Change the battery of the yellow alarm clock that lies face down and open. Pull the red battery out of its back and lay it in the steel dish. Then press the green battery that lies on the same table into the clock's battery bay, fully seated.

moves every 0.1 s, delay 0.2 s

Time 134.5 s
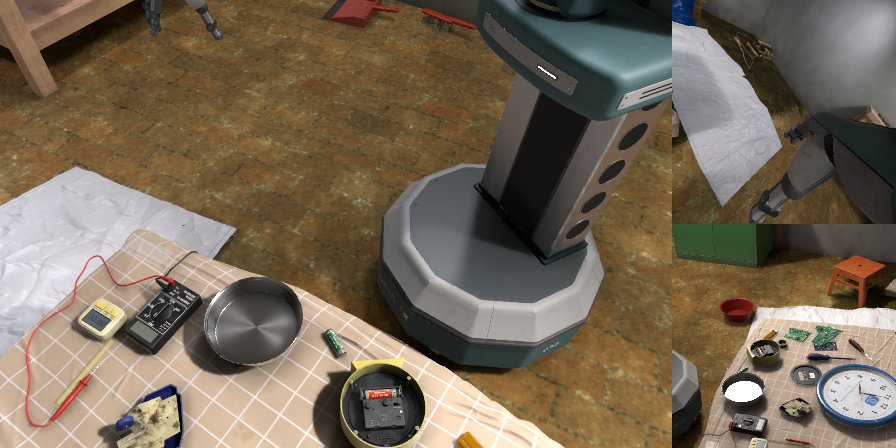C551 R431623461500600500401500515096t515488623i521606624m504606625e525512450

hold
R503501494500499501500
R507503485500498503500
R512506473499497505500
R517510463499496507500
R521512455499494509500
R523513450498493510500
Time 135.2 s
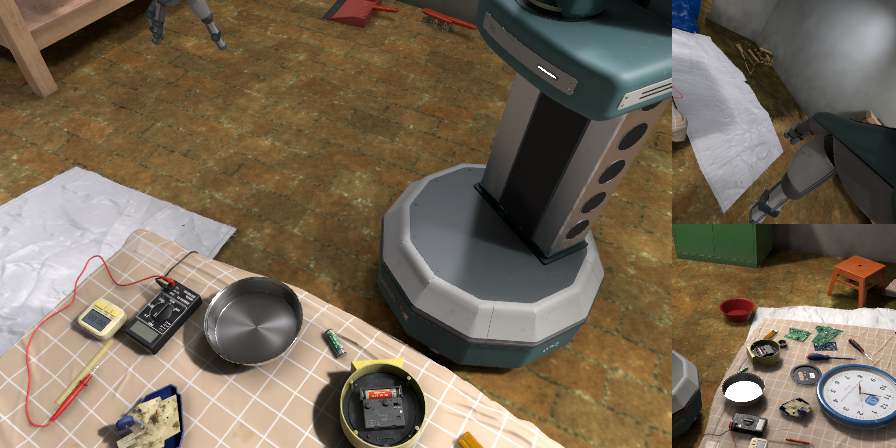C551 R435626451494600499401494511096t515488623i521606624m504606625e526510446

R524513448497493509500
R524514448497492509500
R523514448497492509500
R524514448496491509500
R524514447496491508500
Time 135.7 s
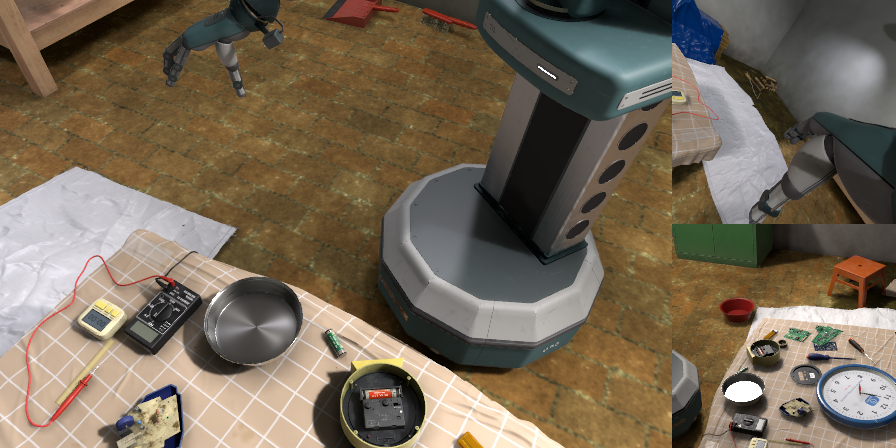C551 R446632425477597494403477498096t515488623i521606624m504606625e526510436

R525514448495491507500
R525514449495491506500
R526513449495490504500
R527513449496490503500
R527513450496490502500
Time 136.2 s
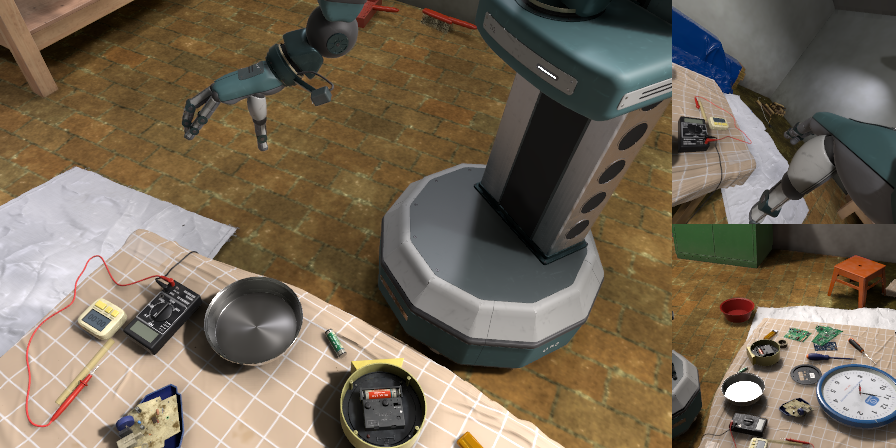C551 R458639399467593482408465485096t515488623i521606624m504606625e523515423

R528514451496490500500
R529513451497490499500
R530513451497489498500
R530513451498489497500
R530513452499490496500
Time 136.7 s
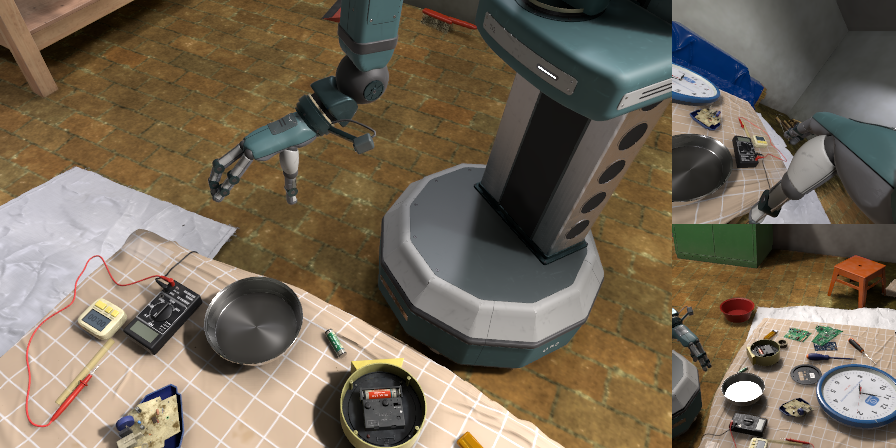C551 R472646374471591471412463471096t515488623i521606624m504606625e524522408

R531512453499490495500
R532512453500490494500
R533512453502490493500
R533512453503490493500
R533512454503490493500
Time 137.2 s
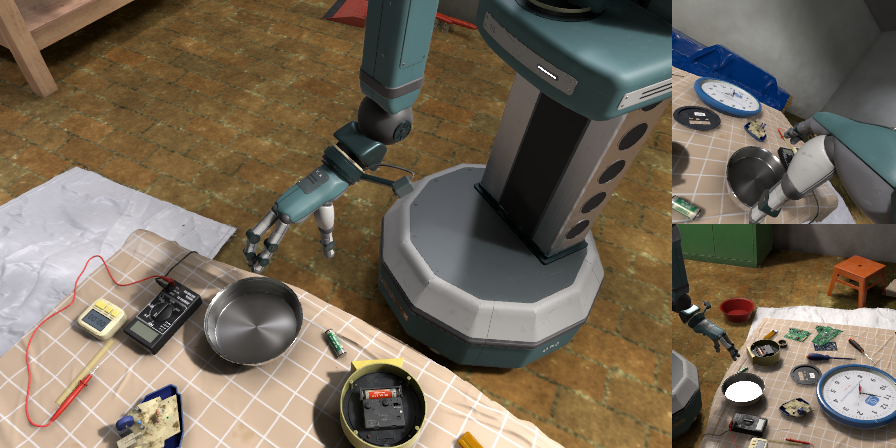C551 R488652351485593468415471455096t515488623i521606624m504606625e531525394

R533512454503491493500
R533512453503491493500
R533512455504491493500
R531511458504492494500
R526508465503494495500
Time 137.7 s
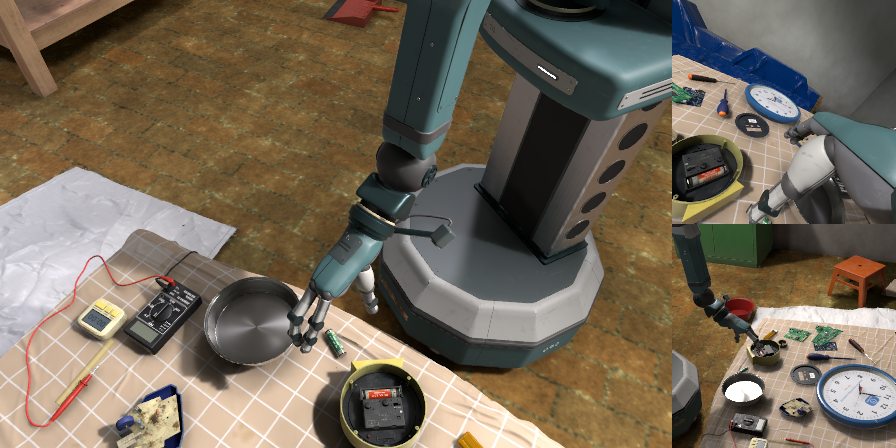C551 R505659328502596473422485440096t515488623i521606624m504606625e540529382

R520506473502495497500
R513503483501497498500
R506502493
hold
hold
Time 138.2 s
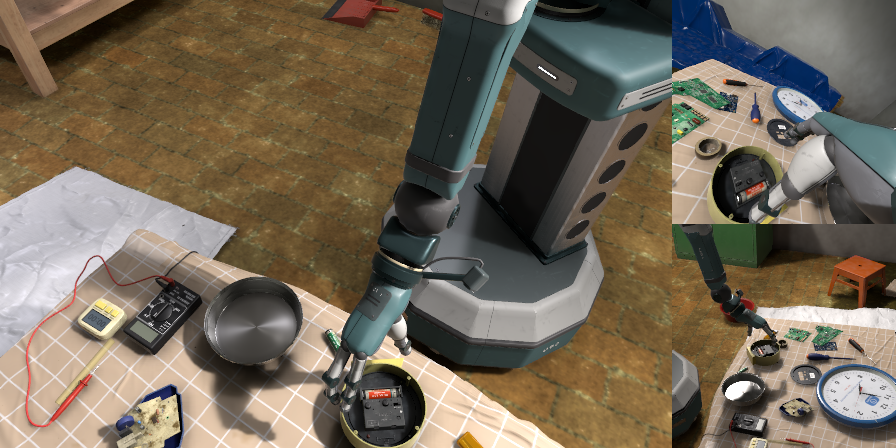C551 R514662316509597477426491434096t515488623i521606624m504606625e545532377

hold
hold
hold
hold
Rt500496499i500505498m500502499
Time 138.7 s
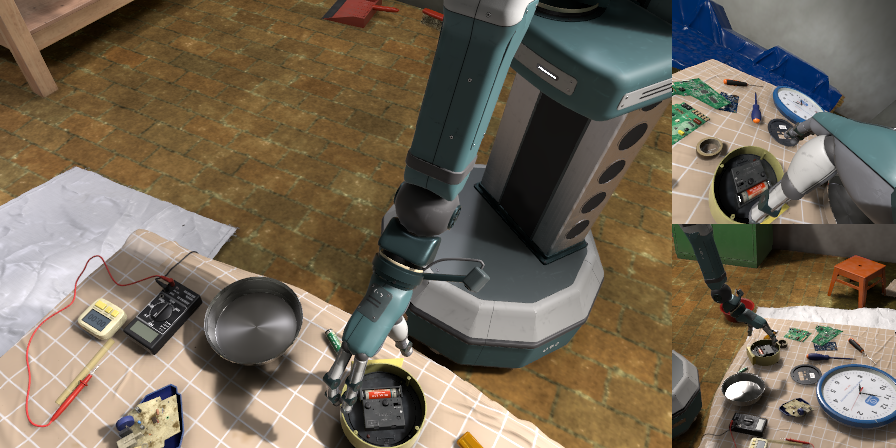C551 R514662316509597476426491434096t515488623i521606624m504606625e545532377

Rt500488495i500514493m500509495
Rt499482489i500519487m500516490
Rt501480486i500518486m500516488
Rt504486488i500513489m500515488
Rt502492492i500508492m500510491
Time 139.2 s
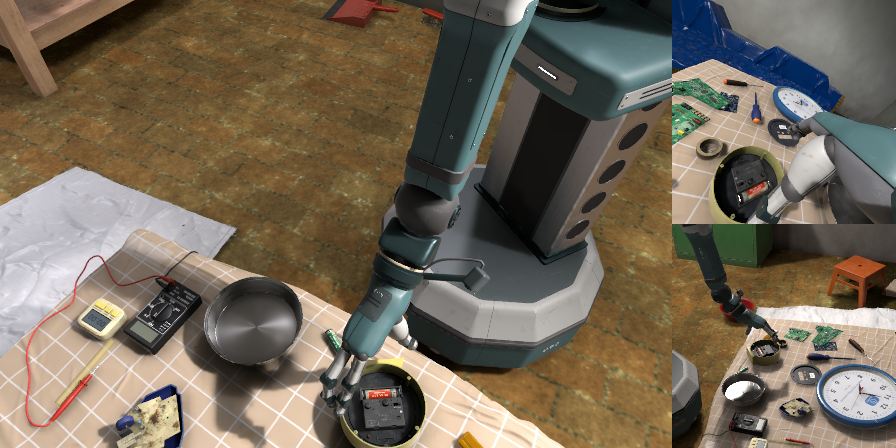C551 R514662316509597476426491434096t515471614i521622614m504620617e545532377

Rt499497496
Rt497499498i500501498m500503498
R501501499
R503507496502499499500
R506515493503499497500
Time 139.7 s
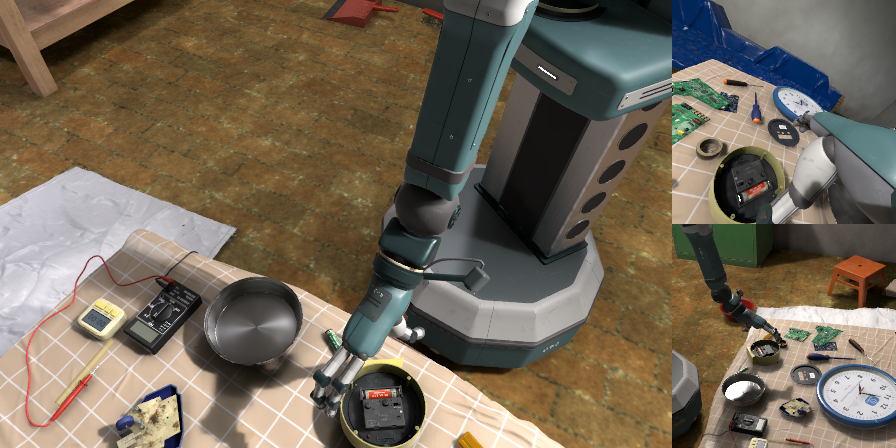C551 R514662316509597476426491434096t515464606i521630607m504630608e545532376

R508521490504499496500
R509525491504499496500
R507527493503499498500
R504528496502499499500
R502524498
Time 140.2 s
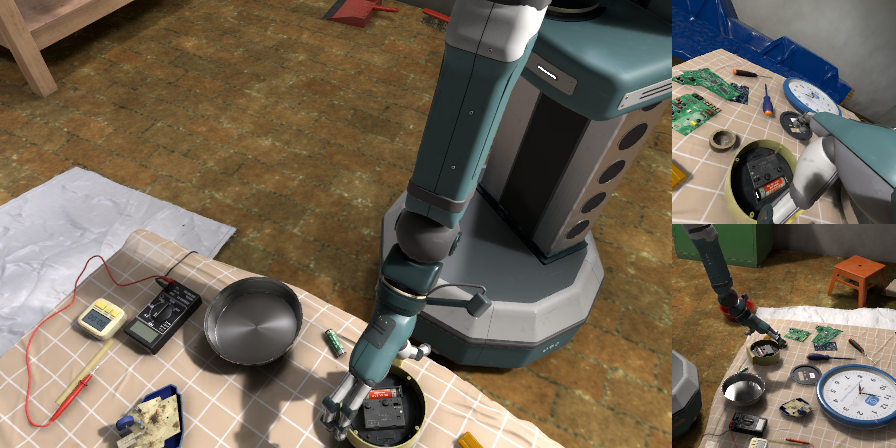C551 R518673312515597483427499432096t515464606i521630607m504631608e545541372

R500519500
R500514500
R500510501
R500505500
hold
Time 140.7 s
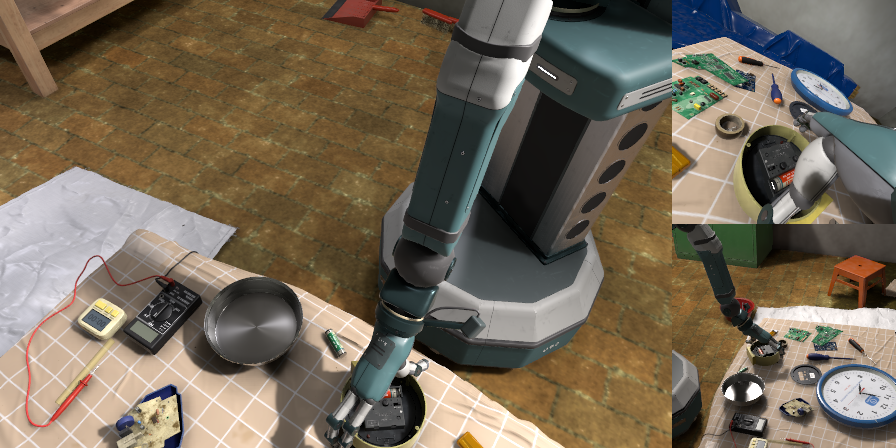C551 R518683312516597484427500432096t515464606i521630607m504631608e544549369

hold
Rt500500501i500495505m500495505
R499501500
Rm500495504
Ri500494504m500494504
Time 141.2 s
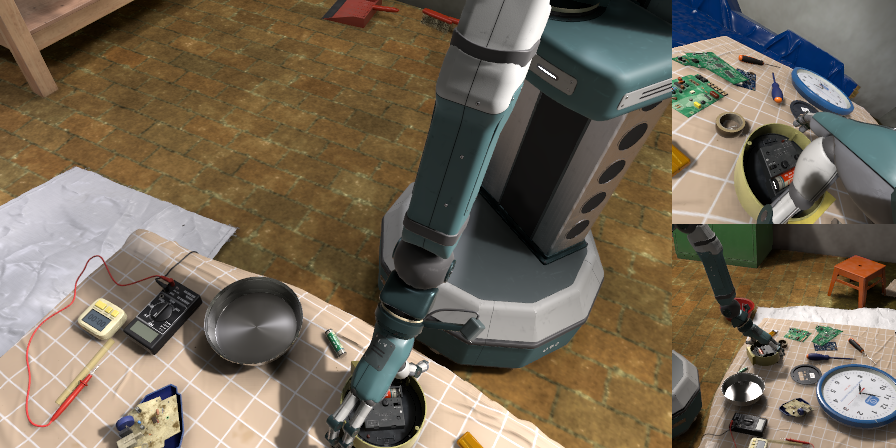C551 R518683312516597484427500432096t515463606i521627610m504627612e544550369

Ri500494504m500494504
Ri500495504m500495504
Ri500496503m500495504
Ri500496503m500495503
R500501500501497502500i500495504m500495504
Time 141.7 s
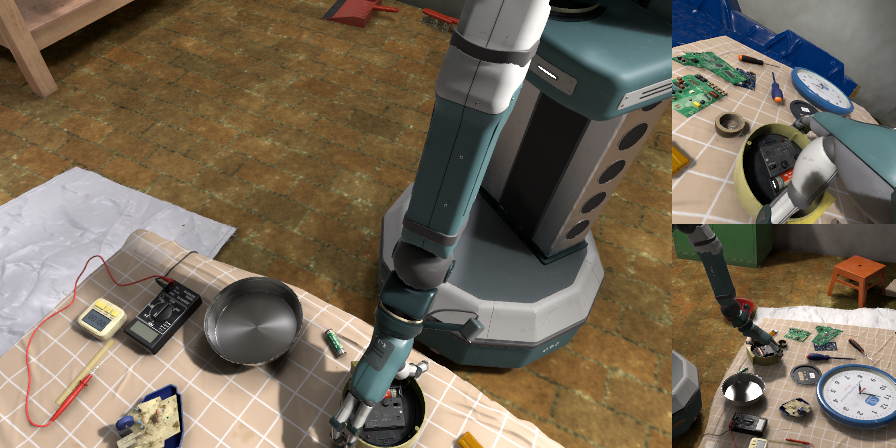C551 R518683312516597484427500432096t515463606i521619616m504620617e544550369

R500501500503494504500i500500501m500495503
R501501500504491505500i500501499m500495503
R501502500505490506500m500495503
R501501500505490506500m500498502
R501501500504490506500t499503502i500494503m500499500
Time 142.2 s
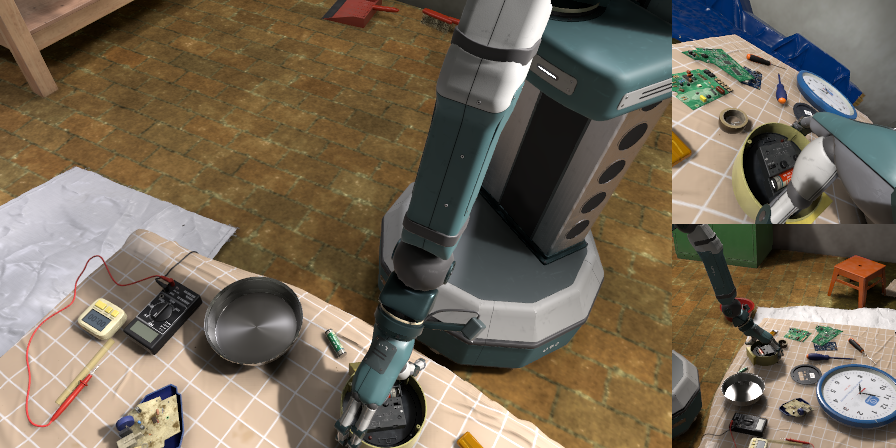C551 R518683312511599490435500424096t516463606i521619616m504613622e544549369

R501501499504491505500t499505503i500493504
R501501499503493504500m500498499
Rt499505503m500498500
R501502500501498501500i500495503
Ri500494503m500498501
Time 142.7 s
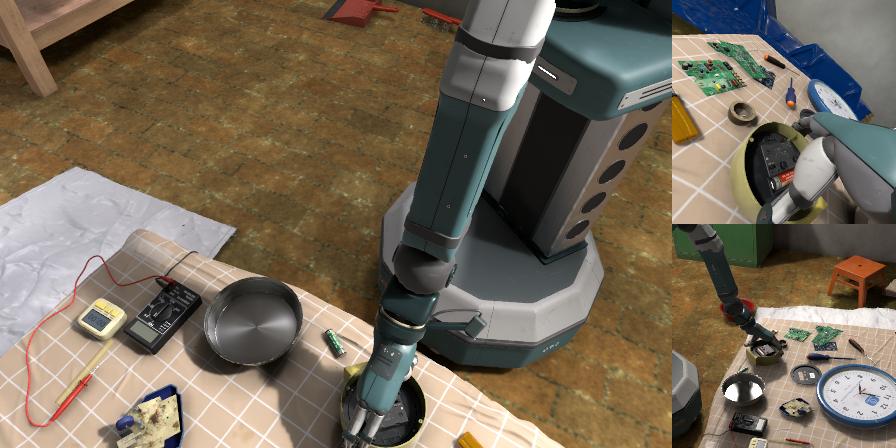C551 R518683312504600497445500417096t516465607i521616618m504612622e545549369

Rt499505504
R500500500500500500500
hold
Ri500494502
Rt500504502i500494503m500498501
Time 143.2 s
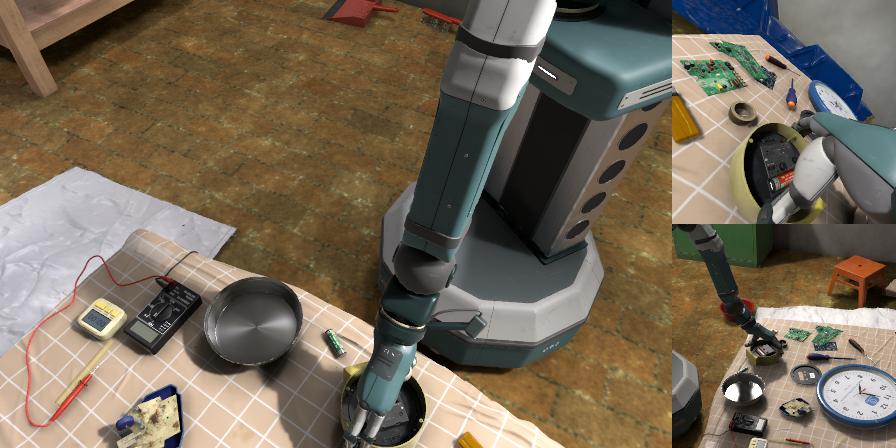C551 R518682312504600497445500416096t516467610i521615619m504611622e545549369

R500500500
Ri500495502
hold
hold
Rt500503502i500497501
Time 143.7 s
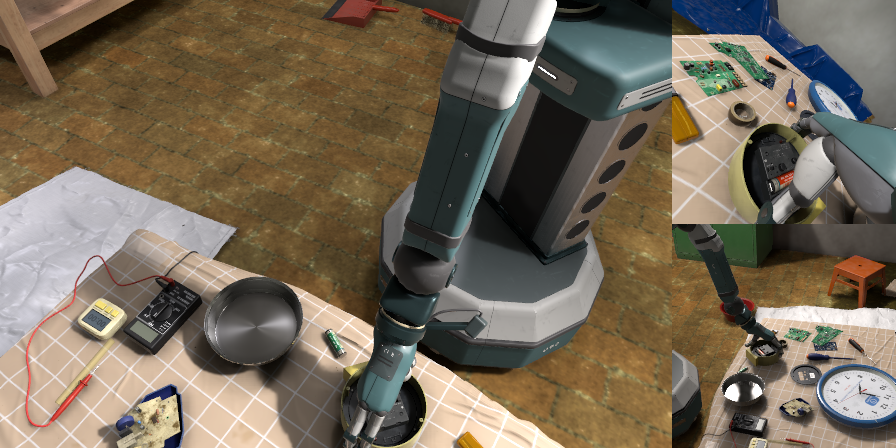C551 R518682312504600498445500416096t516467609i521613620m504610623e545549369

Rt500501501i500499501m500499500
Rt500499500i500501500m500501500
Rt500498498i500503498m500503498
Ri500504497m500505497
Rt500498498i500513489m500517487
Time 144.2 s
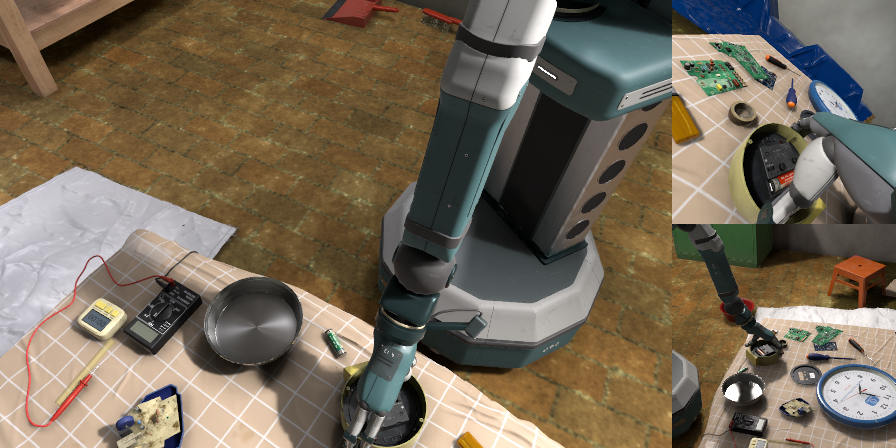C551 R518682312504600498445500416096t516466609i521616619m504612623e545549369

Rt500499498i500514488
Ri500510491m500513489
Rt500499499
Ri500501500
hold
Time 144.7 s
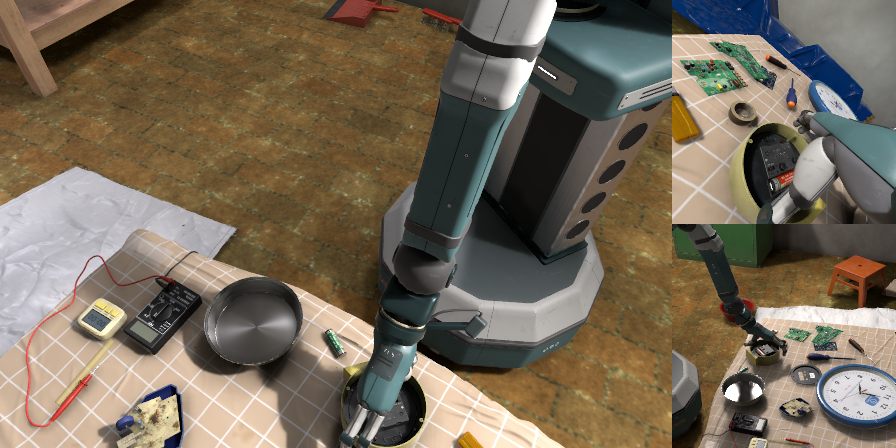C551 R518682312504600498445500416096t515463605i521630607m504629609e545549369

hold
hold
R500494501
R501486501t500501501
R499477501499501500500
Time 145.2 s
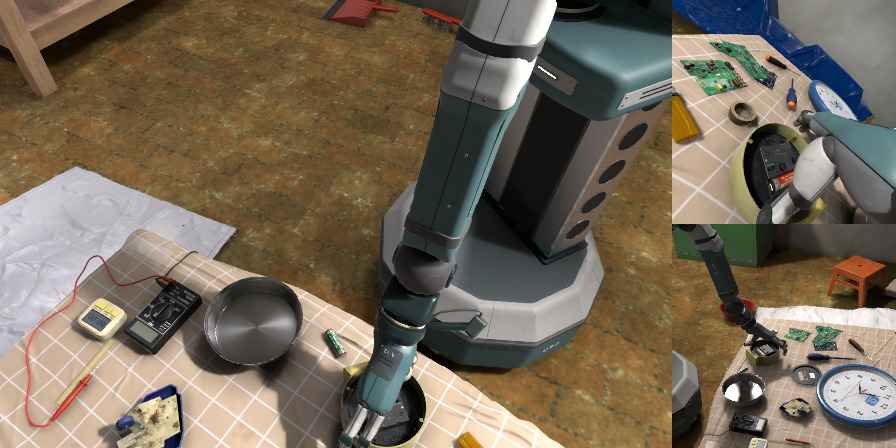C551 R518682312504600498445500416096t515463605i521630607m504630608e545548369

R497472502498503499500
R492474503495507498500
R489480504493511497500
R486486504491513496500
R485488504491513496500
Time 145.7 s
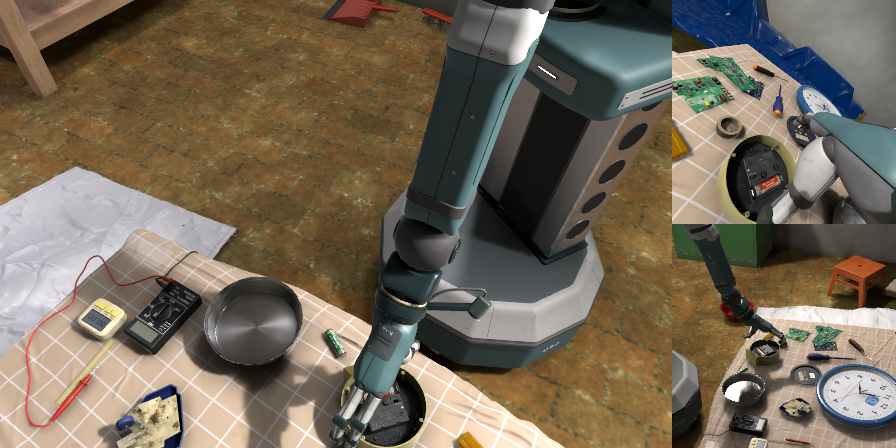C551 R515670313506599491438496422096t515464606i521630607m504630608e545538373

R487490504492511496500
R490492504493509497500
R493496503496506498500
hold
hold
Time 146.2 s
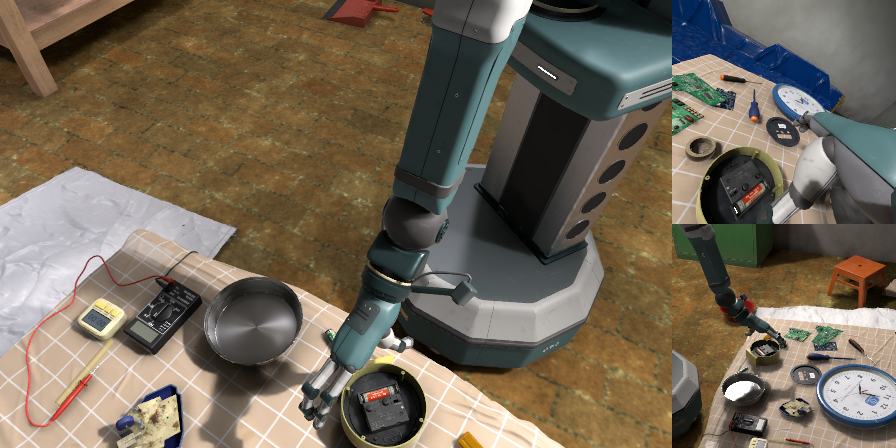C551 R510665314509597476424491435096t515464606i521630607m504630608e543536376

hold
hold
R498508495501501498500
R496516490503503495500
R495524486505504493500
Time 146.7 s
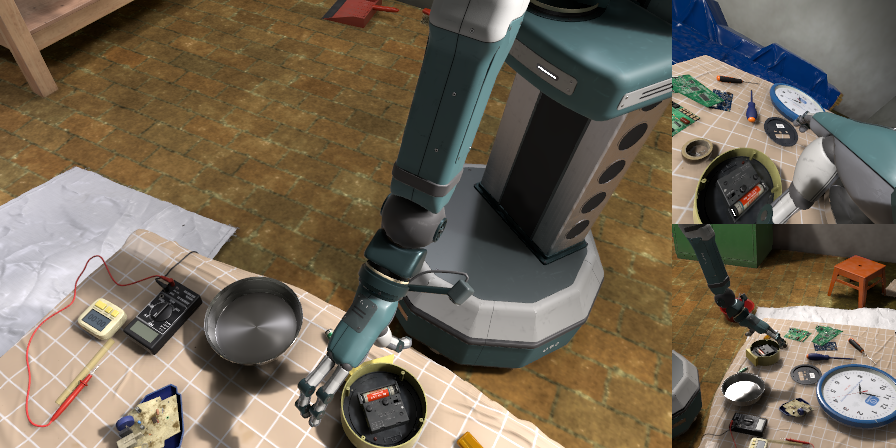C551 R509666313510597477424492436096t515464606i521630607m504630608e542537375

R494526485505504492500
R494528487505504493500
R493526489504503495500
R494521493502502497500
R496514497
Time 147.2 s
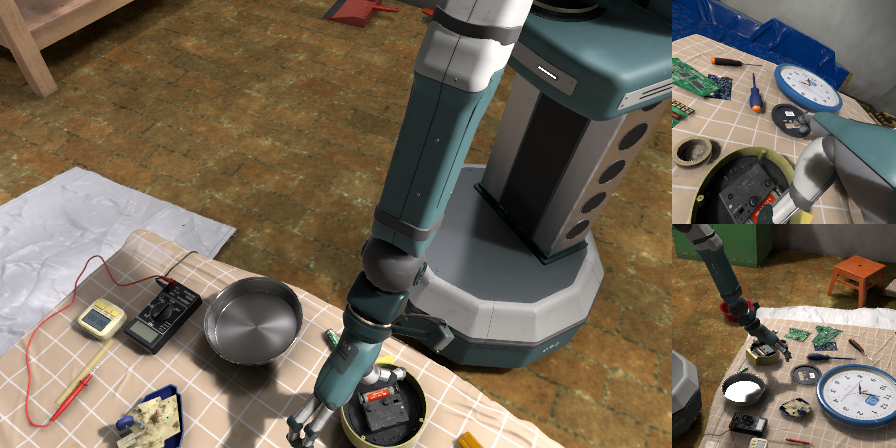C551 R507679307521596484420507441096t515464606i521630607m504630608e540551371

R498509499
R498506499
R499505500
R499505501
hold
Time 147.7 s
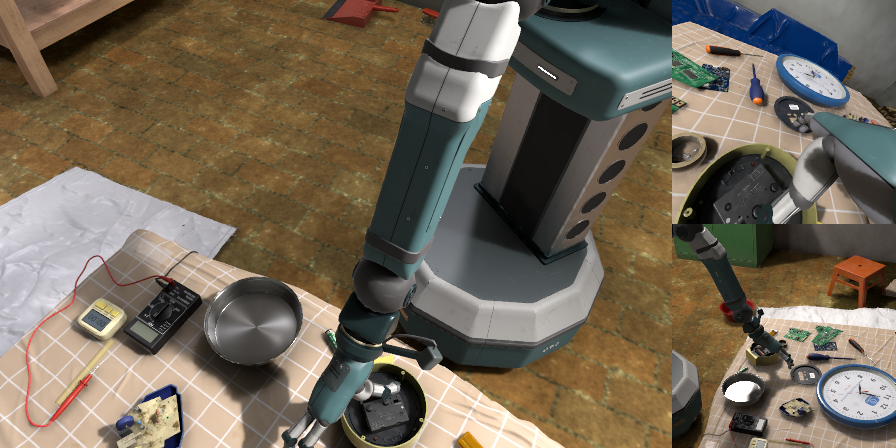C551 R506684306522596484419509441096t516463606i521630607m504630608e540556370

hold
hold
R502500500495498504500t499501501
R504499500491497508500
R505499501490496510500t499501501
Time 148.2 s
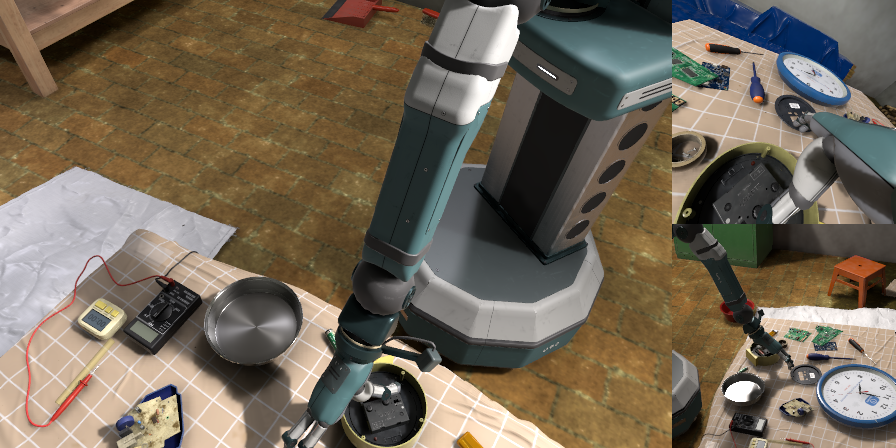C551 R506684305521596483420507441096t516463605i521630607m504630608e540556370

R505501502490496510500
R505501503489496511500t498501502
R505501504489496511500t498502502
R504500505488496511500t497502502
R504500505488497512500
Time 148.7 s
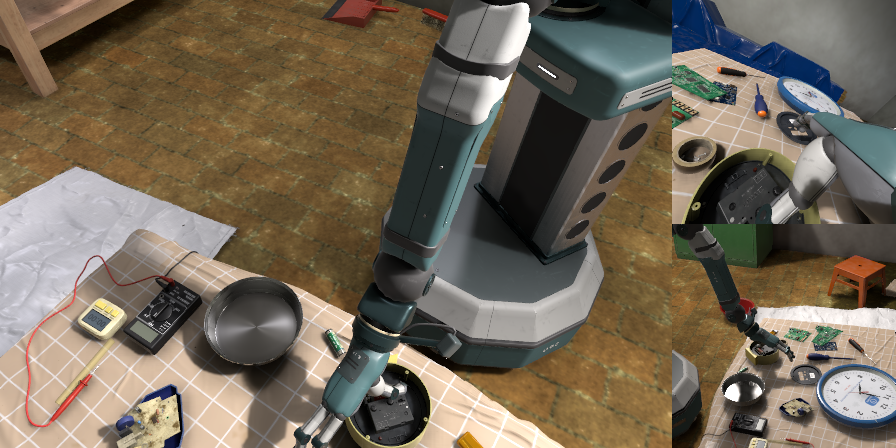C551 R509680304508595470424486436096t517463605i521630607m504630608e542554370

R504500505488497512500t496503503
R505500506488497513500t495503503
R505500506488497513500
R505500507488497512500t495503503
R504499506488498511500
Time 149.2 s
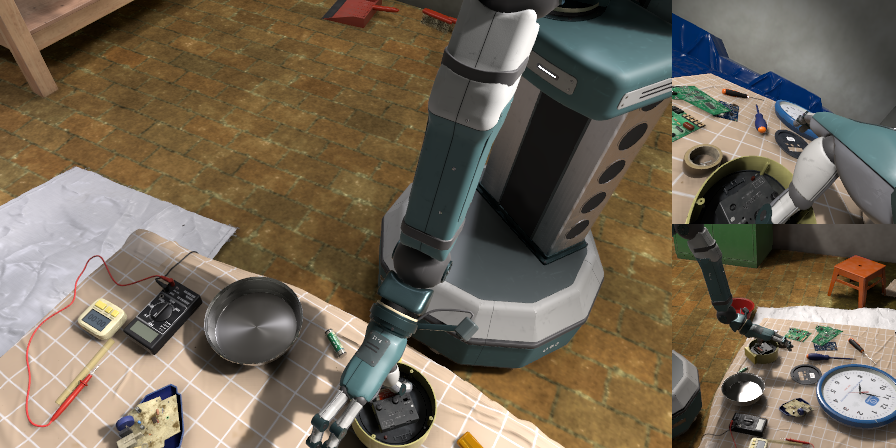C551 R512676304496589455432465436096t517463605i521630607m504630608e543555369

R503497506489499509500
R502495506490500507500t495502502
R501492505491500506500
R500489502t496500500
R499487500499500502500t497499499
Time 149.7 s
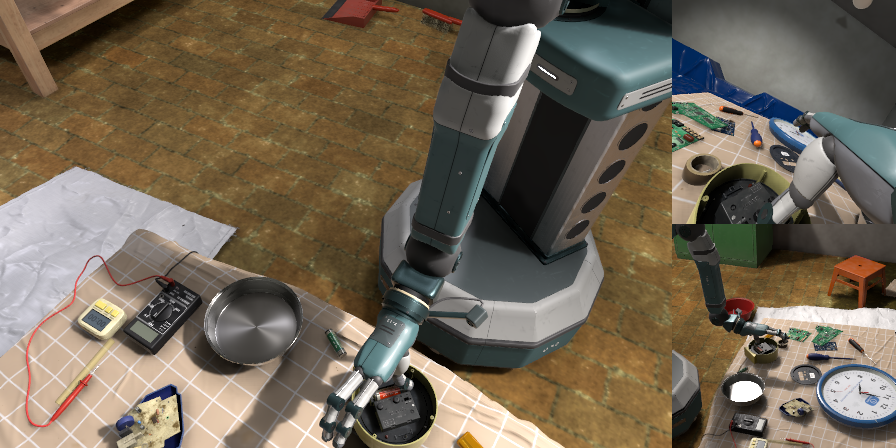C551 R513671306488582443437449441096t514466608i521630607m504630608e543557368

R498485498504500498500t501498498
R499486497507500496500t503498498
R499490498505500497500t504498498
hold
R500500500501500500500
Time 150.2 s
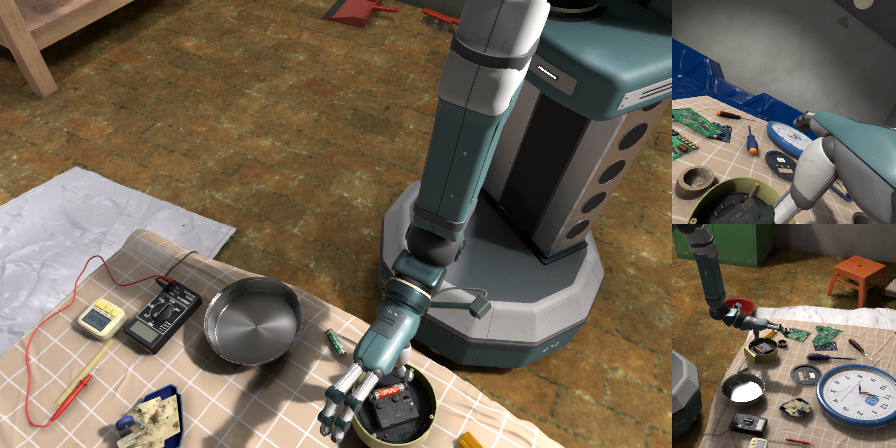C551 R513665305490585448436454438096t514464606i521630607m504630608e544548370

R500500500
hold
hold
Rt500502503i499497503m500493503
Rt501508508i497490509m500462507
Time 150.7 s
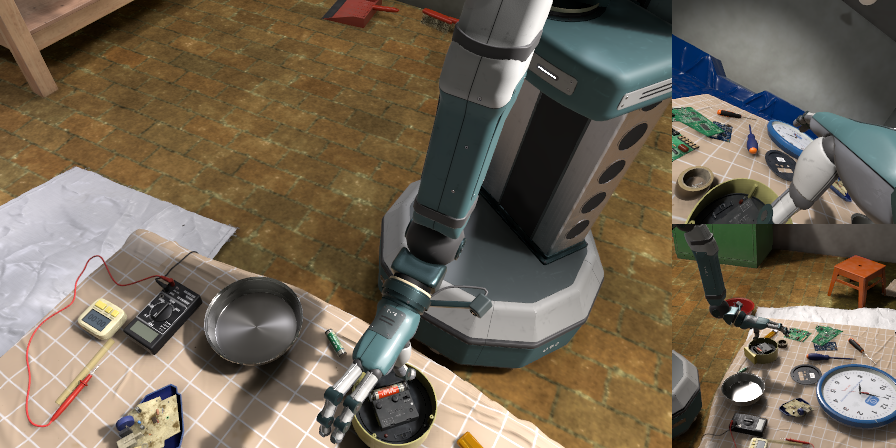C551 R513665305490585448436455438096t515464606i521630607m504630608e544548370

Rt501516513i495485512m501428491
Rt499520513i495478513m502426467
Rt501517510m502451460
Ri499490505
Rm501495491
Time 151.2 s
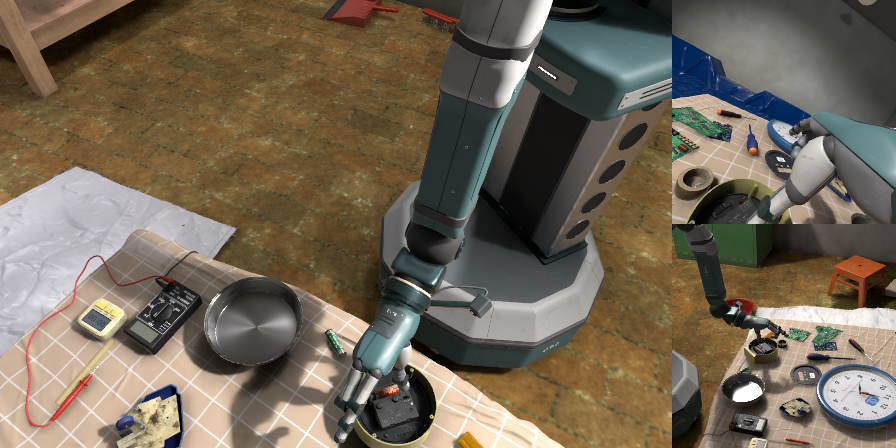C551 R513665305490585448436455438080t515483621i515609622m505548585e544548370

Rt499502501m500499497
hold
R500500500500500499500t499505501i500495501m500500499
R502501503500502496500t499505501
R504502507500503492500i500495501
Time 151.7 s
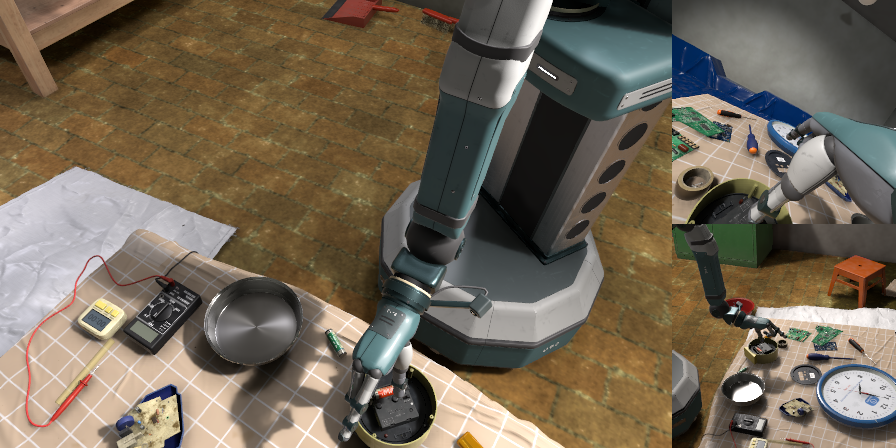C551 R513665305490585448436455438070t516489623i515605624m506544574e544548370

R506504511500505489500
R507504513500506487500t500501500
R507504514500507486500
R507504515500508486500
R507505515500508486500
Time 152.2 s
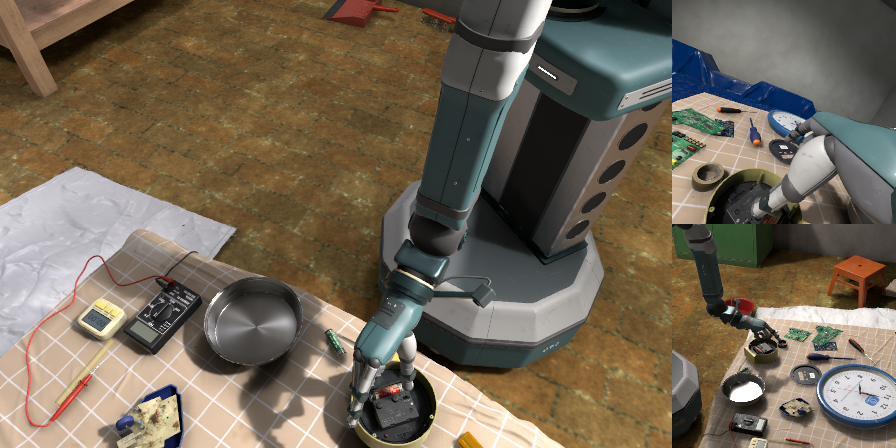C551 R516667311502586449423468444063t515493624i516600625m506544574e544545371

R508505514500508486500
R508505514501508487500
R507504513501507488500
R506503511501506490500
R504502507500505493500
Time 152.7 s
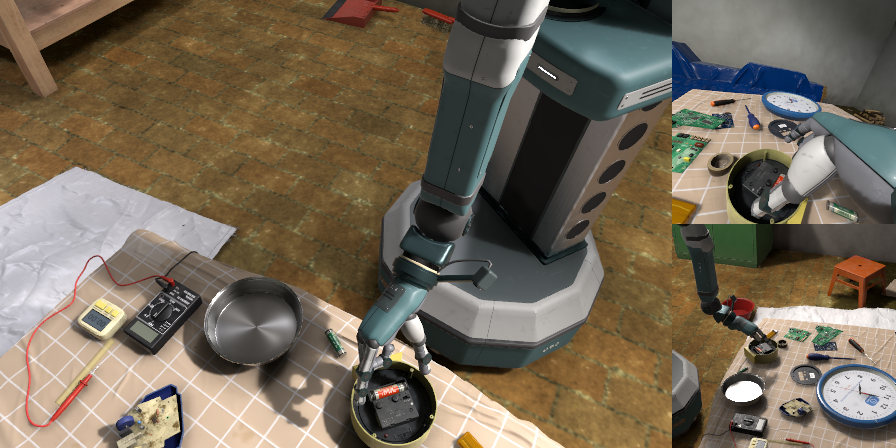C551 R521669318515584448411488456063t515494624i516600625m506544574e544543372

R502501504500503496500
R501501502
hold
hold
hold
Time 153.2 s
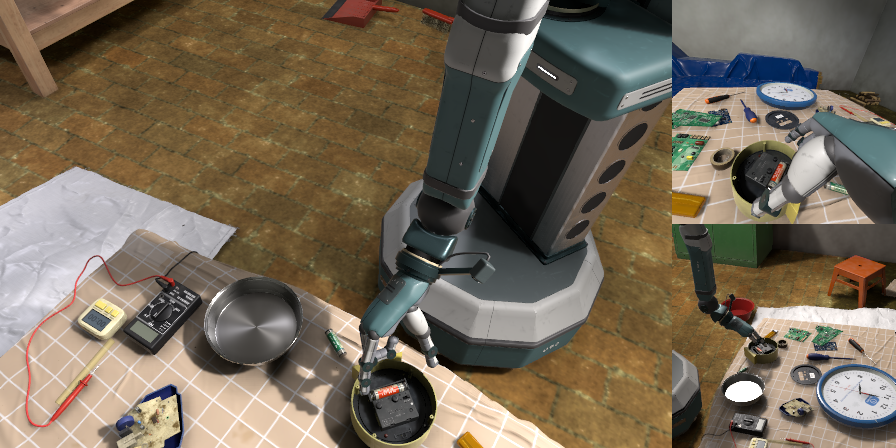C551 R522669320518583447408495460063t515494624i516600625m506544574e544542372

R501506500
R501512501
R502515501501499500500
R501515501
R501515501
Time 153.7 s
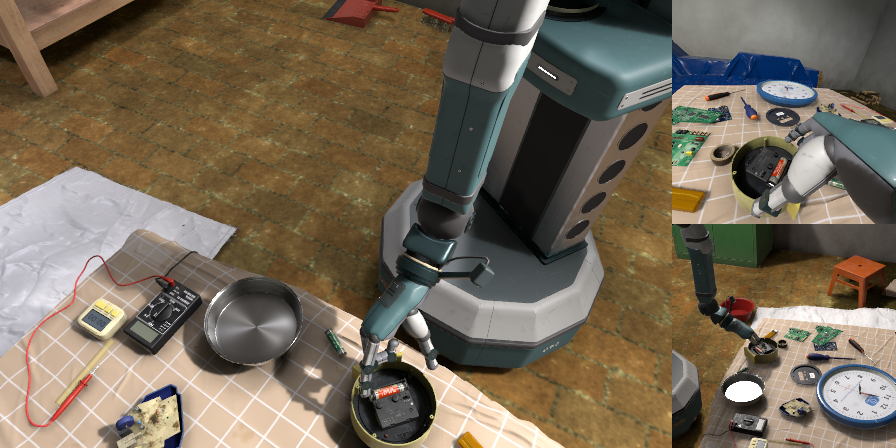C551 R523673320519583447409495460063t515494624i516600625m506544574e543546371

R500514501
R500508500
hold
hold
hold
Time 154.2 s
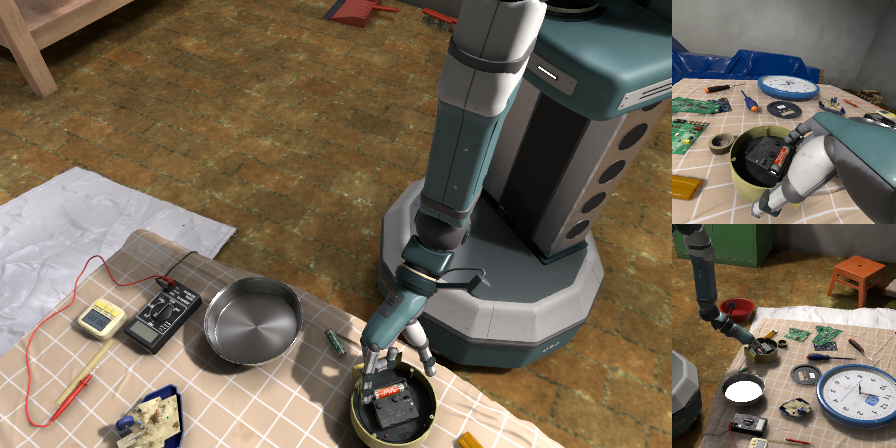C551 R523679320519583448409495459063t515494624i516600625m506544574e543551370

Rt500506500i500494500
hold
Rt500506500i500494500
Rt500504501i500496501
Rt500510501i500490501m500500498
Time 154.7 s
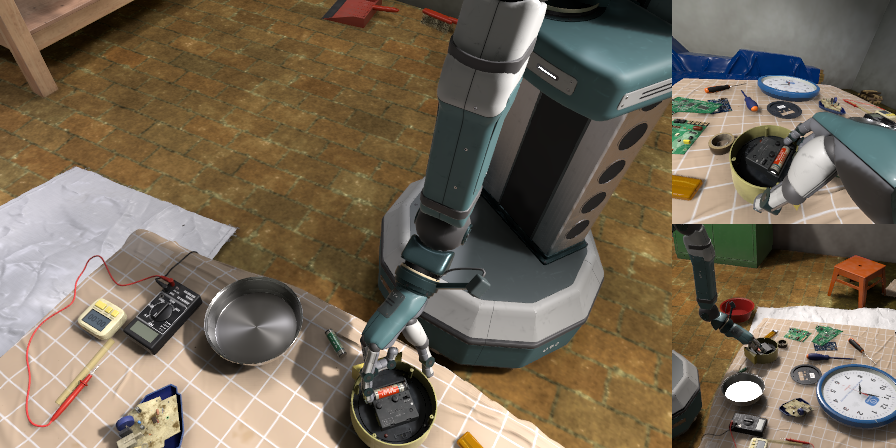C551 R523679320519583448409495459054t515499624i516594625m506544574e543551370

Rt500502500i500498500m500499500
Ri499499500m500500501
Rm500500501
Rt499502500
hold
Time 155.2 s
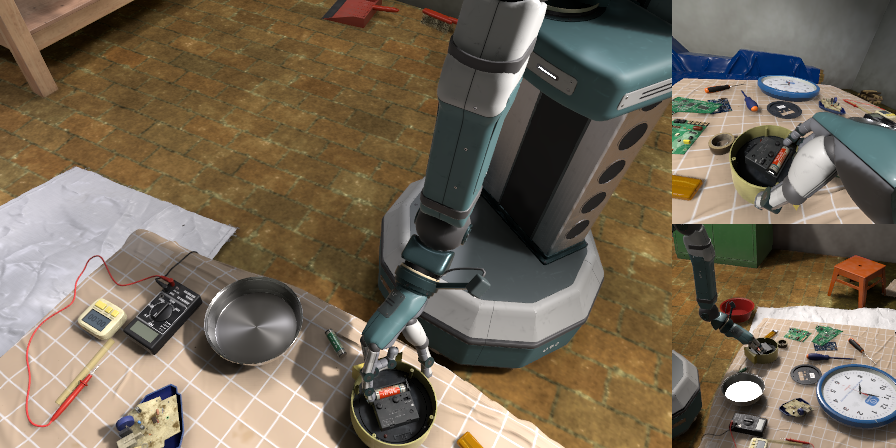C551 R523679320519583448409495459053t515500624i515593625m506543574e543551370

Ri500499500
Rt500506500i500495500m500500499
Rt501514501i501488501m500500497
Rt501522500i501480500
Rm500500497
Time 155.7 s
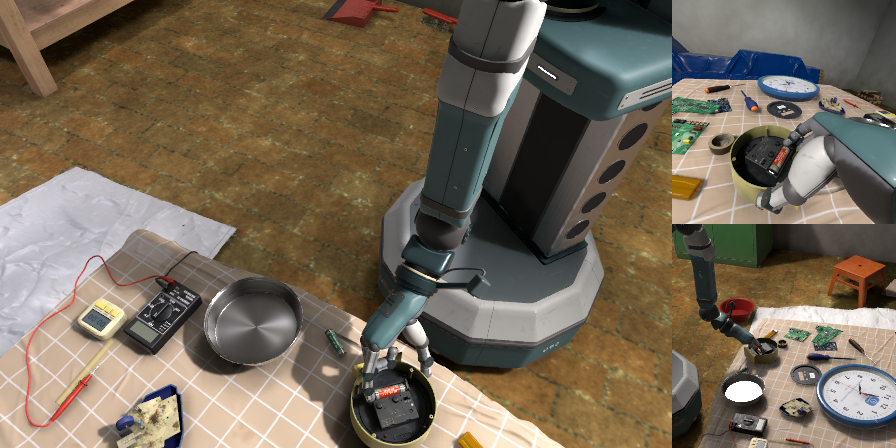C551 R523679320519583448409495459051t515502624i515592625m506544573e543551370

Rt501519500i501482500m500500497
Rt502517500i501484500m500500497
Rt501516500i500485500m500500497
Rt501515500i500486500m500500497
Rt501514500i500487500m500500497
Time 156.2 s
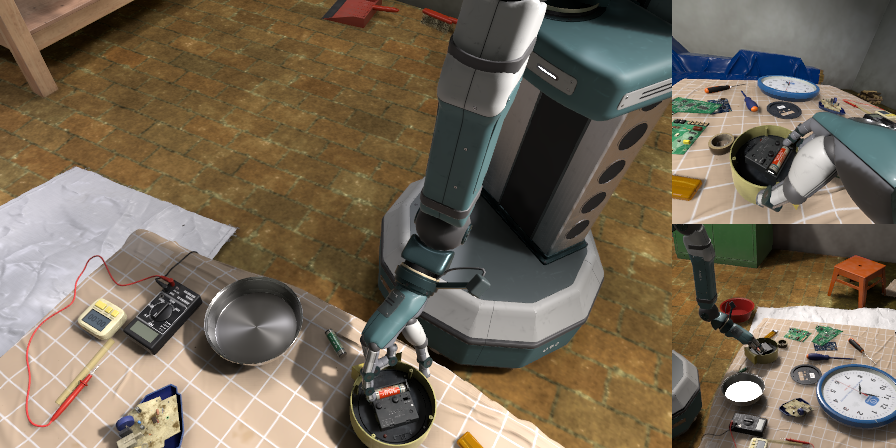C551 R523679320518583448409495459049t515503625i515591626m506544569e543551370

R500500500499500500500t501516500i500485500m500500497
R500500500498500501500t501522499i501479500m500500497
R500499501497500502500i501478500
R501499501496500502500t501523499i501477500m500501498
R501499500496500502500t502523499
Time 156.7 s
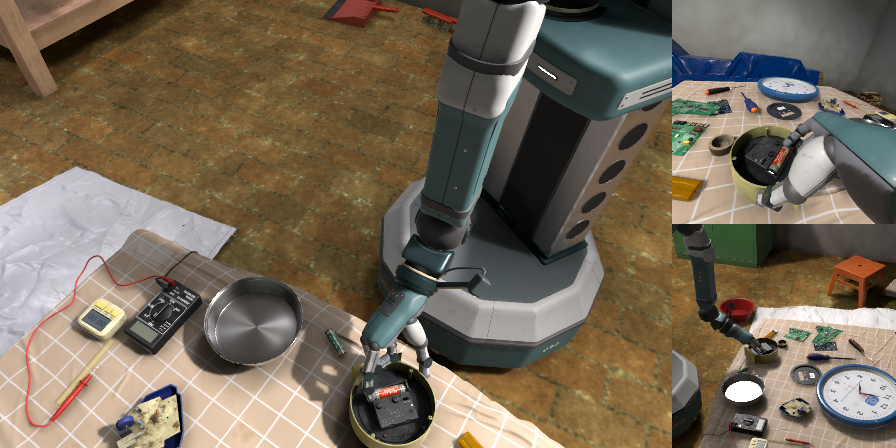C551 R523678320517582446409492459048t515504625i515590626m506544564e543551370

R501499500496500503500i501478499
R501499500497499503500
R501500500497500502500
R501499500496500502500
R501499500496500502500
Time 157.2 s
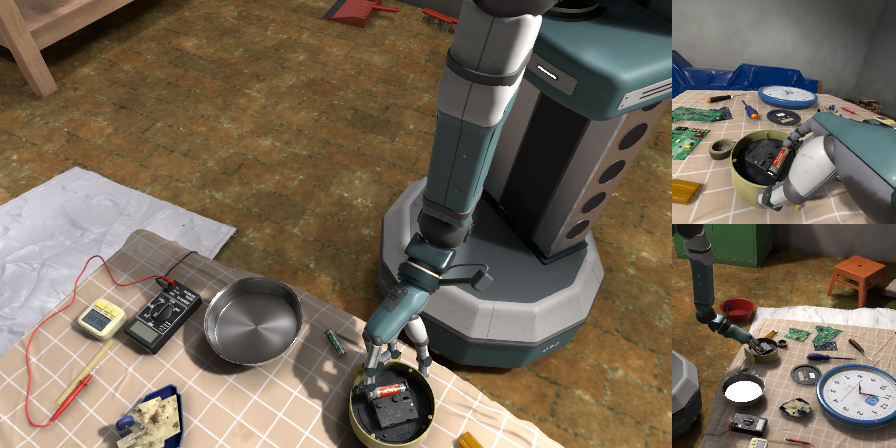C551 R523678321513579440410485459048t515504625i515589626m506545563e542554369

hold
R501500500499500501500
hold
hold
hold
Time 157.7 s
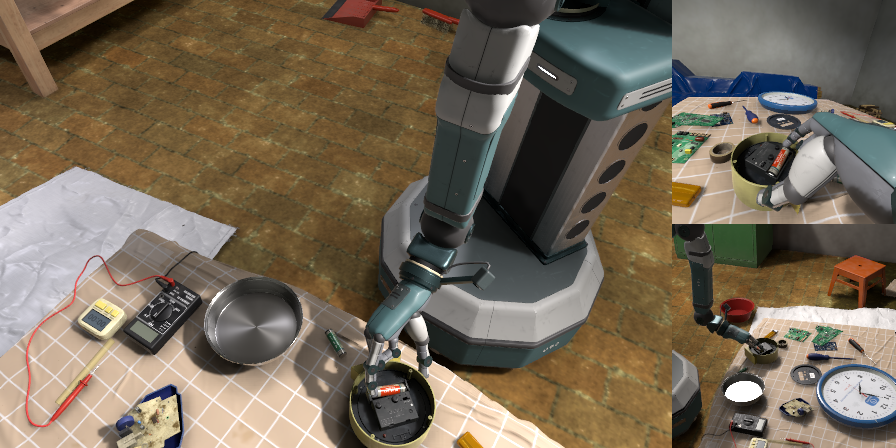C551 R523677321511577437411480460048t515504625i515589626m506545563e542556369

hold
hold
R501501499500500499500i502480499
hold
Rt502522499
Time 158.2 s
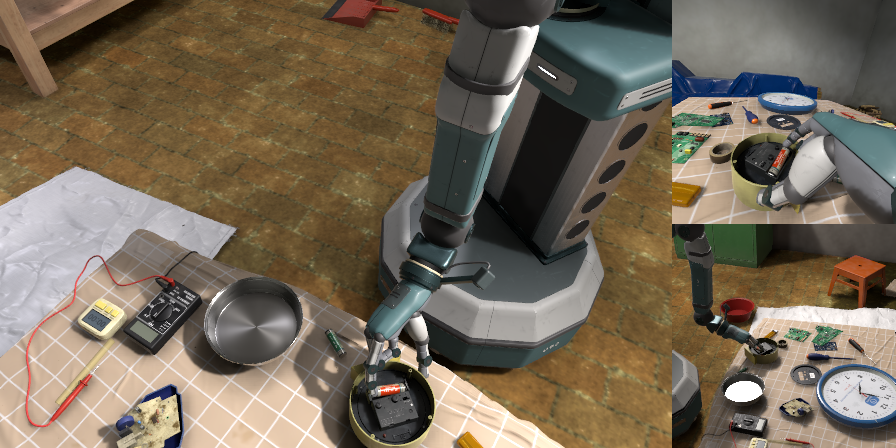C551 R523677321511577437410480460048t515504625i515589626m506545563e542556369

Ri501481499
Ri500481499
Rt501516500i500486500
Rt500505500i500495500
Rt500499500i500501500
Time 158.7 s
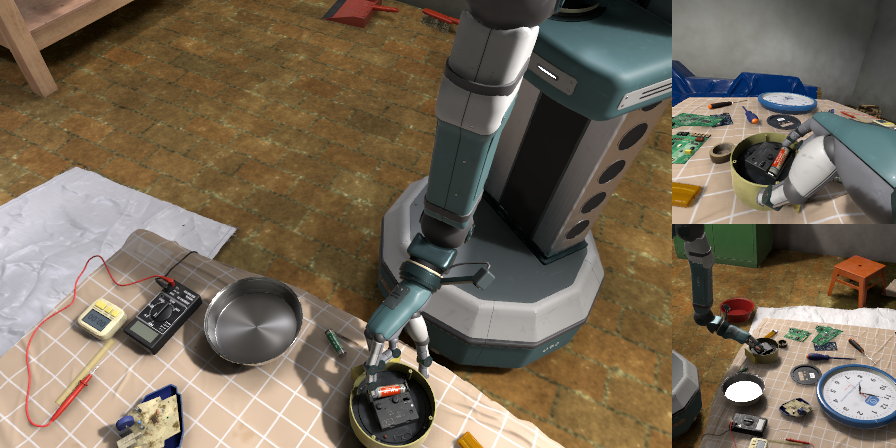C551 R523677321511577437410481460048t515504625i516589626m506545563e542556369

Rt500497500i500503500
Rt500495500i500504500
Rt500491500i500508500m500499505
Rt500493500i500508500m500498507
Rt500496500i500505500m500499509
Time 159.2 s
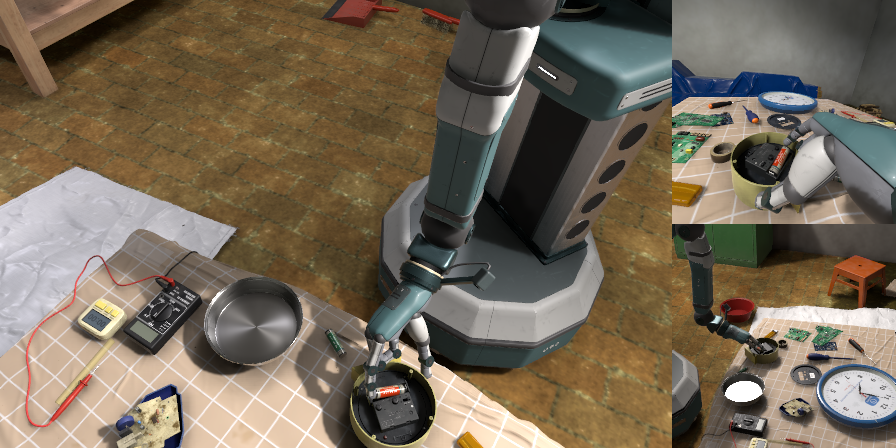C551 R523677320512577437410481460057t515498625i515595626m506544564e542556369

Ri499500500
Ri500498500m500501504
R500498500i500499500
R500492500
R500485500m500500501
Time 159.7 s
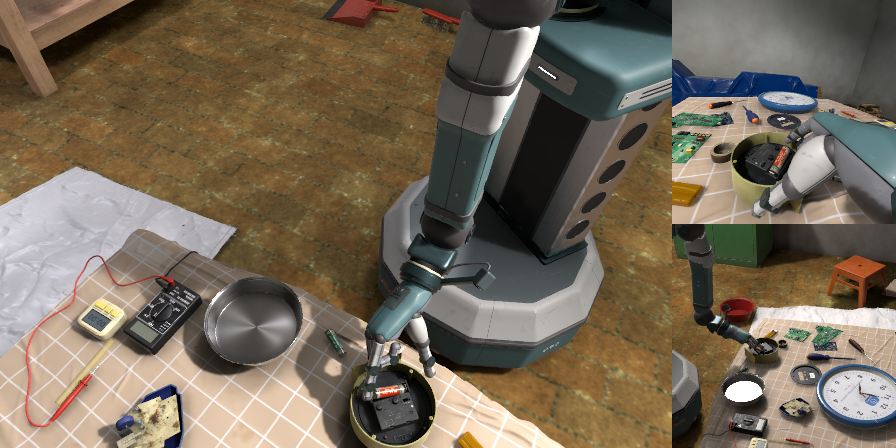C551 R523677320512577437410481460062t515494625i515599626m506544573e542556369

R500481500
R500482500
R500489500
R500496500
hold
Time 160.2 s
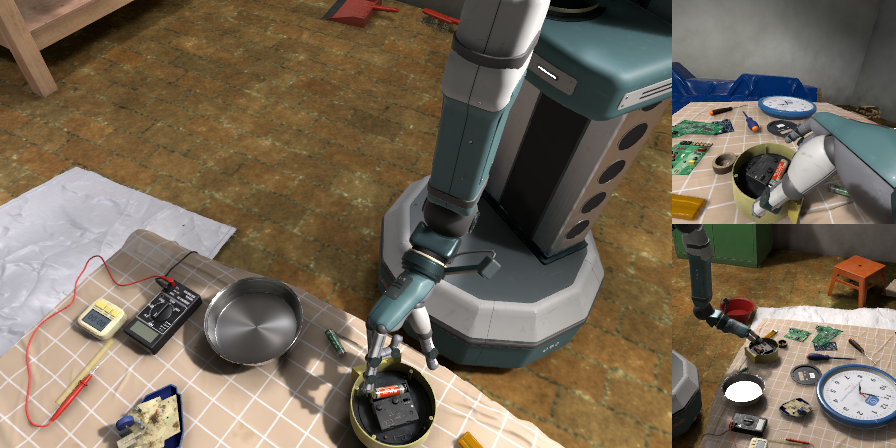C551 R523670320512577437410481460063t515494625i515599625m506544574e543548370

hold
hold
R500500499502497505500t500511500i500488500
R499499498504494510500
R498499498505492514500t500510500i500490500
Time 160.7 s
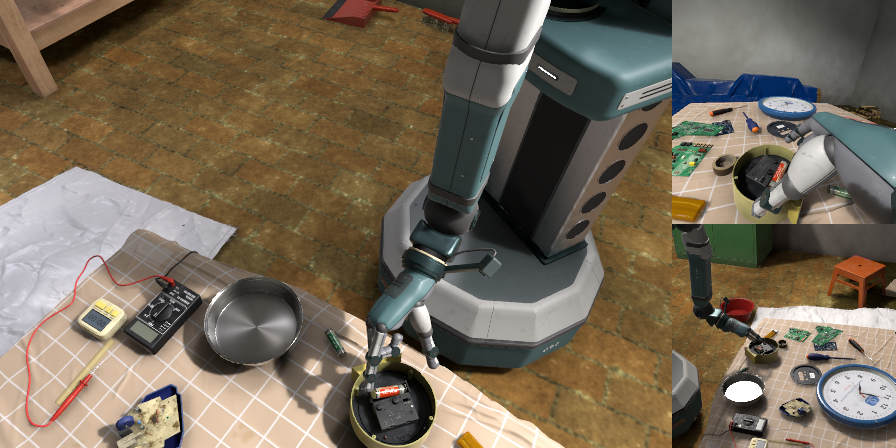C551 R523669320511578438411479459059t515496625i515597626m506544574e543548370

R498499498505491515500t500508499i500490499
R499500497505491515500t500510500i500489500
R499500497505491515500t500510500i500489500
R499500497505491516500t500510500i500488500
R499499498505491516500t500509500i500488500
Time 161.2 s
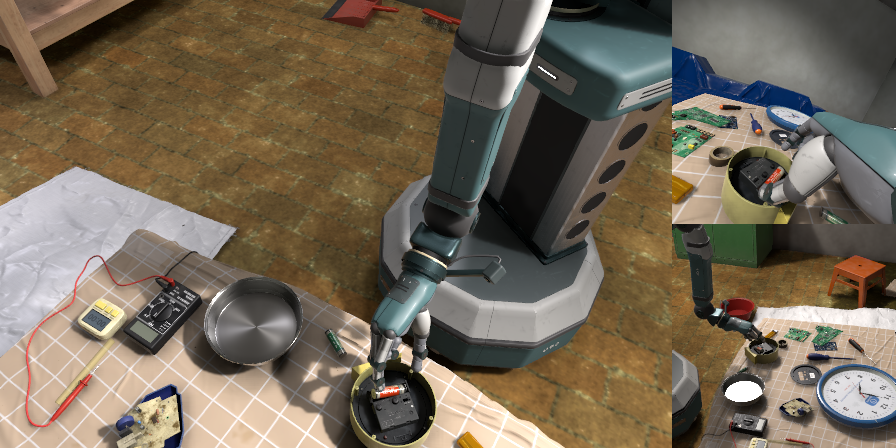C551 R522670319499584446426463443033t515512625i515578625m506544574e544549370

R499500498506492515500t500509500i500488500
R499500498506492515500t500510500i500495500
R499500498505492516500t500510500i500496500
R499500498505492516500t501508498i501490497m500500499
R499501497506492516500t500504500i500498500m500500501
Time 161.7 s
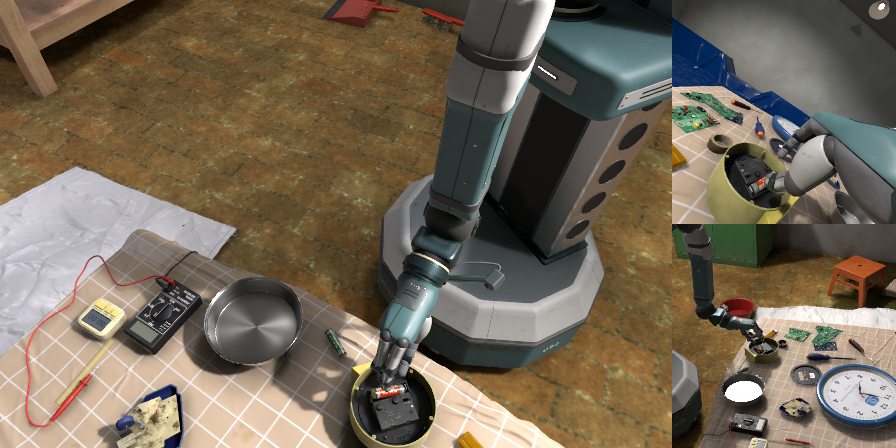C551 R520669318482587454448451430013t515526625i515565626m506544574e544550369

R499500497505492516500t501510497i501491497m500500499
R499500498505493516500t502519494i503484494m500500497
R499500498505493516500t500502499i500498499m500500499
R499501498506493516500t499493502i498509503m500500501
R499502498506493516500
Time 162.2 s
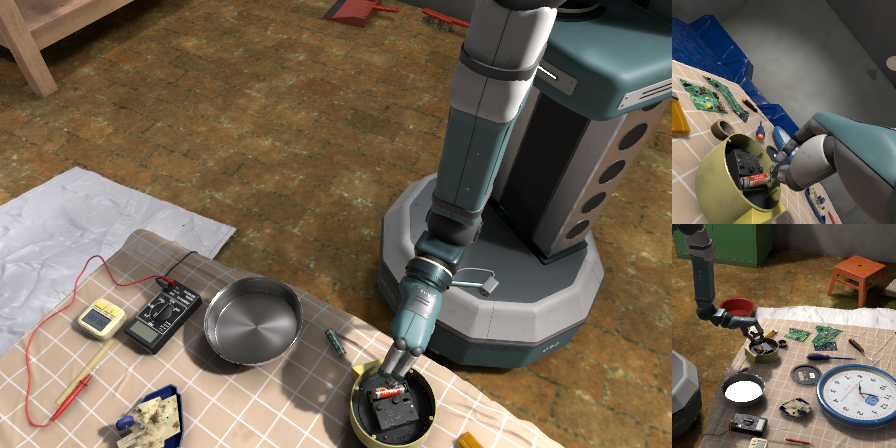C551 R519669317463583458473447419000t516540621i517552622m506544572e545552368

R499501498505493517500
R499501498505493517500
R499502498505494516500i500501500
R499503498505494516500
R499504499505494517500
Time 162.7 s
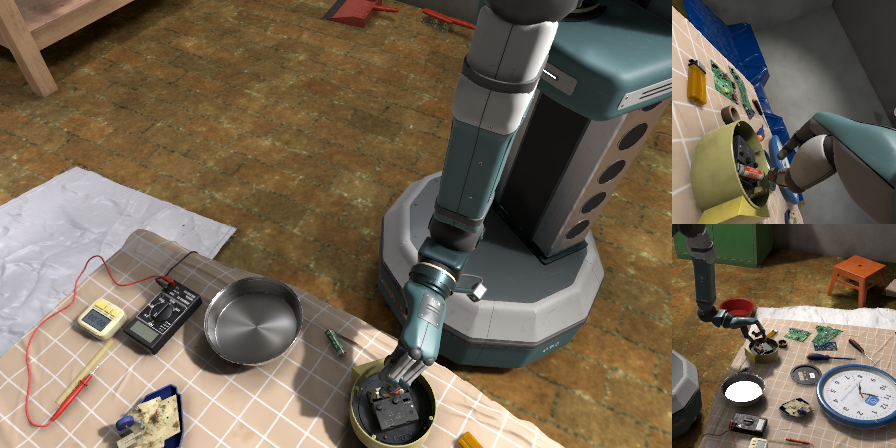C551 R518670316444573461499452412007t515531624i515562625m506544574e546555367

R499505498505494516500
R499509498504496512500
R500513500503497508500
R500510500501499504500
hold
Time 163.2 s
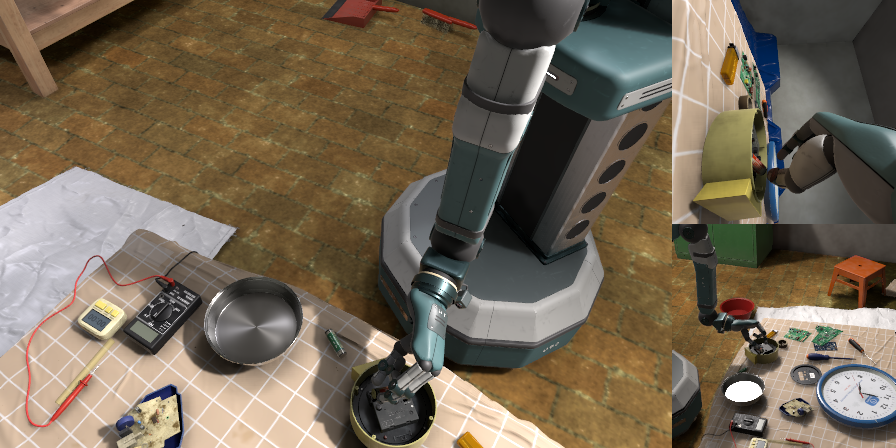C551 R517673316431561461517461410008t515530624i515563625m506544574e546561366

hold
hold
hold
hold
R499499501
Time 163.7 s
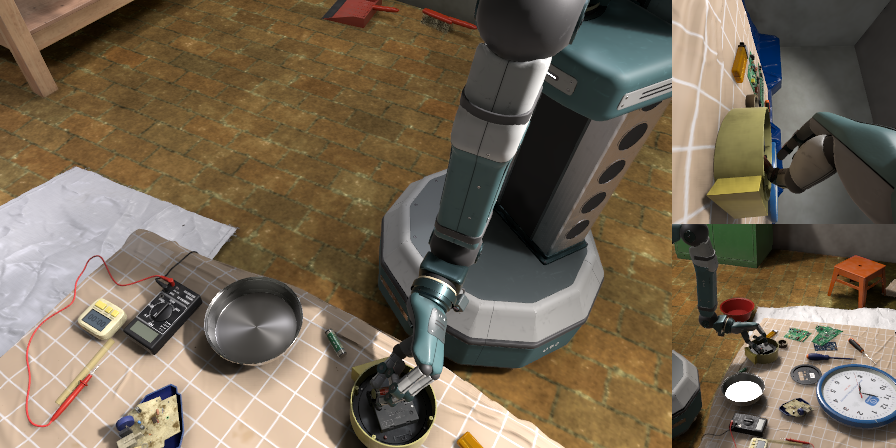C551 R517674316431561461517461410008t515530624i515563625m506544574e546562365

hold
hold
hold
R500504500
R500508500
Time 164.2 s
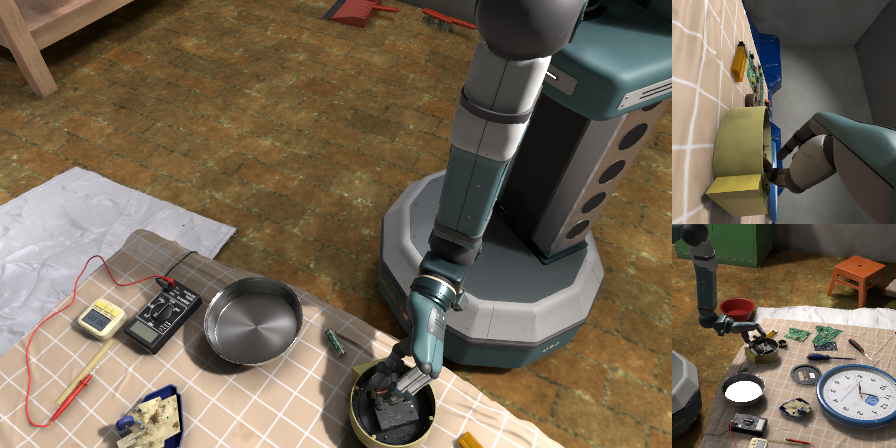C551 R517674316431561461517461410008t515530624i515563625m506544574e546562366

R500509500
R500507500
R500504500
hold
hold
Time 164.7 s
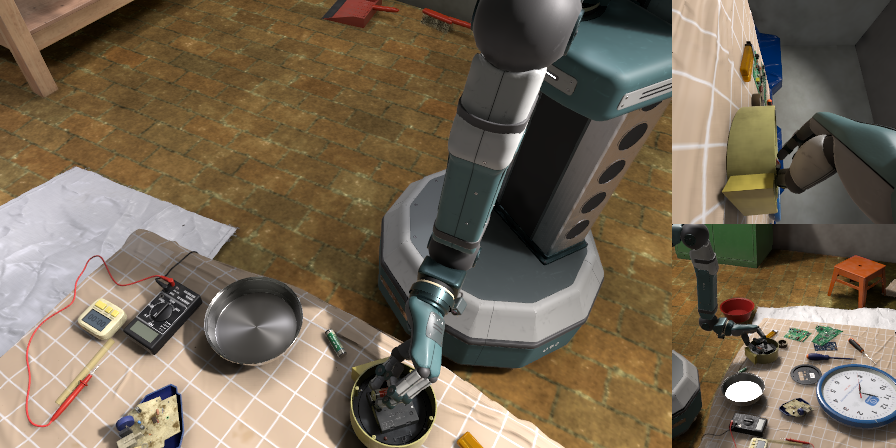C551 R517678316431561461517461410008t515530624i515563625m506544574e546566365

hold
Rt500505500i500495500
hold
Rt501500500
Rt501501500
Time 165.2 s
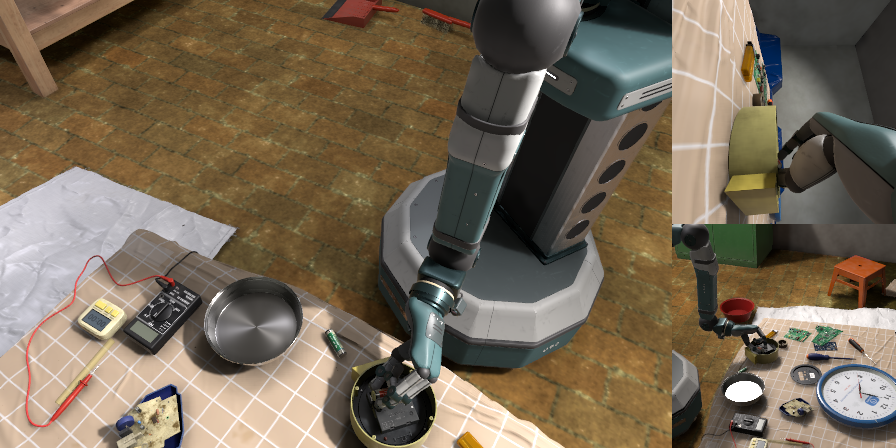C551 R517678316431561461517461410004t515533624i515560626m506544574e546566365

Rt501505498i501495498m500500499
Rt501511497i501492497m500500497
Rt501511497i502491497
Rm500500497
Rt501510497m500500497
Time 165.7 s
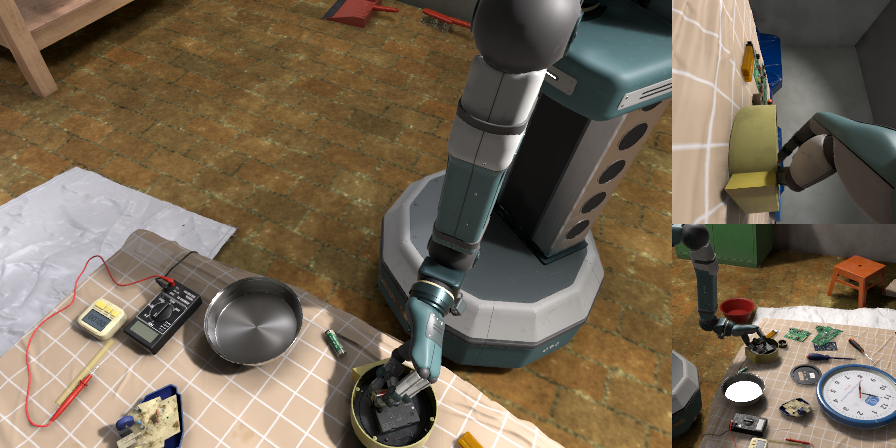C551 R517678316431561461517461410002t515534624i516558625m506544572e546566365

Ri501491497m500500497
Rm500500497
R500499500
R500497500m500500497
R500494500
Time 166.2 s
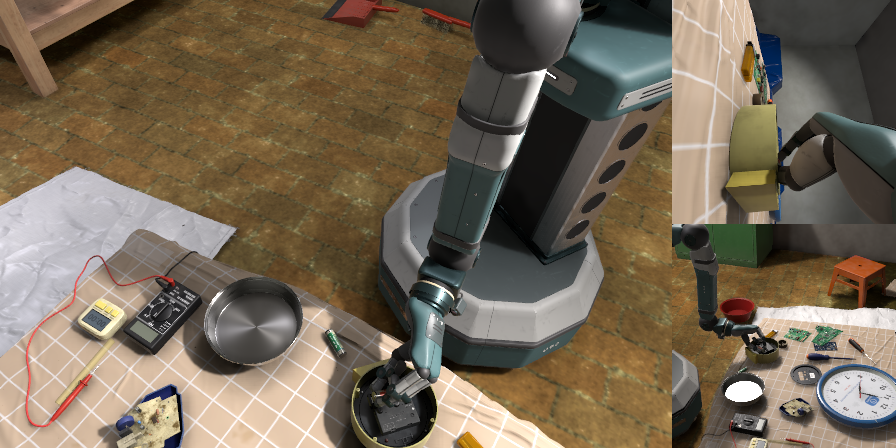C551 R517678316431561461517461410002t515534624i516558625m506544568e546566365

R500492500
R500492500m500500497
R500493500
R500495500
hold
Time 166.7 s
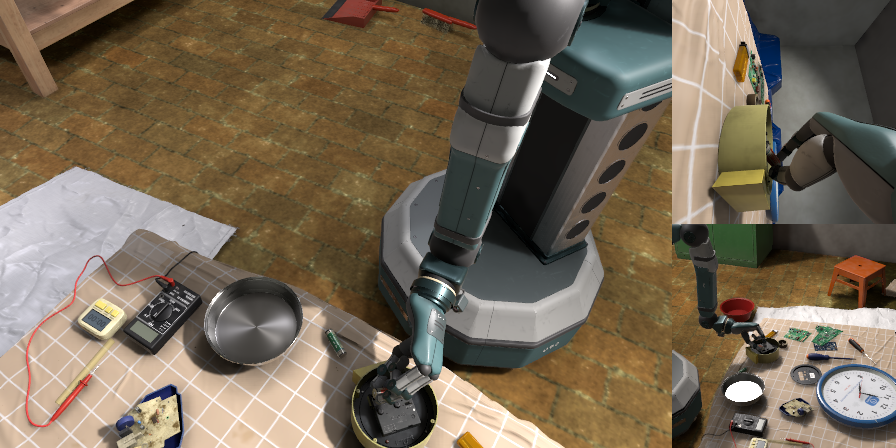C551 R517674316431561461517461410002t515534624i516558625m507544564e546562365

hold
hold
R500497500
R500492500
R500485501
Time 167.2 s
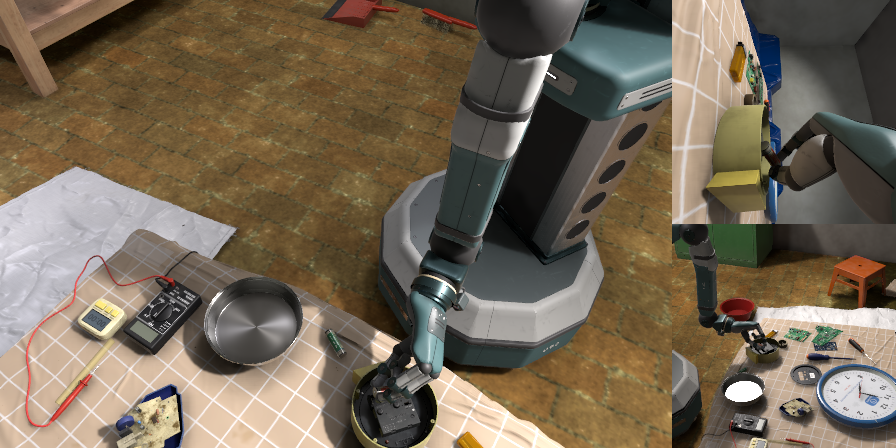C551 R517673316431561461517461410002t515534624i516558625m507544563e546561366

R497480502
R485480508502503499500
R471484515504507498500
R462491521505509496500
R458496523505510496500
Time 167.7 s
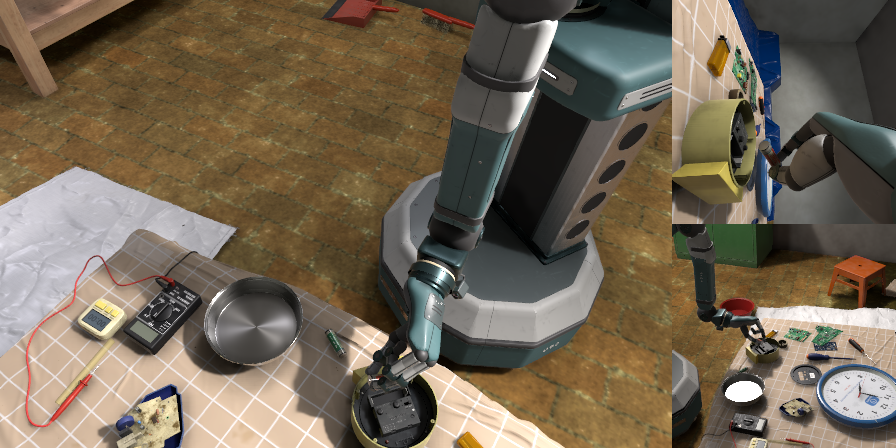C551 R511665319430563465513463408002t515534624i516558625m507544563e544552369

R457499524506510496500
R456499524506510496500
R456499524505510496500
R456499525505510495500
R456498525505510495500
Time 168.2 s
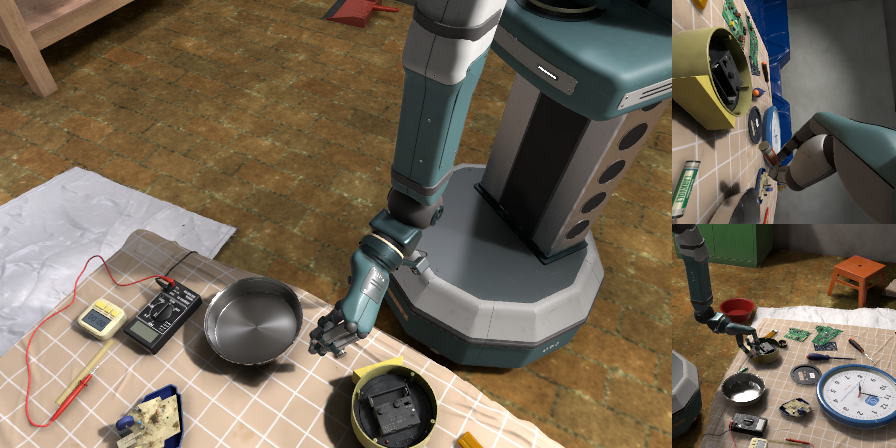C551 R490664332431570484494472404002t515534624i516558625m507544563e533545378

R456499525505510495500
R457504523505509495500
R460511522505508494500
R471524516506506493500
R483534510505504493500
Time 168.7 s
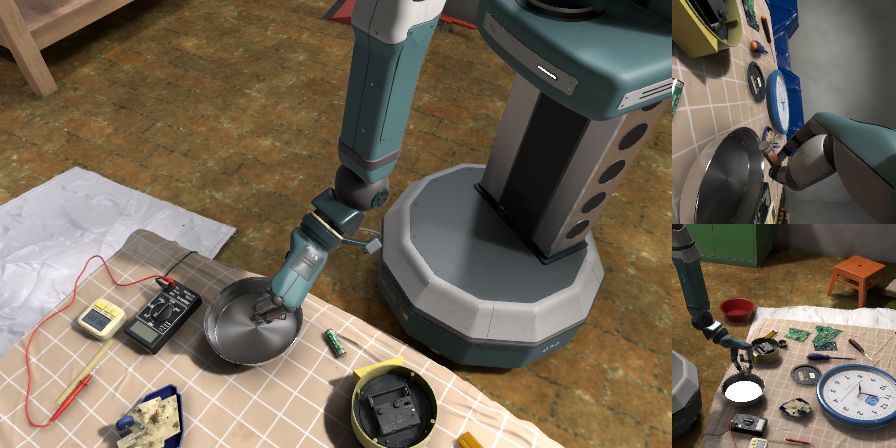C551 R468666344437577501476482405002t515534624i516558625m507544563e524544388

R492534504504502495500
R497526502503500497500
R500518500502500498500
R501512500
R500506499501500499500
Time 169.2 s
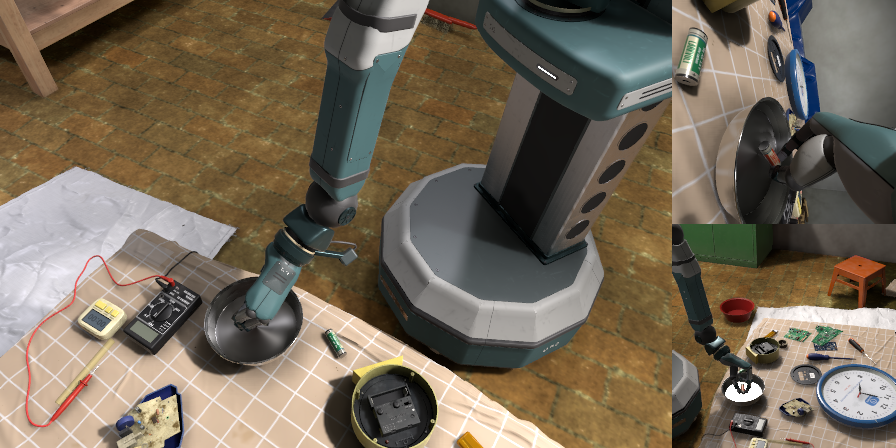C551 R464681347443582509471491405002t515534624i516558625m507544563e520555388

hold
hold
hold
Rt500504499i501495499
Rt501500500i500499500
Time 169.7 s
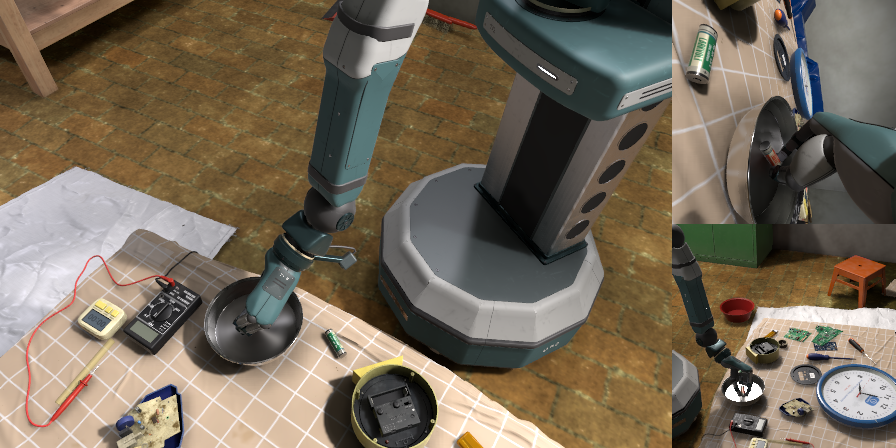C551 R464683347444582510471492405002t515535624i516558625m507544563e520556388

Rt500498500i500502500
Rt500496500i499504499
Rt500492500i499509499m500500502
Rt500490500m500497504
Rt501490500m500499507
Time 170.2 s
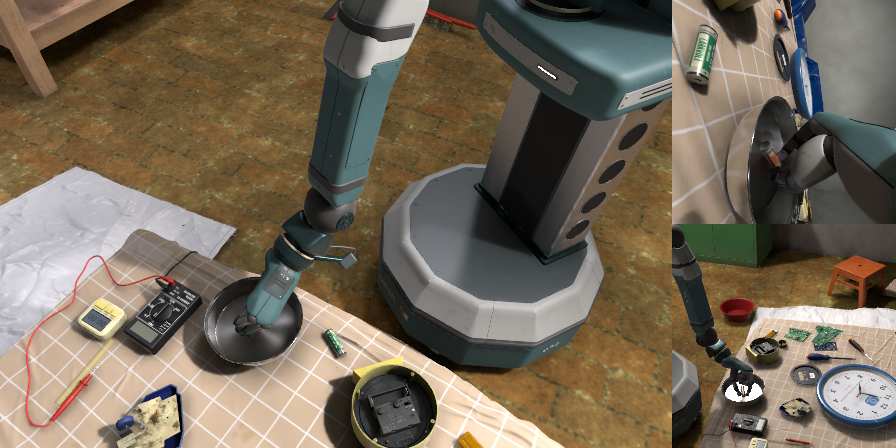C551 R464683347444582509471492405007t514531624i515563625m507544564e520556388

Rt501492501i500502501m500500504
Rt502494501m500500503
Rt502496501m500499503
R500495501499500501500i500499500m500500502
R501486501498500502500t503499501m500500502
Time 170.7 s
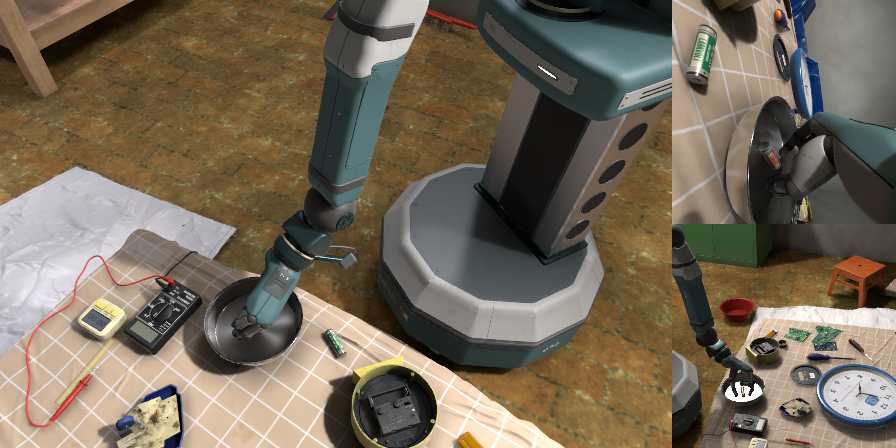C551 R464682347444582509471492405019t514522624i515569626m507542570e520556388

R503474500496501503500t501502500m500501502
R506466500493503501500t500505500
R509469500491505497500
R513479500490507493500t499503500m499501502
R515490499490508490500
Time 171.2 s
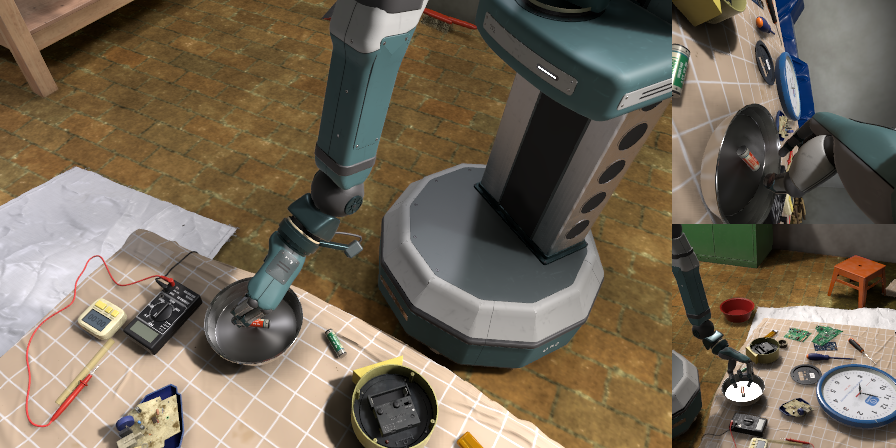C551 R466670347444583504468483407017t516524625i515569626m507543573e523545389

R516497500491509488500
R517500500492509487500
R517501499492509487500
R517502499492509487500
R516502499492510487500
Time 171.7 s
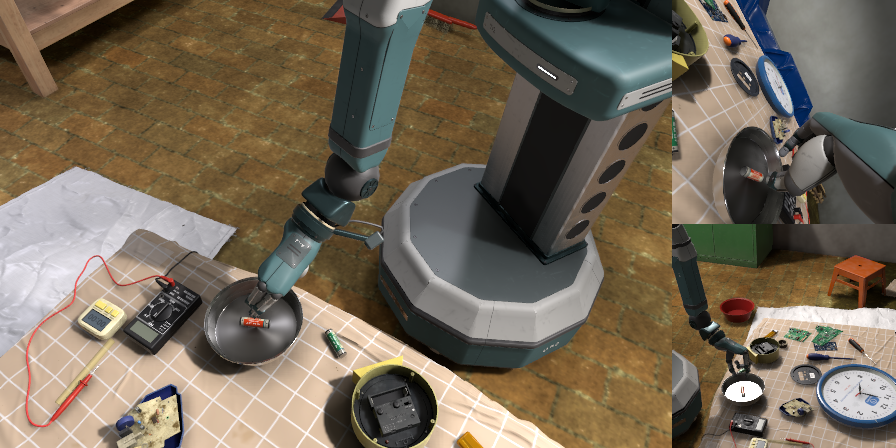C551 R475668346462592498450477417016t515525625i515569626m506543574e525540389

R516502500493510487500
R517502500493510487500
R517503499493510487500
R517503499493511487500
R517503499493511488500
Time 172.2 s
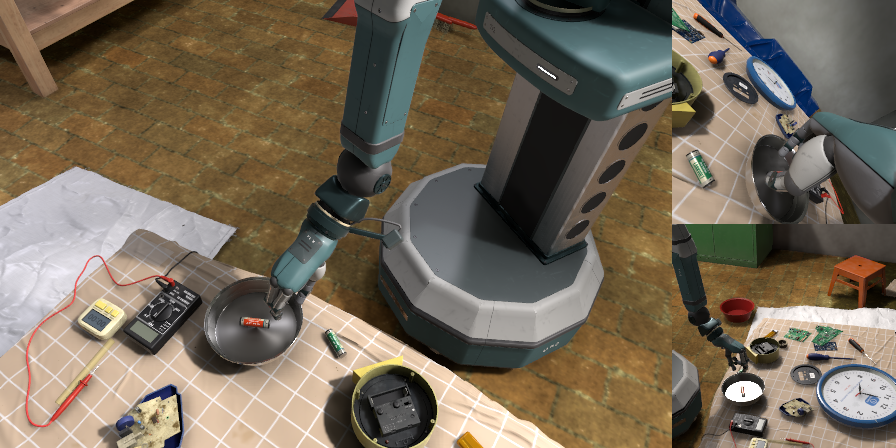C551 R485670346483598490431480431016t515525625i515569626m506543574e527538388

R517502500493511488500
R517503500494511488500
R516503500495510488500
R514503499496509490500
R511501499496507493500
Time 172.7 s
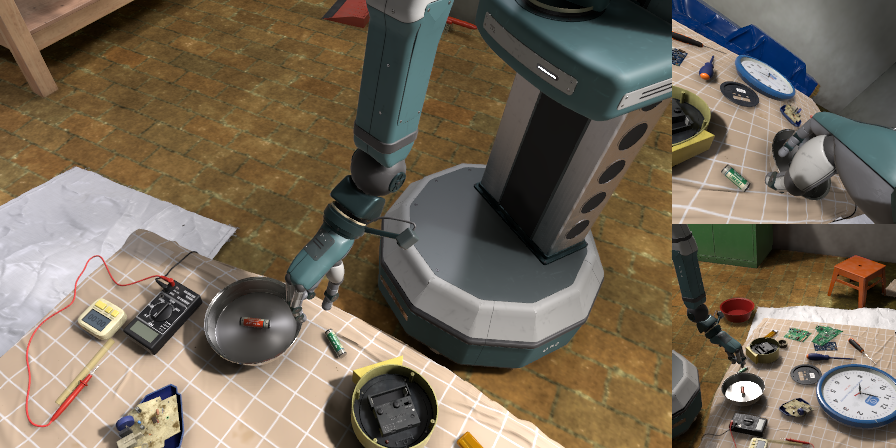C551 R494671345501598480416490447016t515525625i515569626m506543574e529537387

R507501500498504496500
R503500500499502498500
R501500500
hold
hold
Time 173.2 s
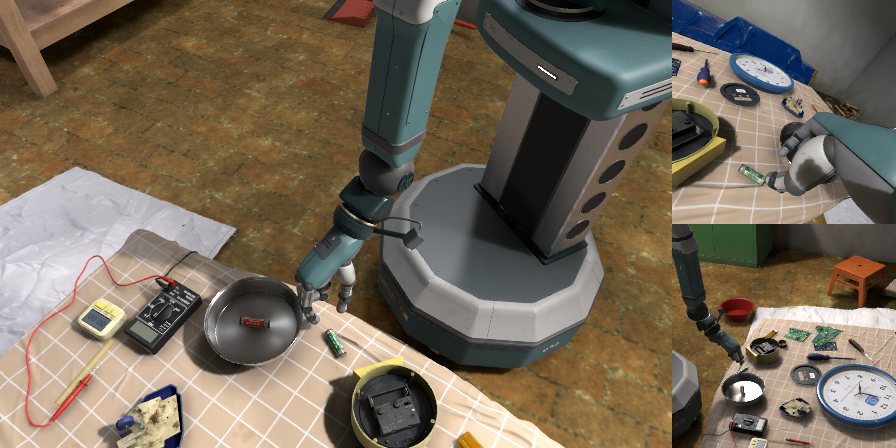C551 R497671345507597476411495454016t515525625i515569626m506543574e530536386

hold
R500508498501499500500
R501517496502497501500
R502524496502497501500
R502526496502497501500
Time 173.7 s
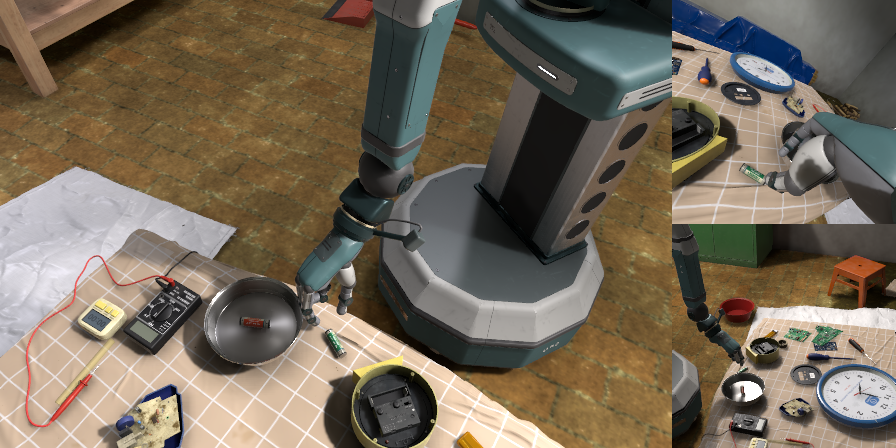C551 R498675344507597477412495452016t515525625i515569626m506543574e529539385

R501523497
R501517498
R500512499
R500509500
R500505500
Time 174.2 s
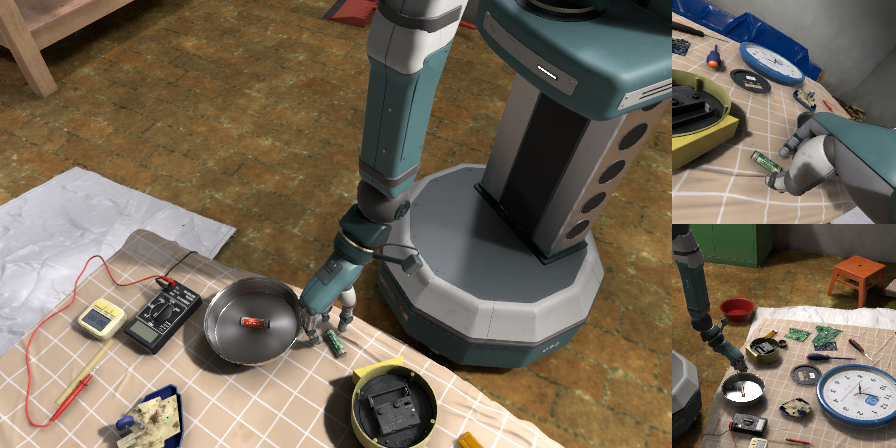C551 R498685343507598479414495449016t515525625i515569626m506543574e528549382

R500502501500500500500
hold
hold
Rt499505500i500494500
hold
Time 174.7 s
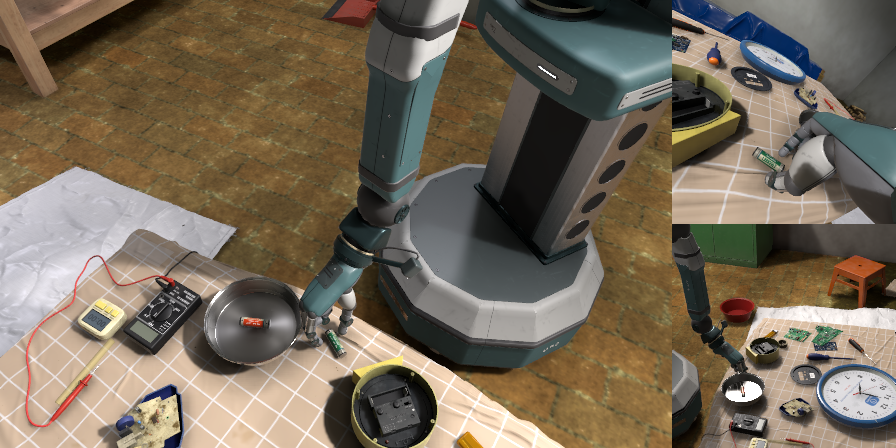C551 R498686343507598479414495450016t516525625i515569626m506543574e528550382

Rt499506500i500494500
R500502500t500507500i501493500
Rt500507499i501494500
Rt500509499i501493500
Rt500509499i501493500
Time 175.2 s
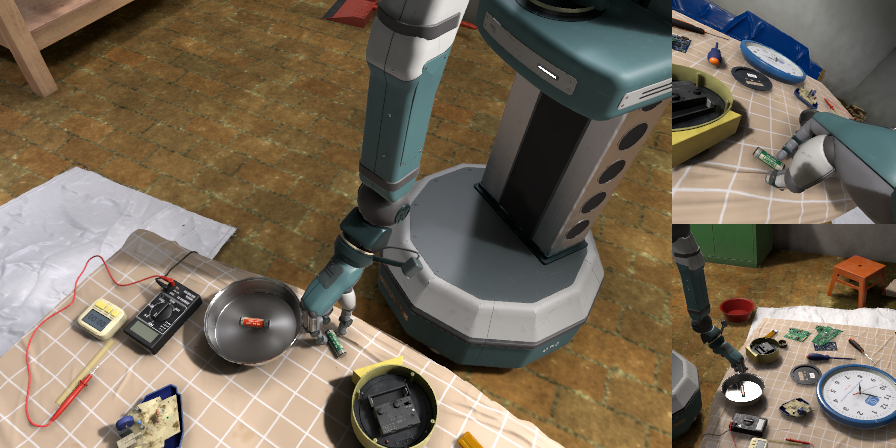C551 R499686343507598479414496449009t515527626i516560626m506544574e528550382

Rt500509499i500493500
Rt500510499
Rt500509498i500495498
Rt501513496i502492497m500500498
Rt501518495i502489496m501500497
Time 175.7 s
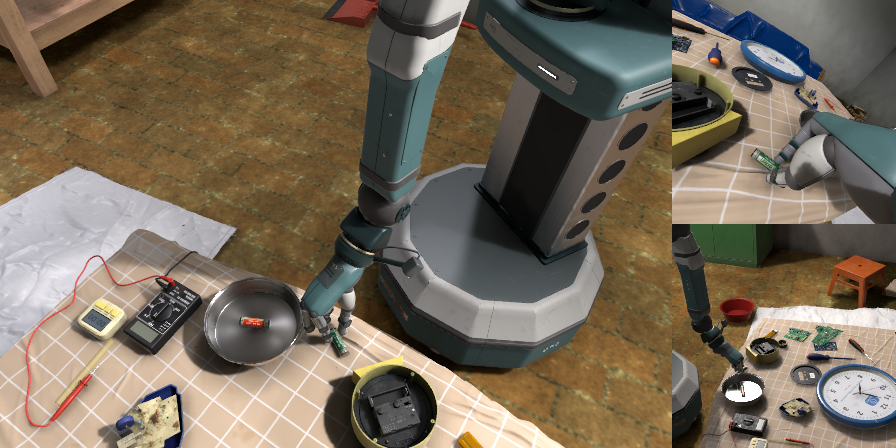C551 R499686343507598479414496449005t515528626i516553626m506544574e528550382

Rt502519494i502489496
Ri501491496m500500497
Rm500500497
Ri501492497m500500497
hold
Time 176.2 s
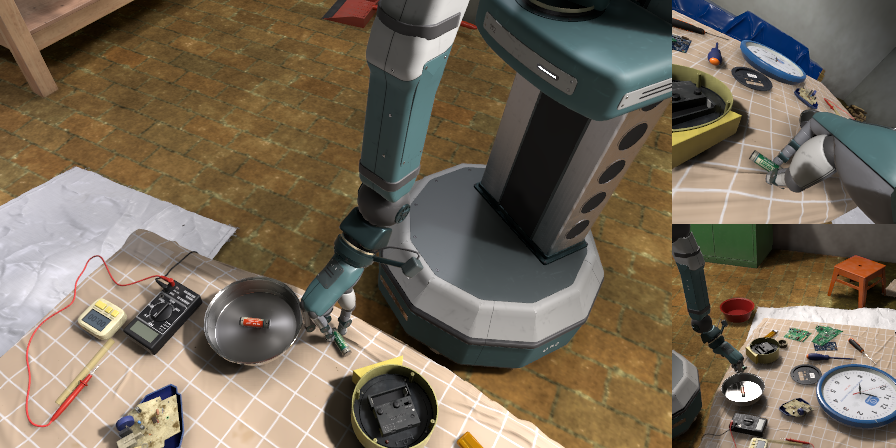C551 R498686343507598479414495449004t515527626i517550625m506544570e528550382

R499502499501498501500m500500497
R498502498503496502500
R498502497505493504500
R498502497506491505500m500500497
R498502496506489506500
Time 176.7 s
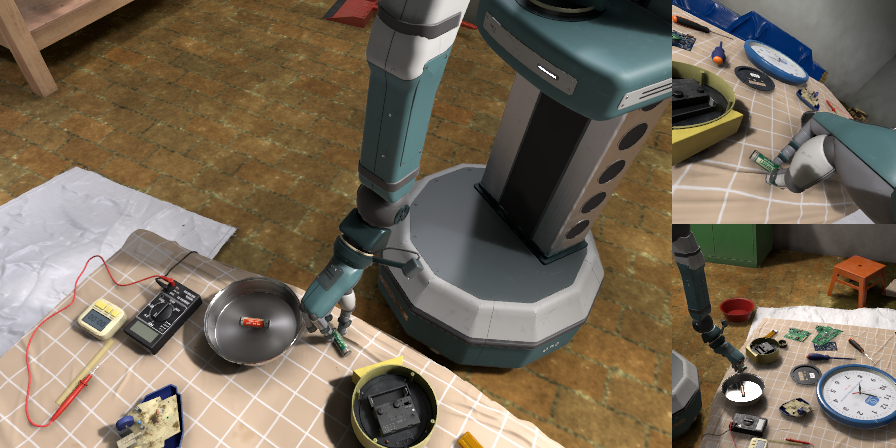C551 R498686342506598483417496445005t515527626i517550625m506544566e528549382

R499502497506489506500
R499502498505491505500t501520495m500501498
hold
R500503500501498501500
R500503500
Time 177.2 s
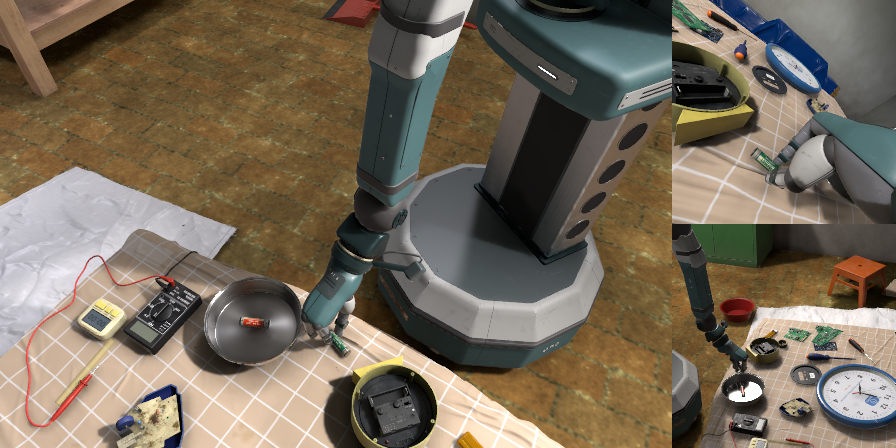C551 R498686341500600493427495432005t516527626i517550625m506545563e529549381

hold
hold
hold
hold
hold
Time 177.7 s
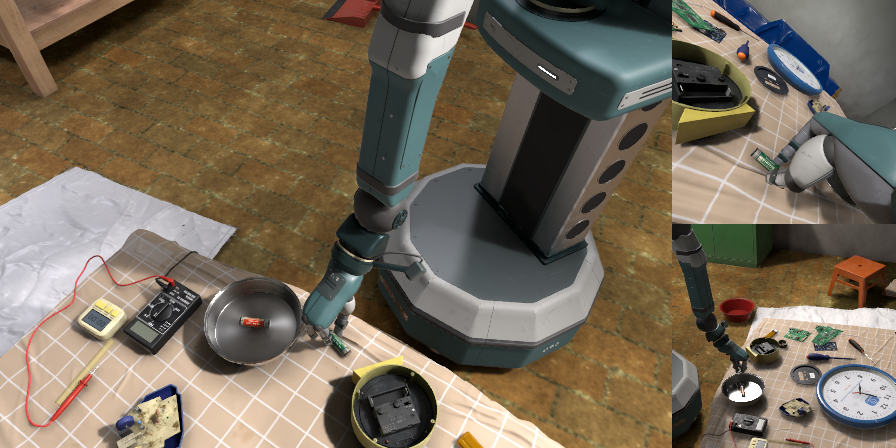C551 R498686341500600493427495432005t515527626i517550625m506545563e529549381

R499500501
R499498501
R499494501
R500491501
R500490500
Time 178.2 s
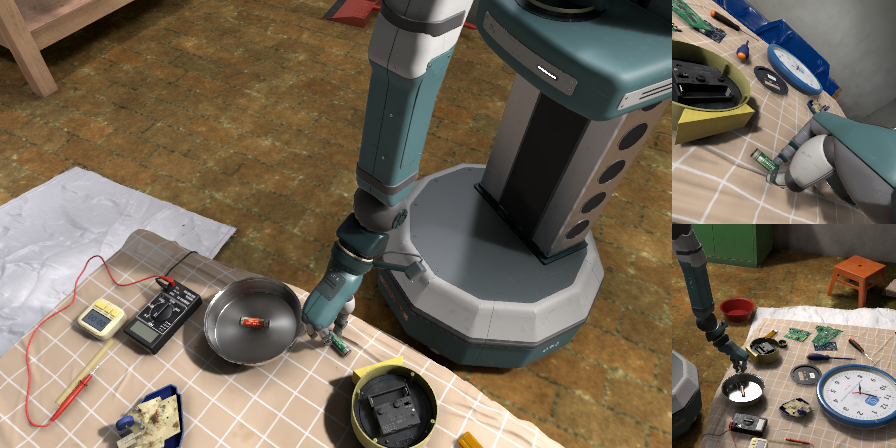C551 R498685341500600493427495432004t515528625i517551625m506545563e529548381

R500492500
R500495500
hold
hold
R499502499502498500500t504519495
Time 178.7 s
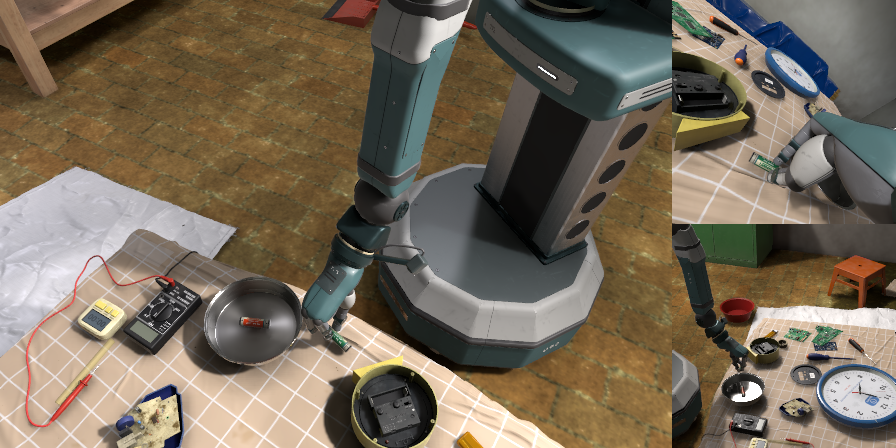C551 R498682341500600493427495432003t514529625i517550625m506545563e530545382

R499505498503496501500
R500507498504495502500
R500508498503495502500
R499507497503496501500
R500506498503496501500
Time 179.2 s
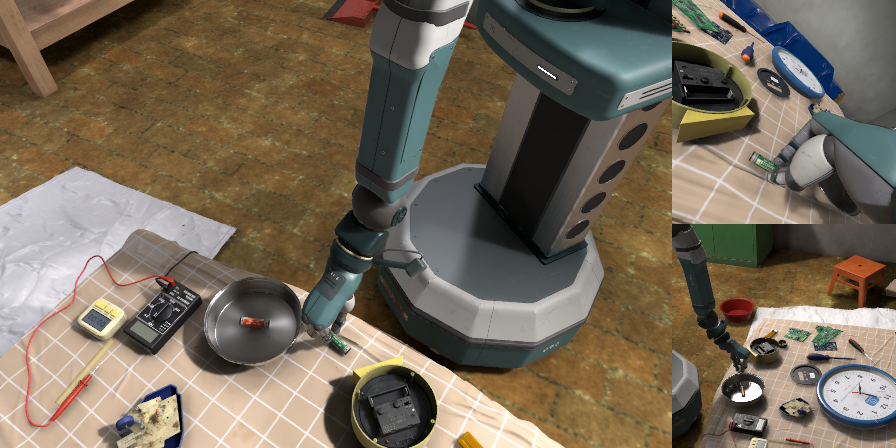C551 R497684341498600497431497427003t514529625i517551625m506545563e530547381

R500503499
hold
hold
R501501501t502510498i501496499
R502501502t500501500i500501500
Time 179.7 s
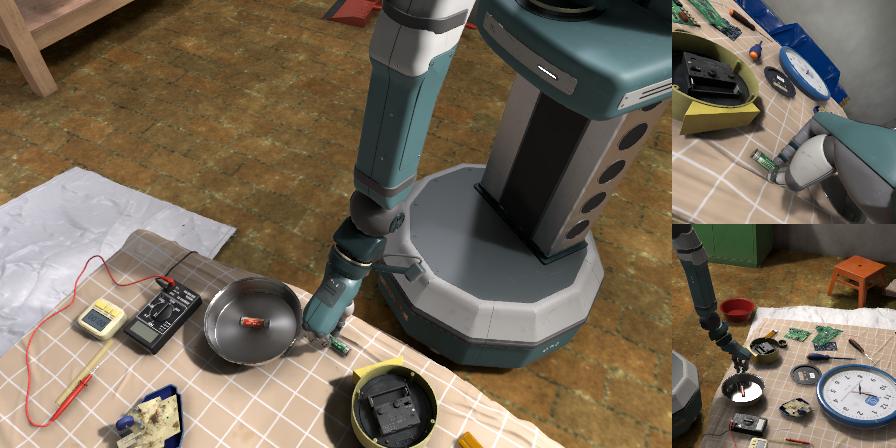C551 R497685340497600500434498425003t515529625i517551625m506545563e530548380

R502501503t500498500i500502501
R502501503t500496500i499503501
R502501503t500492499i498513501m500499503
Rt501494498i497520500m500499506
R500501502t501500499i499511499
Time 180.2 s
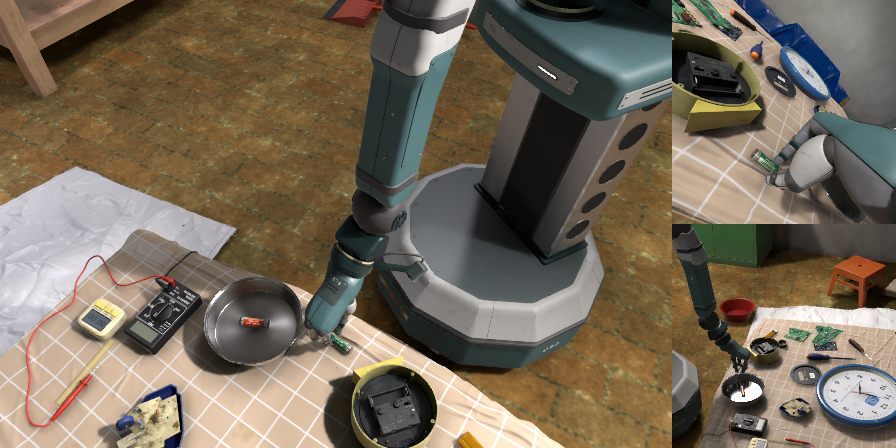C551 R498686341497600500434498425010t514525626i516555626m506545563e530548380

R498501503t501507500i500503499
Rt500509500i500496499m500500502
Rm500500502
Ri500498500m500500502
Rm500500502
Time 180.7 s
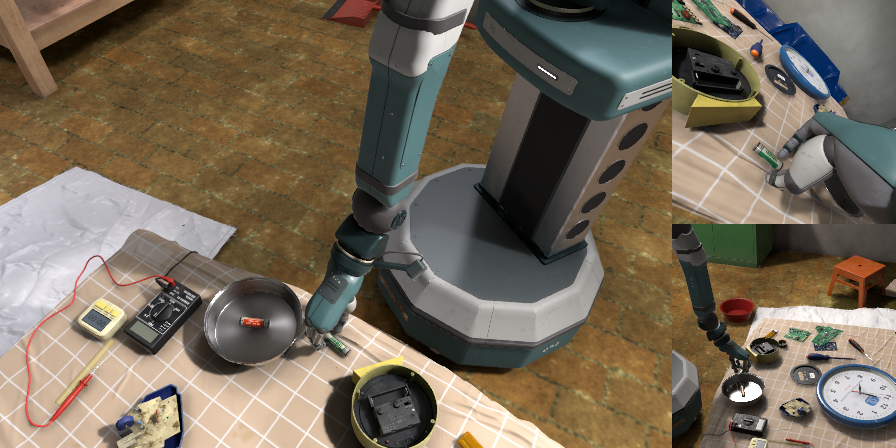C551 R498686342497600500434498425009t515529625i515564625m507543569e529548381

Rt500504500i501495500m500500504
R500500499t500505500
R500500498i501494500
Ri500495500
Rt500504499i500496499
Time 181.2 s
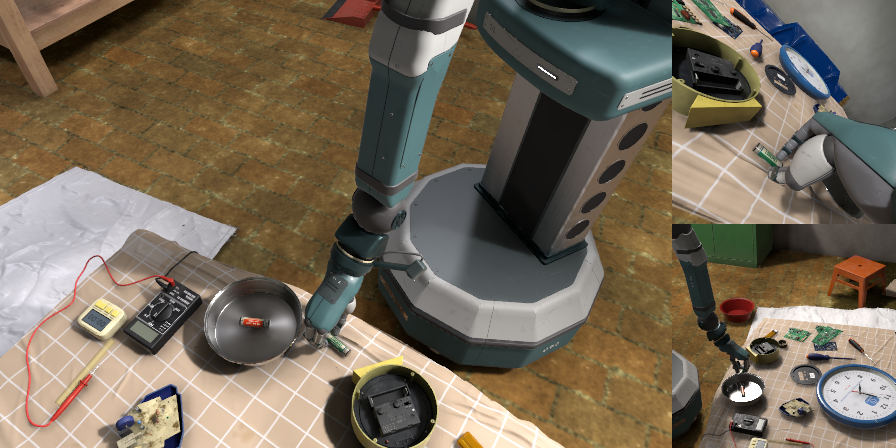C551 R498686342497600500434498425003t515533625i516560626m507543574e529548381

Rt501508497i501493497m500500498
Rt502513496i502490496m500500497
R500499500i502490496
R500496500i502489496m500500497
R500492500500499500500m500500497
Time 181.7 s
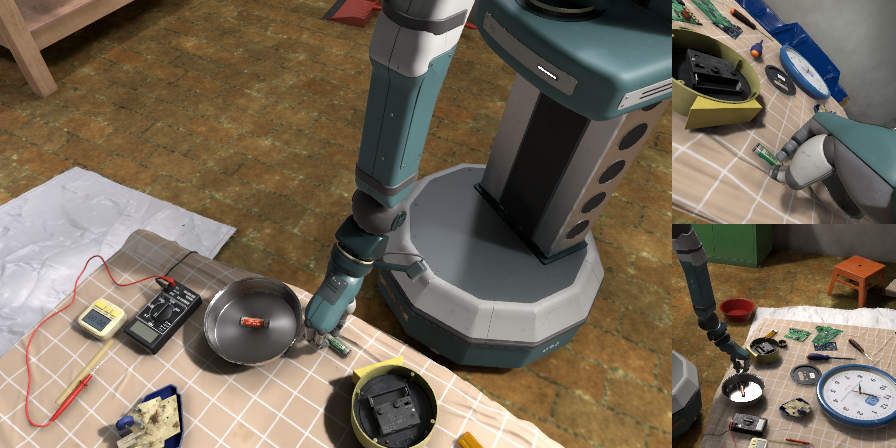C551 R498686342497600500434498425001t515535624i516558625m507544571e530548381

R501488500501497502500m500500497
R501485500502494504500
R501479499503490507500t501512496m500500497
R502474500504487509500
R502471499504486510500
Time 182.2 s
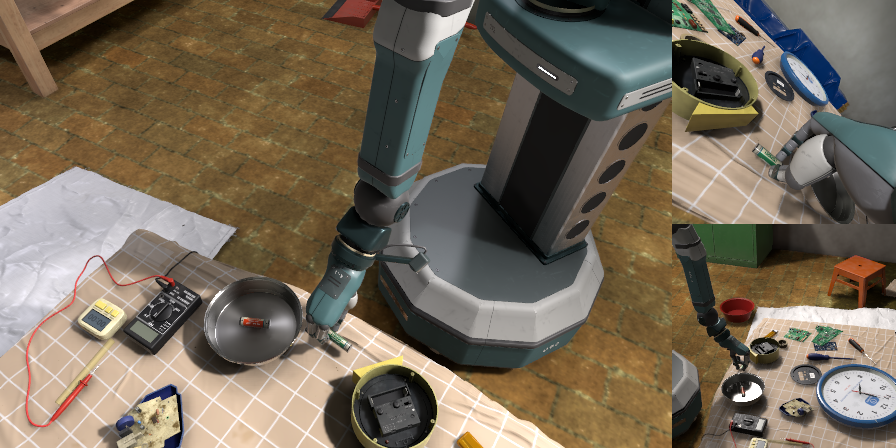C551 R498679342491600502440497420001t515535624i516558625m507544568e531542382

R503473498504486510500m500500497
R504476495504486510500
R506480493504486510500
R509485490504486510500m500501498
R512490486504485509500
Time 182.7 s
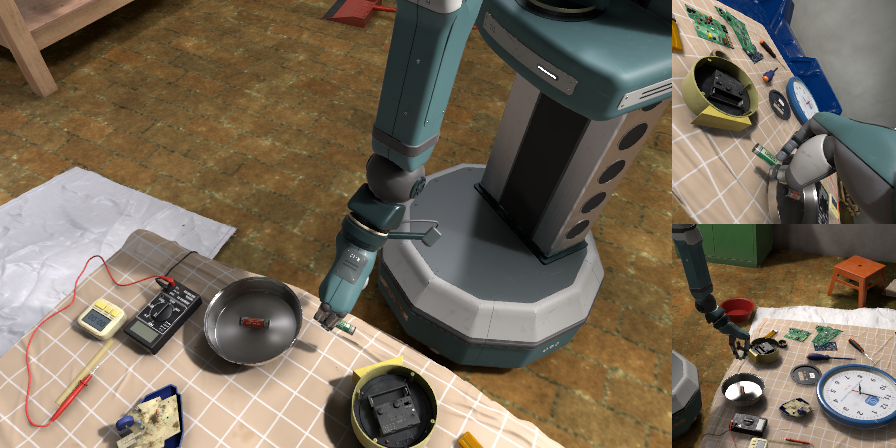C551 R499666340472596505463494407001t515535624i516558625m507544564e536531384

R515495482504485508500
R517500479504485508500
R519503477504485508500
R520505475503485508500
R521506475503485508500
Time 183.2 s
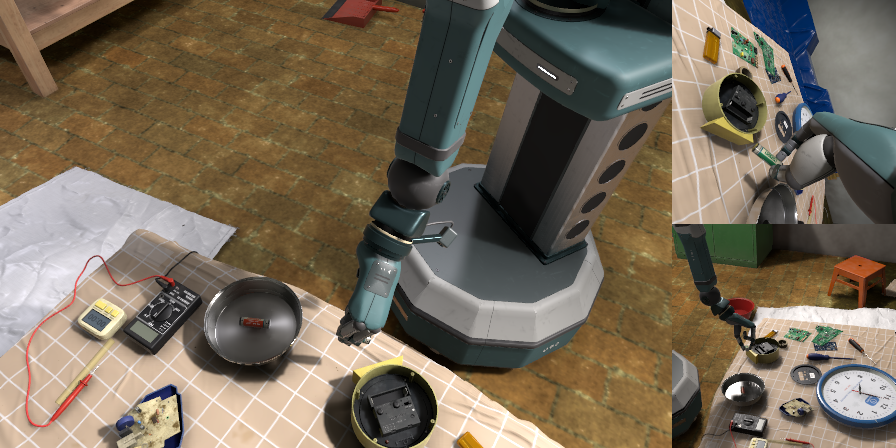C551 R506664331457590502490497401001t515535624i516558625m507545562e542531379

R521506475503485508500
R520506475503485508500
R519505477502487507500
R515504482502490505500
R511503488501493504500
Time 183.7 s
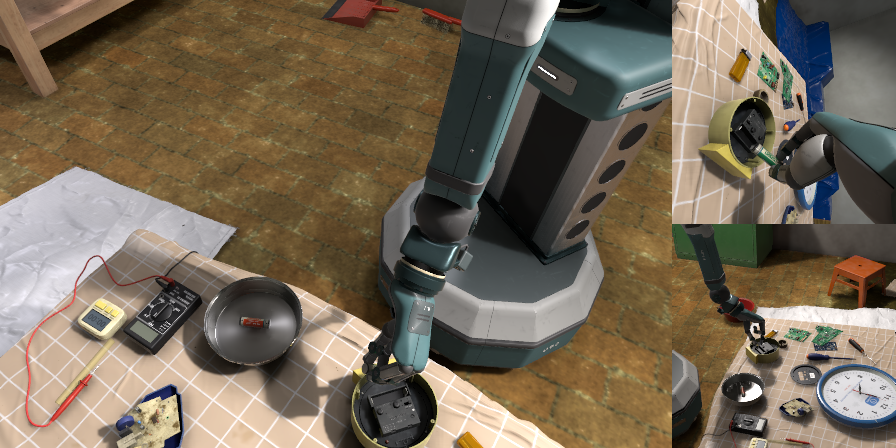C551 R515666318445583494515503401001t515535624i516558625m507545562e549535373

R506501493500496502500
hold
hold
hold
hold
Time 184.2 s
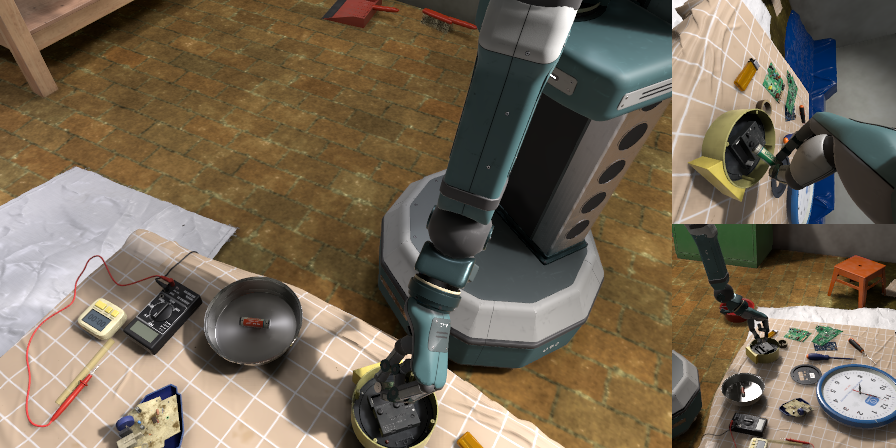C551 R517667314442581491522505403001t515535624i516558625m507545562e551537371

R501505501
R501511502
R500514502499500500500
R500512501
R501511501
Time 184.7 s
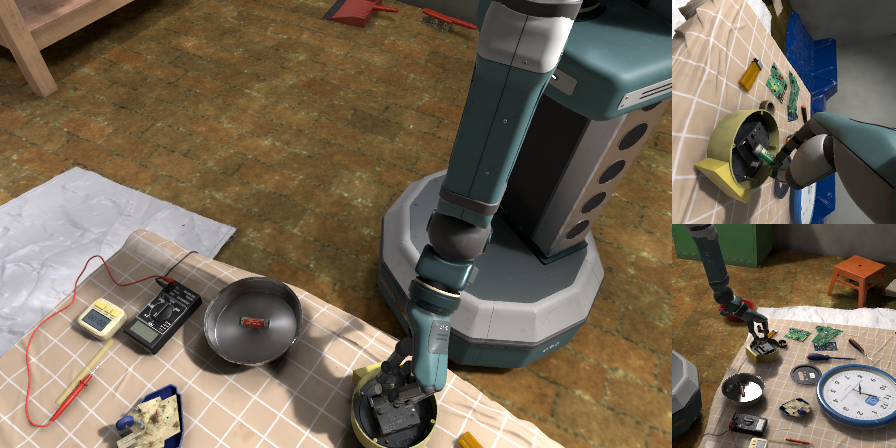C551 R518670315442581491522504402001t515535624i516558625m507545562e550540370

R501508500
R501507500
R501506500
R501506501
R500504501t504511497
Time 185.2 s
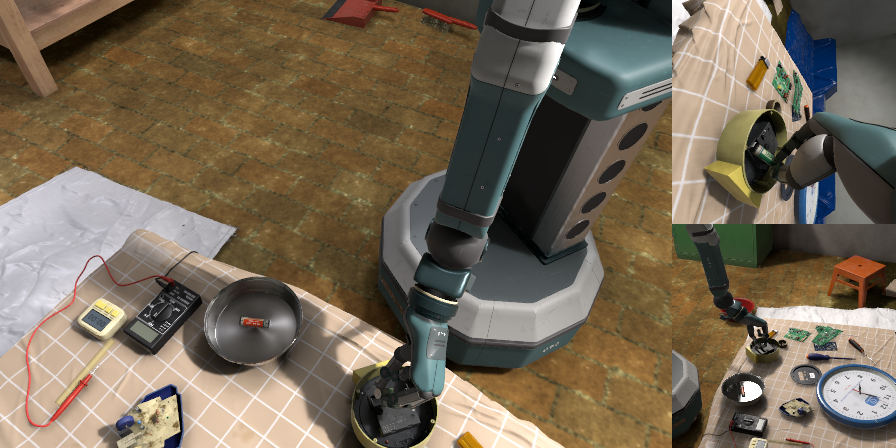C551 R518674315442581490522504402001t514535624i516558625m507545562e550543368

hold
hold
R500500500500500500500
hold
hold
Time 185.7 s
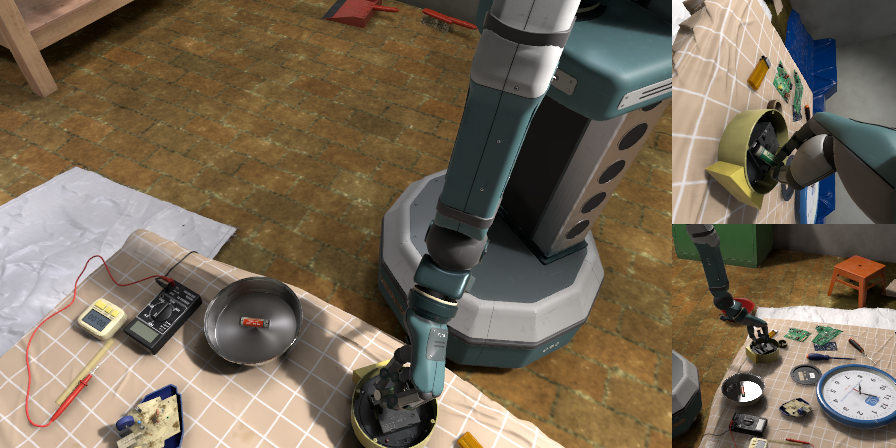C551 R518675315442581490522504402001t514535624i516559625m507545562e550544368

hold
R500500500
hold
hold
hold
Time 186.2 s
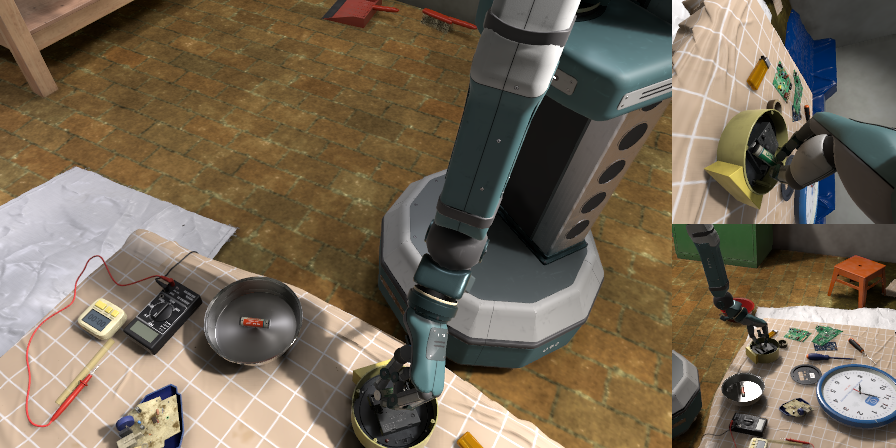C551 R518674315442581490522504402001t514535624i516558625m507545562e550543368

R500500500
Rt505511496
hold
hold
hold
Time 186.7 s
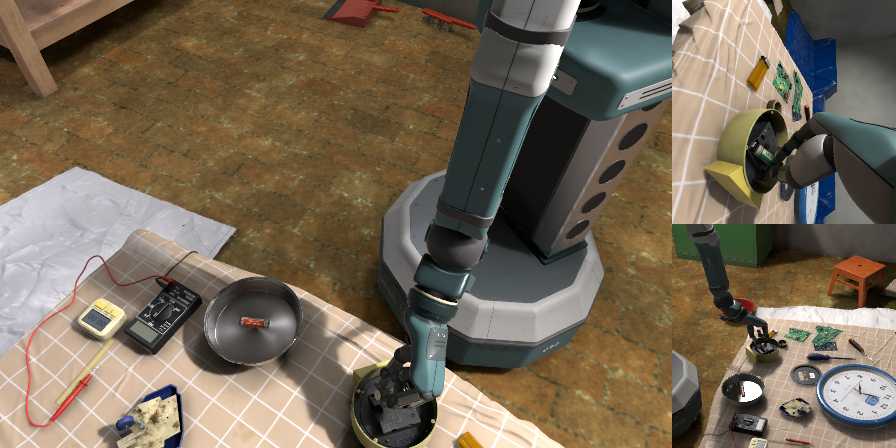C551 R518674315442581490522504402001t515535624i516558625m507545562e550543368

Rt502506498i501494498
Rt500501500i500499500
Rt500498500i500502500
Rt500496500i500504500
hold
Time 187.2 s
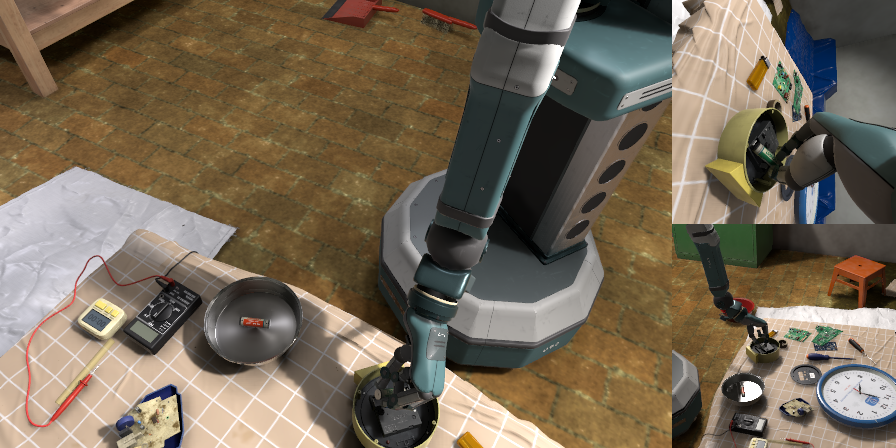C551 R518674315442581490522504402003t515534624i516559625m507545562e550543368

hold
Ri499502500m500499504
Rt500499500m500499506
hold
Rm500500504
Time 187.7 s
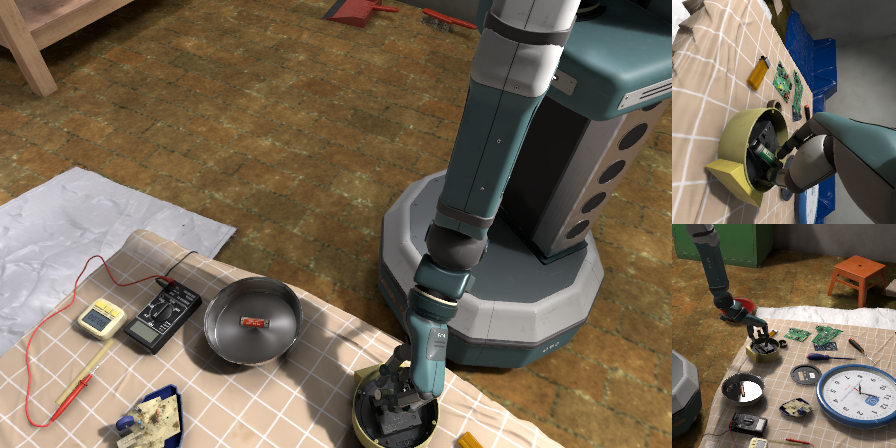C551 R518674315442581490522504402008t515531624i516563625m507544565e550543368

hold
R500500501m499500502
R501499501501500500500m499500502
R501495501m500500502
R500491500m500500502
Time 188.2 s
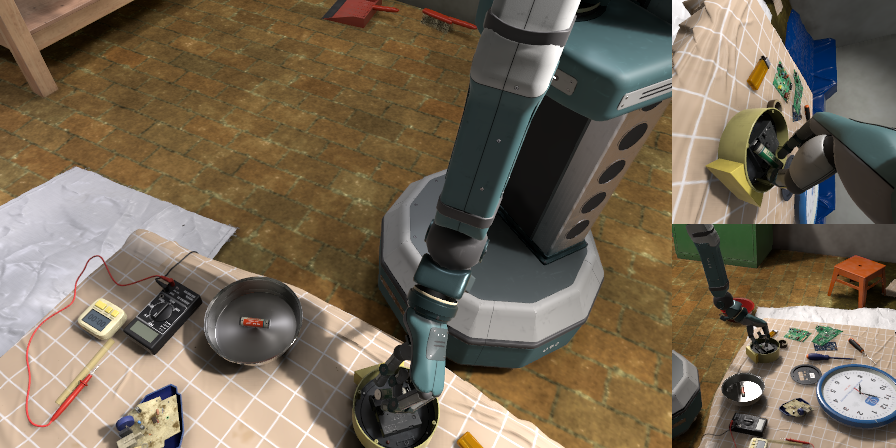C551 R518674315442581491522504402009t515530624i516564625m506544570e550543369

R500489500m500500502
R500492500m500500502
R500495500m500500502
Rm500500502
hold
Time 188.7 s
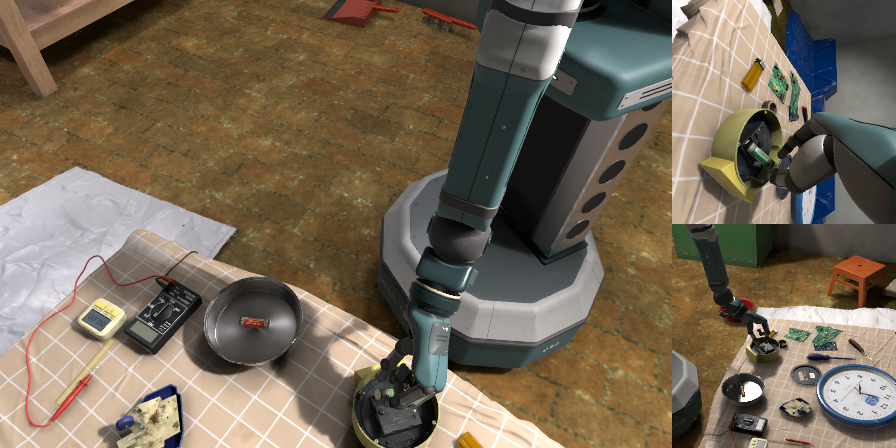C551 R518670315442581491522504403008t515530624i516564625m506543573e550540370

hold
R500494500498503498500t500488500i500512500
R501489501497505495500t500476500i500523500
R502489501494509492500t500468500i500532500
R502494501492512489500
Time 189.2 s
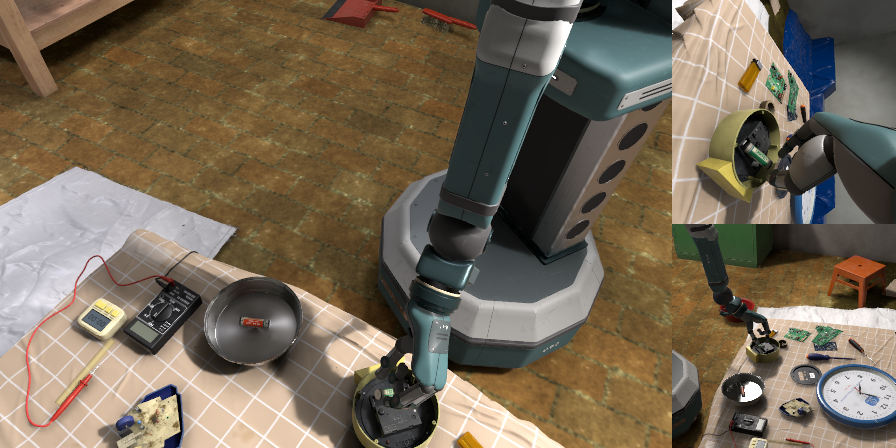C551 R518668315445583491518502402023t515520624i515574626m506543574e550538370

R502498502492514488500t500486500
R501499502492514487500
R502499502491514488500
R502499502491514488500
R502499503491513488500
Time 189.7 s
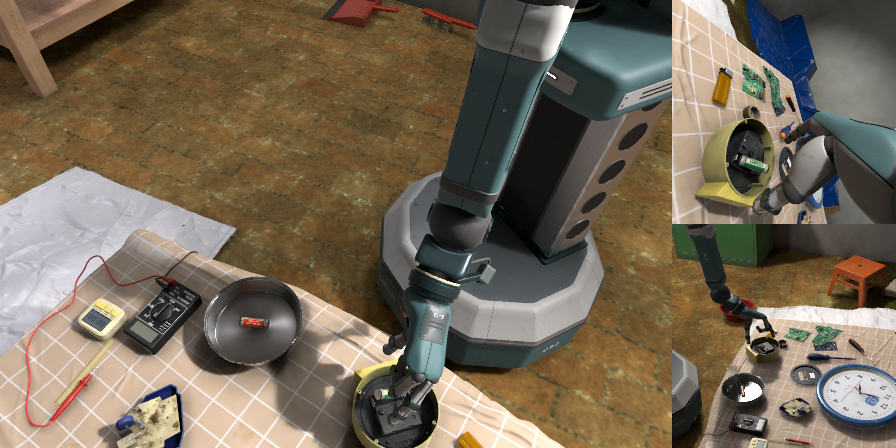C551 R520667316461591489494486401059t515496624i515597625m506543574e550536371

R502499502491513487500
R502500502491513487500
R502501503491513487500
R502501503491513487500
R502501503490513487500
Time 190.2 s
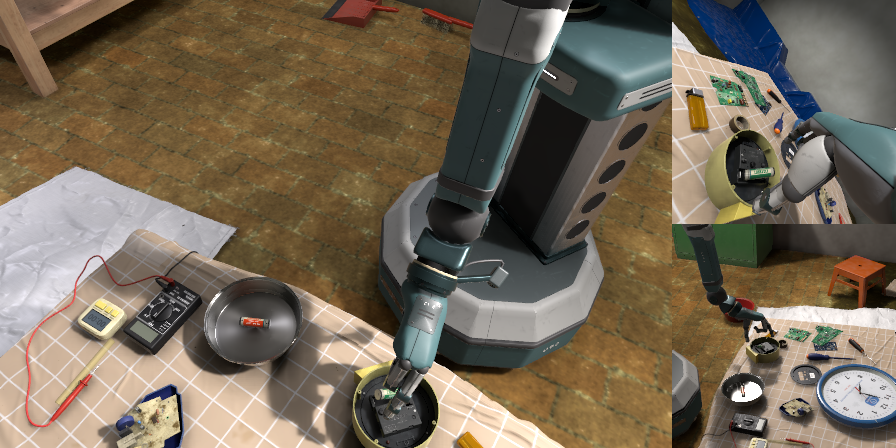C551 R522667317479596481467475409059t515496625i515598625m506543574e549537372

R502501503490513487500
R502501503490512487500
R502501503491512487500
R502501503491512487500
R502501503490512487500
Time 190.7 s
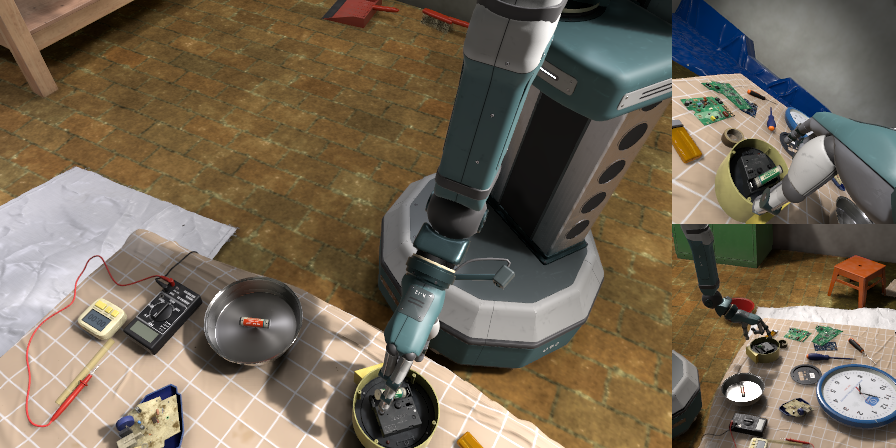C551 R524667318495594468441471425059t515496625i515598625m506543574e547539371

R502501503490512487500
R502502503490511487500
R502502503490511487500
R502502503490511487500
R503502504490511486500
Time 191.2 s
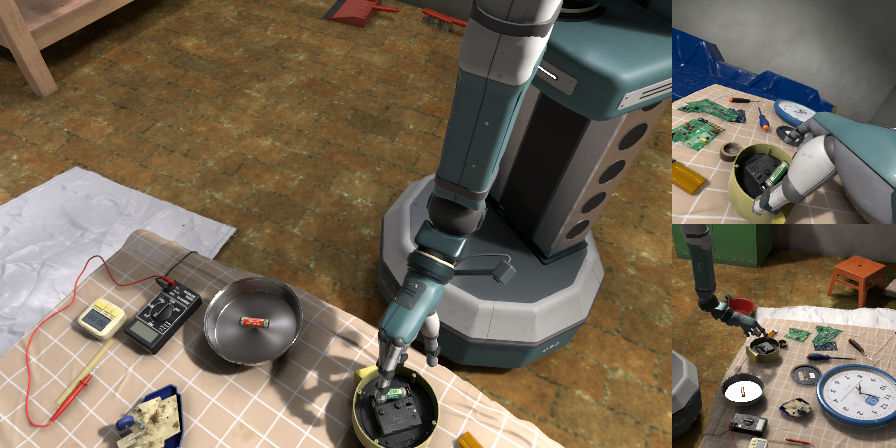C551 R525668318508587451421476444059t515496625i515598625m506543574e546543371

R503502504490511486500
R503502503490510487500
R502502502491509489500
R502501502493507491500
R501501502496504494500
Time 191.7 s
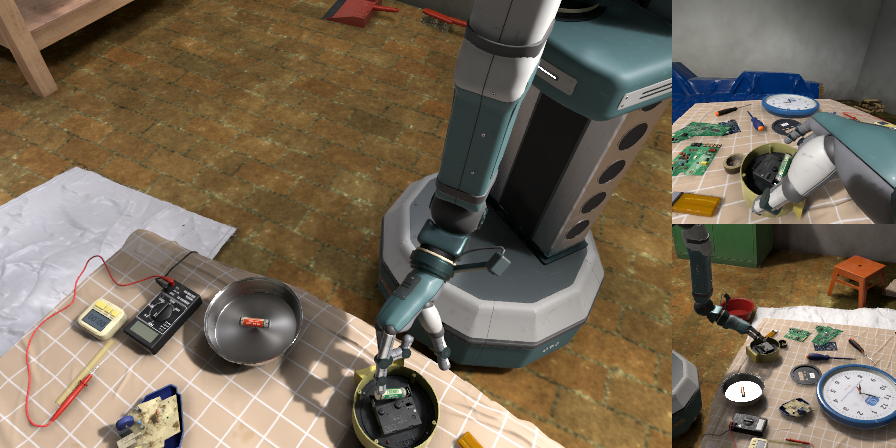C551 R527668319517574434408488463059t515496625i515598625m506543574e545547369

hold
hold
hold
hold
R504505500498500500500
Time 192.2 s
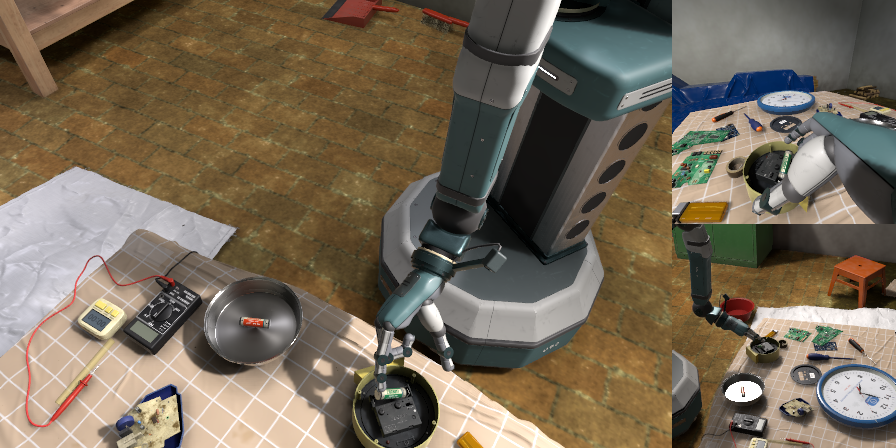C551 R528668320518570431406491467059t515496625i515598625m506543574e545548369

R507511500497500499500
R506516500497500499500
R503516500
R501514501
R500511501
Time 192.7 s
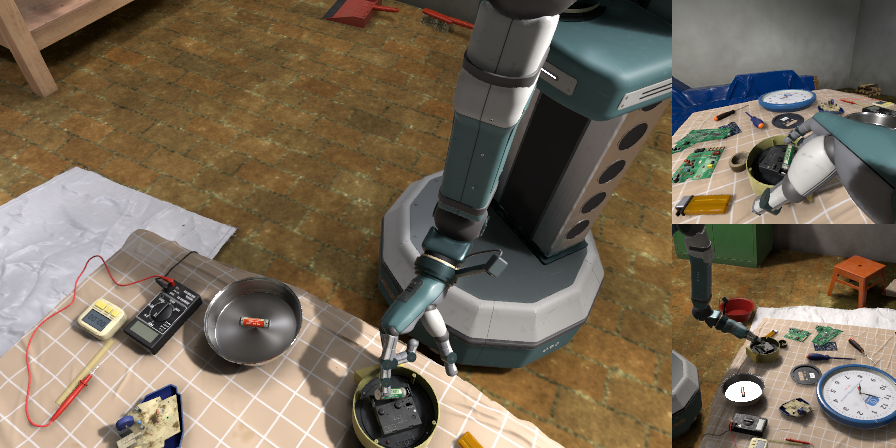C551 R530674319518568429406491467059t515496625i516598625m506543574e545555367

R500509501i499500500
R500507500
R500499500
R499489500
R495483498500501500500
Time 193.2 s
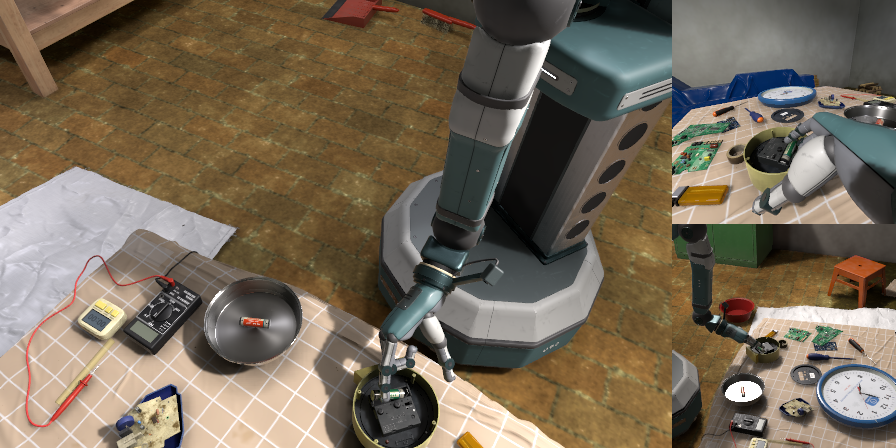C551 R530677320518568429406491467060t515496625i515598625m506543574e545558367

R491482497
R488486495500502500500
R488491495
R492496497500501500500
hold
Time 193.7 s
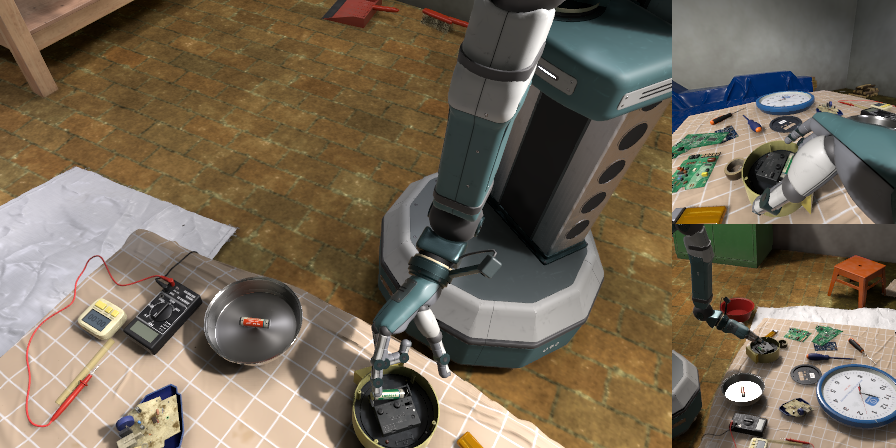C551 R525670318517568428405491469060t515496625i515598625m506543574e544551369

hold
hold
hold
R502506501
R503512501501500499500
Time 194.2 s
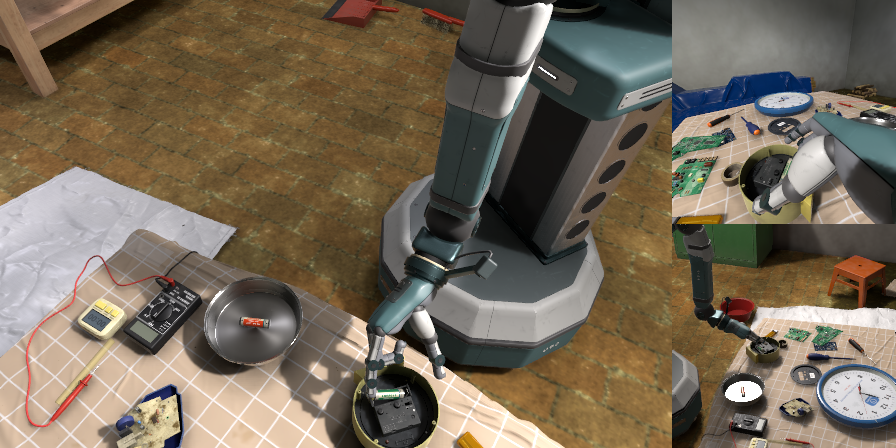C551 R524670318516568428405491470060t515496625i515598625m506543574e544551369

R502515501
R501513501
R501511501
R500509501
R500505500
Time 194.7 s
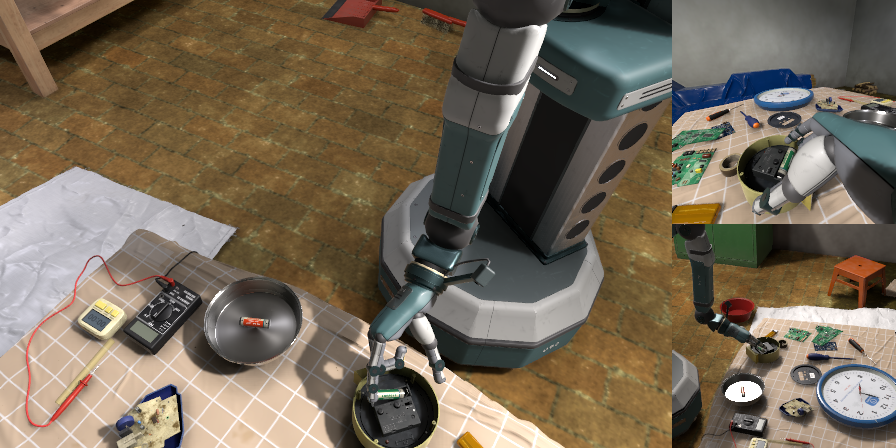C551 R525676318517568429405492469060t515496625i515598625m506543574e544556368

hold
hold
R500501500
Rt500504500i499495500
hold
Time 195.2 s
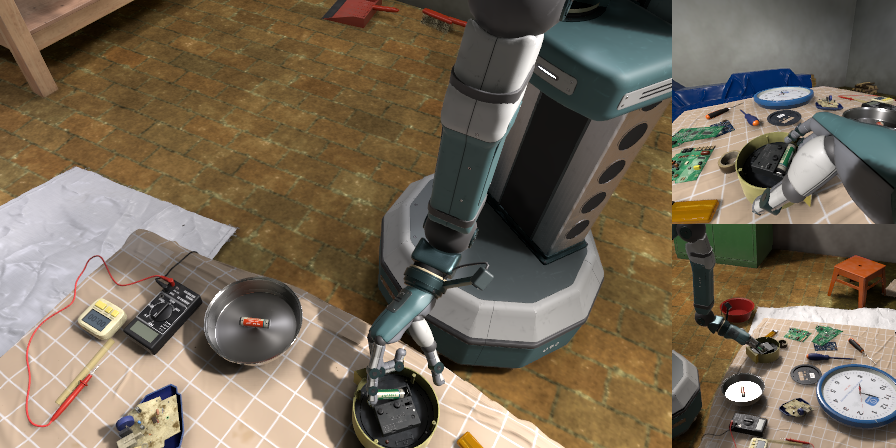C551 R525677318517568429405492469060t515496625i516598625m506543574e543558368

Rt500504500
Rt500505501i500494501
Rt500512501i500487501m500500497
Rt500518500i501481500
Ri501484500m500500497
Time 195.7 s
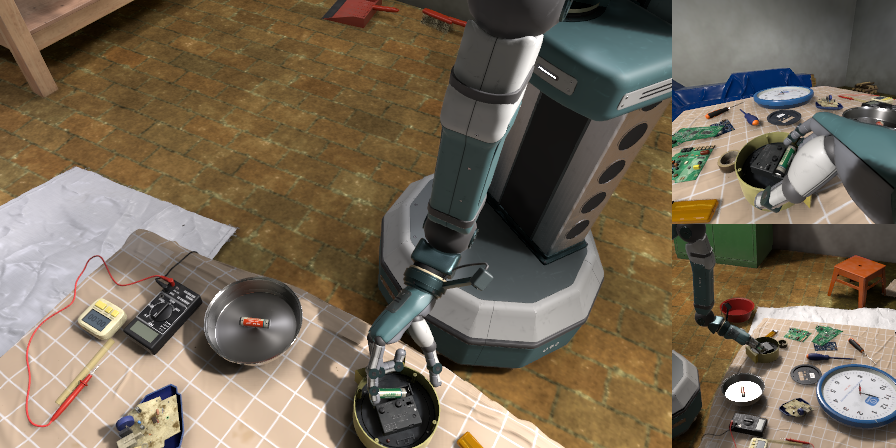C551 R525677318517568429405492469049t515503625i515590626m506543574e543558368

Rt500492499i500510499m500500502
Rm500500503
hold
Rt500496499i500503499
hold
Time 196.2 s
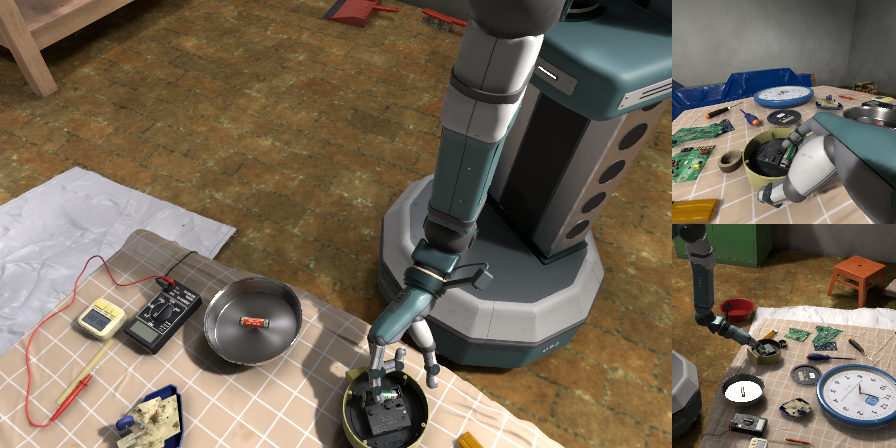C551 R525677318517568429405492469049t515503625i515591625m506543574e543558368

Ri500499500
hold
hold
hold
Rt500503500i500497500
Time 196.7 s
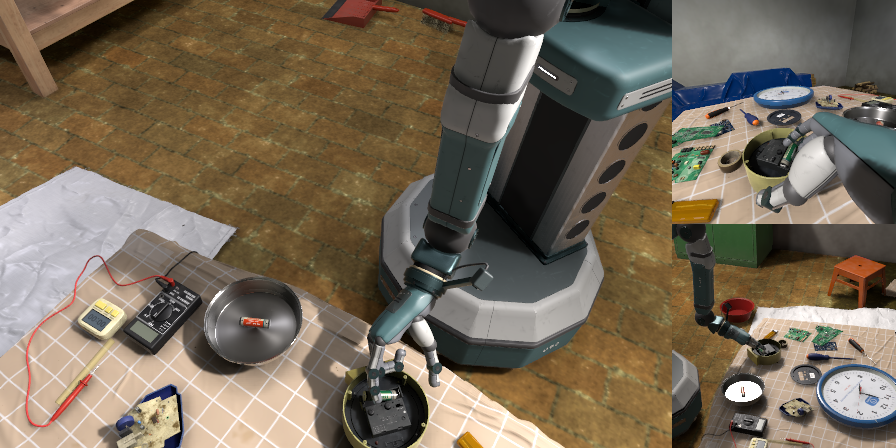C551 R525677318517568429405492469049t515503624i515591625m506543574e543558368

Rt500502500i500498500
hold
hold
Rt500502500i500498500
Rt500507500i500494500m500500499
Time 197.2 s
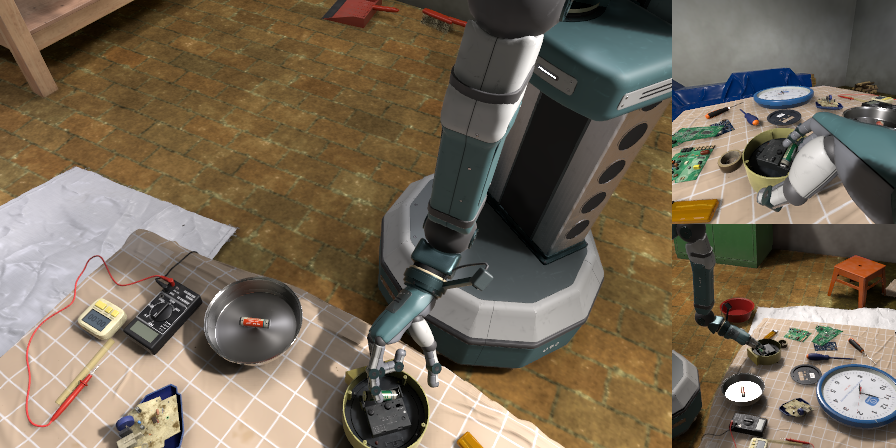C551 R525677318517568429405492469046t515504624i515589625m506543574e543558368

Rt500502500i500498500m500500501
hold
Rm500500501
hold
hold
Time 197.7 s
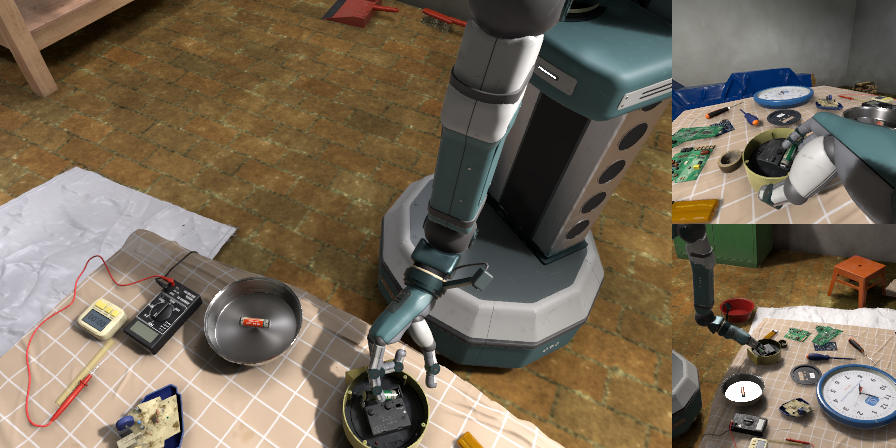C551 R525677318517568429405492469042t515507624i515586625m506543575e543558368

Rt500502500i500498500
Rt500506500i500494500m500500498
Rt500502500i500498500m500500499
hold
Ri500502500m500500501
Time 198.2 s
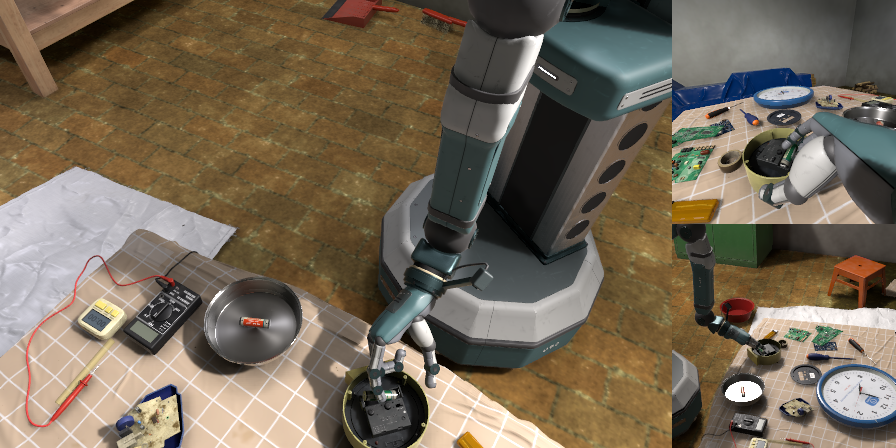C551 R525677318517568429405492469037t515510624i515582625m506543574e543558368

hold
hold
R500501500502500498500t500501500i500499500
R500501500504500497500t500507500i500493500m500500499
R500501500505500496500t500503500i500497500m499500500
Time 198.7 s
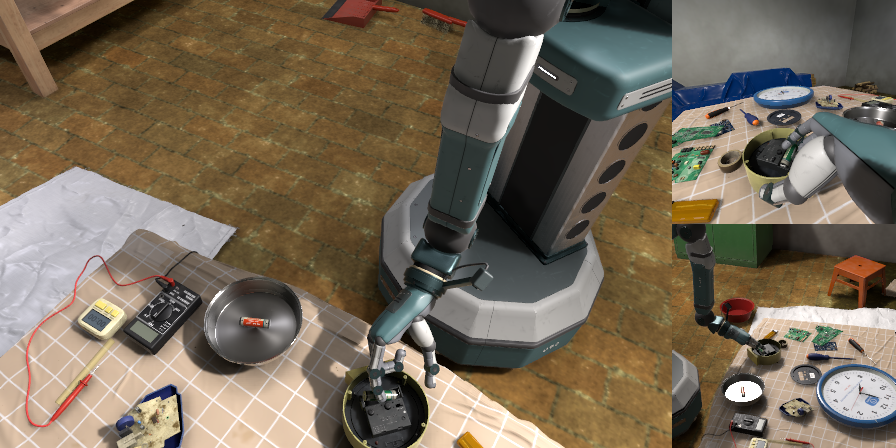C551 R525678318518569430405493469039t515509624i515584625m506543574e544557368

R499501500506500496500t500508500i500492500m500500499
R499501499506500496500t500499500i500501500m500500501
R499502500505500496500
R500502500504500497500i499503500
R500503500502500499500i498503500
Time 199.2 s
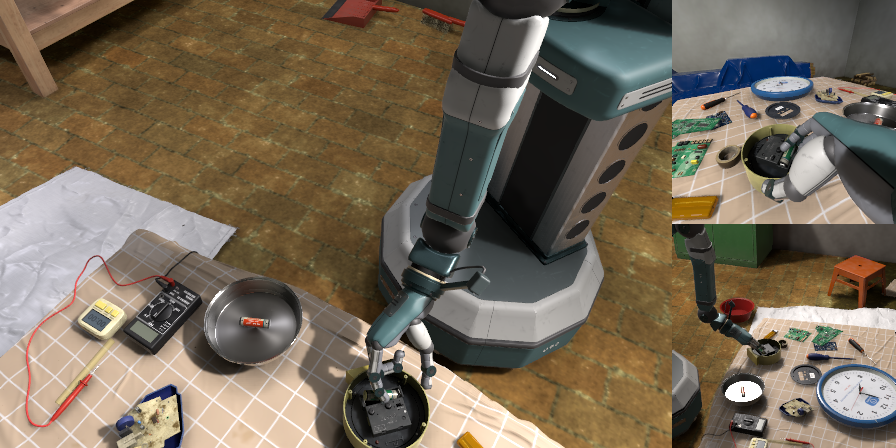C551 R525678318522574436405502470033t515514624i516579625m506543575e544553369

R501503500
Ri497504500m500500499
R501502500t500495500i497510500
R501497500t500483500i497524499
R501491500t500484500i497526497
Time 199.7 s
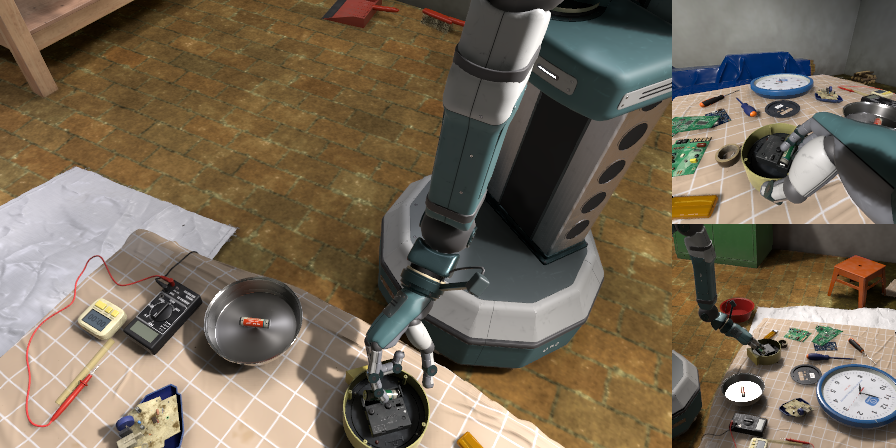C551 R525678318522574437405502470035t515512624i516580625m506543574e544552369

R500487499i498522496
R499485499i500505499
R496490501498501501500i502495502
R493495502496501503500i502491503
R490501503496501504500i501493502
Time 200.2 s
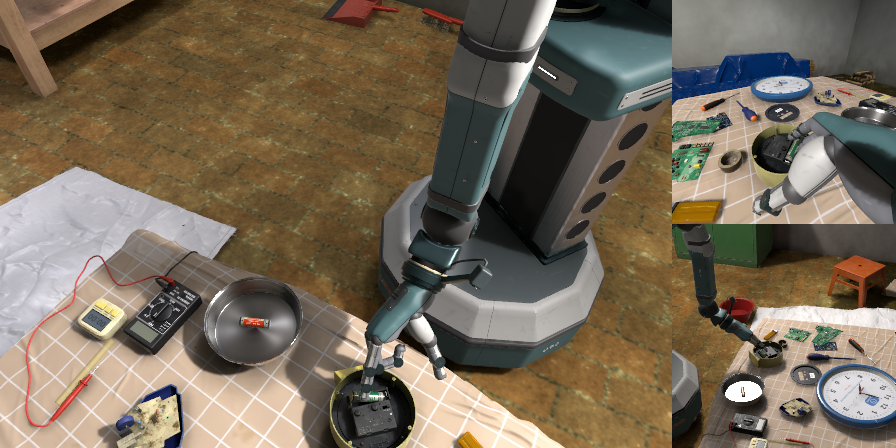C551 R524672318522574436405502470063t515496624i514605624m506543574e544547370

R489504503496501505500
R493504502497501503500
hold
hold
hold
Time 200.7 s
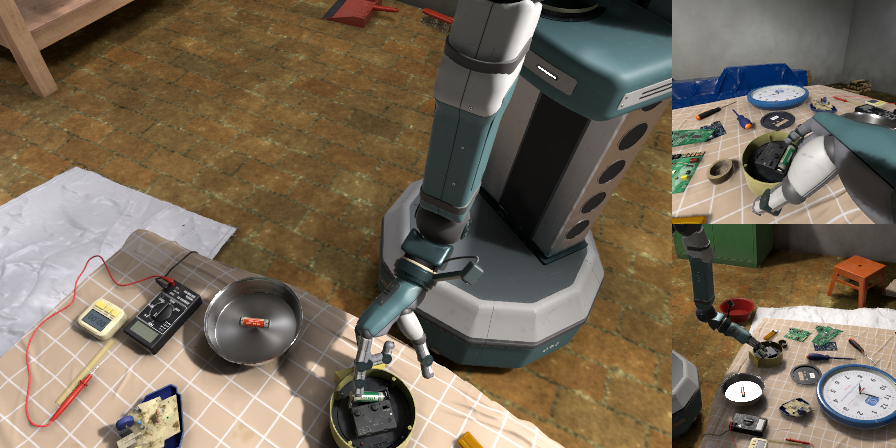C551 R521673319517572432404495472060t515496624i515598626m506543574e542551370

R493500499499501501500
R486500499499502501500
R486505499
R490509500500501501500
R495512501
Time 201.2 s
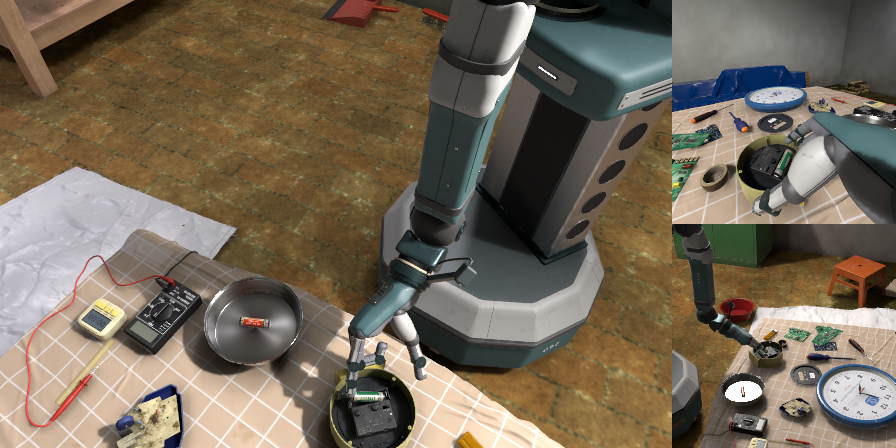C551 R517674319515571431404494474060t515496624i515598626m506543574e540552371

R498510500
R500507501
hold
hold
hold
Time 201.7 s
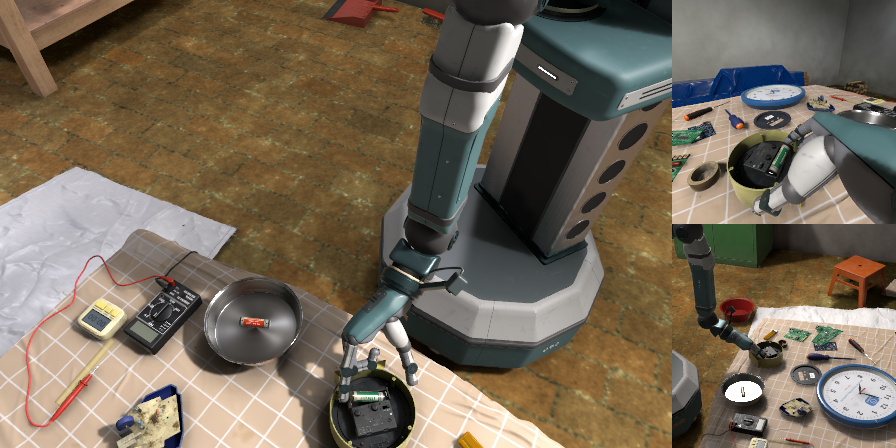C551 R516678319514571431404493474060t515496624i515598626m506543574e539557371

R500499499500501499500t500506500i500496500
hold
R500499499500500499500t500506500i500496500
R500500500i500497500
Rt500504500i500498500
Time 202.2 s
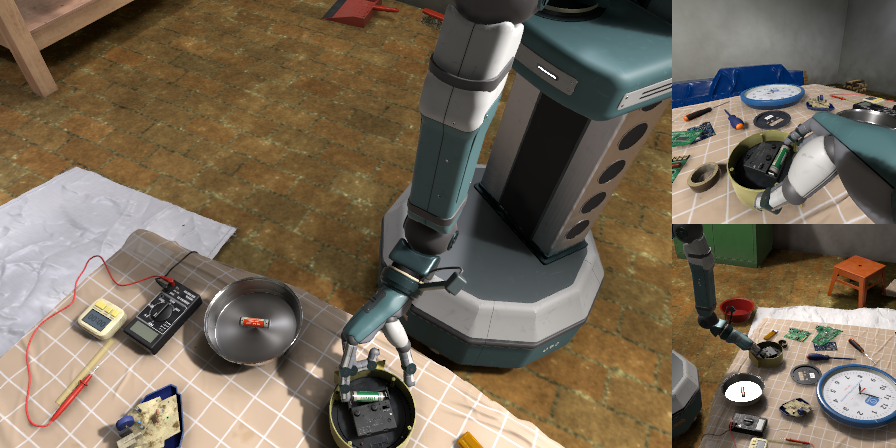C551 R516678319514571431403495474053t515501624i515594626m506543574e539556371

Rt501510501i501492501m500500498
Rt501514501i501489501m500500497
R500500500501500499500t501519500i501482501m500500497
R500501500502500498500t501519499i501481500m500500497
R500501500503500498500t501521499i501479500m500500497
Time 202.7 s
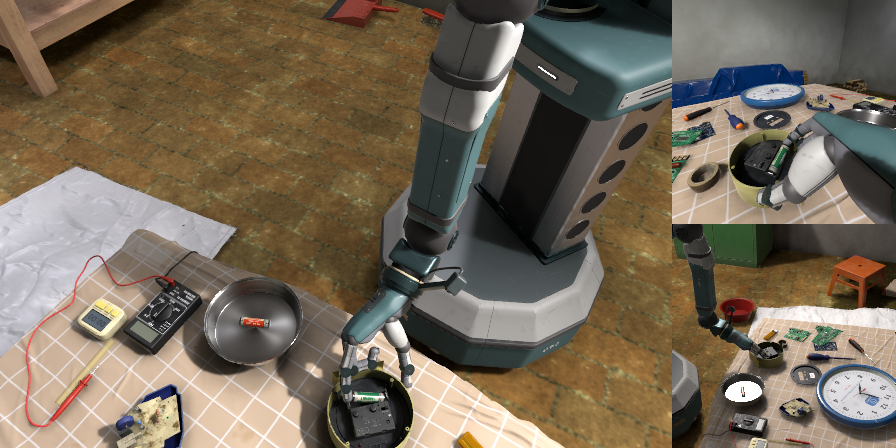C551 R516678319515571431403495474047t515505625i516592626m506543571e539556371

R500501500503500498500i500478500m500500497
R500502500503500497500m500500497
R501502499503500497500m500500497
R501502499503500497500m500500497
R501502499503500497500t503521499m500500497
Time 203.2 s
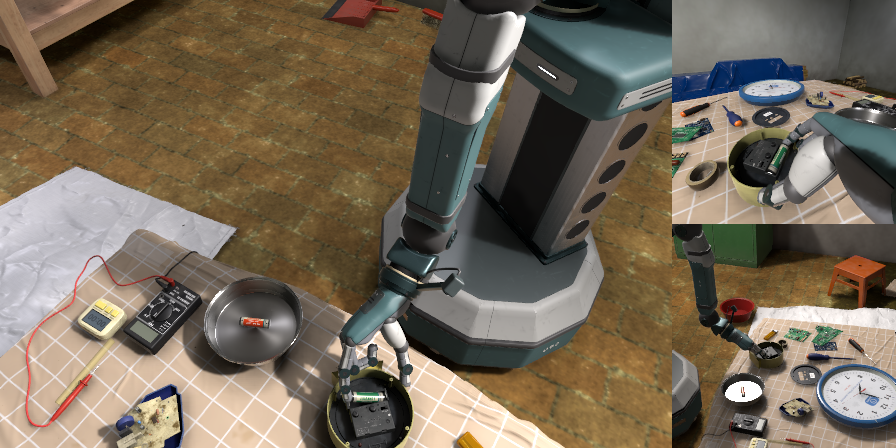C551 R515678319517574435403499475047t514506625i516592626m506544567e539554371

hold
R501503500502500498500m500501498
hold
Rm500501499
Rt504521498
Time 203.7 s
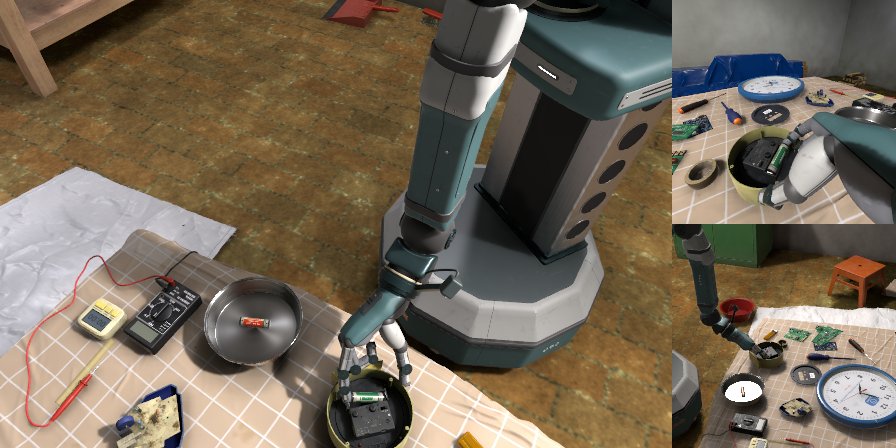C551 R515678319518575436403501475047t514505625i516591626m506544563e539553371

hold
hold
R503502498503499499500t504521499
R504502498506497499500
R505502497507496499500t504521499i499479500
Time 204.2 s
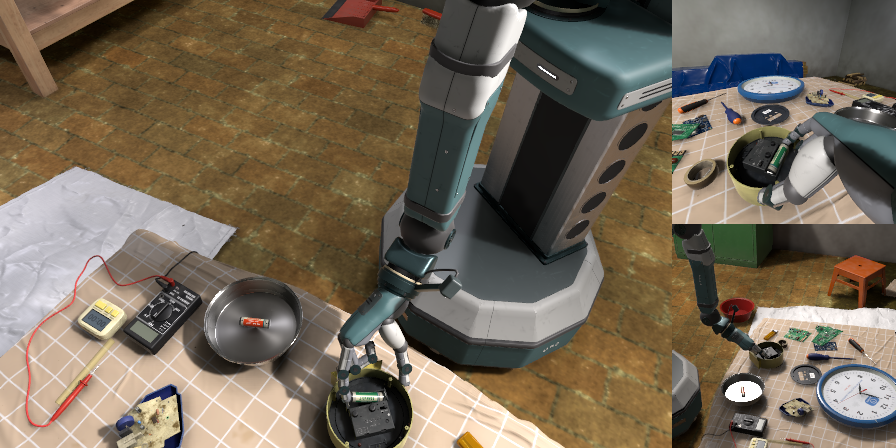C551 R515678319518576437403501474048t515505624i516592626m506545563e539553371

R506503497507496499500t504521499
R506503496507496499500
R507503496507496499500
R507503496507495499500
R508503496507495499500
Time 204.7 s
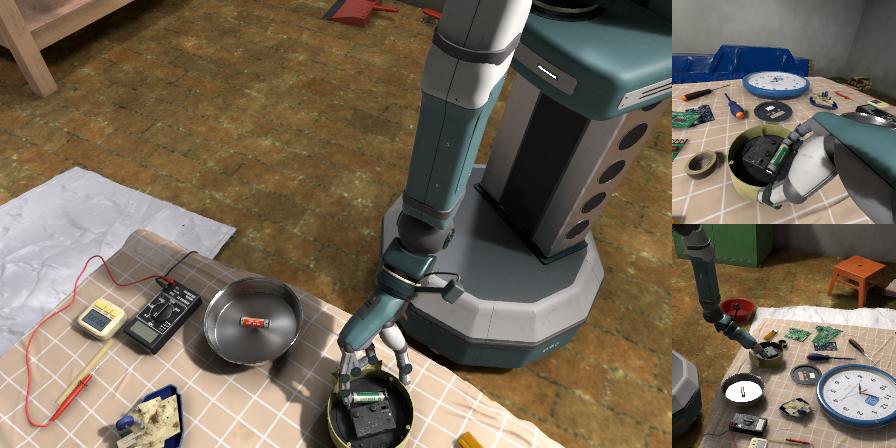C551 R515678318520582446405502468048t516505625i515592626m506545563e540549372

R507503496506497498500i500479500
hold
hold
Rt502515499i500484500
R505502497t501505500i500494500
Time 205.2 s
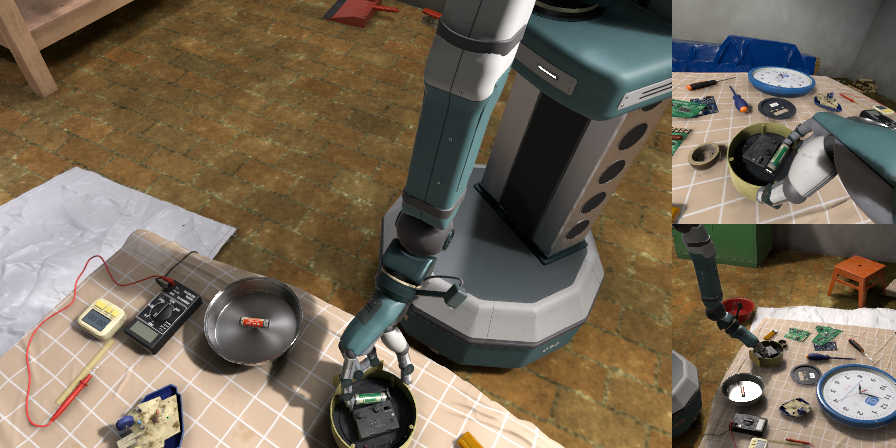C551 R516678318521585452407503464048t516506625i515592626m506545563e541548372

R505500497t500499500i500501500
R505498497t500497500i500503501
R504493498i500502501
R502488499
R501483499t500496500i500499500m500500501
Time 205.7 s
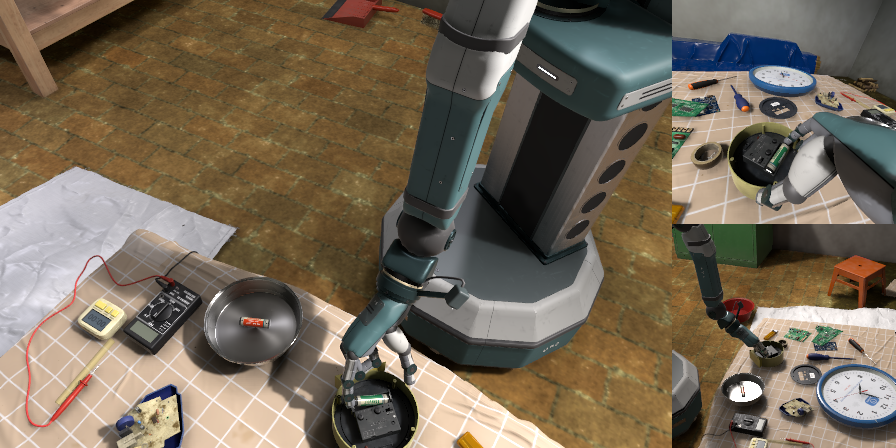C551 R517677318523585453407505464052t516503625i515596626m506545563e541546372

R501482499i500498500m500499505
R501487499t499496500m500498507
Ri500500499m500498508
Rm500500506
Rm500501504
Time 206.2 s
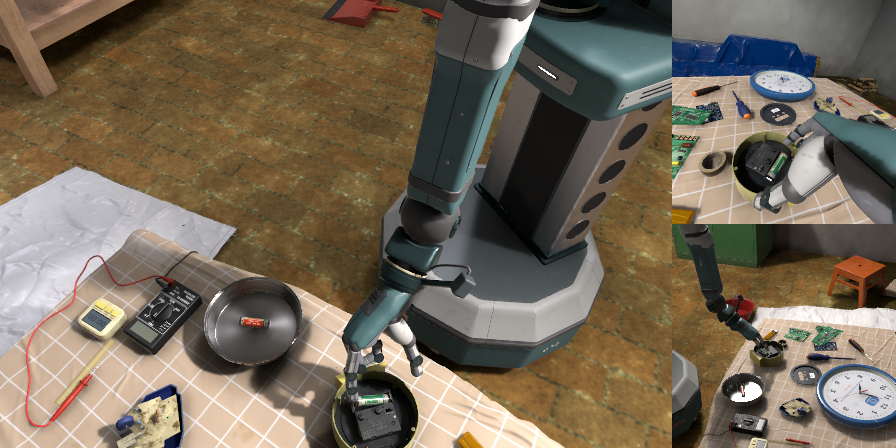C551 R517670317523585453407505464055t516498625i515594626m506543570e543540374

R500500500500499501500t500505500i500495500m500501503
R499500498502496503500t500509500
R499500497504493506500t500504500i500494500
R499499496505490508500t500503500i500495500
R499500495506488509500t500502500
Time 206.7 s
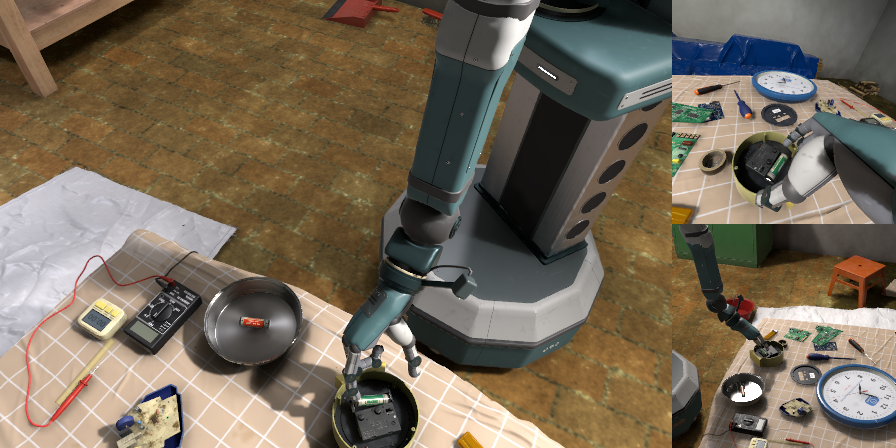C551 R517670317522587457409503459047t516505625i515590625m506544574e543540374

R499500495507487510500t500515500i500485500m500500498
R499500495507487510500t500503500i500495500m500500499
R499499495507487510500t500514499i501486499m500500497
R499500495507487510500t500494500i500508500m500500501
R499500495507487510500
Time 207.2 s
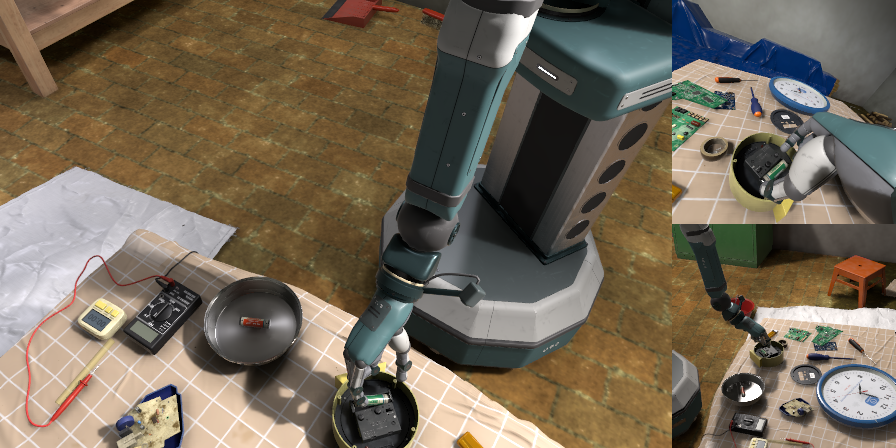C551 R516670315514595472420494440033t516513625i516578625m506544573e544540373

R499500495507487509500
R500500495507487510500
R500500495506487510500
R499500496506487510500
R499500496507487510500
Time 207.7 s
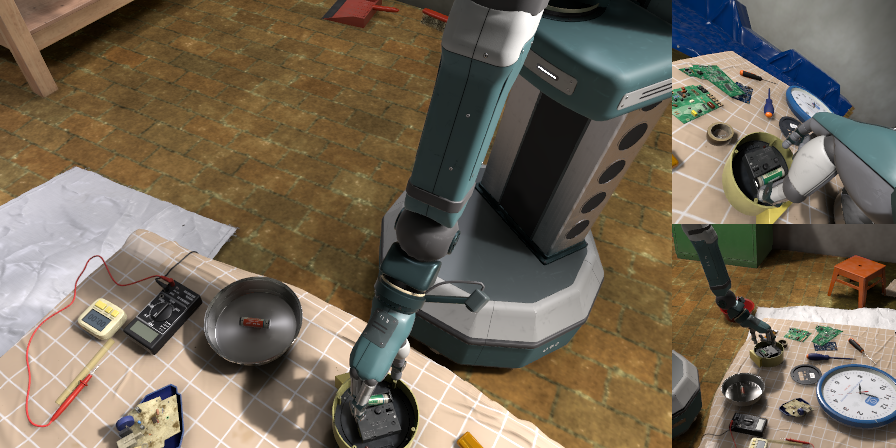C551 R515671313502599485438490422043t516507625i515586626m506544574e545540373

R500500496507486509500
R500500495507486509500
R500501495506486510500
R500501496506486510500
R500500496506487509500
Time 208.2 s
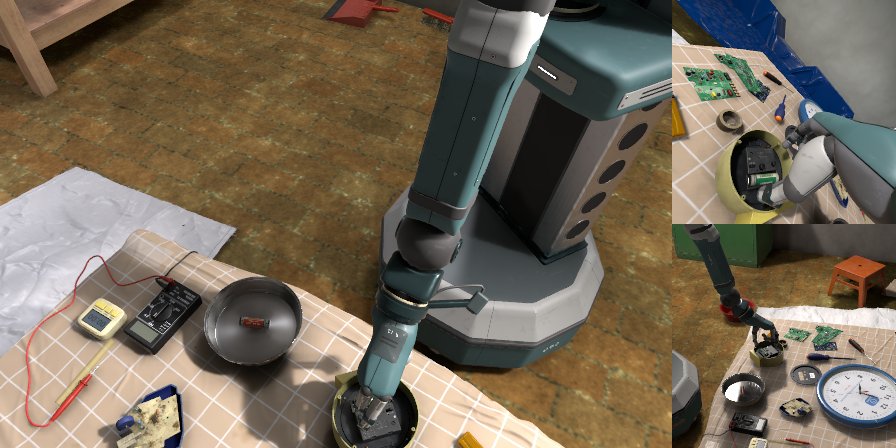C551 R514671311487599496461492408043t516507625i515586626m506544574e546540372

R499500496506487509500
R499501496506486510500
R500501496506486510500
R500500496506486510500
R500501496506486509500
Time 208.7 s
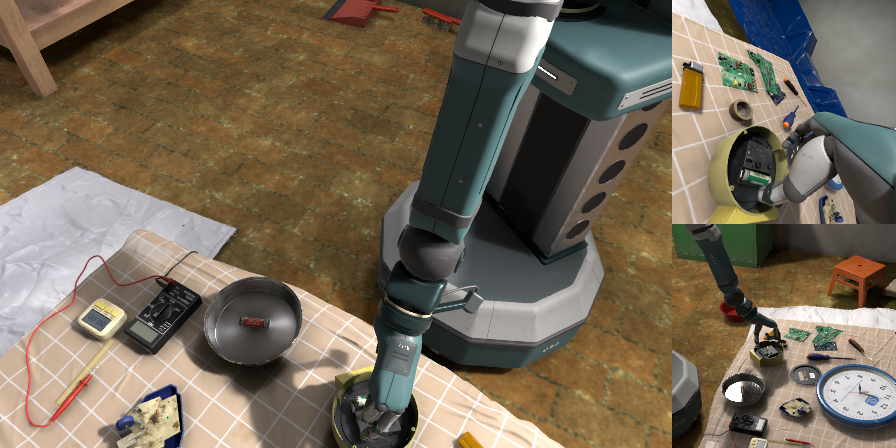C551 R513671309471596502486497401043t516507625i515586626m506544574e547541371

R500501496506487509500
R500501496505487509500
R500501497505488509500
R500501498504490507500
R500500499502494504500
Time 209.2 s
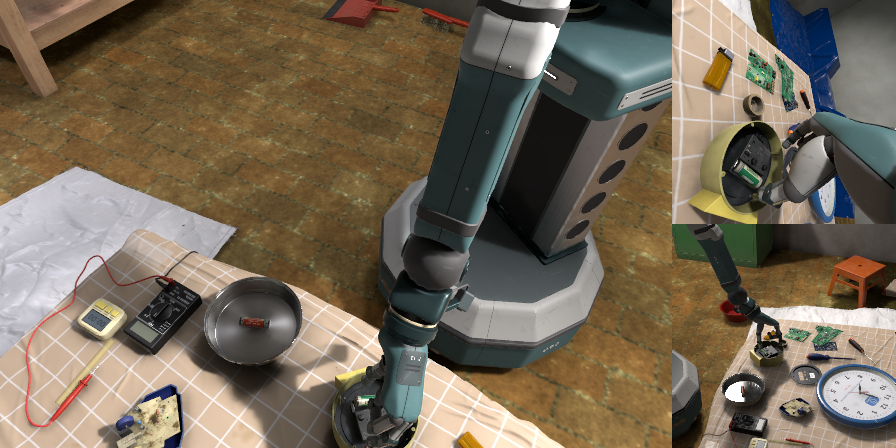C551 R512671307455589502509507401043t516507625i515586626m506544574e548542370

hold
hold
R499505501500500500500
R499510501
R498514501500500501500
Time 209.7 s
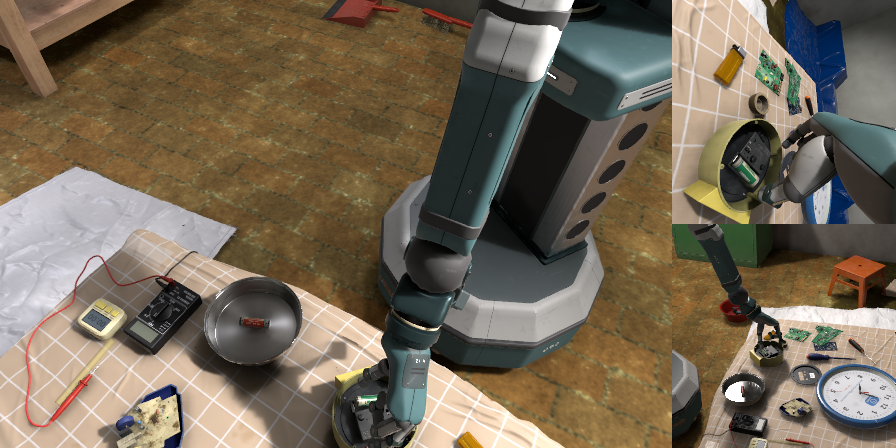C551 R512672307451587501514510401043t516507625i515586626m506544574e549543369

R498513501
R499513502
R500511501499500501500
R500507501
hold
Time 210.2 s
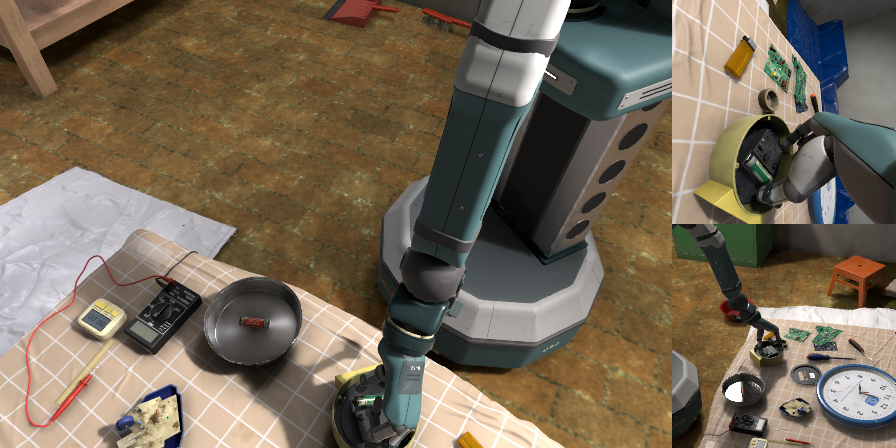C551 R512679308451587501514509401043t516507625i515586626m506544574e547548368

hold
R500500500
Rt500502500i500496500
hold
Ri500496500
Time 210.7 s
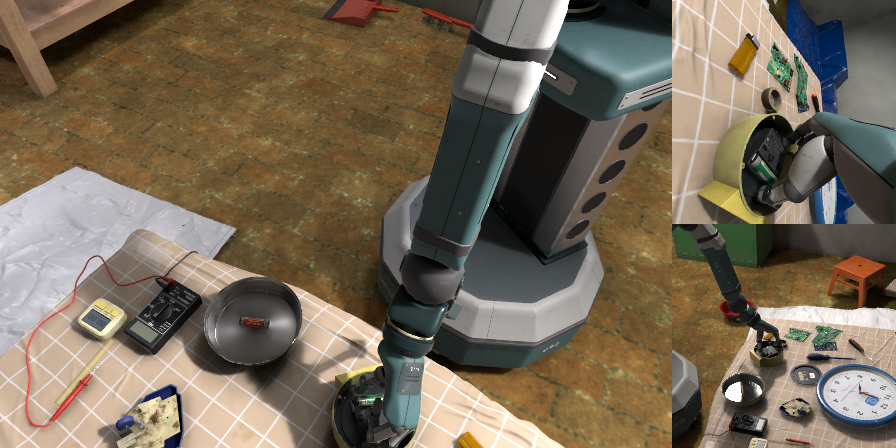C551 R511679308450587501514509401043t516507625i515586626m506544574e547549368

Rt500502500
Ri500498500
Rt500502500
Rt500499500i500499500
Rt500503500i500495500m500500499
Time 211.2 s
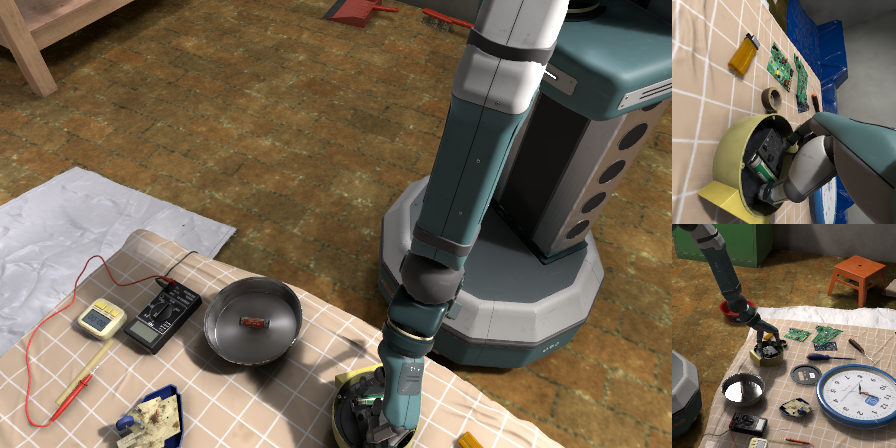C551 R511679308450587501514509401039t515509625i515582626m506544574e547549368

R500500500t500505500i500493500m500500497
hold
Rt500507499i501493499m500500497
Rt500508499i501492499m500500497
Rt501510499i501491499m500500497
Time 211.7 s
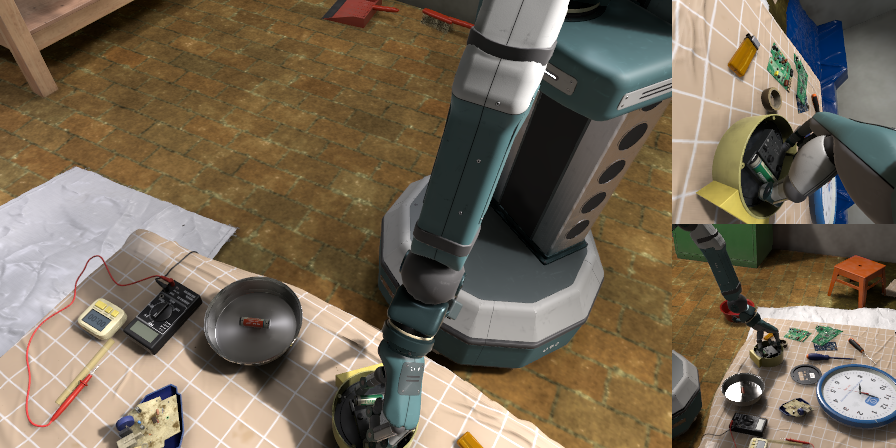C551 R512679308450587500514509401037t515510625i515579626m506544571e547549368

Rt500502500i499502500m500500504
Rt500502500i499503500
Ri500503500
Rt501503500
Rt501498500i500505500
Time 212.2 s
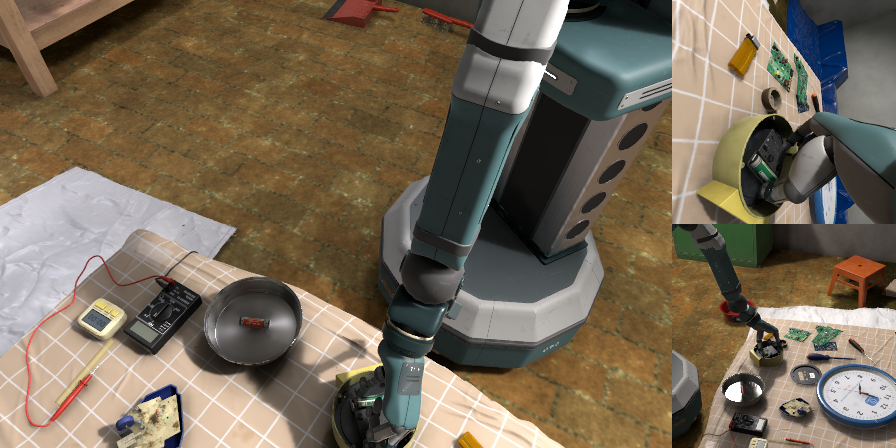C551 R511679308450587501515509401036t515511624i515582625m506544574e547549368

R500499500t501497500i500506500
R500497500t501496500i500504500
R500492500t500498500i500501500
R500487500i500498500
R500482500
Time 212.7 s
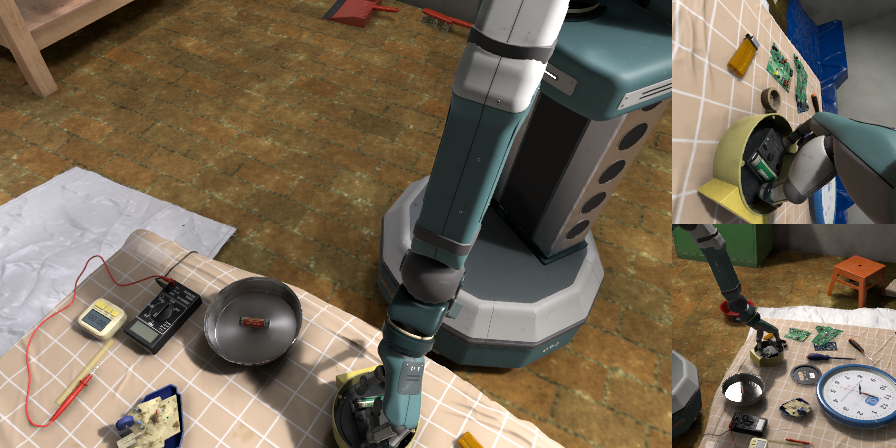C551 R512678308450587501514509401042t516509624i515587625m506544574e547548368

R500480500
R500485500
hold
hold
hold
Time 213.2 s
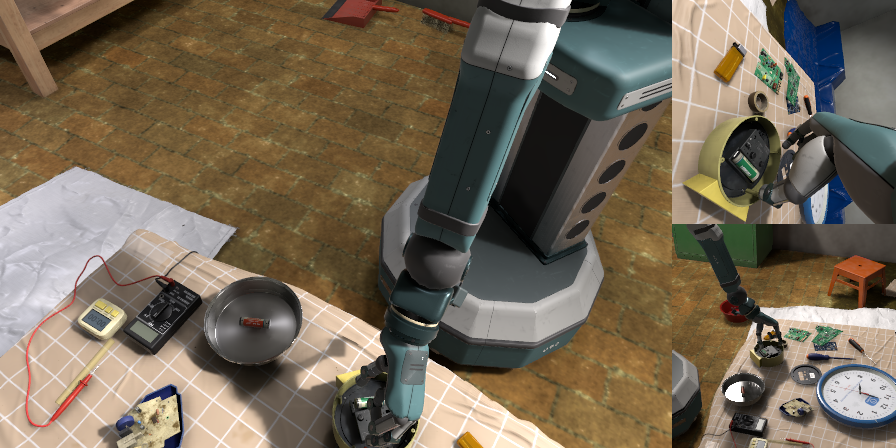C551 R512671308450587500515509401041t515508624i515585625m506544574e548542370

hold
hold
R498500499499504497500t500488500i500512500
R496499499498508494500t500479499i500520499
R494499499497512492500i500518498
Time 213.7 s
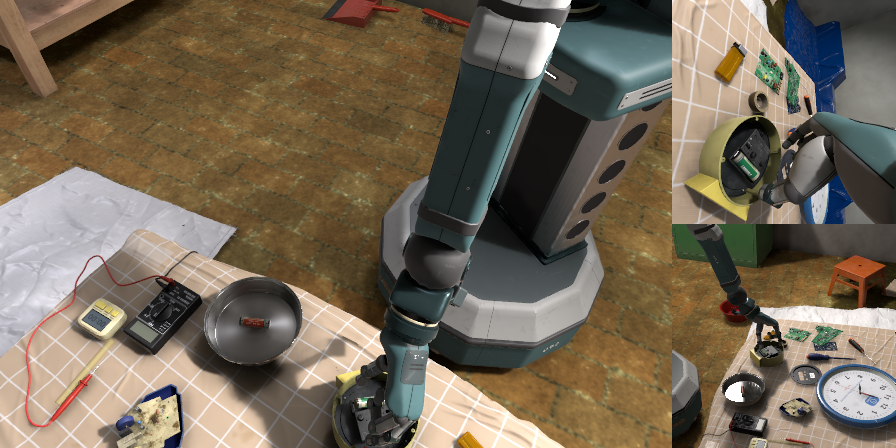C551 R511671308452587501513508401044t515506624i515587626m506544574e548542370

R494499499496513491500
R494499498495514490500
R493499498495514490500
R493499499496514490500
R493500499496514491500
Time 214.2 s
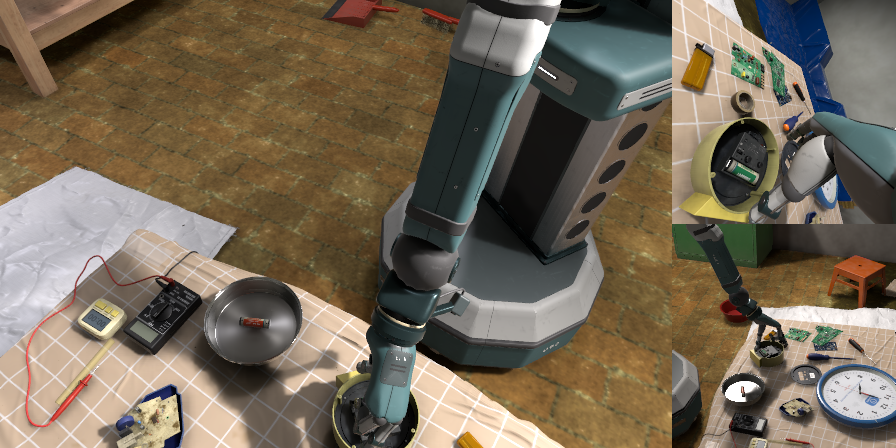C551 R509671307467594504491501400072t515488623i515605624m506544574e546542371

R493499499495514491500
R494499499495514491500
R494499499495514491500
R493500500496514491500
R493500500496514491500
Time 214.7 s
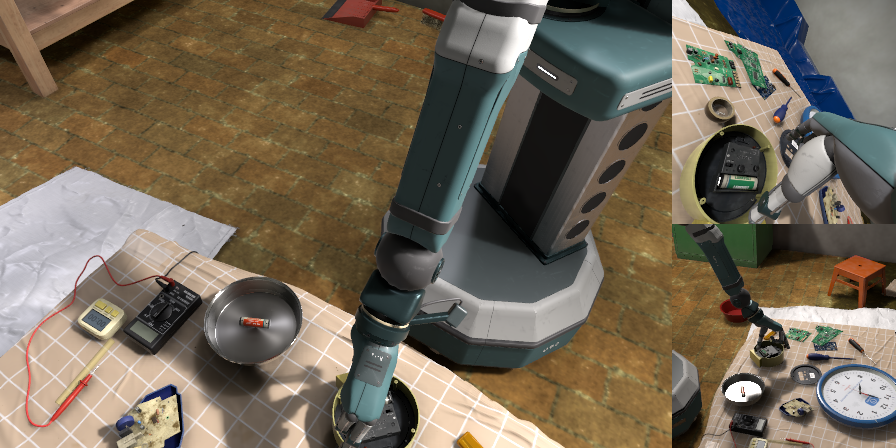C551 R506671306484599502466496406072t515488623i515605624m506544574e544543372

R493499499495514491500
R494499499495514491500
R493500499495514491500
R493500500495514491500
R493500500495514491500
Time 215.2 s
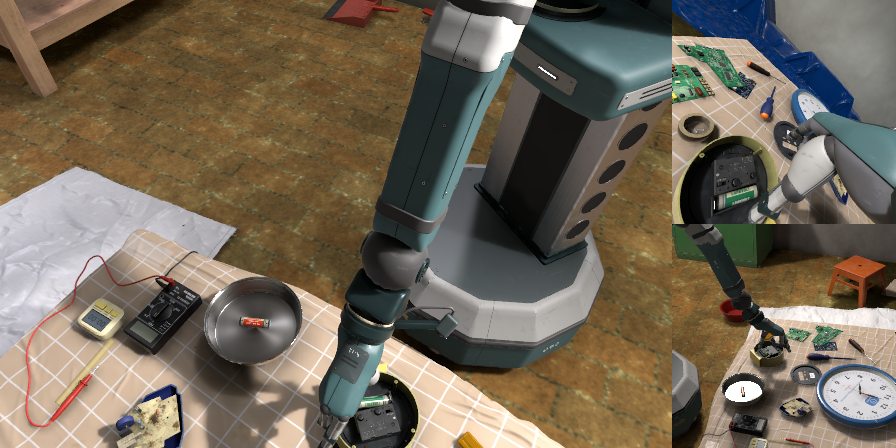C551 R504671306500600496443497418072t515488623i515605624m506544574e542544373

R494500500495514491500
R494500500496514491500
R495500500496512492500
R495500500496510494500
hold
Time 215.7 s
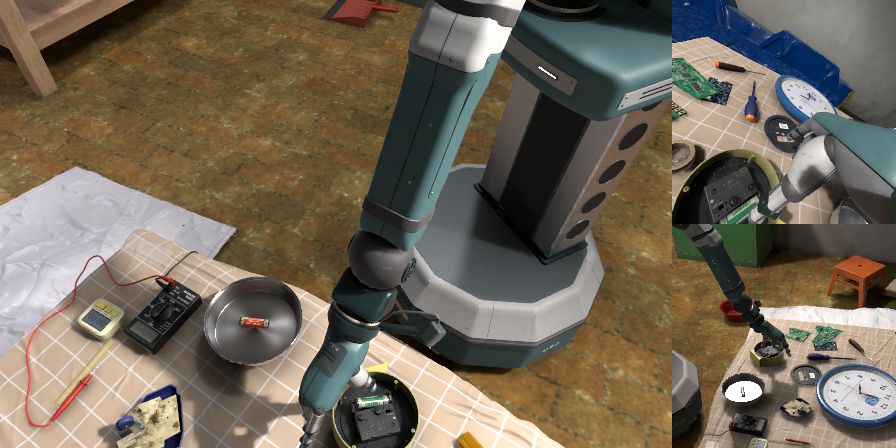C551 R501670305514598486424501435072t515488623i515605624m506544574e540545373

R498500501499502499500
hold
R500499500
hold
hold
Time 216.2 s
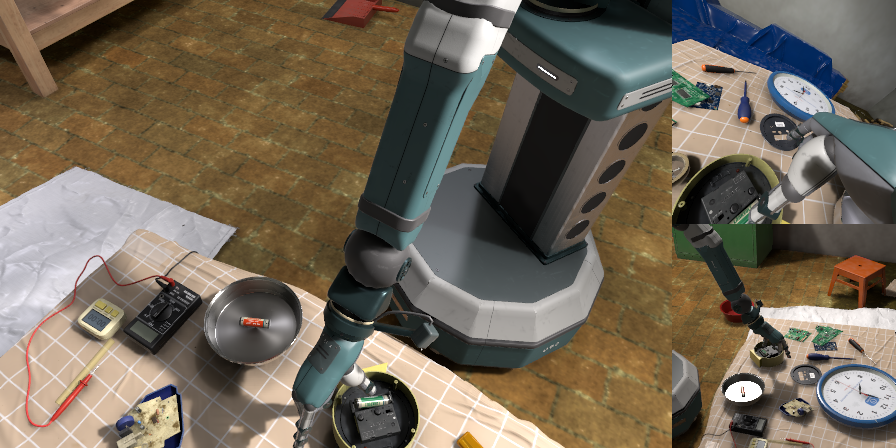C551 R500671305516597483421502439072t515488623i515605624m506544574e539545374

hold
hold
hold
hold
hold
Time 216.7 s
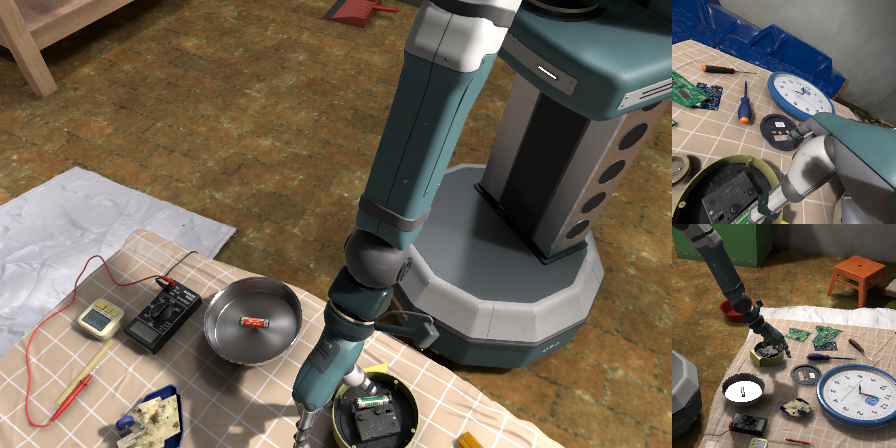C551 R500670305516597483421502438072t515488623i515605624m506544574e540545374

hold
hold
hold
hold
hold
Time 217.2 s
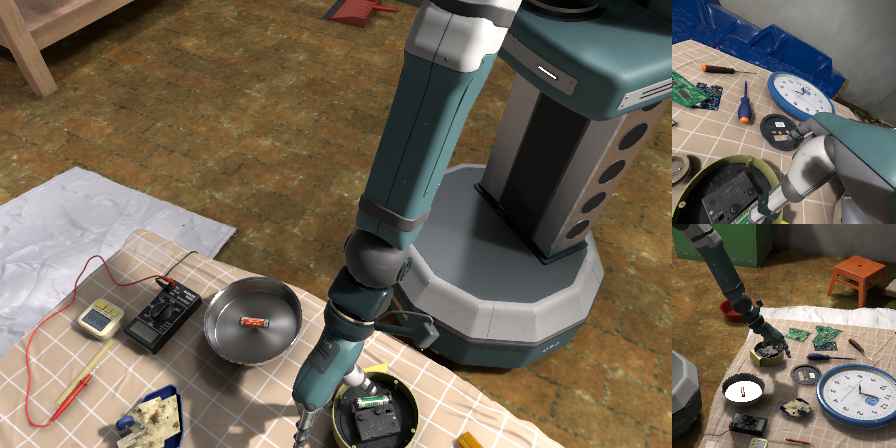C551 R500670305516597483421502438072t515488623i515605624m506544574e540545374

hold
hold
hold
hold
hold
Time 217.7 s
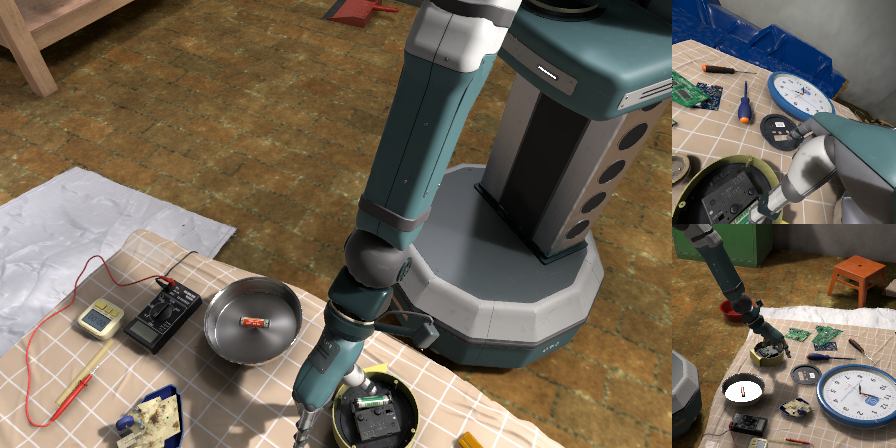C551 R500670305516597483421502438072t515488623i515605624m506544574e540545374

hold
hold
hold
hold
R500506499
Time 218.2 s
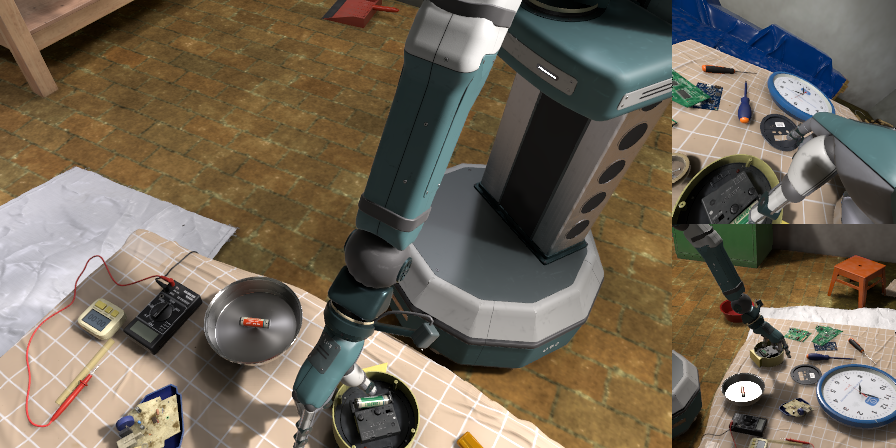C551 R500670305516597483421502438072t515488623i515605624m506544574e540545374

R500513498
R500515498
R500513499
R500509500
R500509501
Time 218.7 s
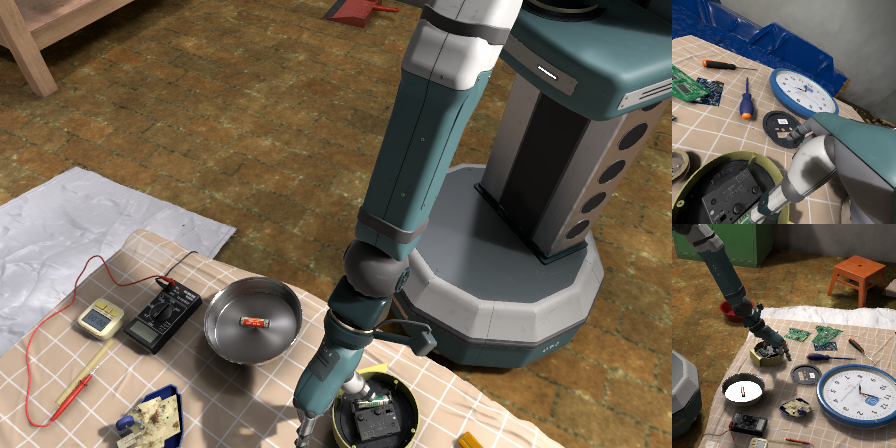C551 R500675304516597483421502438072t515488623i515605624m506544574e539550372

R500507500
R500508500
R500511501t499502501
R500513502
R500515503t500505502
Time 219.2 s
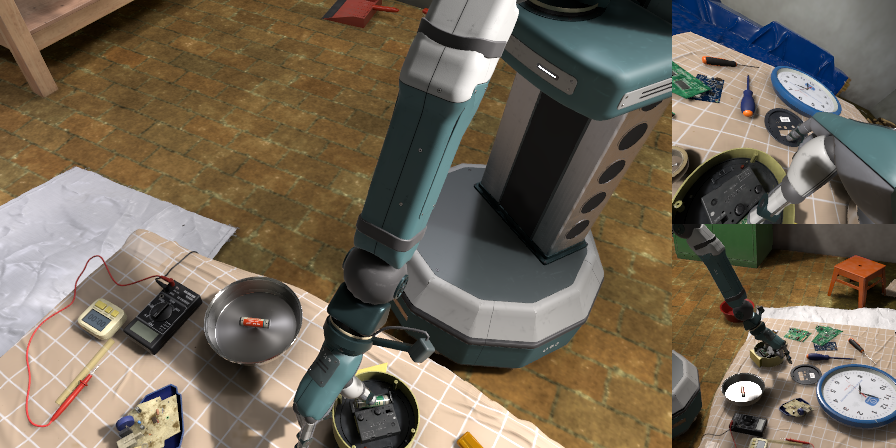C551 R500678304516597483421502438076t515484622i515605624m506544574e539552372

R500516504t499508503
R499515504t498509503
R499515504t498510503
Rt498510503
Rt498512504
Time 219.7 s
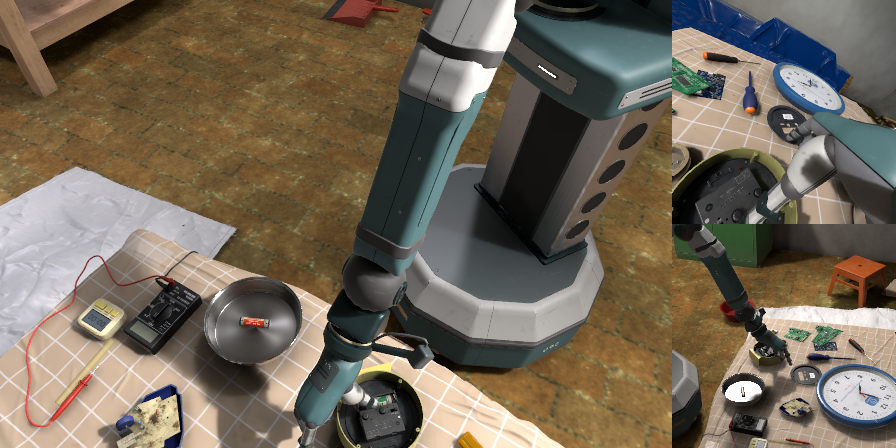C551 R501680303517597484421504438077t516483621i515605624m506544574e539555371

Rt498513504
hold
R497513506t499514504
R497514506t499515504
R497516506t500515504
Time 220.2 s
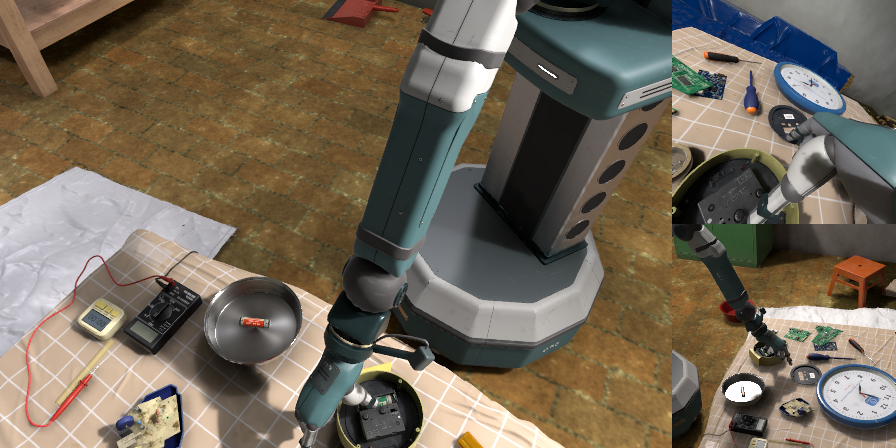C551 R501680303518597485421505438076t515484621i515605624m506544574e539555371

R497518506t500516505
R497520506t500517505
R497521506t500518505
Rt501520505
hold
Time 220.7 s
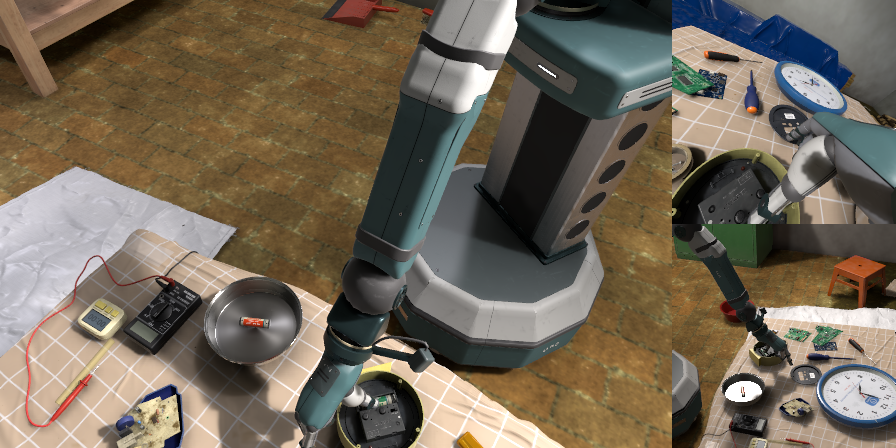C551 R501680303519597486421506438076t514483621i515605624m506544574e539555371

Rt502521506
Rt503522506
R495519508t503523506
R495516508496500504500t504523506
R495511508t504523506
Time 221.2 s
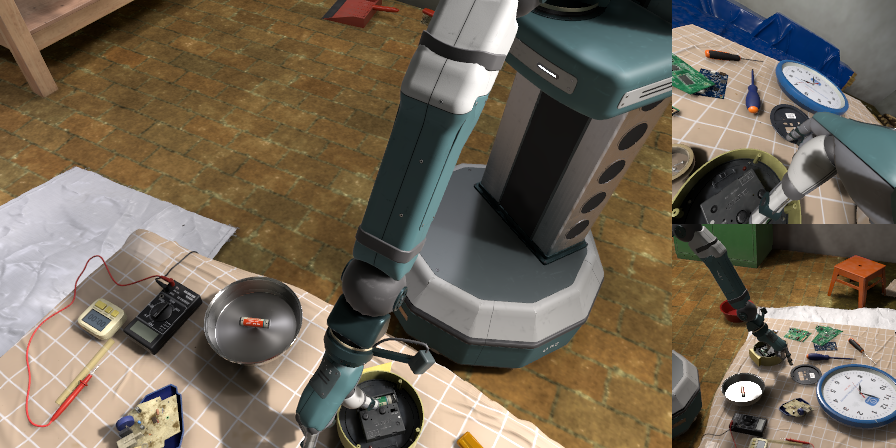C551 R502680303519597487422507438075t513485622i515605624m506544574e539555371

R494507507
R494502506t504522505
R494497505t504520504
R494491504
R495484503t499509501
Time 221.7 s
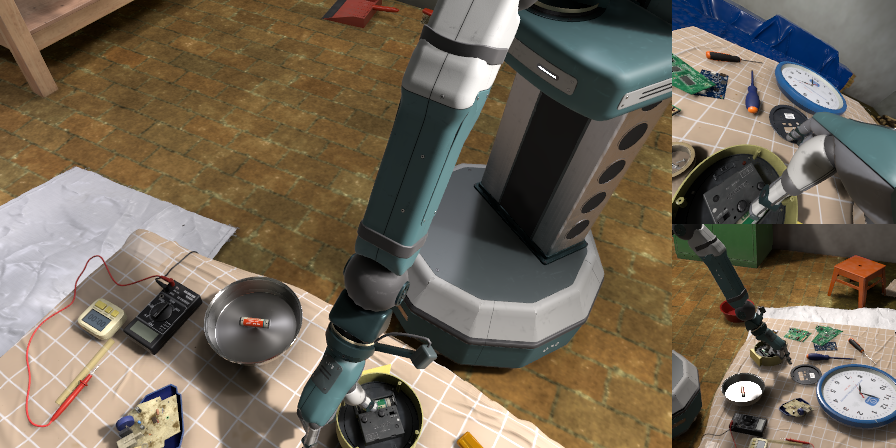C551 R502679304518597485422505438062t518498626i515605624m506544574e539553372

R498476504497500502500t498496499
R502469510494501503500t497484497
R506469516491503504500t498483496
R509475522488504505500t498487497
R510482523487504506500t499493498
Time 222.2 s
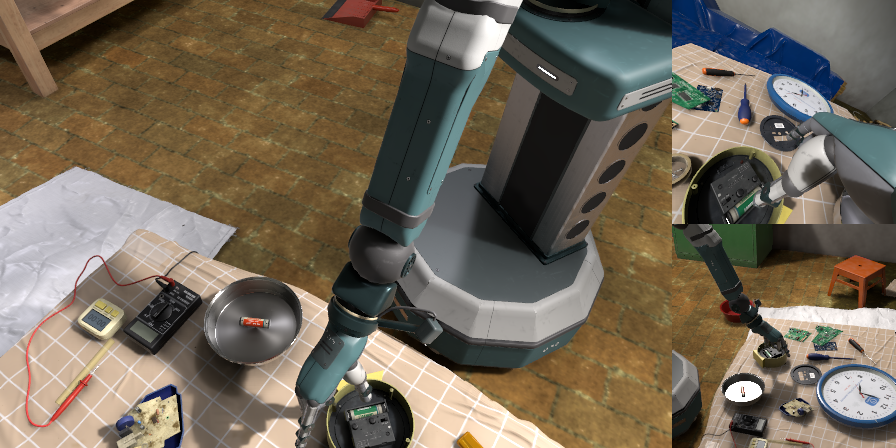C551 R502666308513596477420496440065t516495625i515605624m506544574e540541375

R509488520489503505500
R506492514492502503500
R503497507
hold
R501501500500500500500
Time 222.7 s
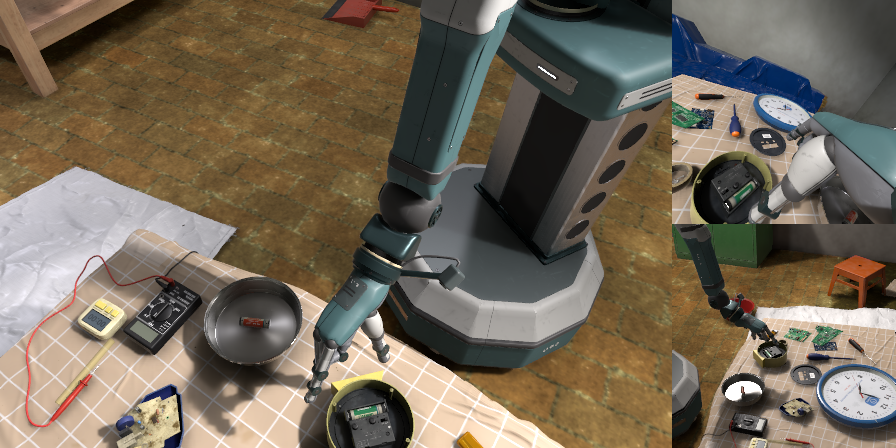C551 R505660316504592461418481446072t515488623i515605624m506544574e541535378

hold
hold
hold
hold
hold
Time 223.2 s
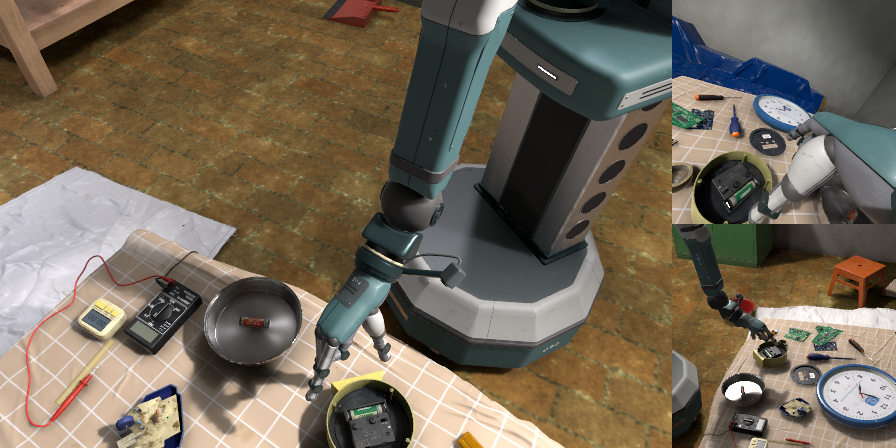C551 R505660316504592461418481446072t515488623i515605624m506544574e541535378

hold
hold
hold
hold
hold
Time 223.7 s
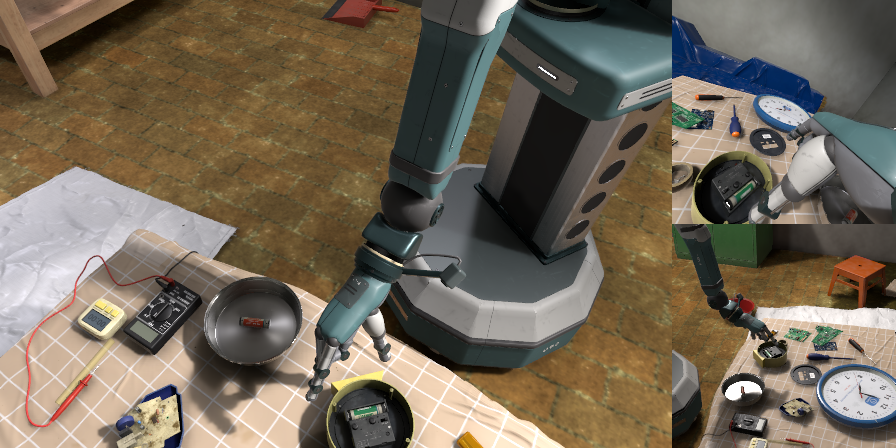C551 R505660316504592461418481446072t515488623i515605624m506544574e541535378

hold
hold
hold
hold
hold
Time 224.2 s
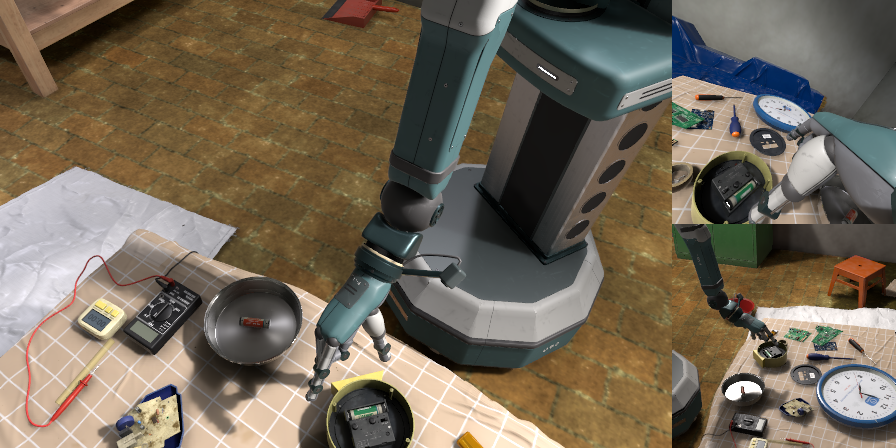C551 R505660315504592461418481446072t515488623i515605624m506544574e541535378

hold
hold
hold
hold
hold
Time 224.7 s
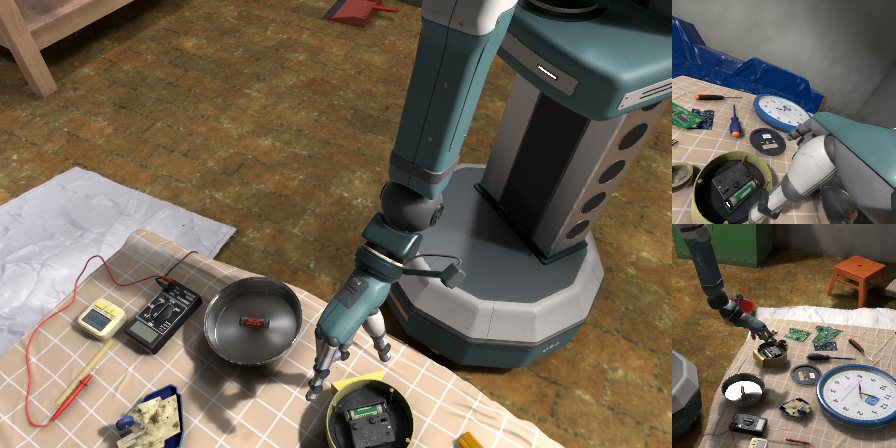C551 R505660316504592461418481446072t515488623i515605624m506544574e541535378

hold
hold
hold
hold
hold
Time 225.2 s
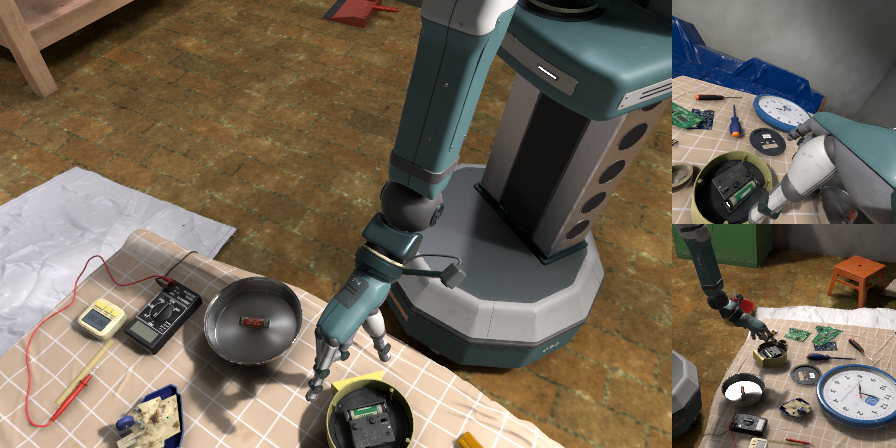C551 R505660315504592461418481446072t515488623i515605624m506544574e541535378

hold
hold
hold
hold
hold
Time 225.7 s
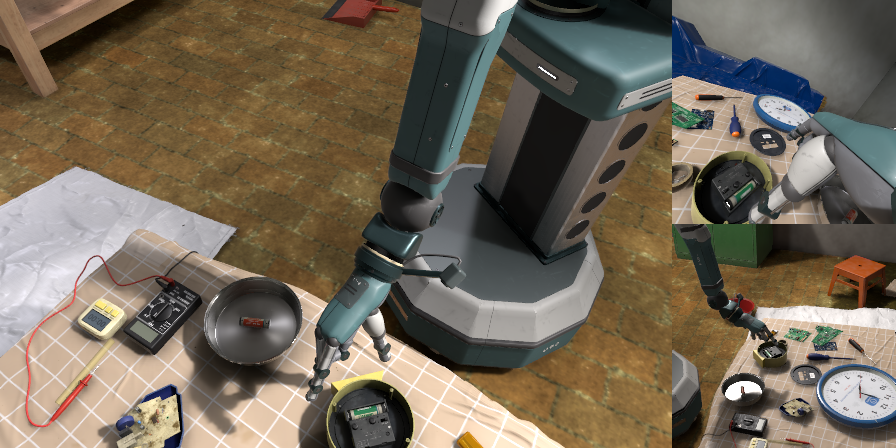C551 R505660316504592461418481446072t515488623i515605624m506544574e541535378

hold
hold
hold
hold
hold
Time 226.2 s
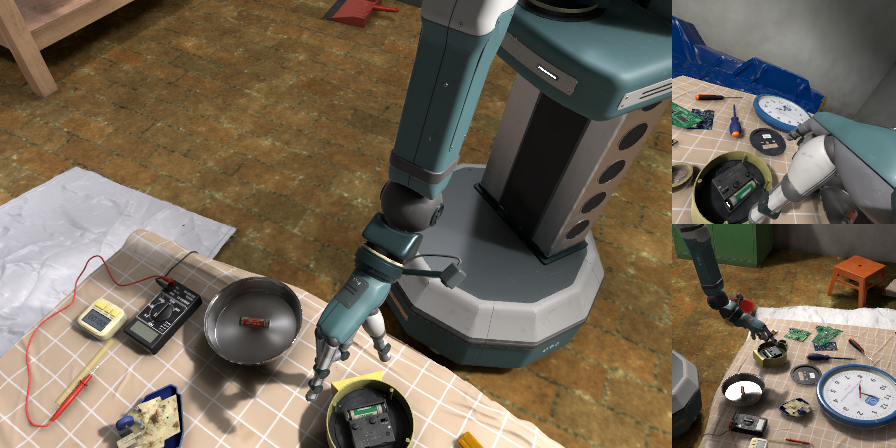C551 R505660315504592461418481446072t515488623i515605624m506544574e541535378

done
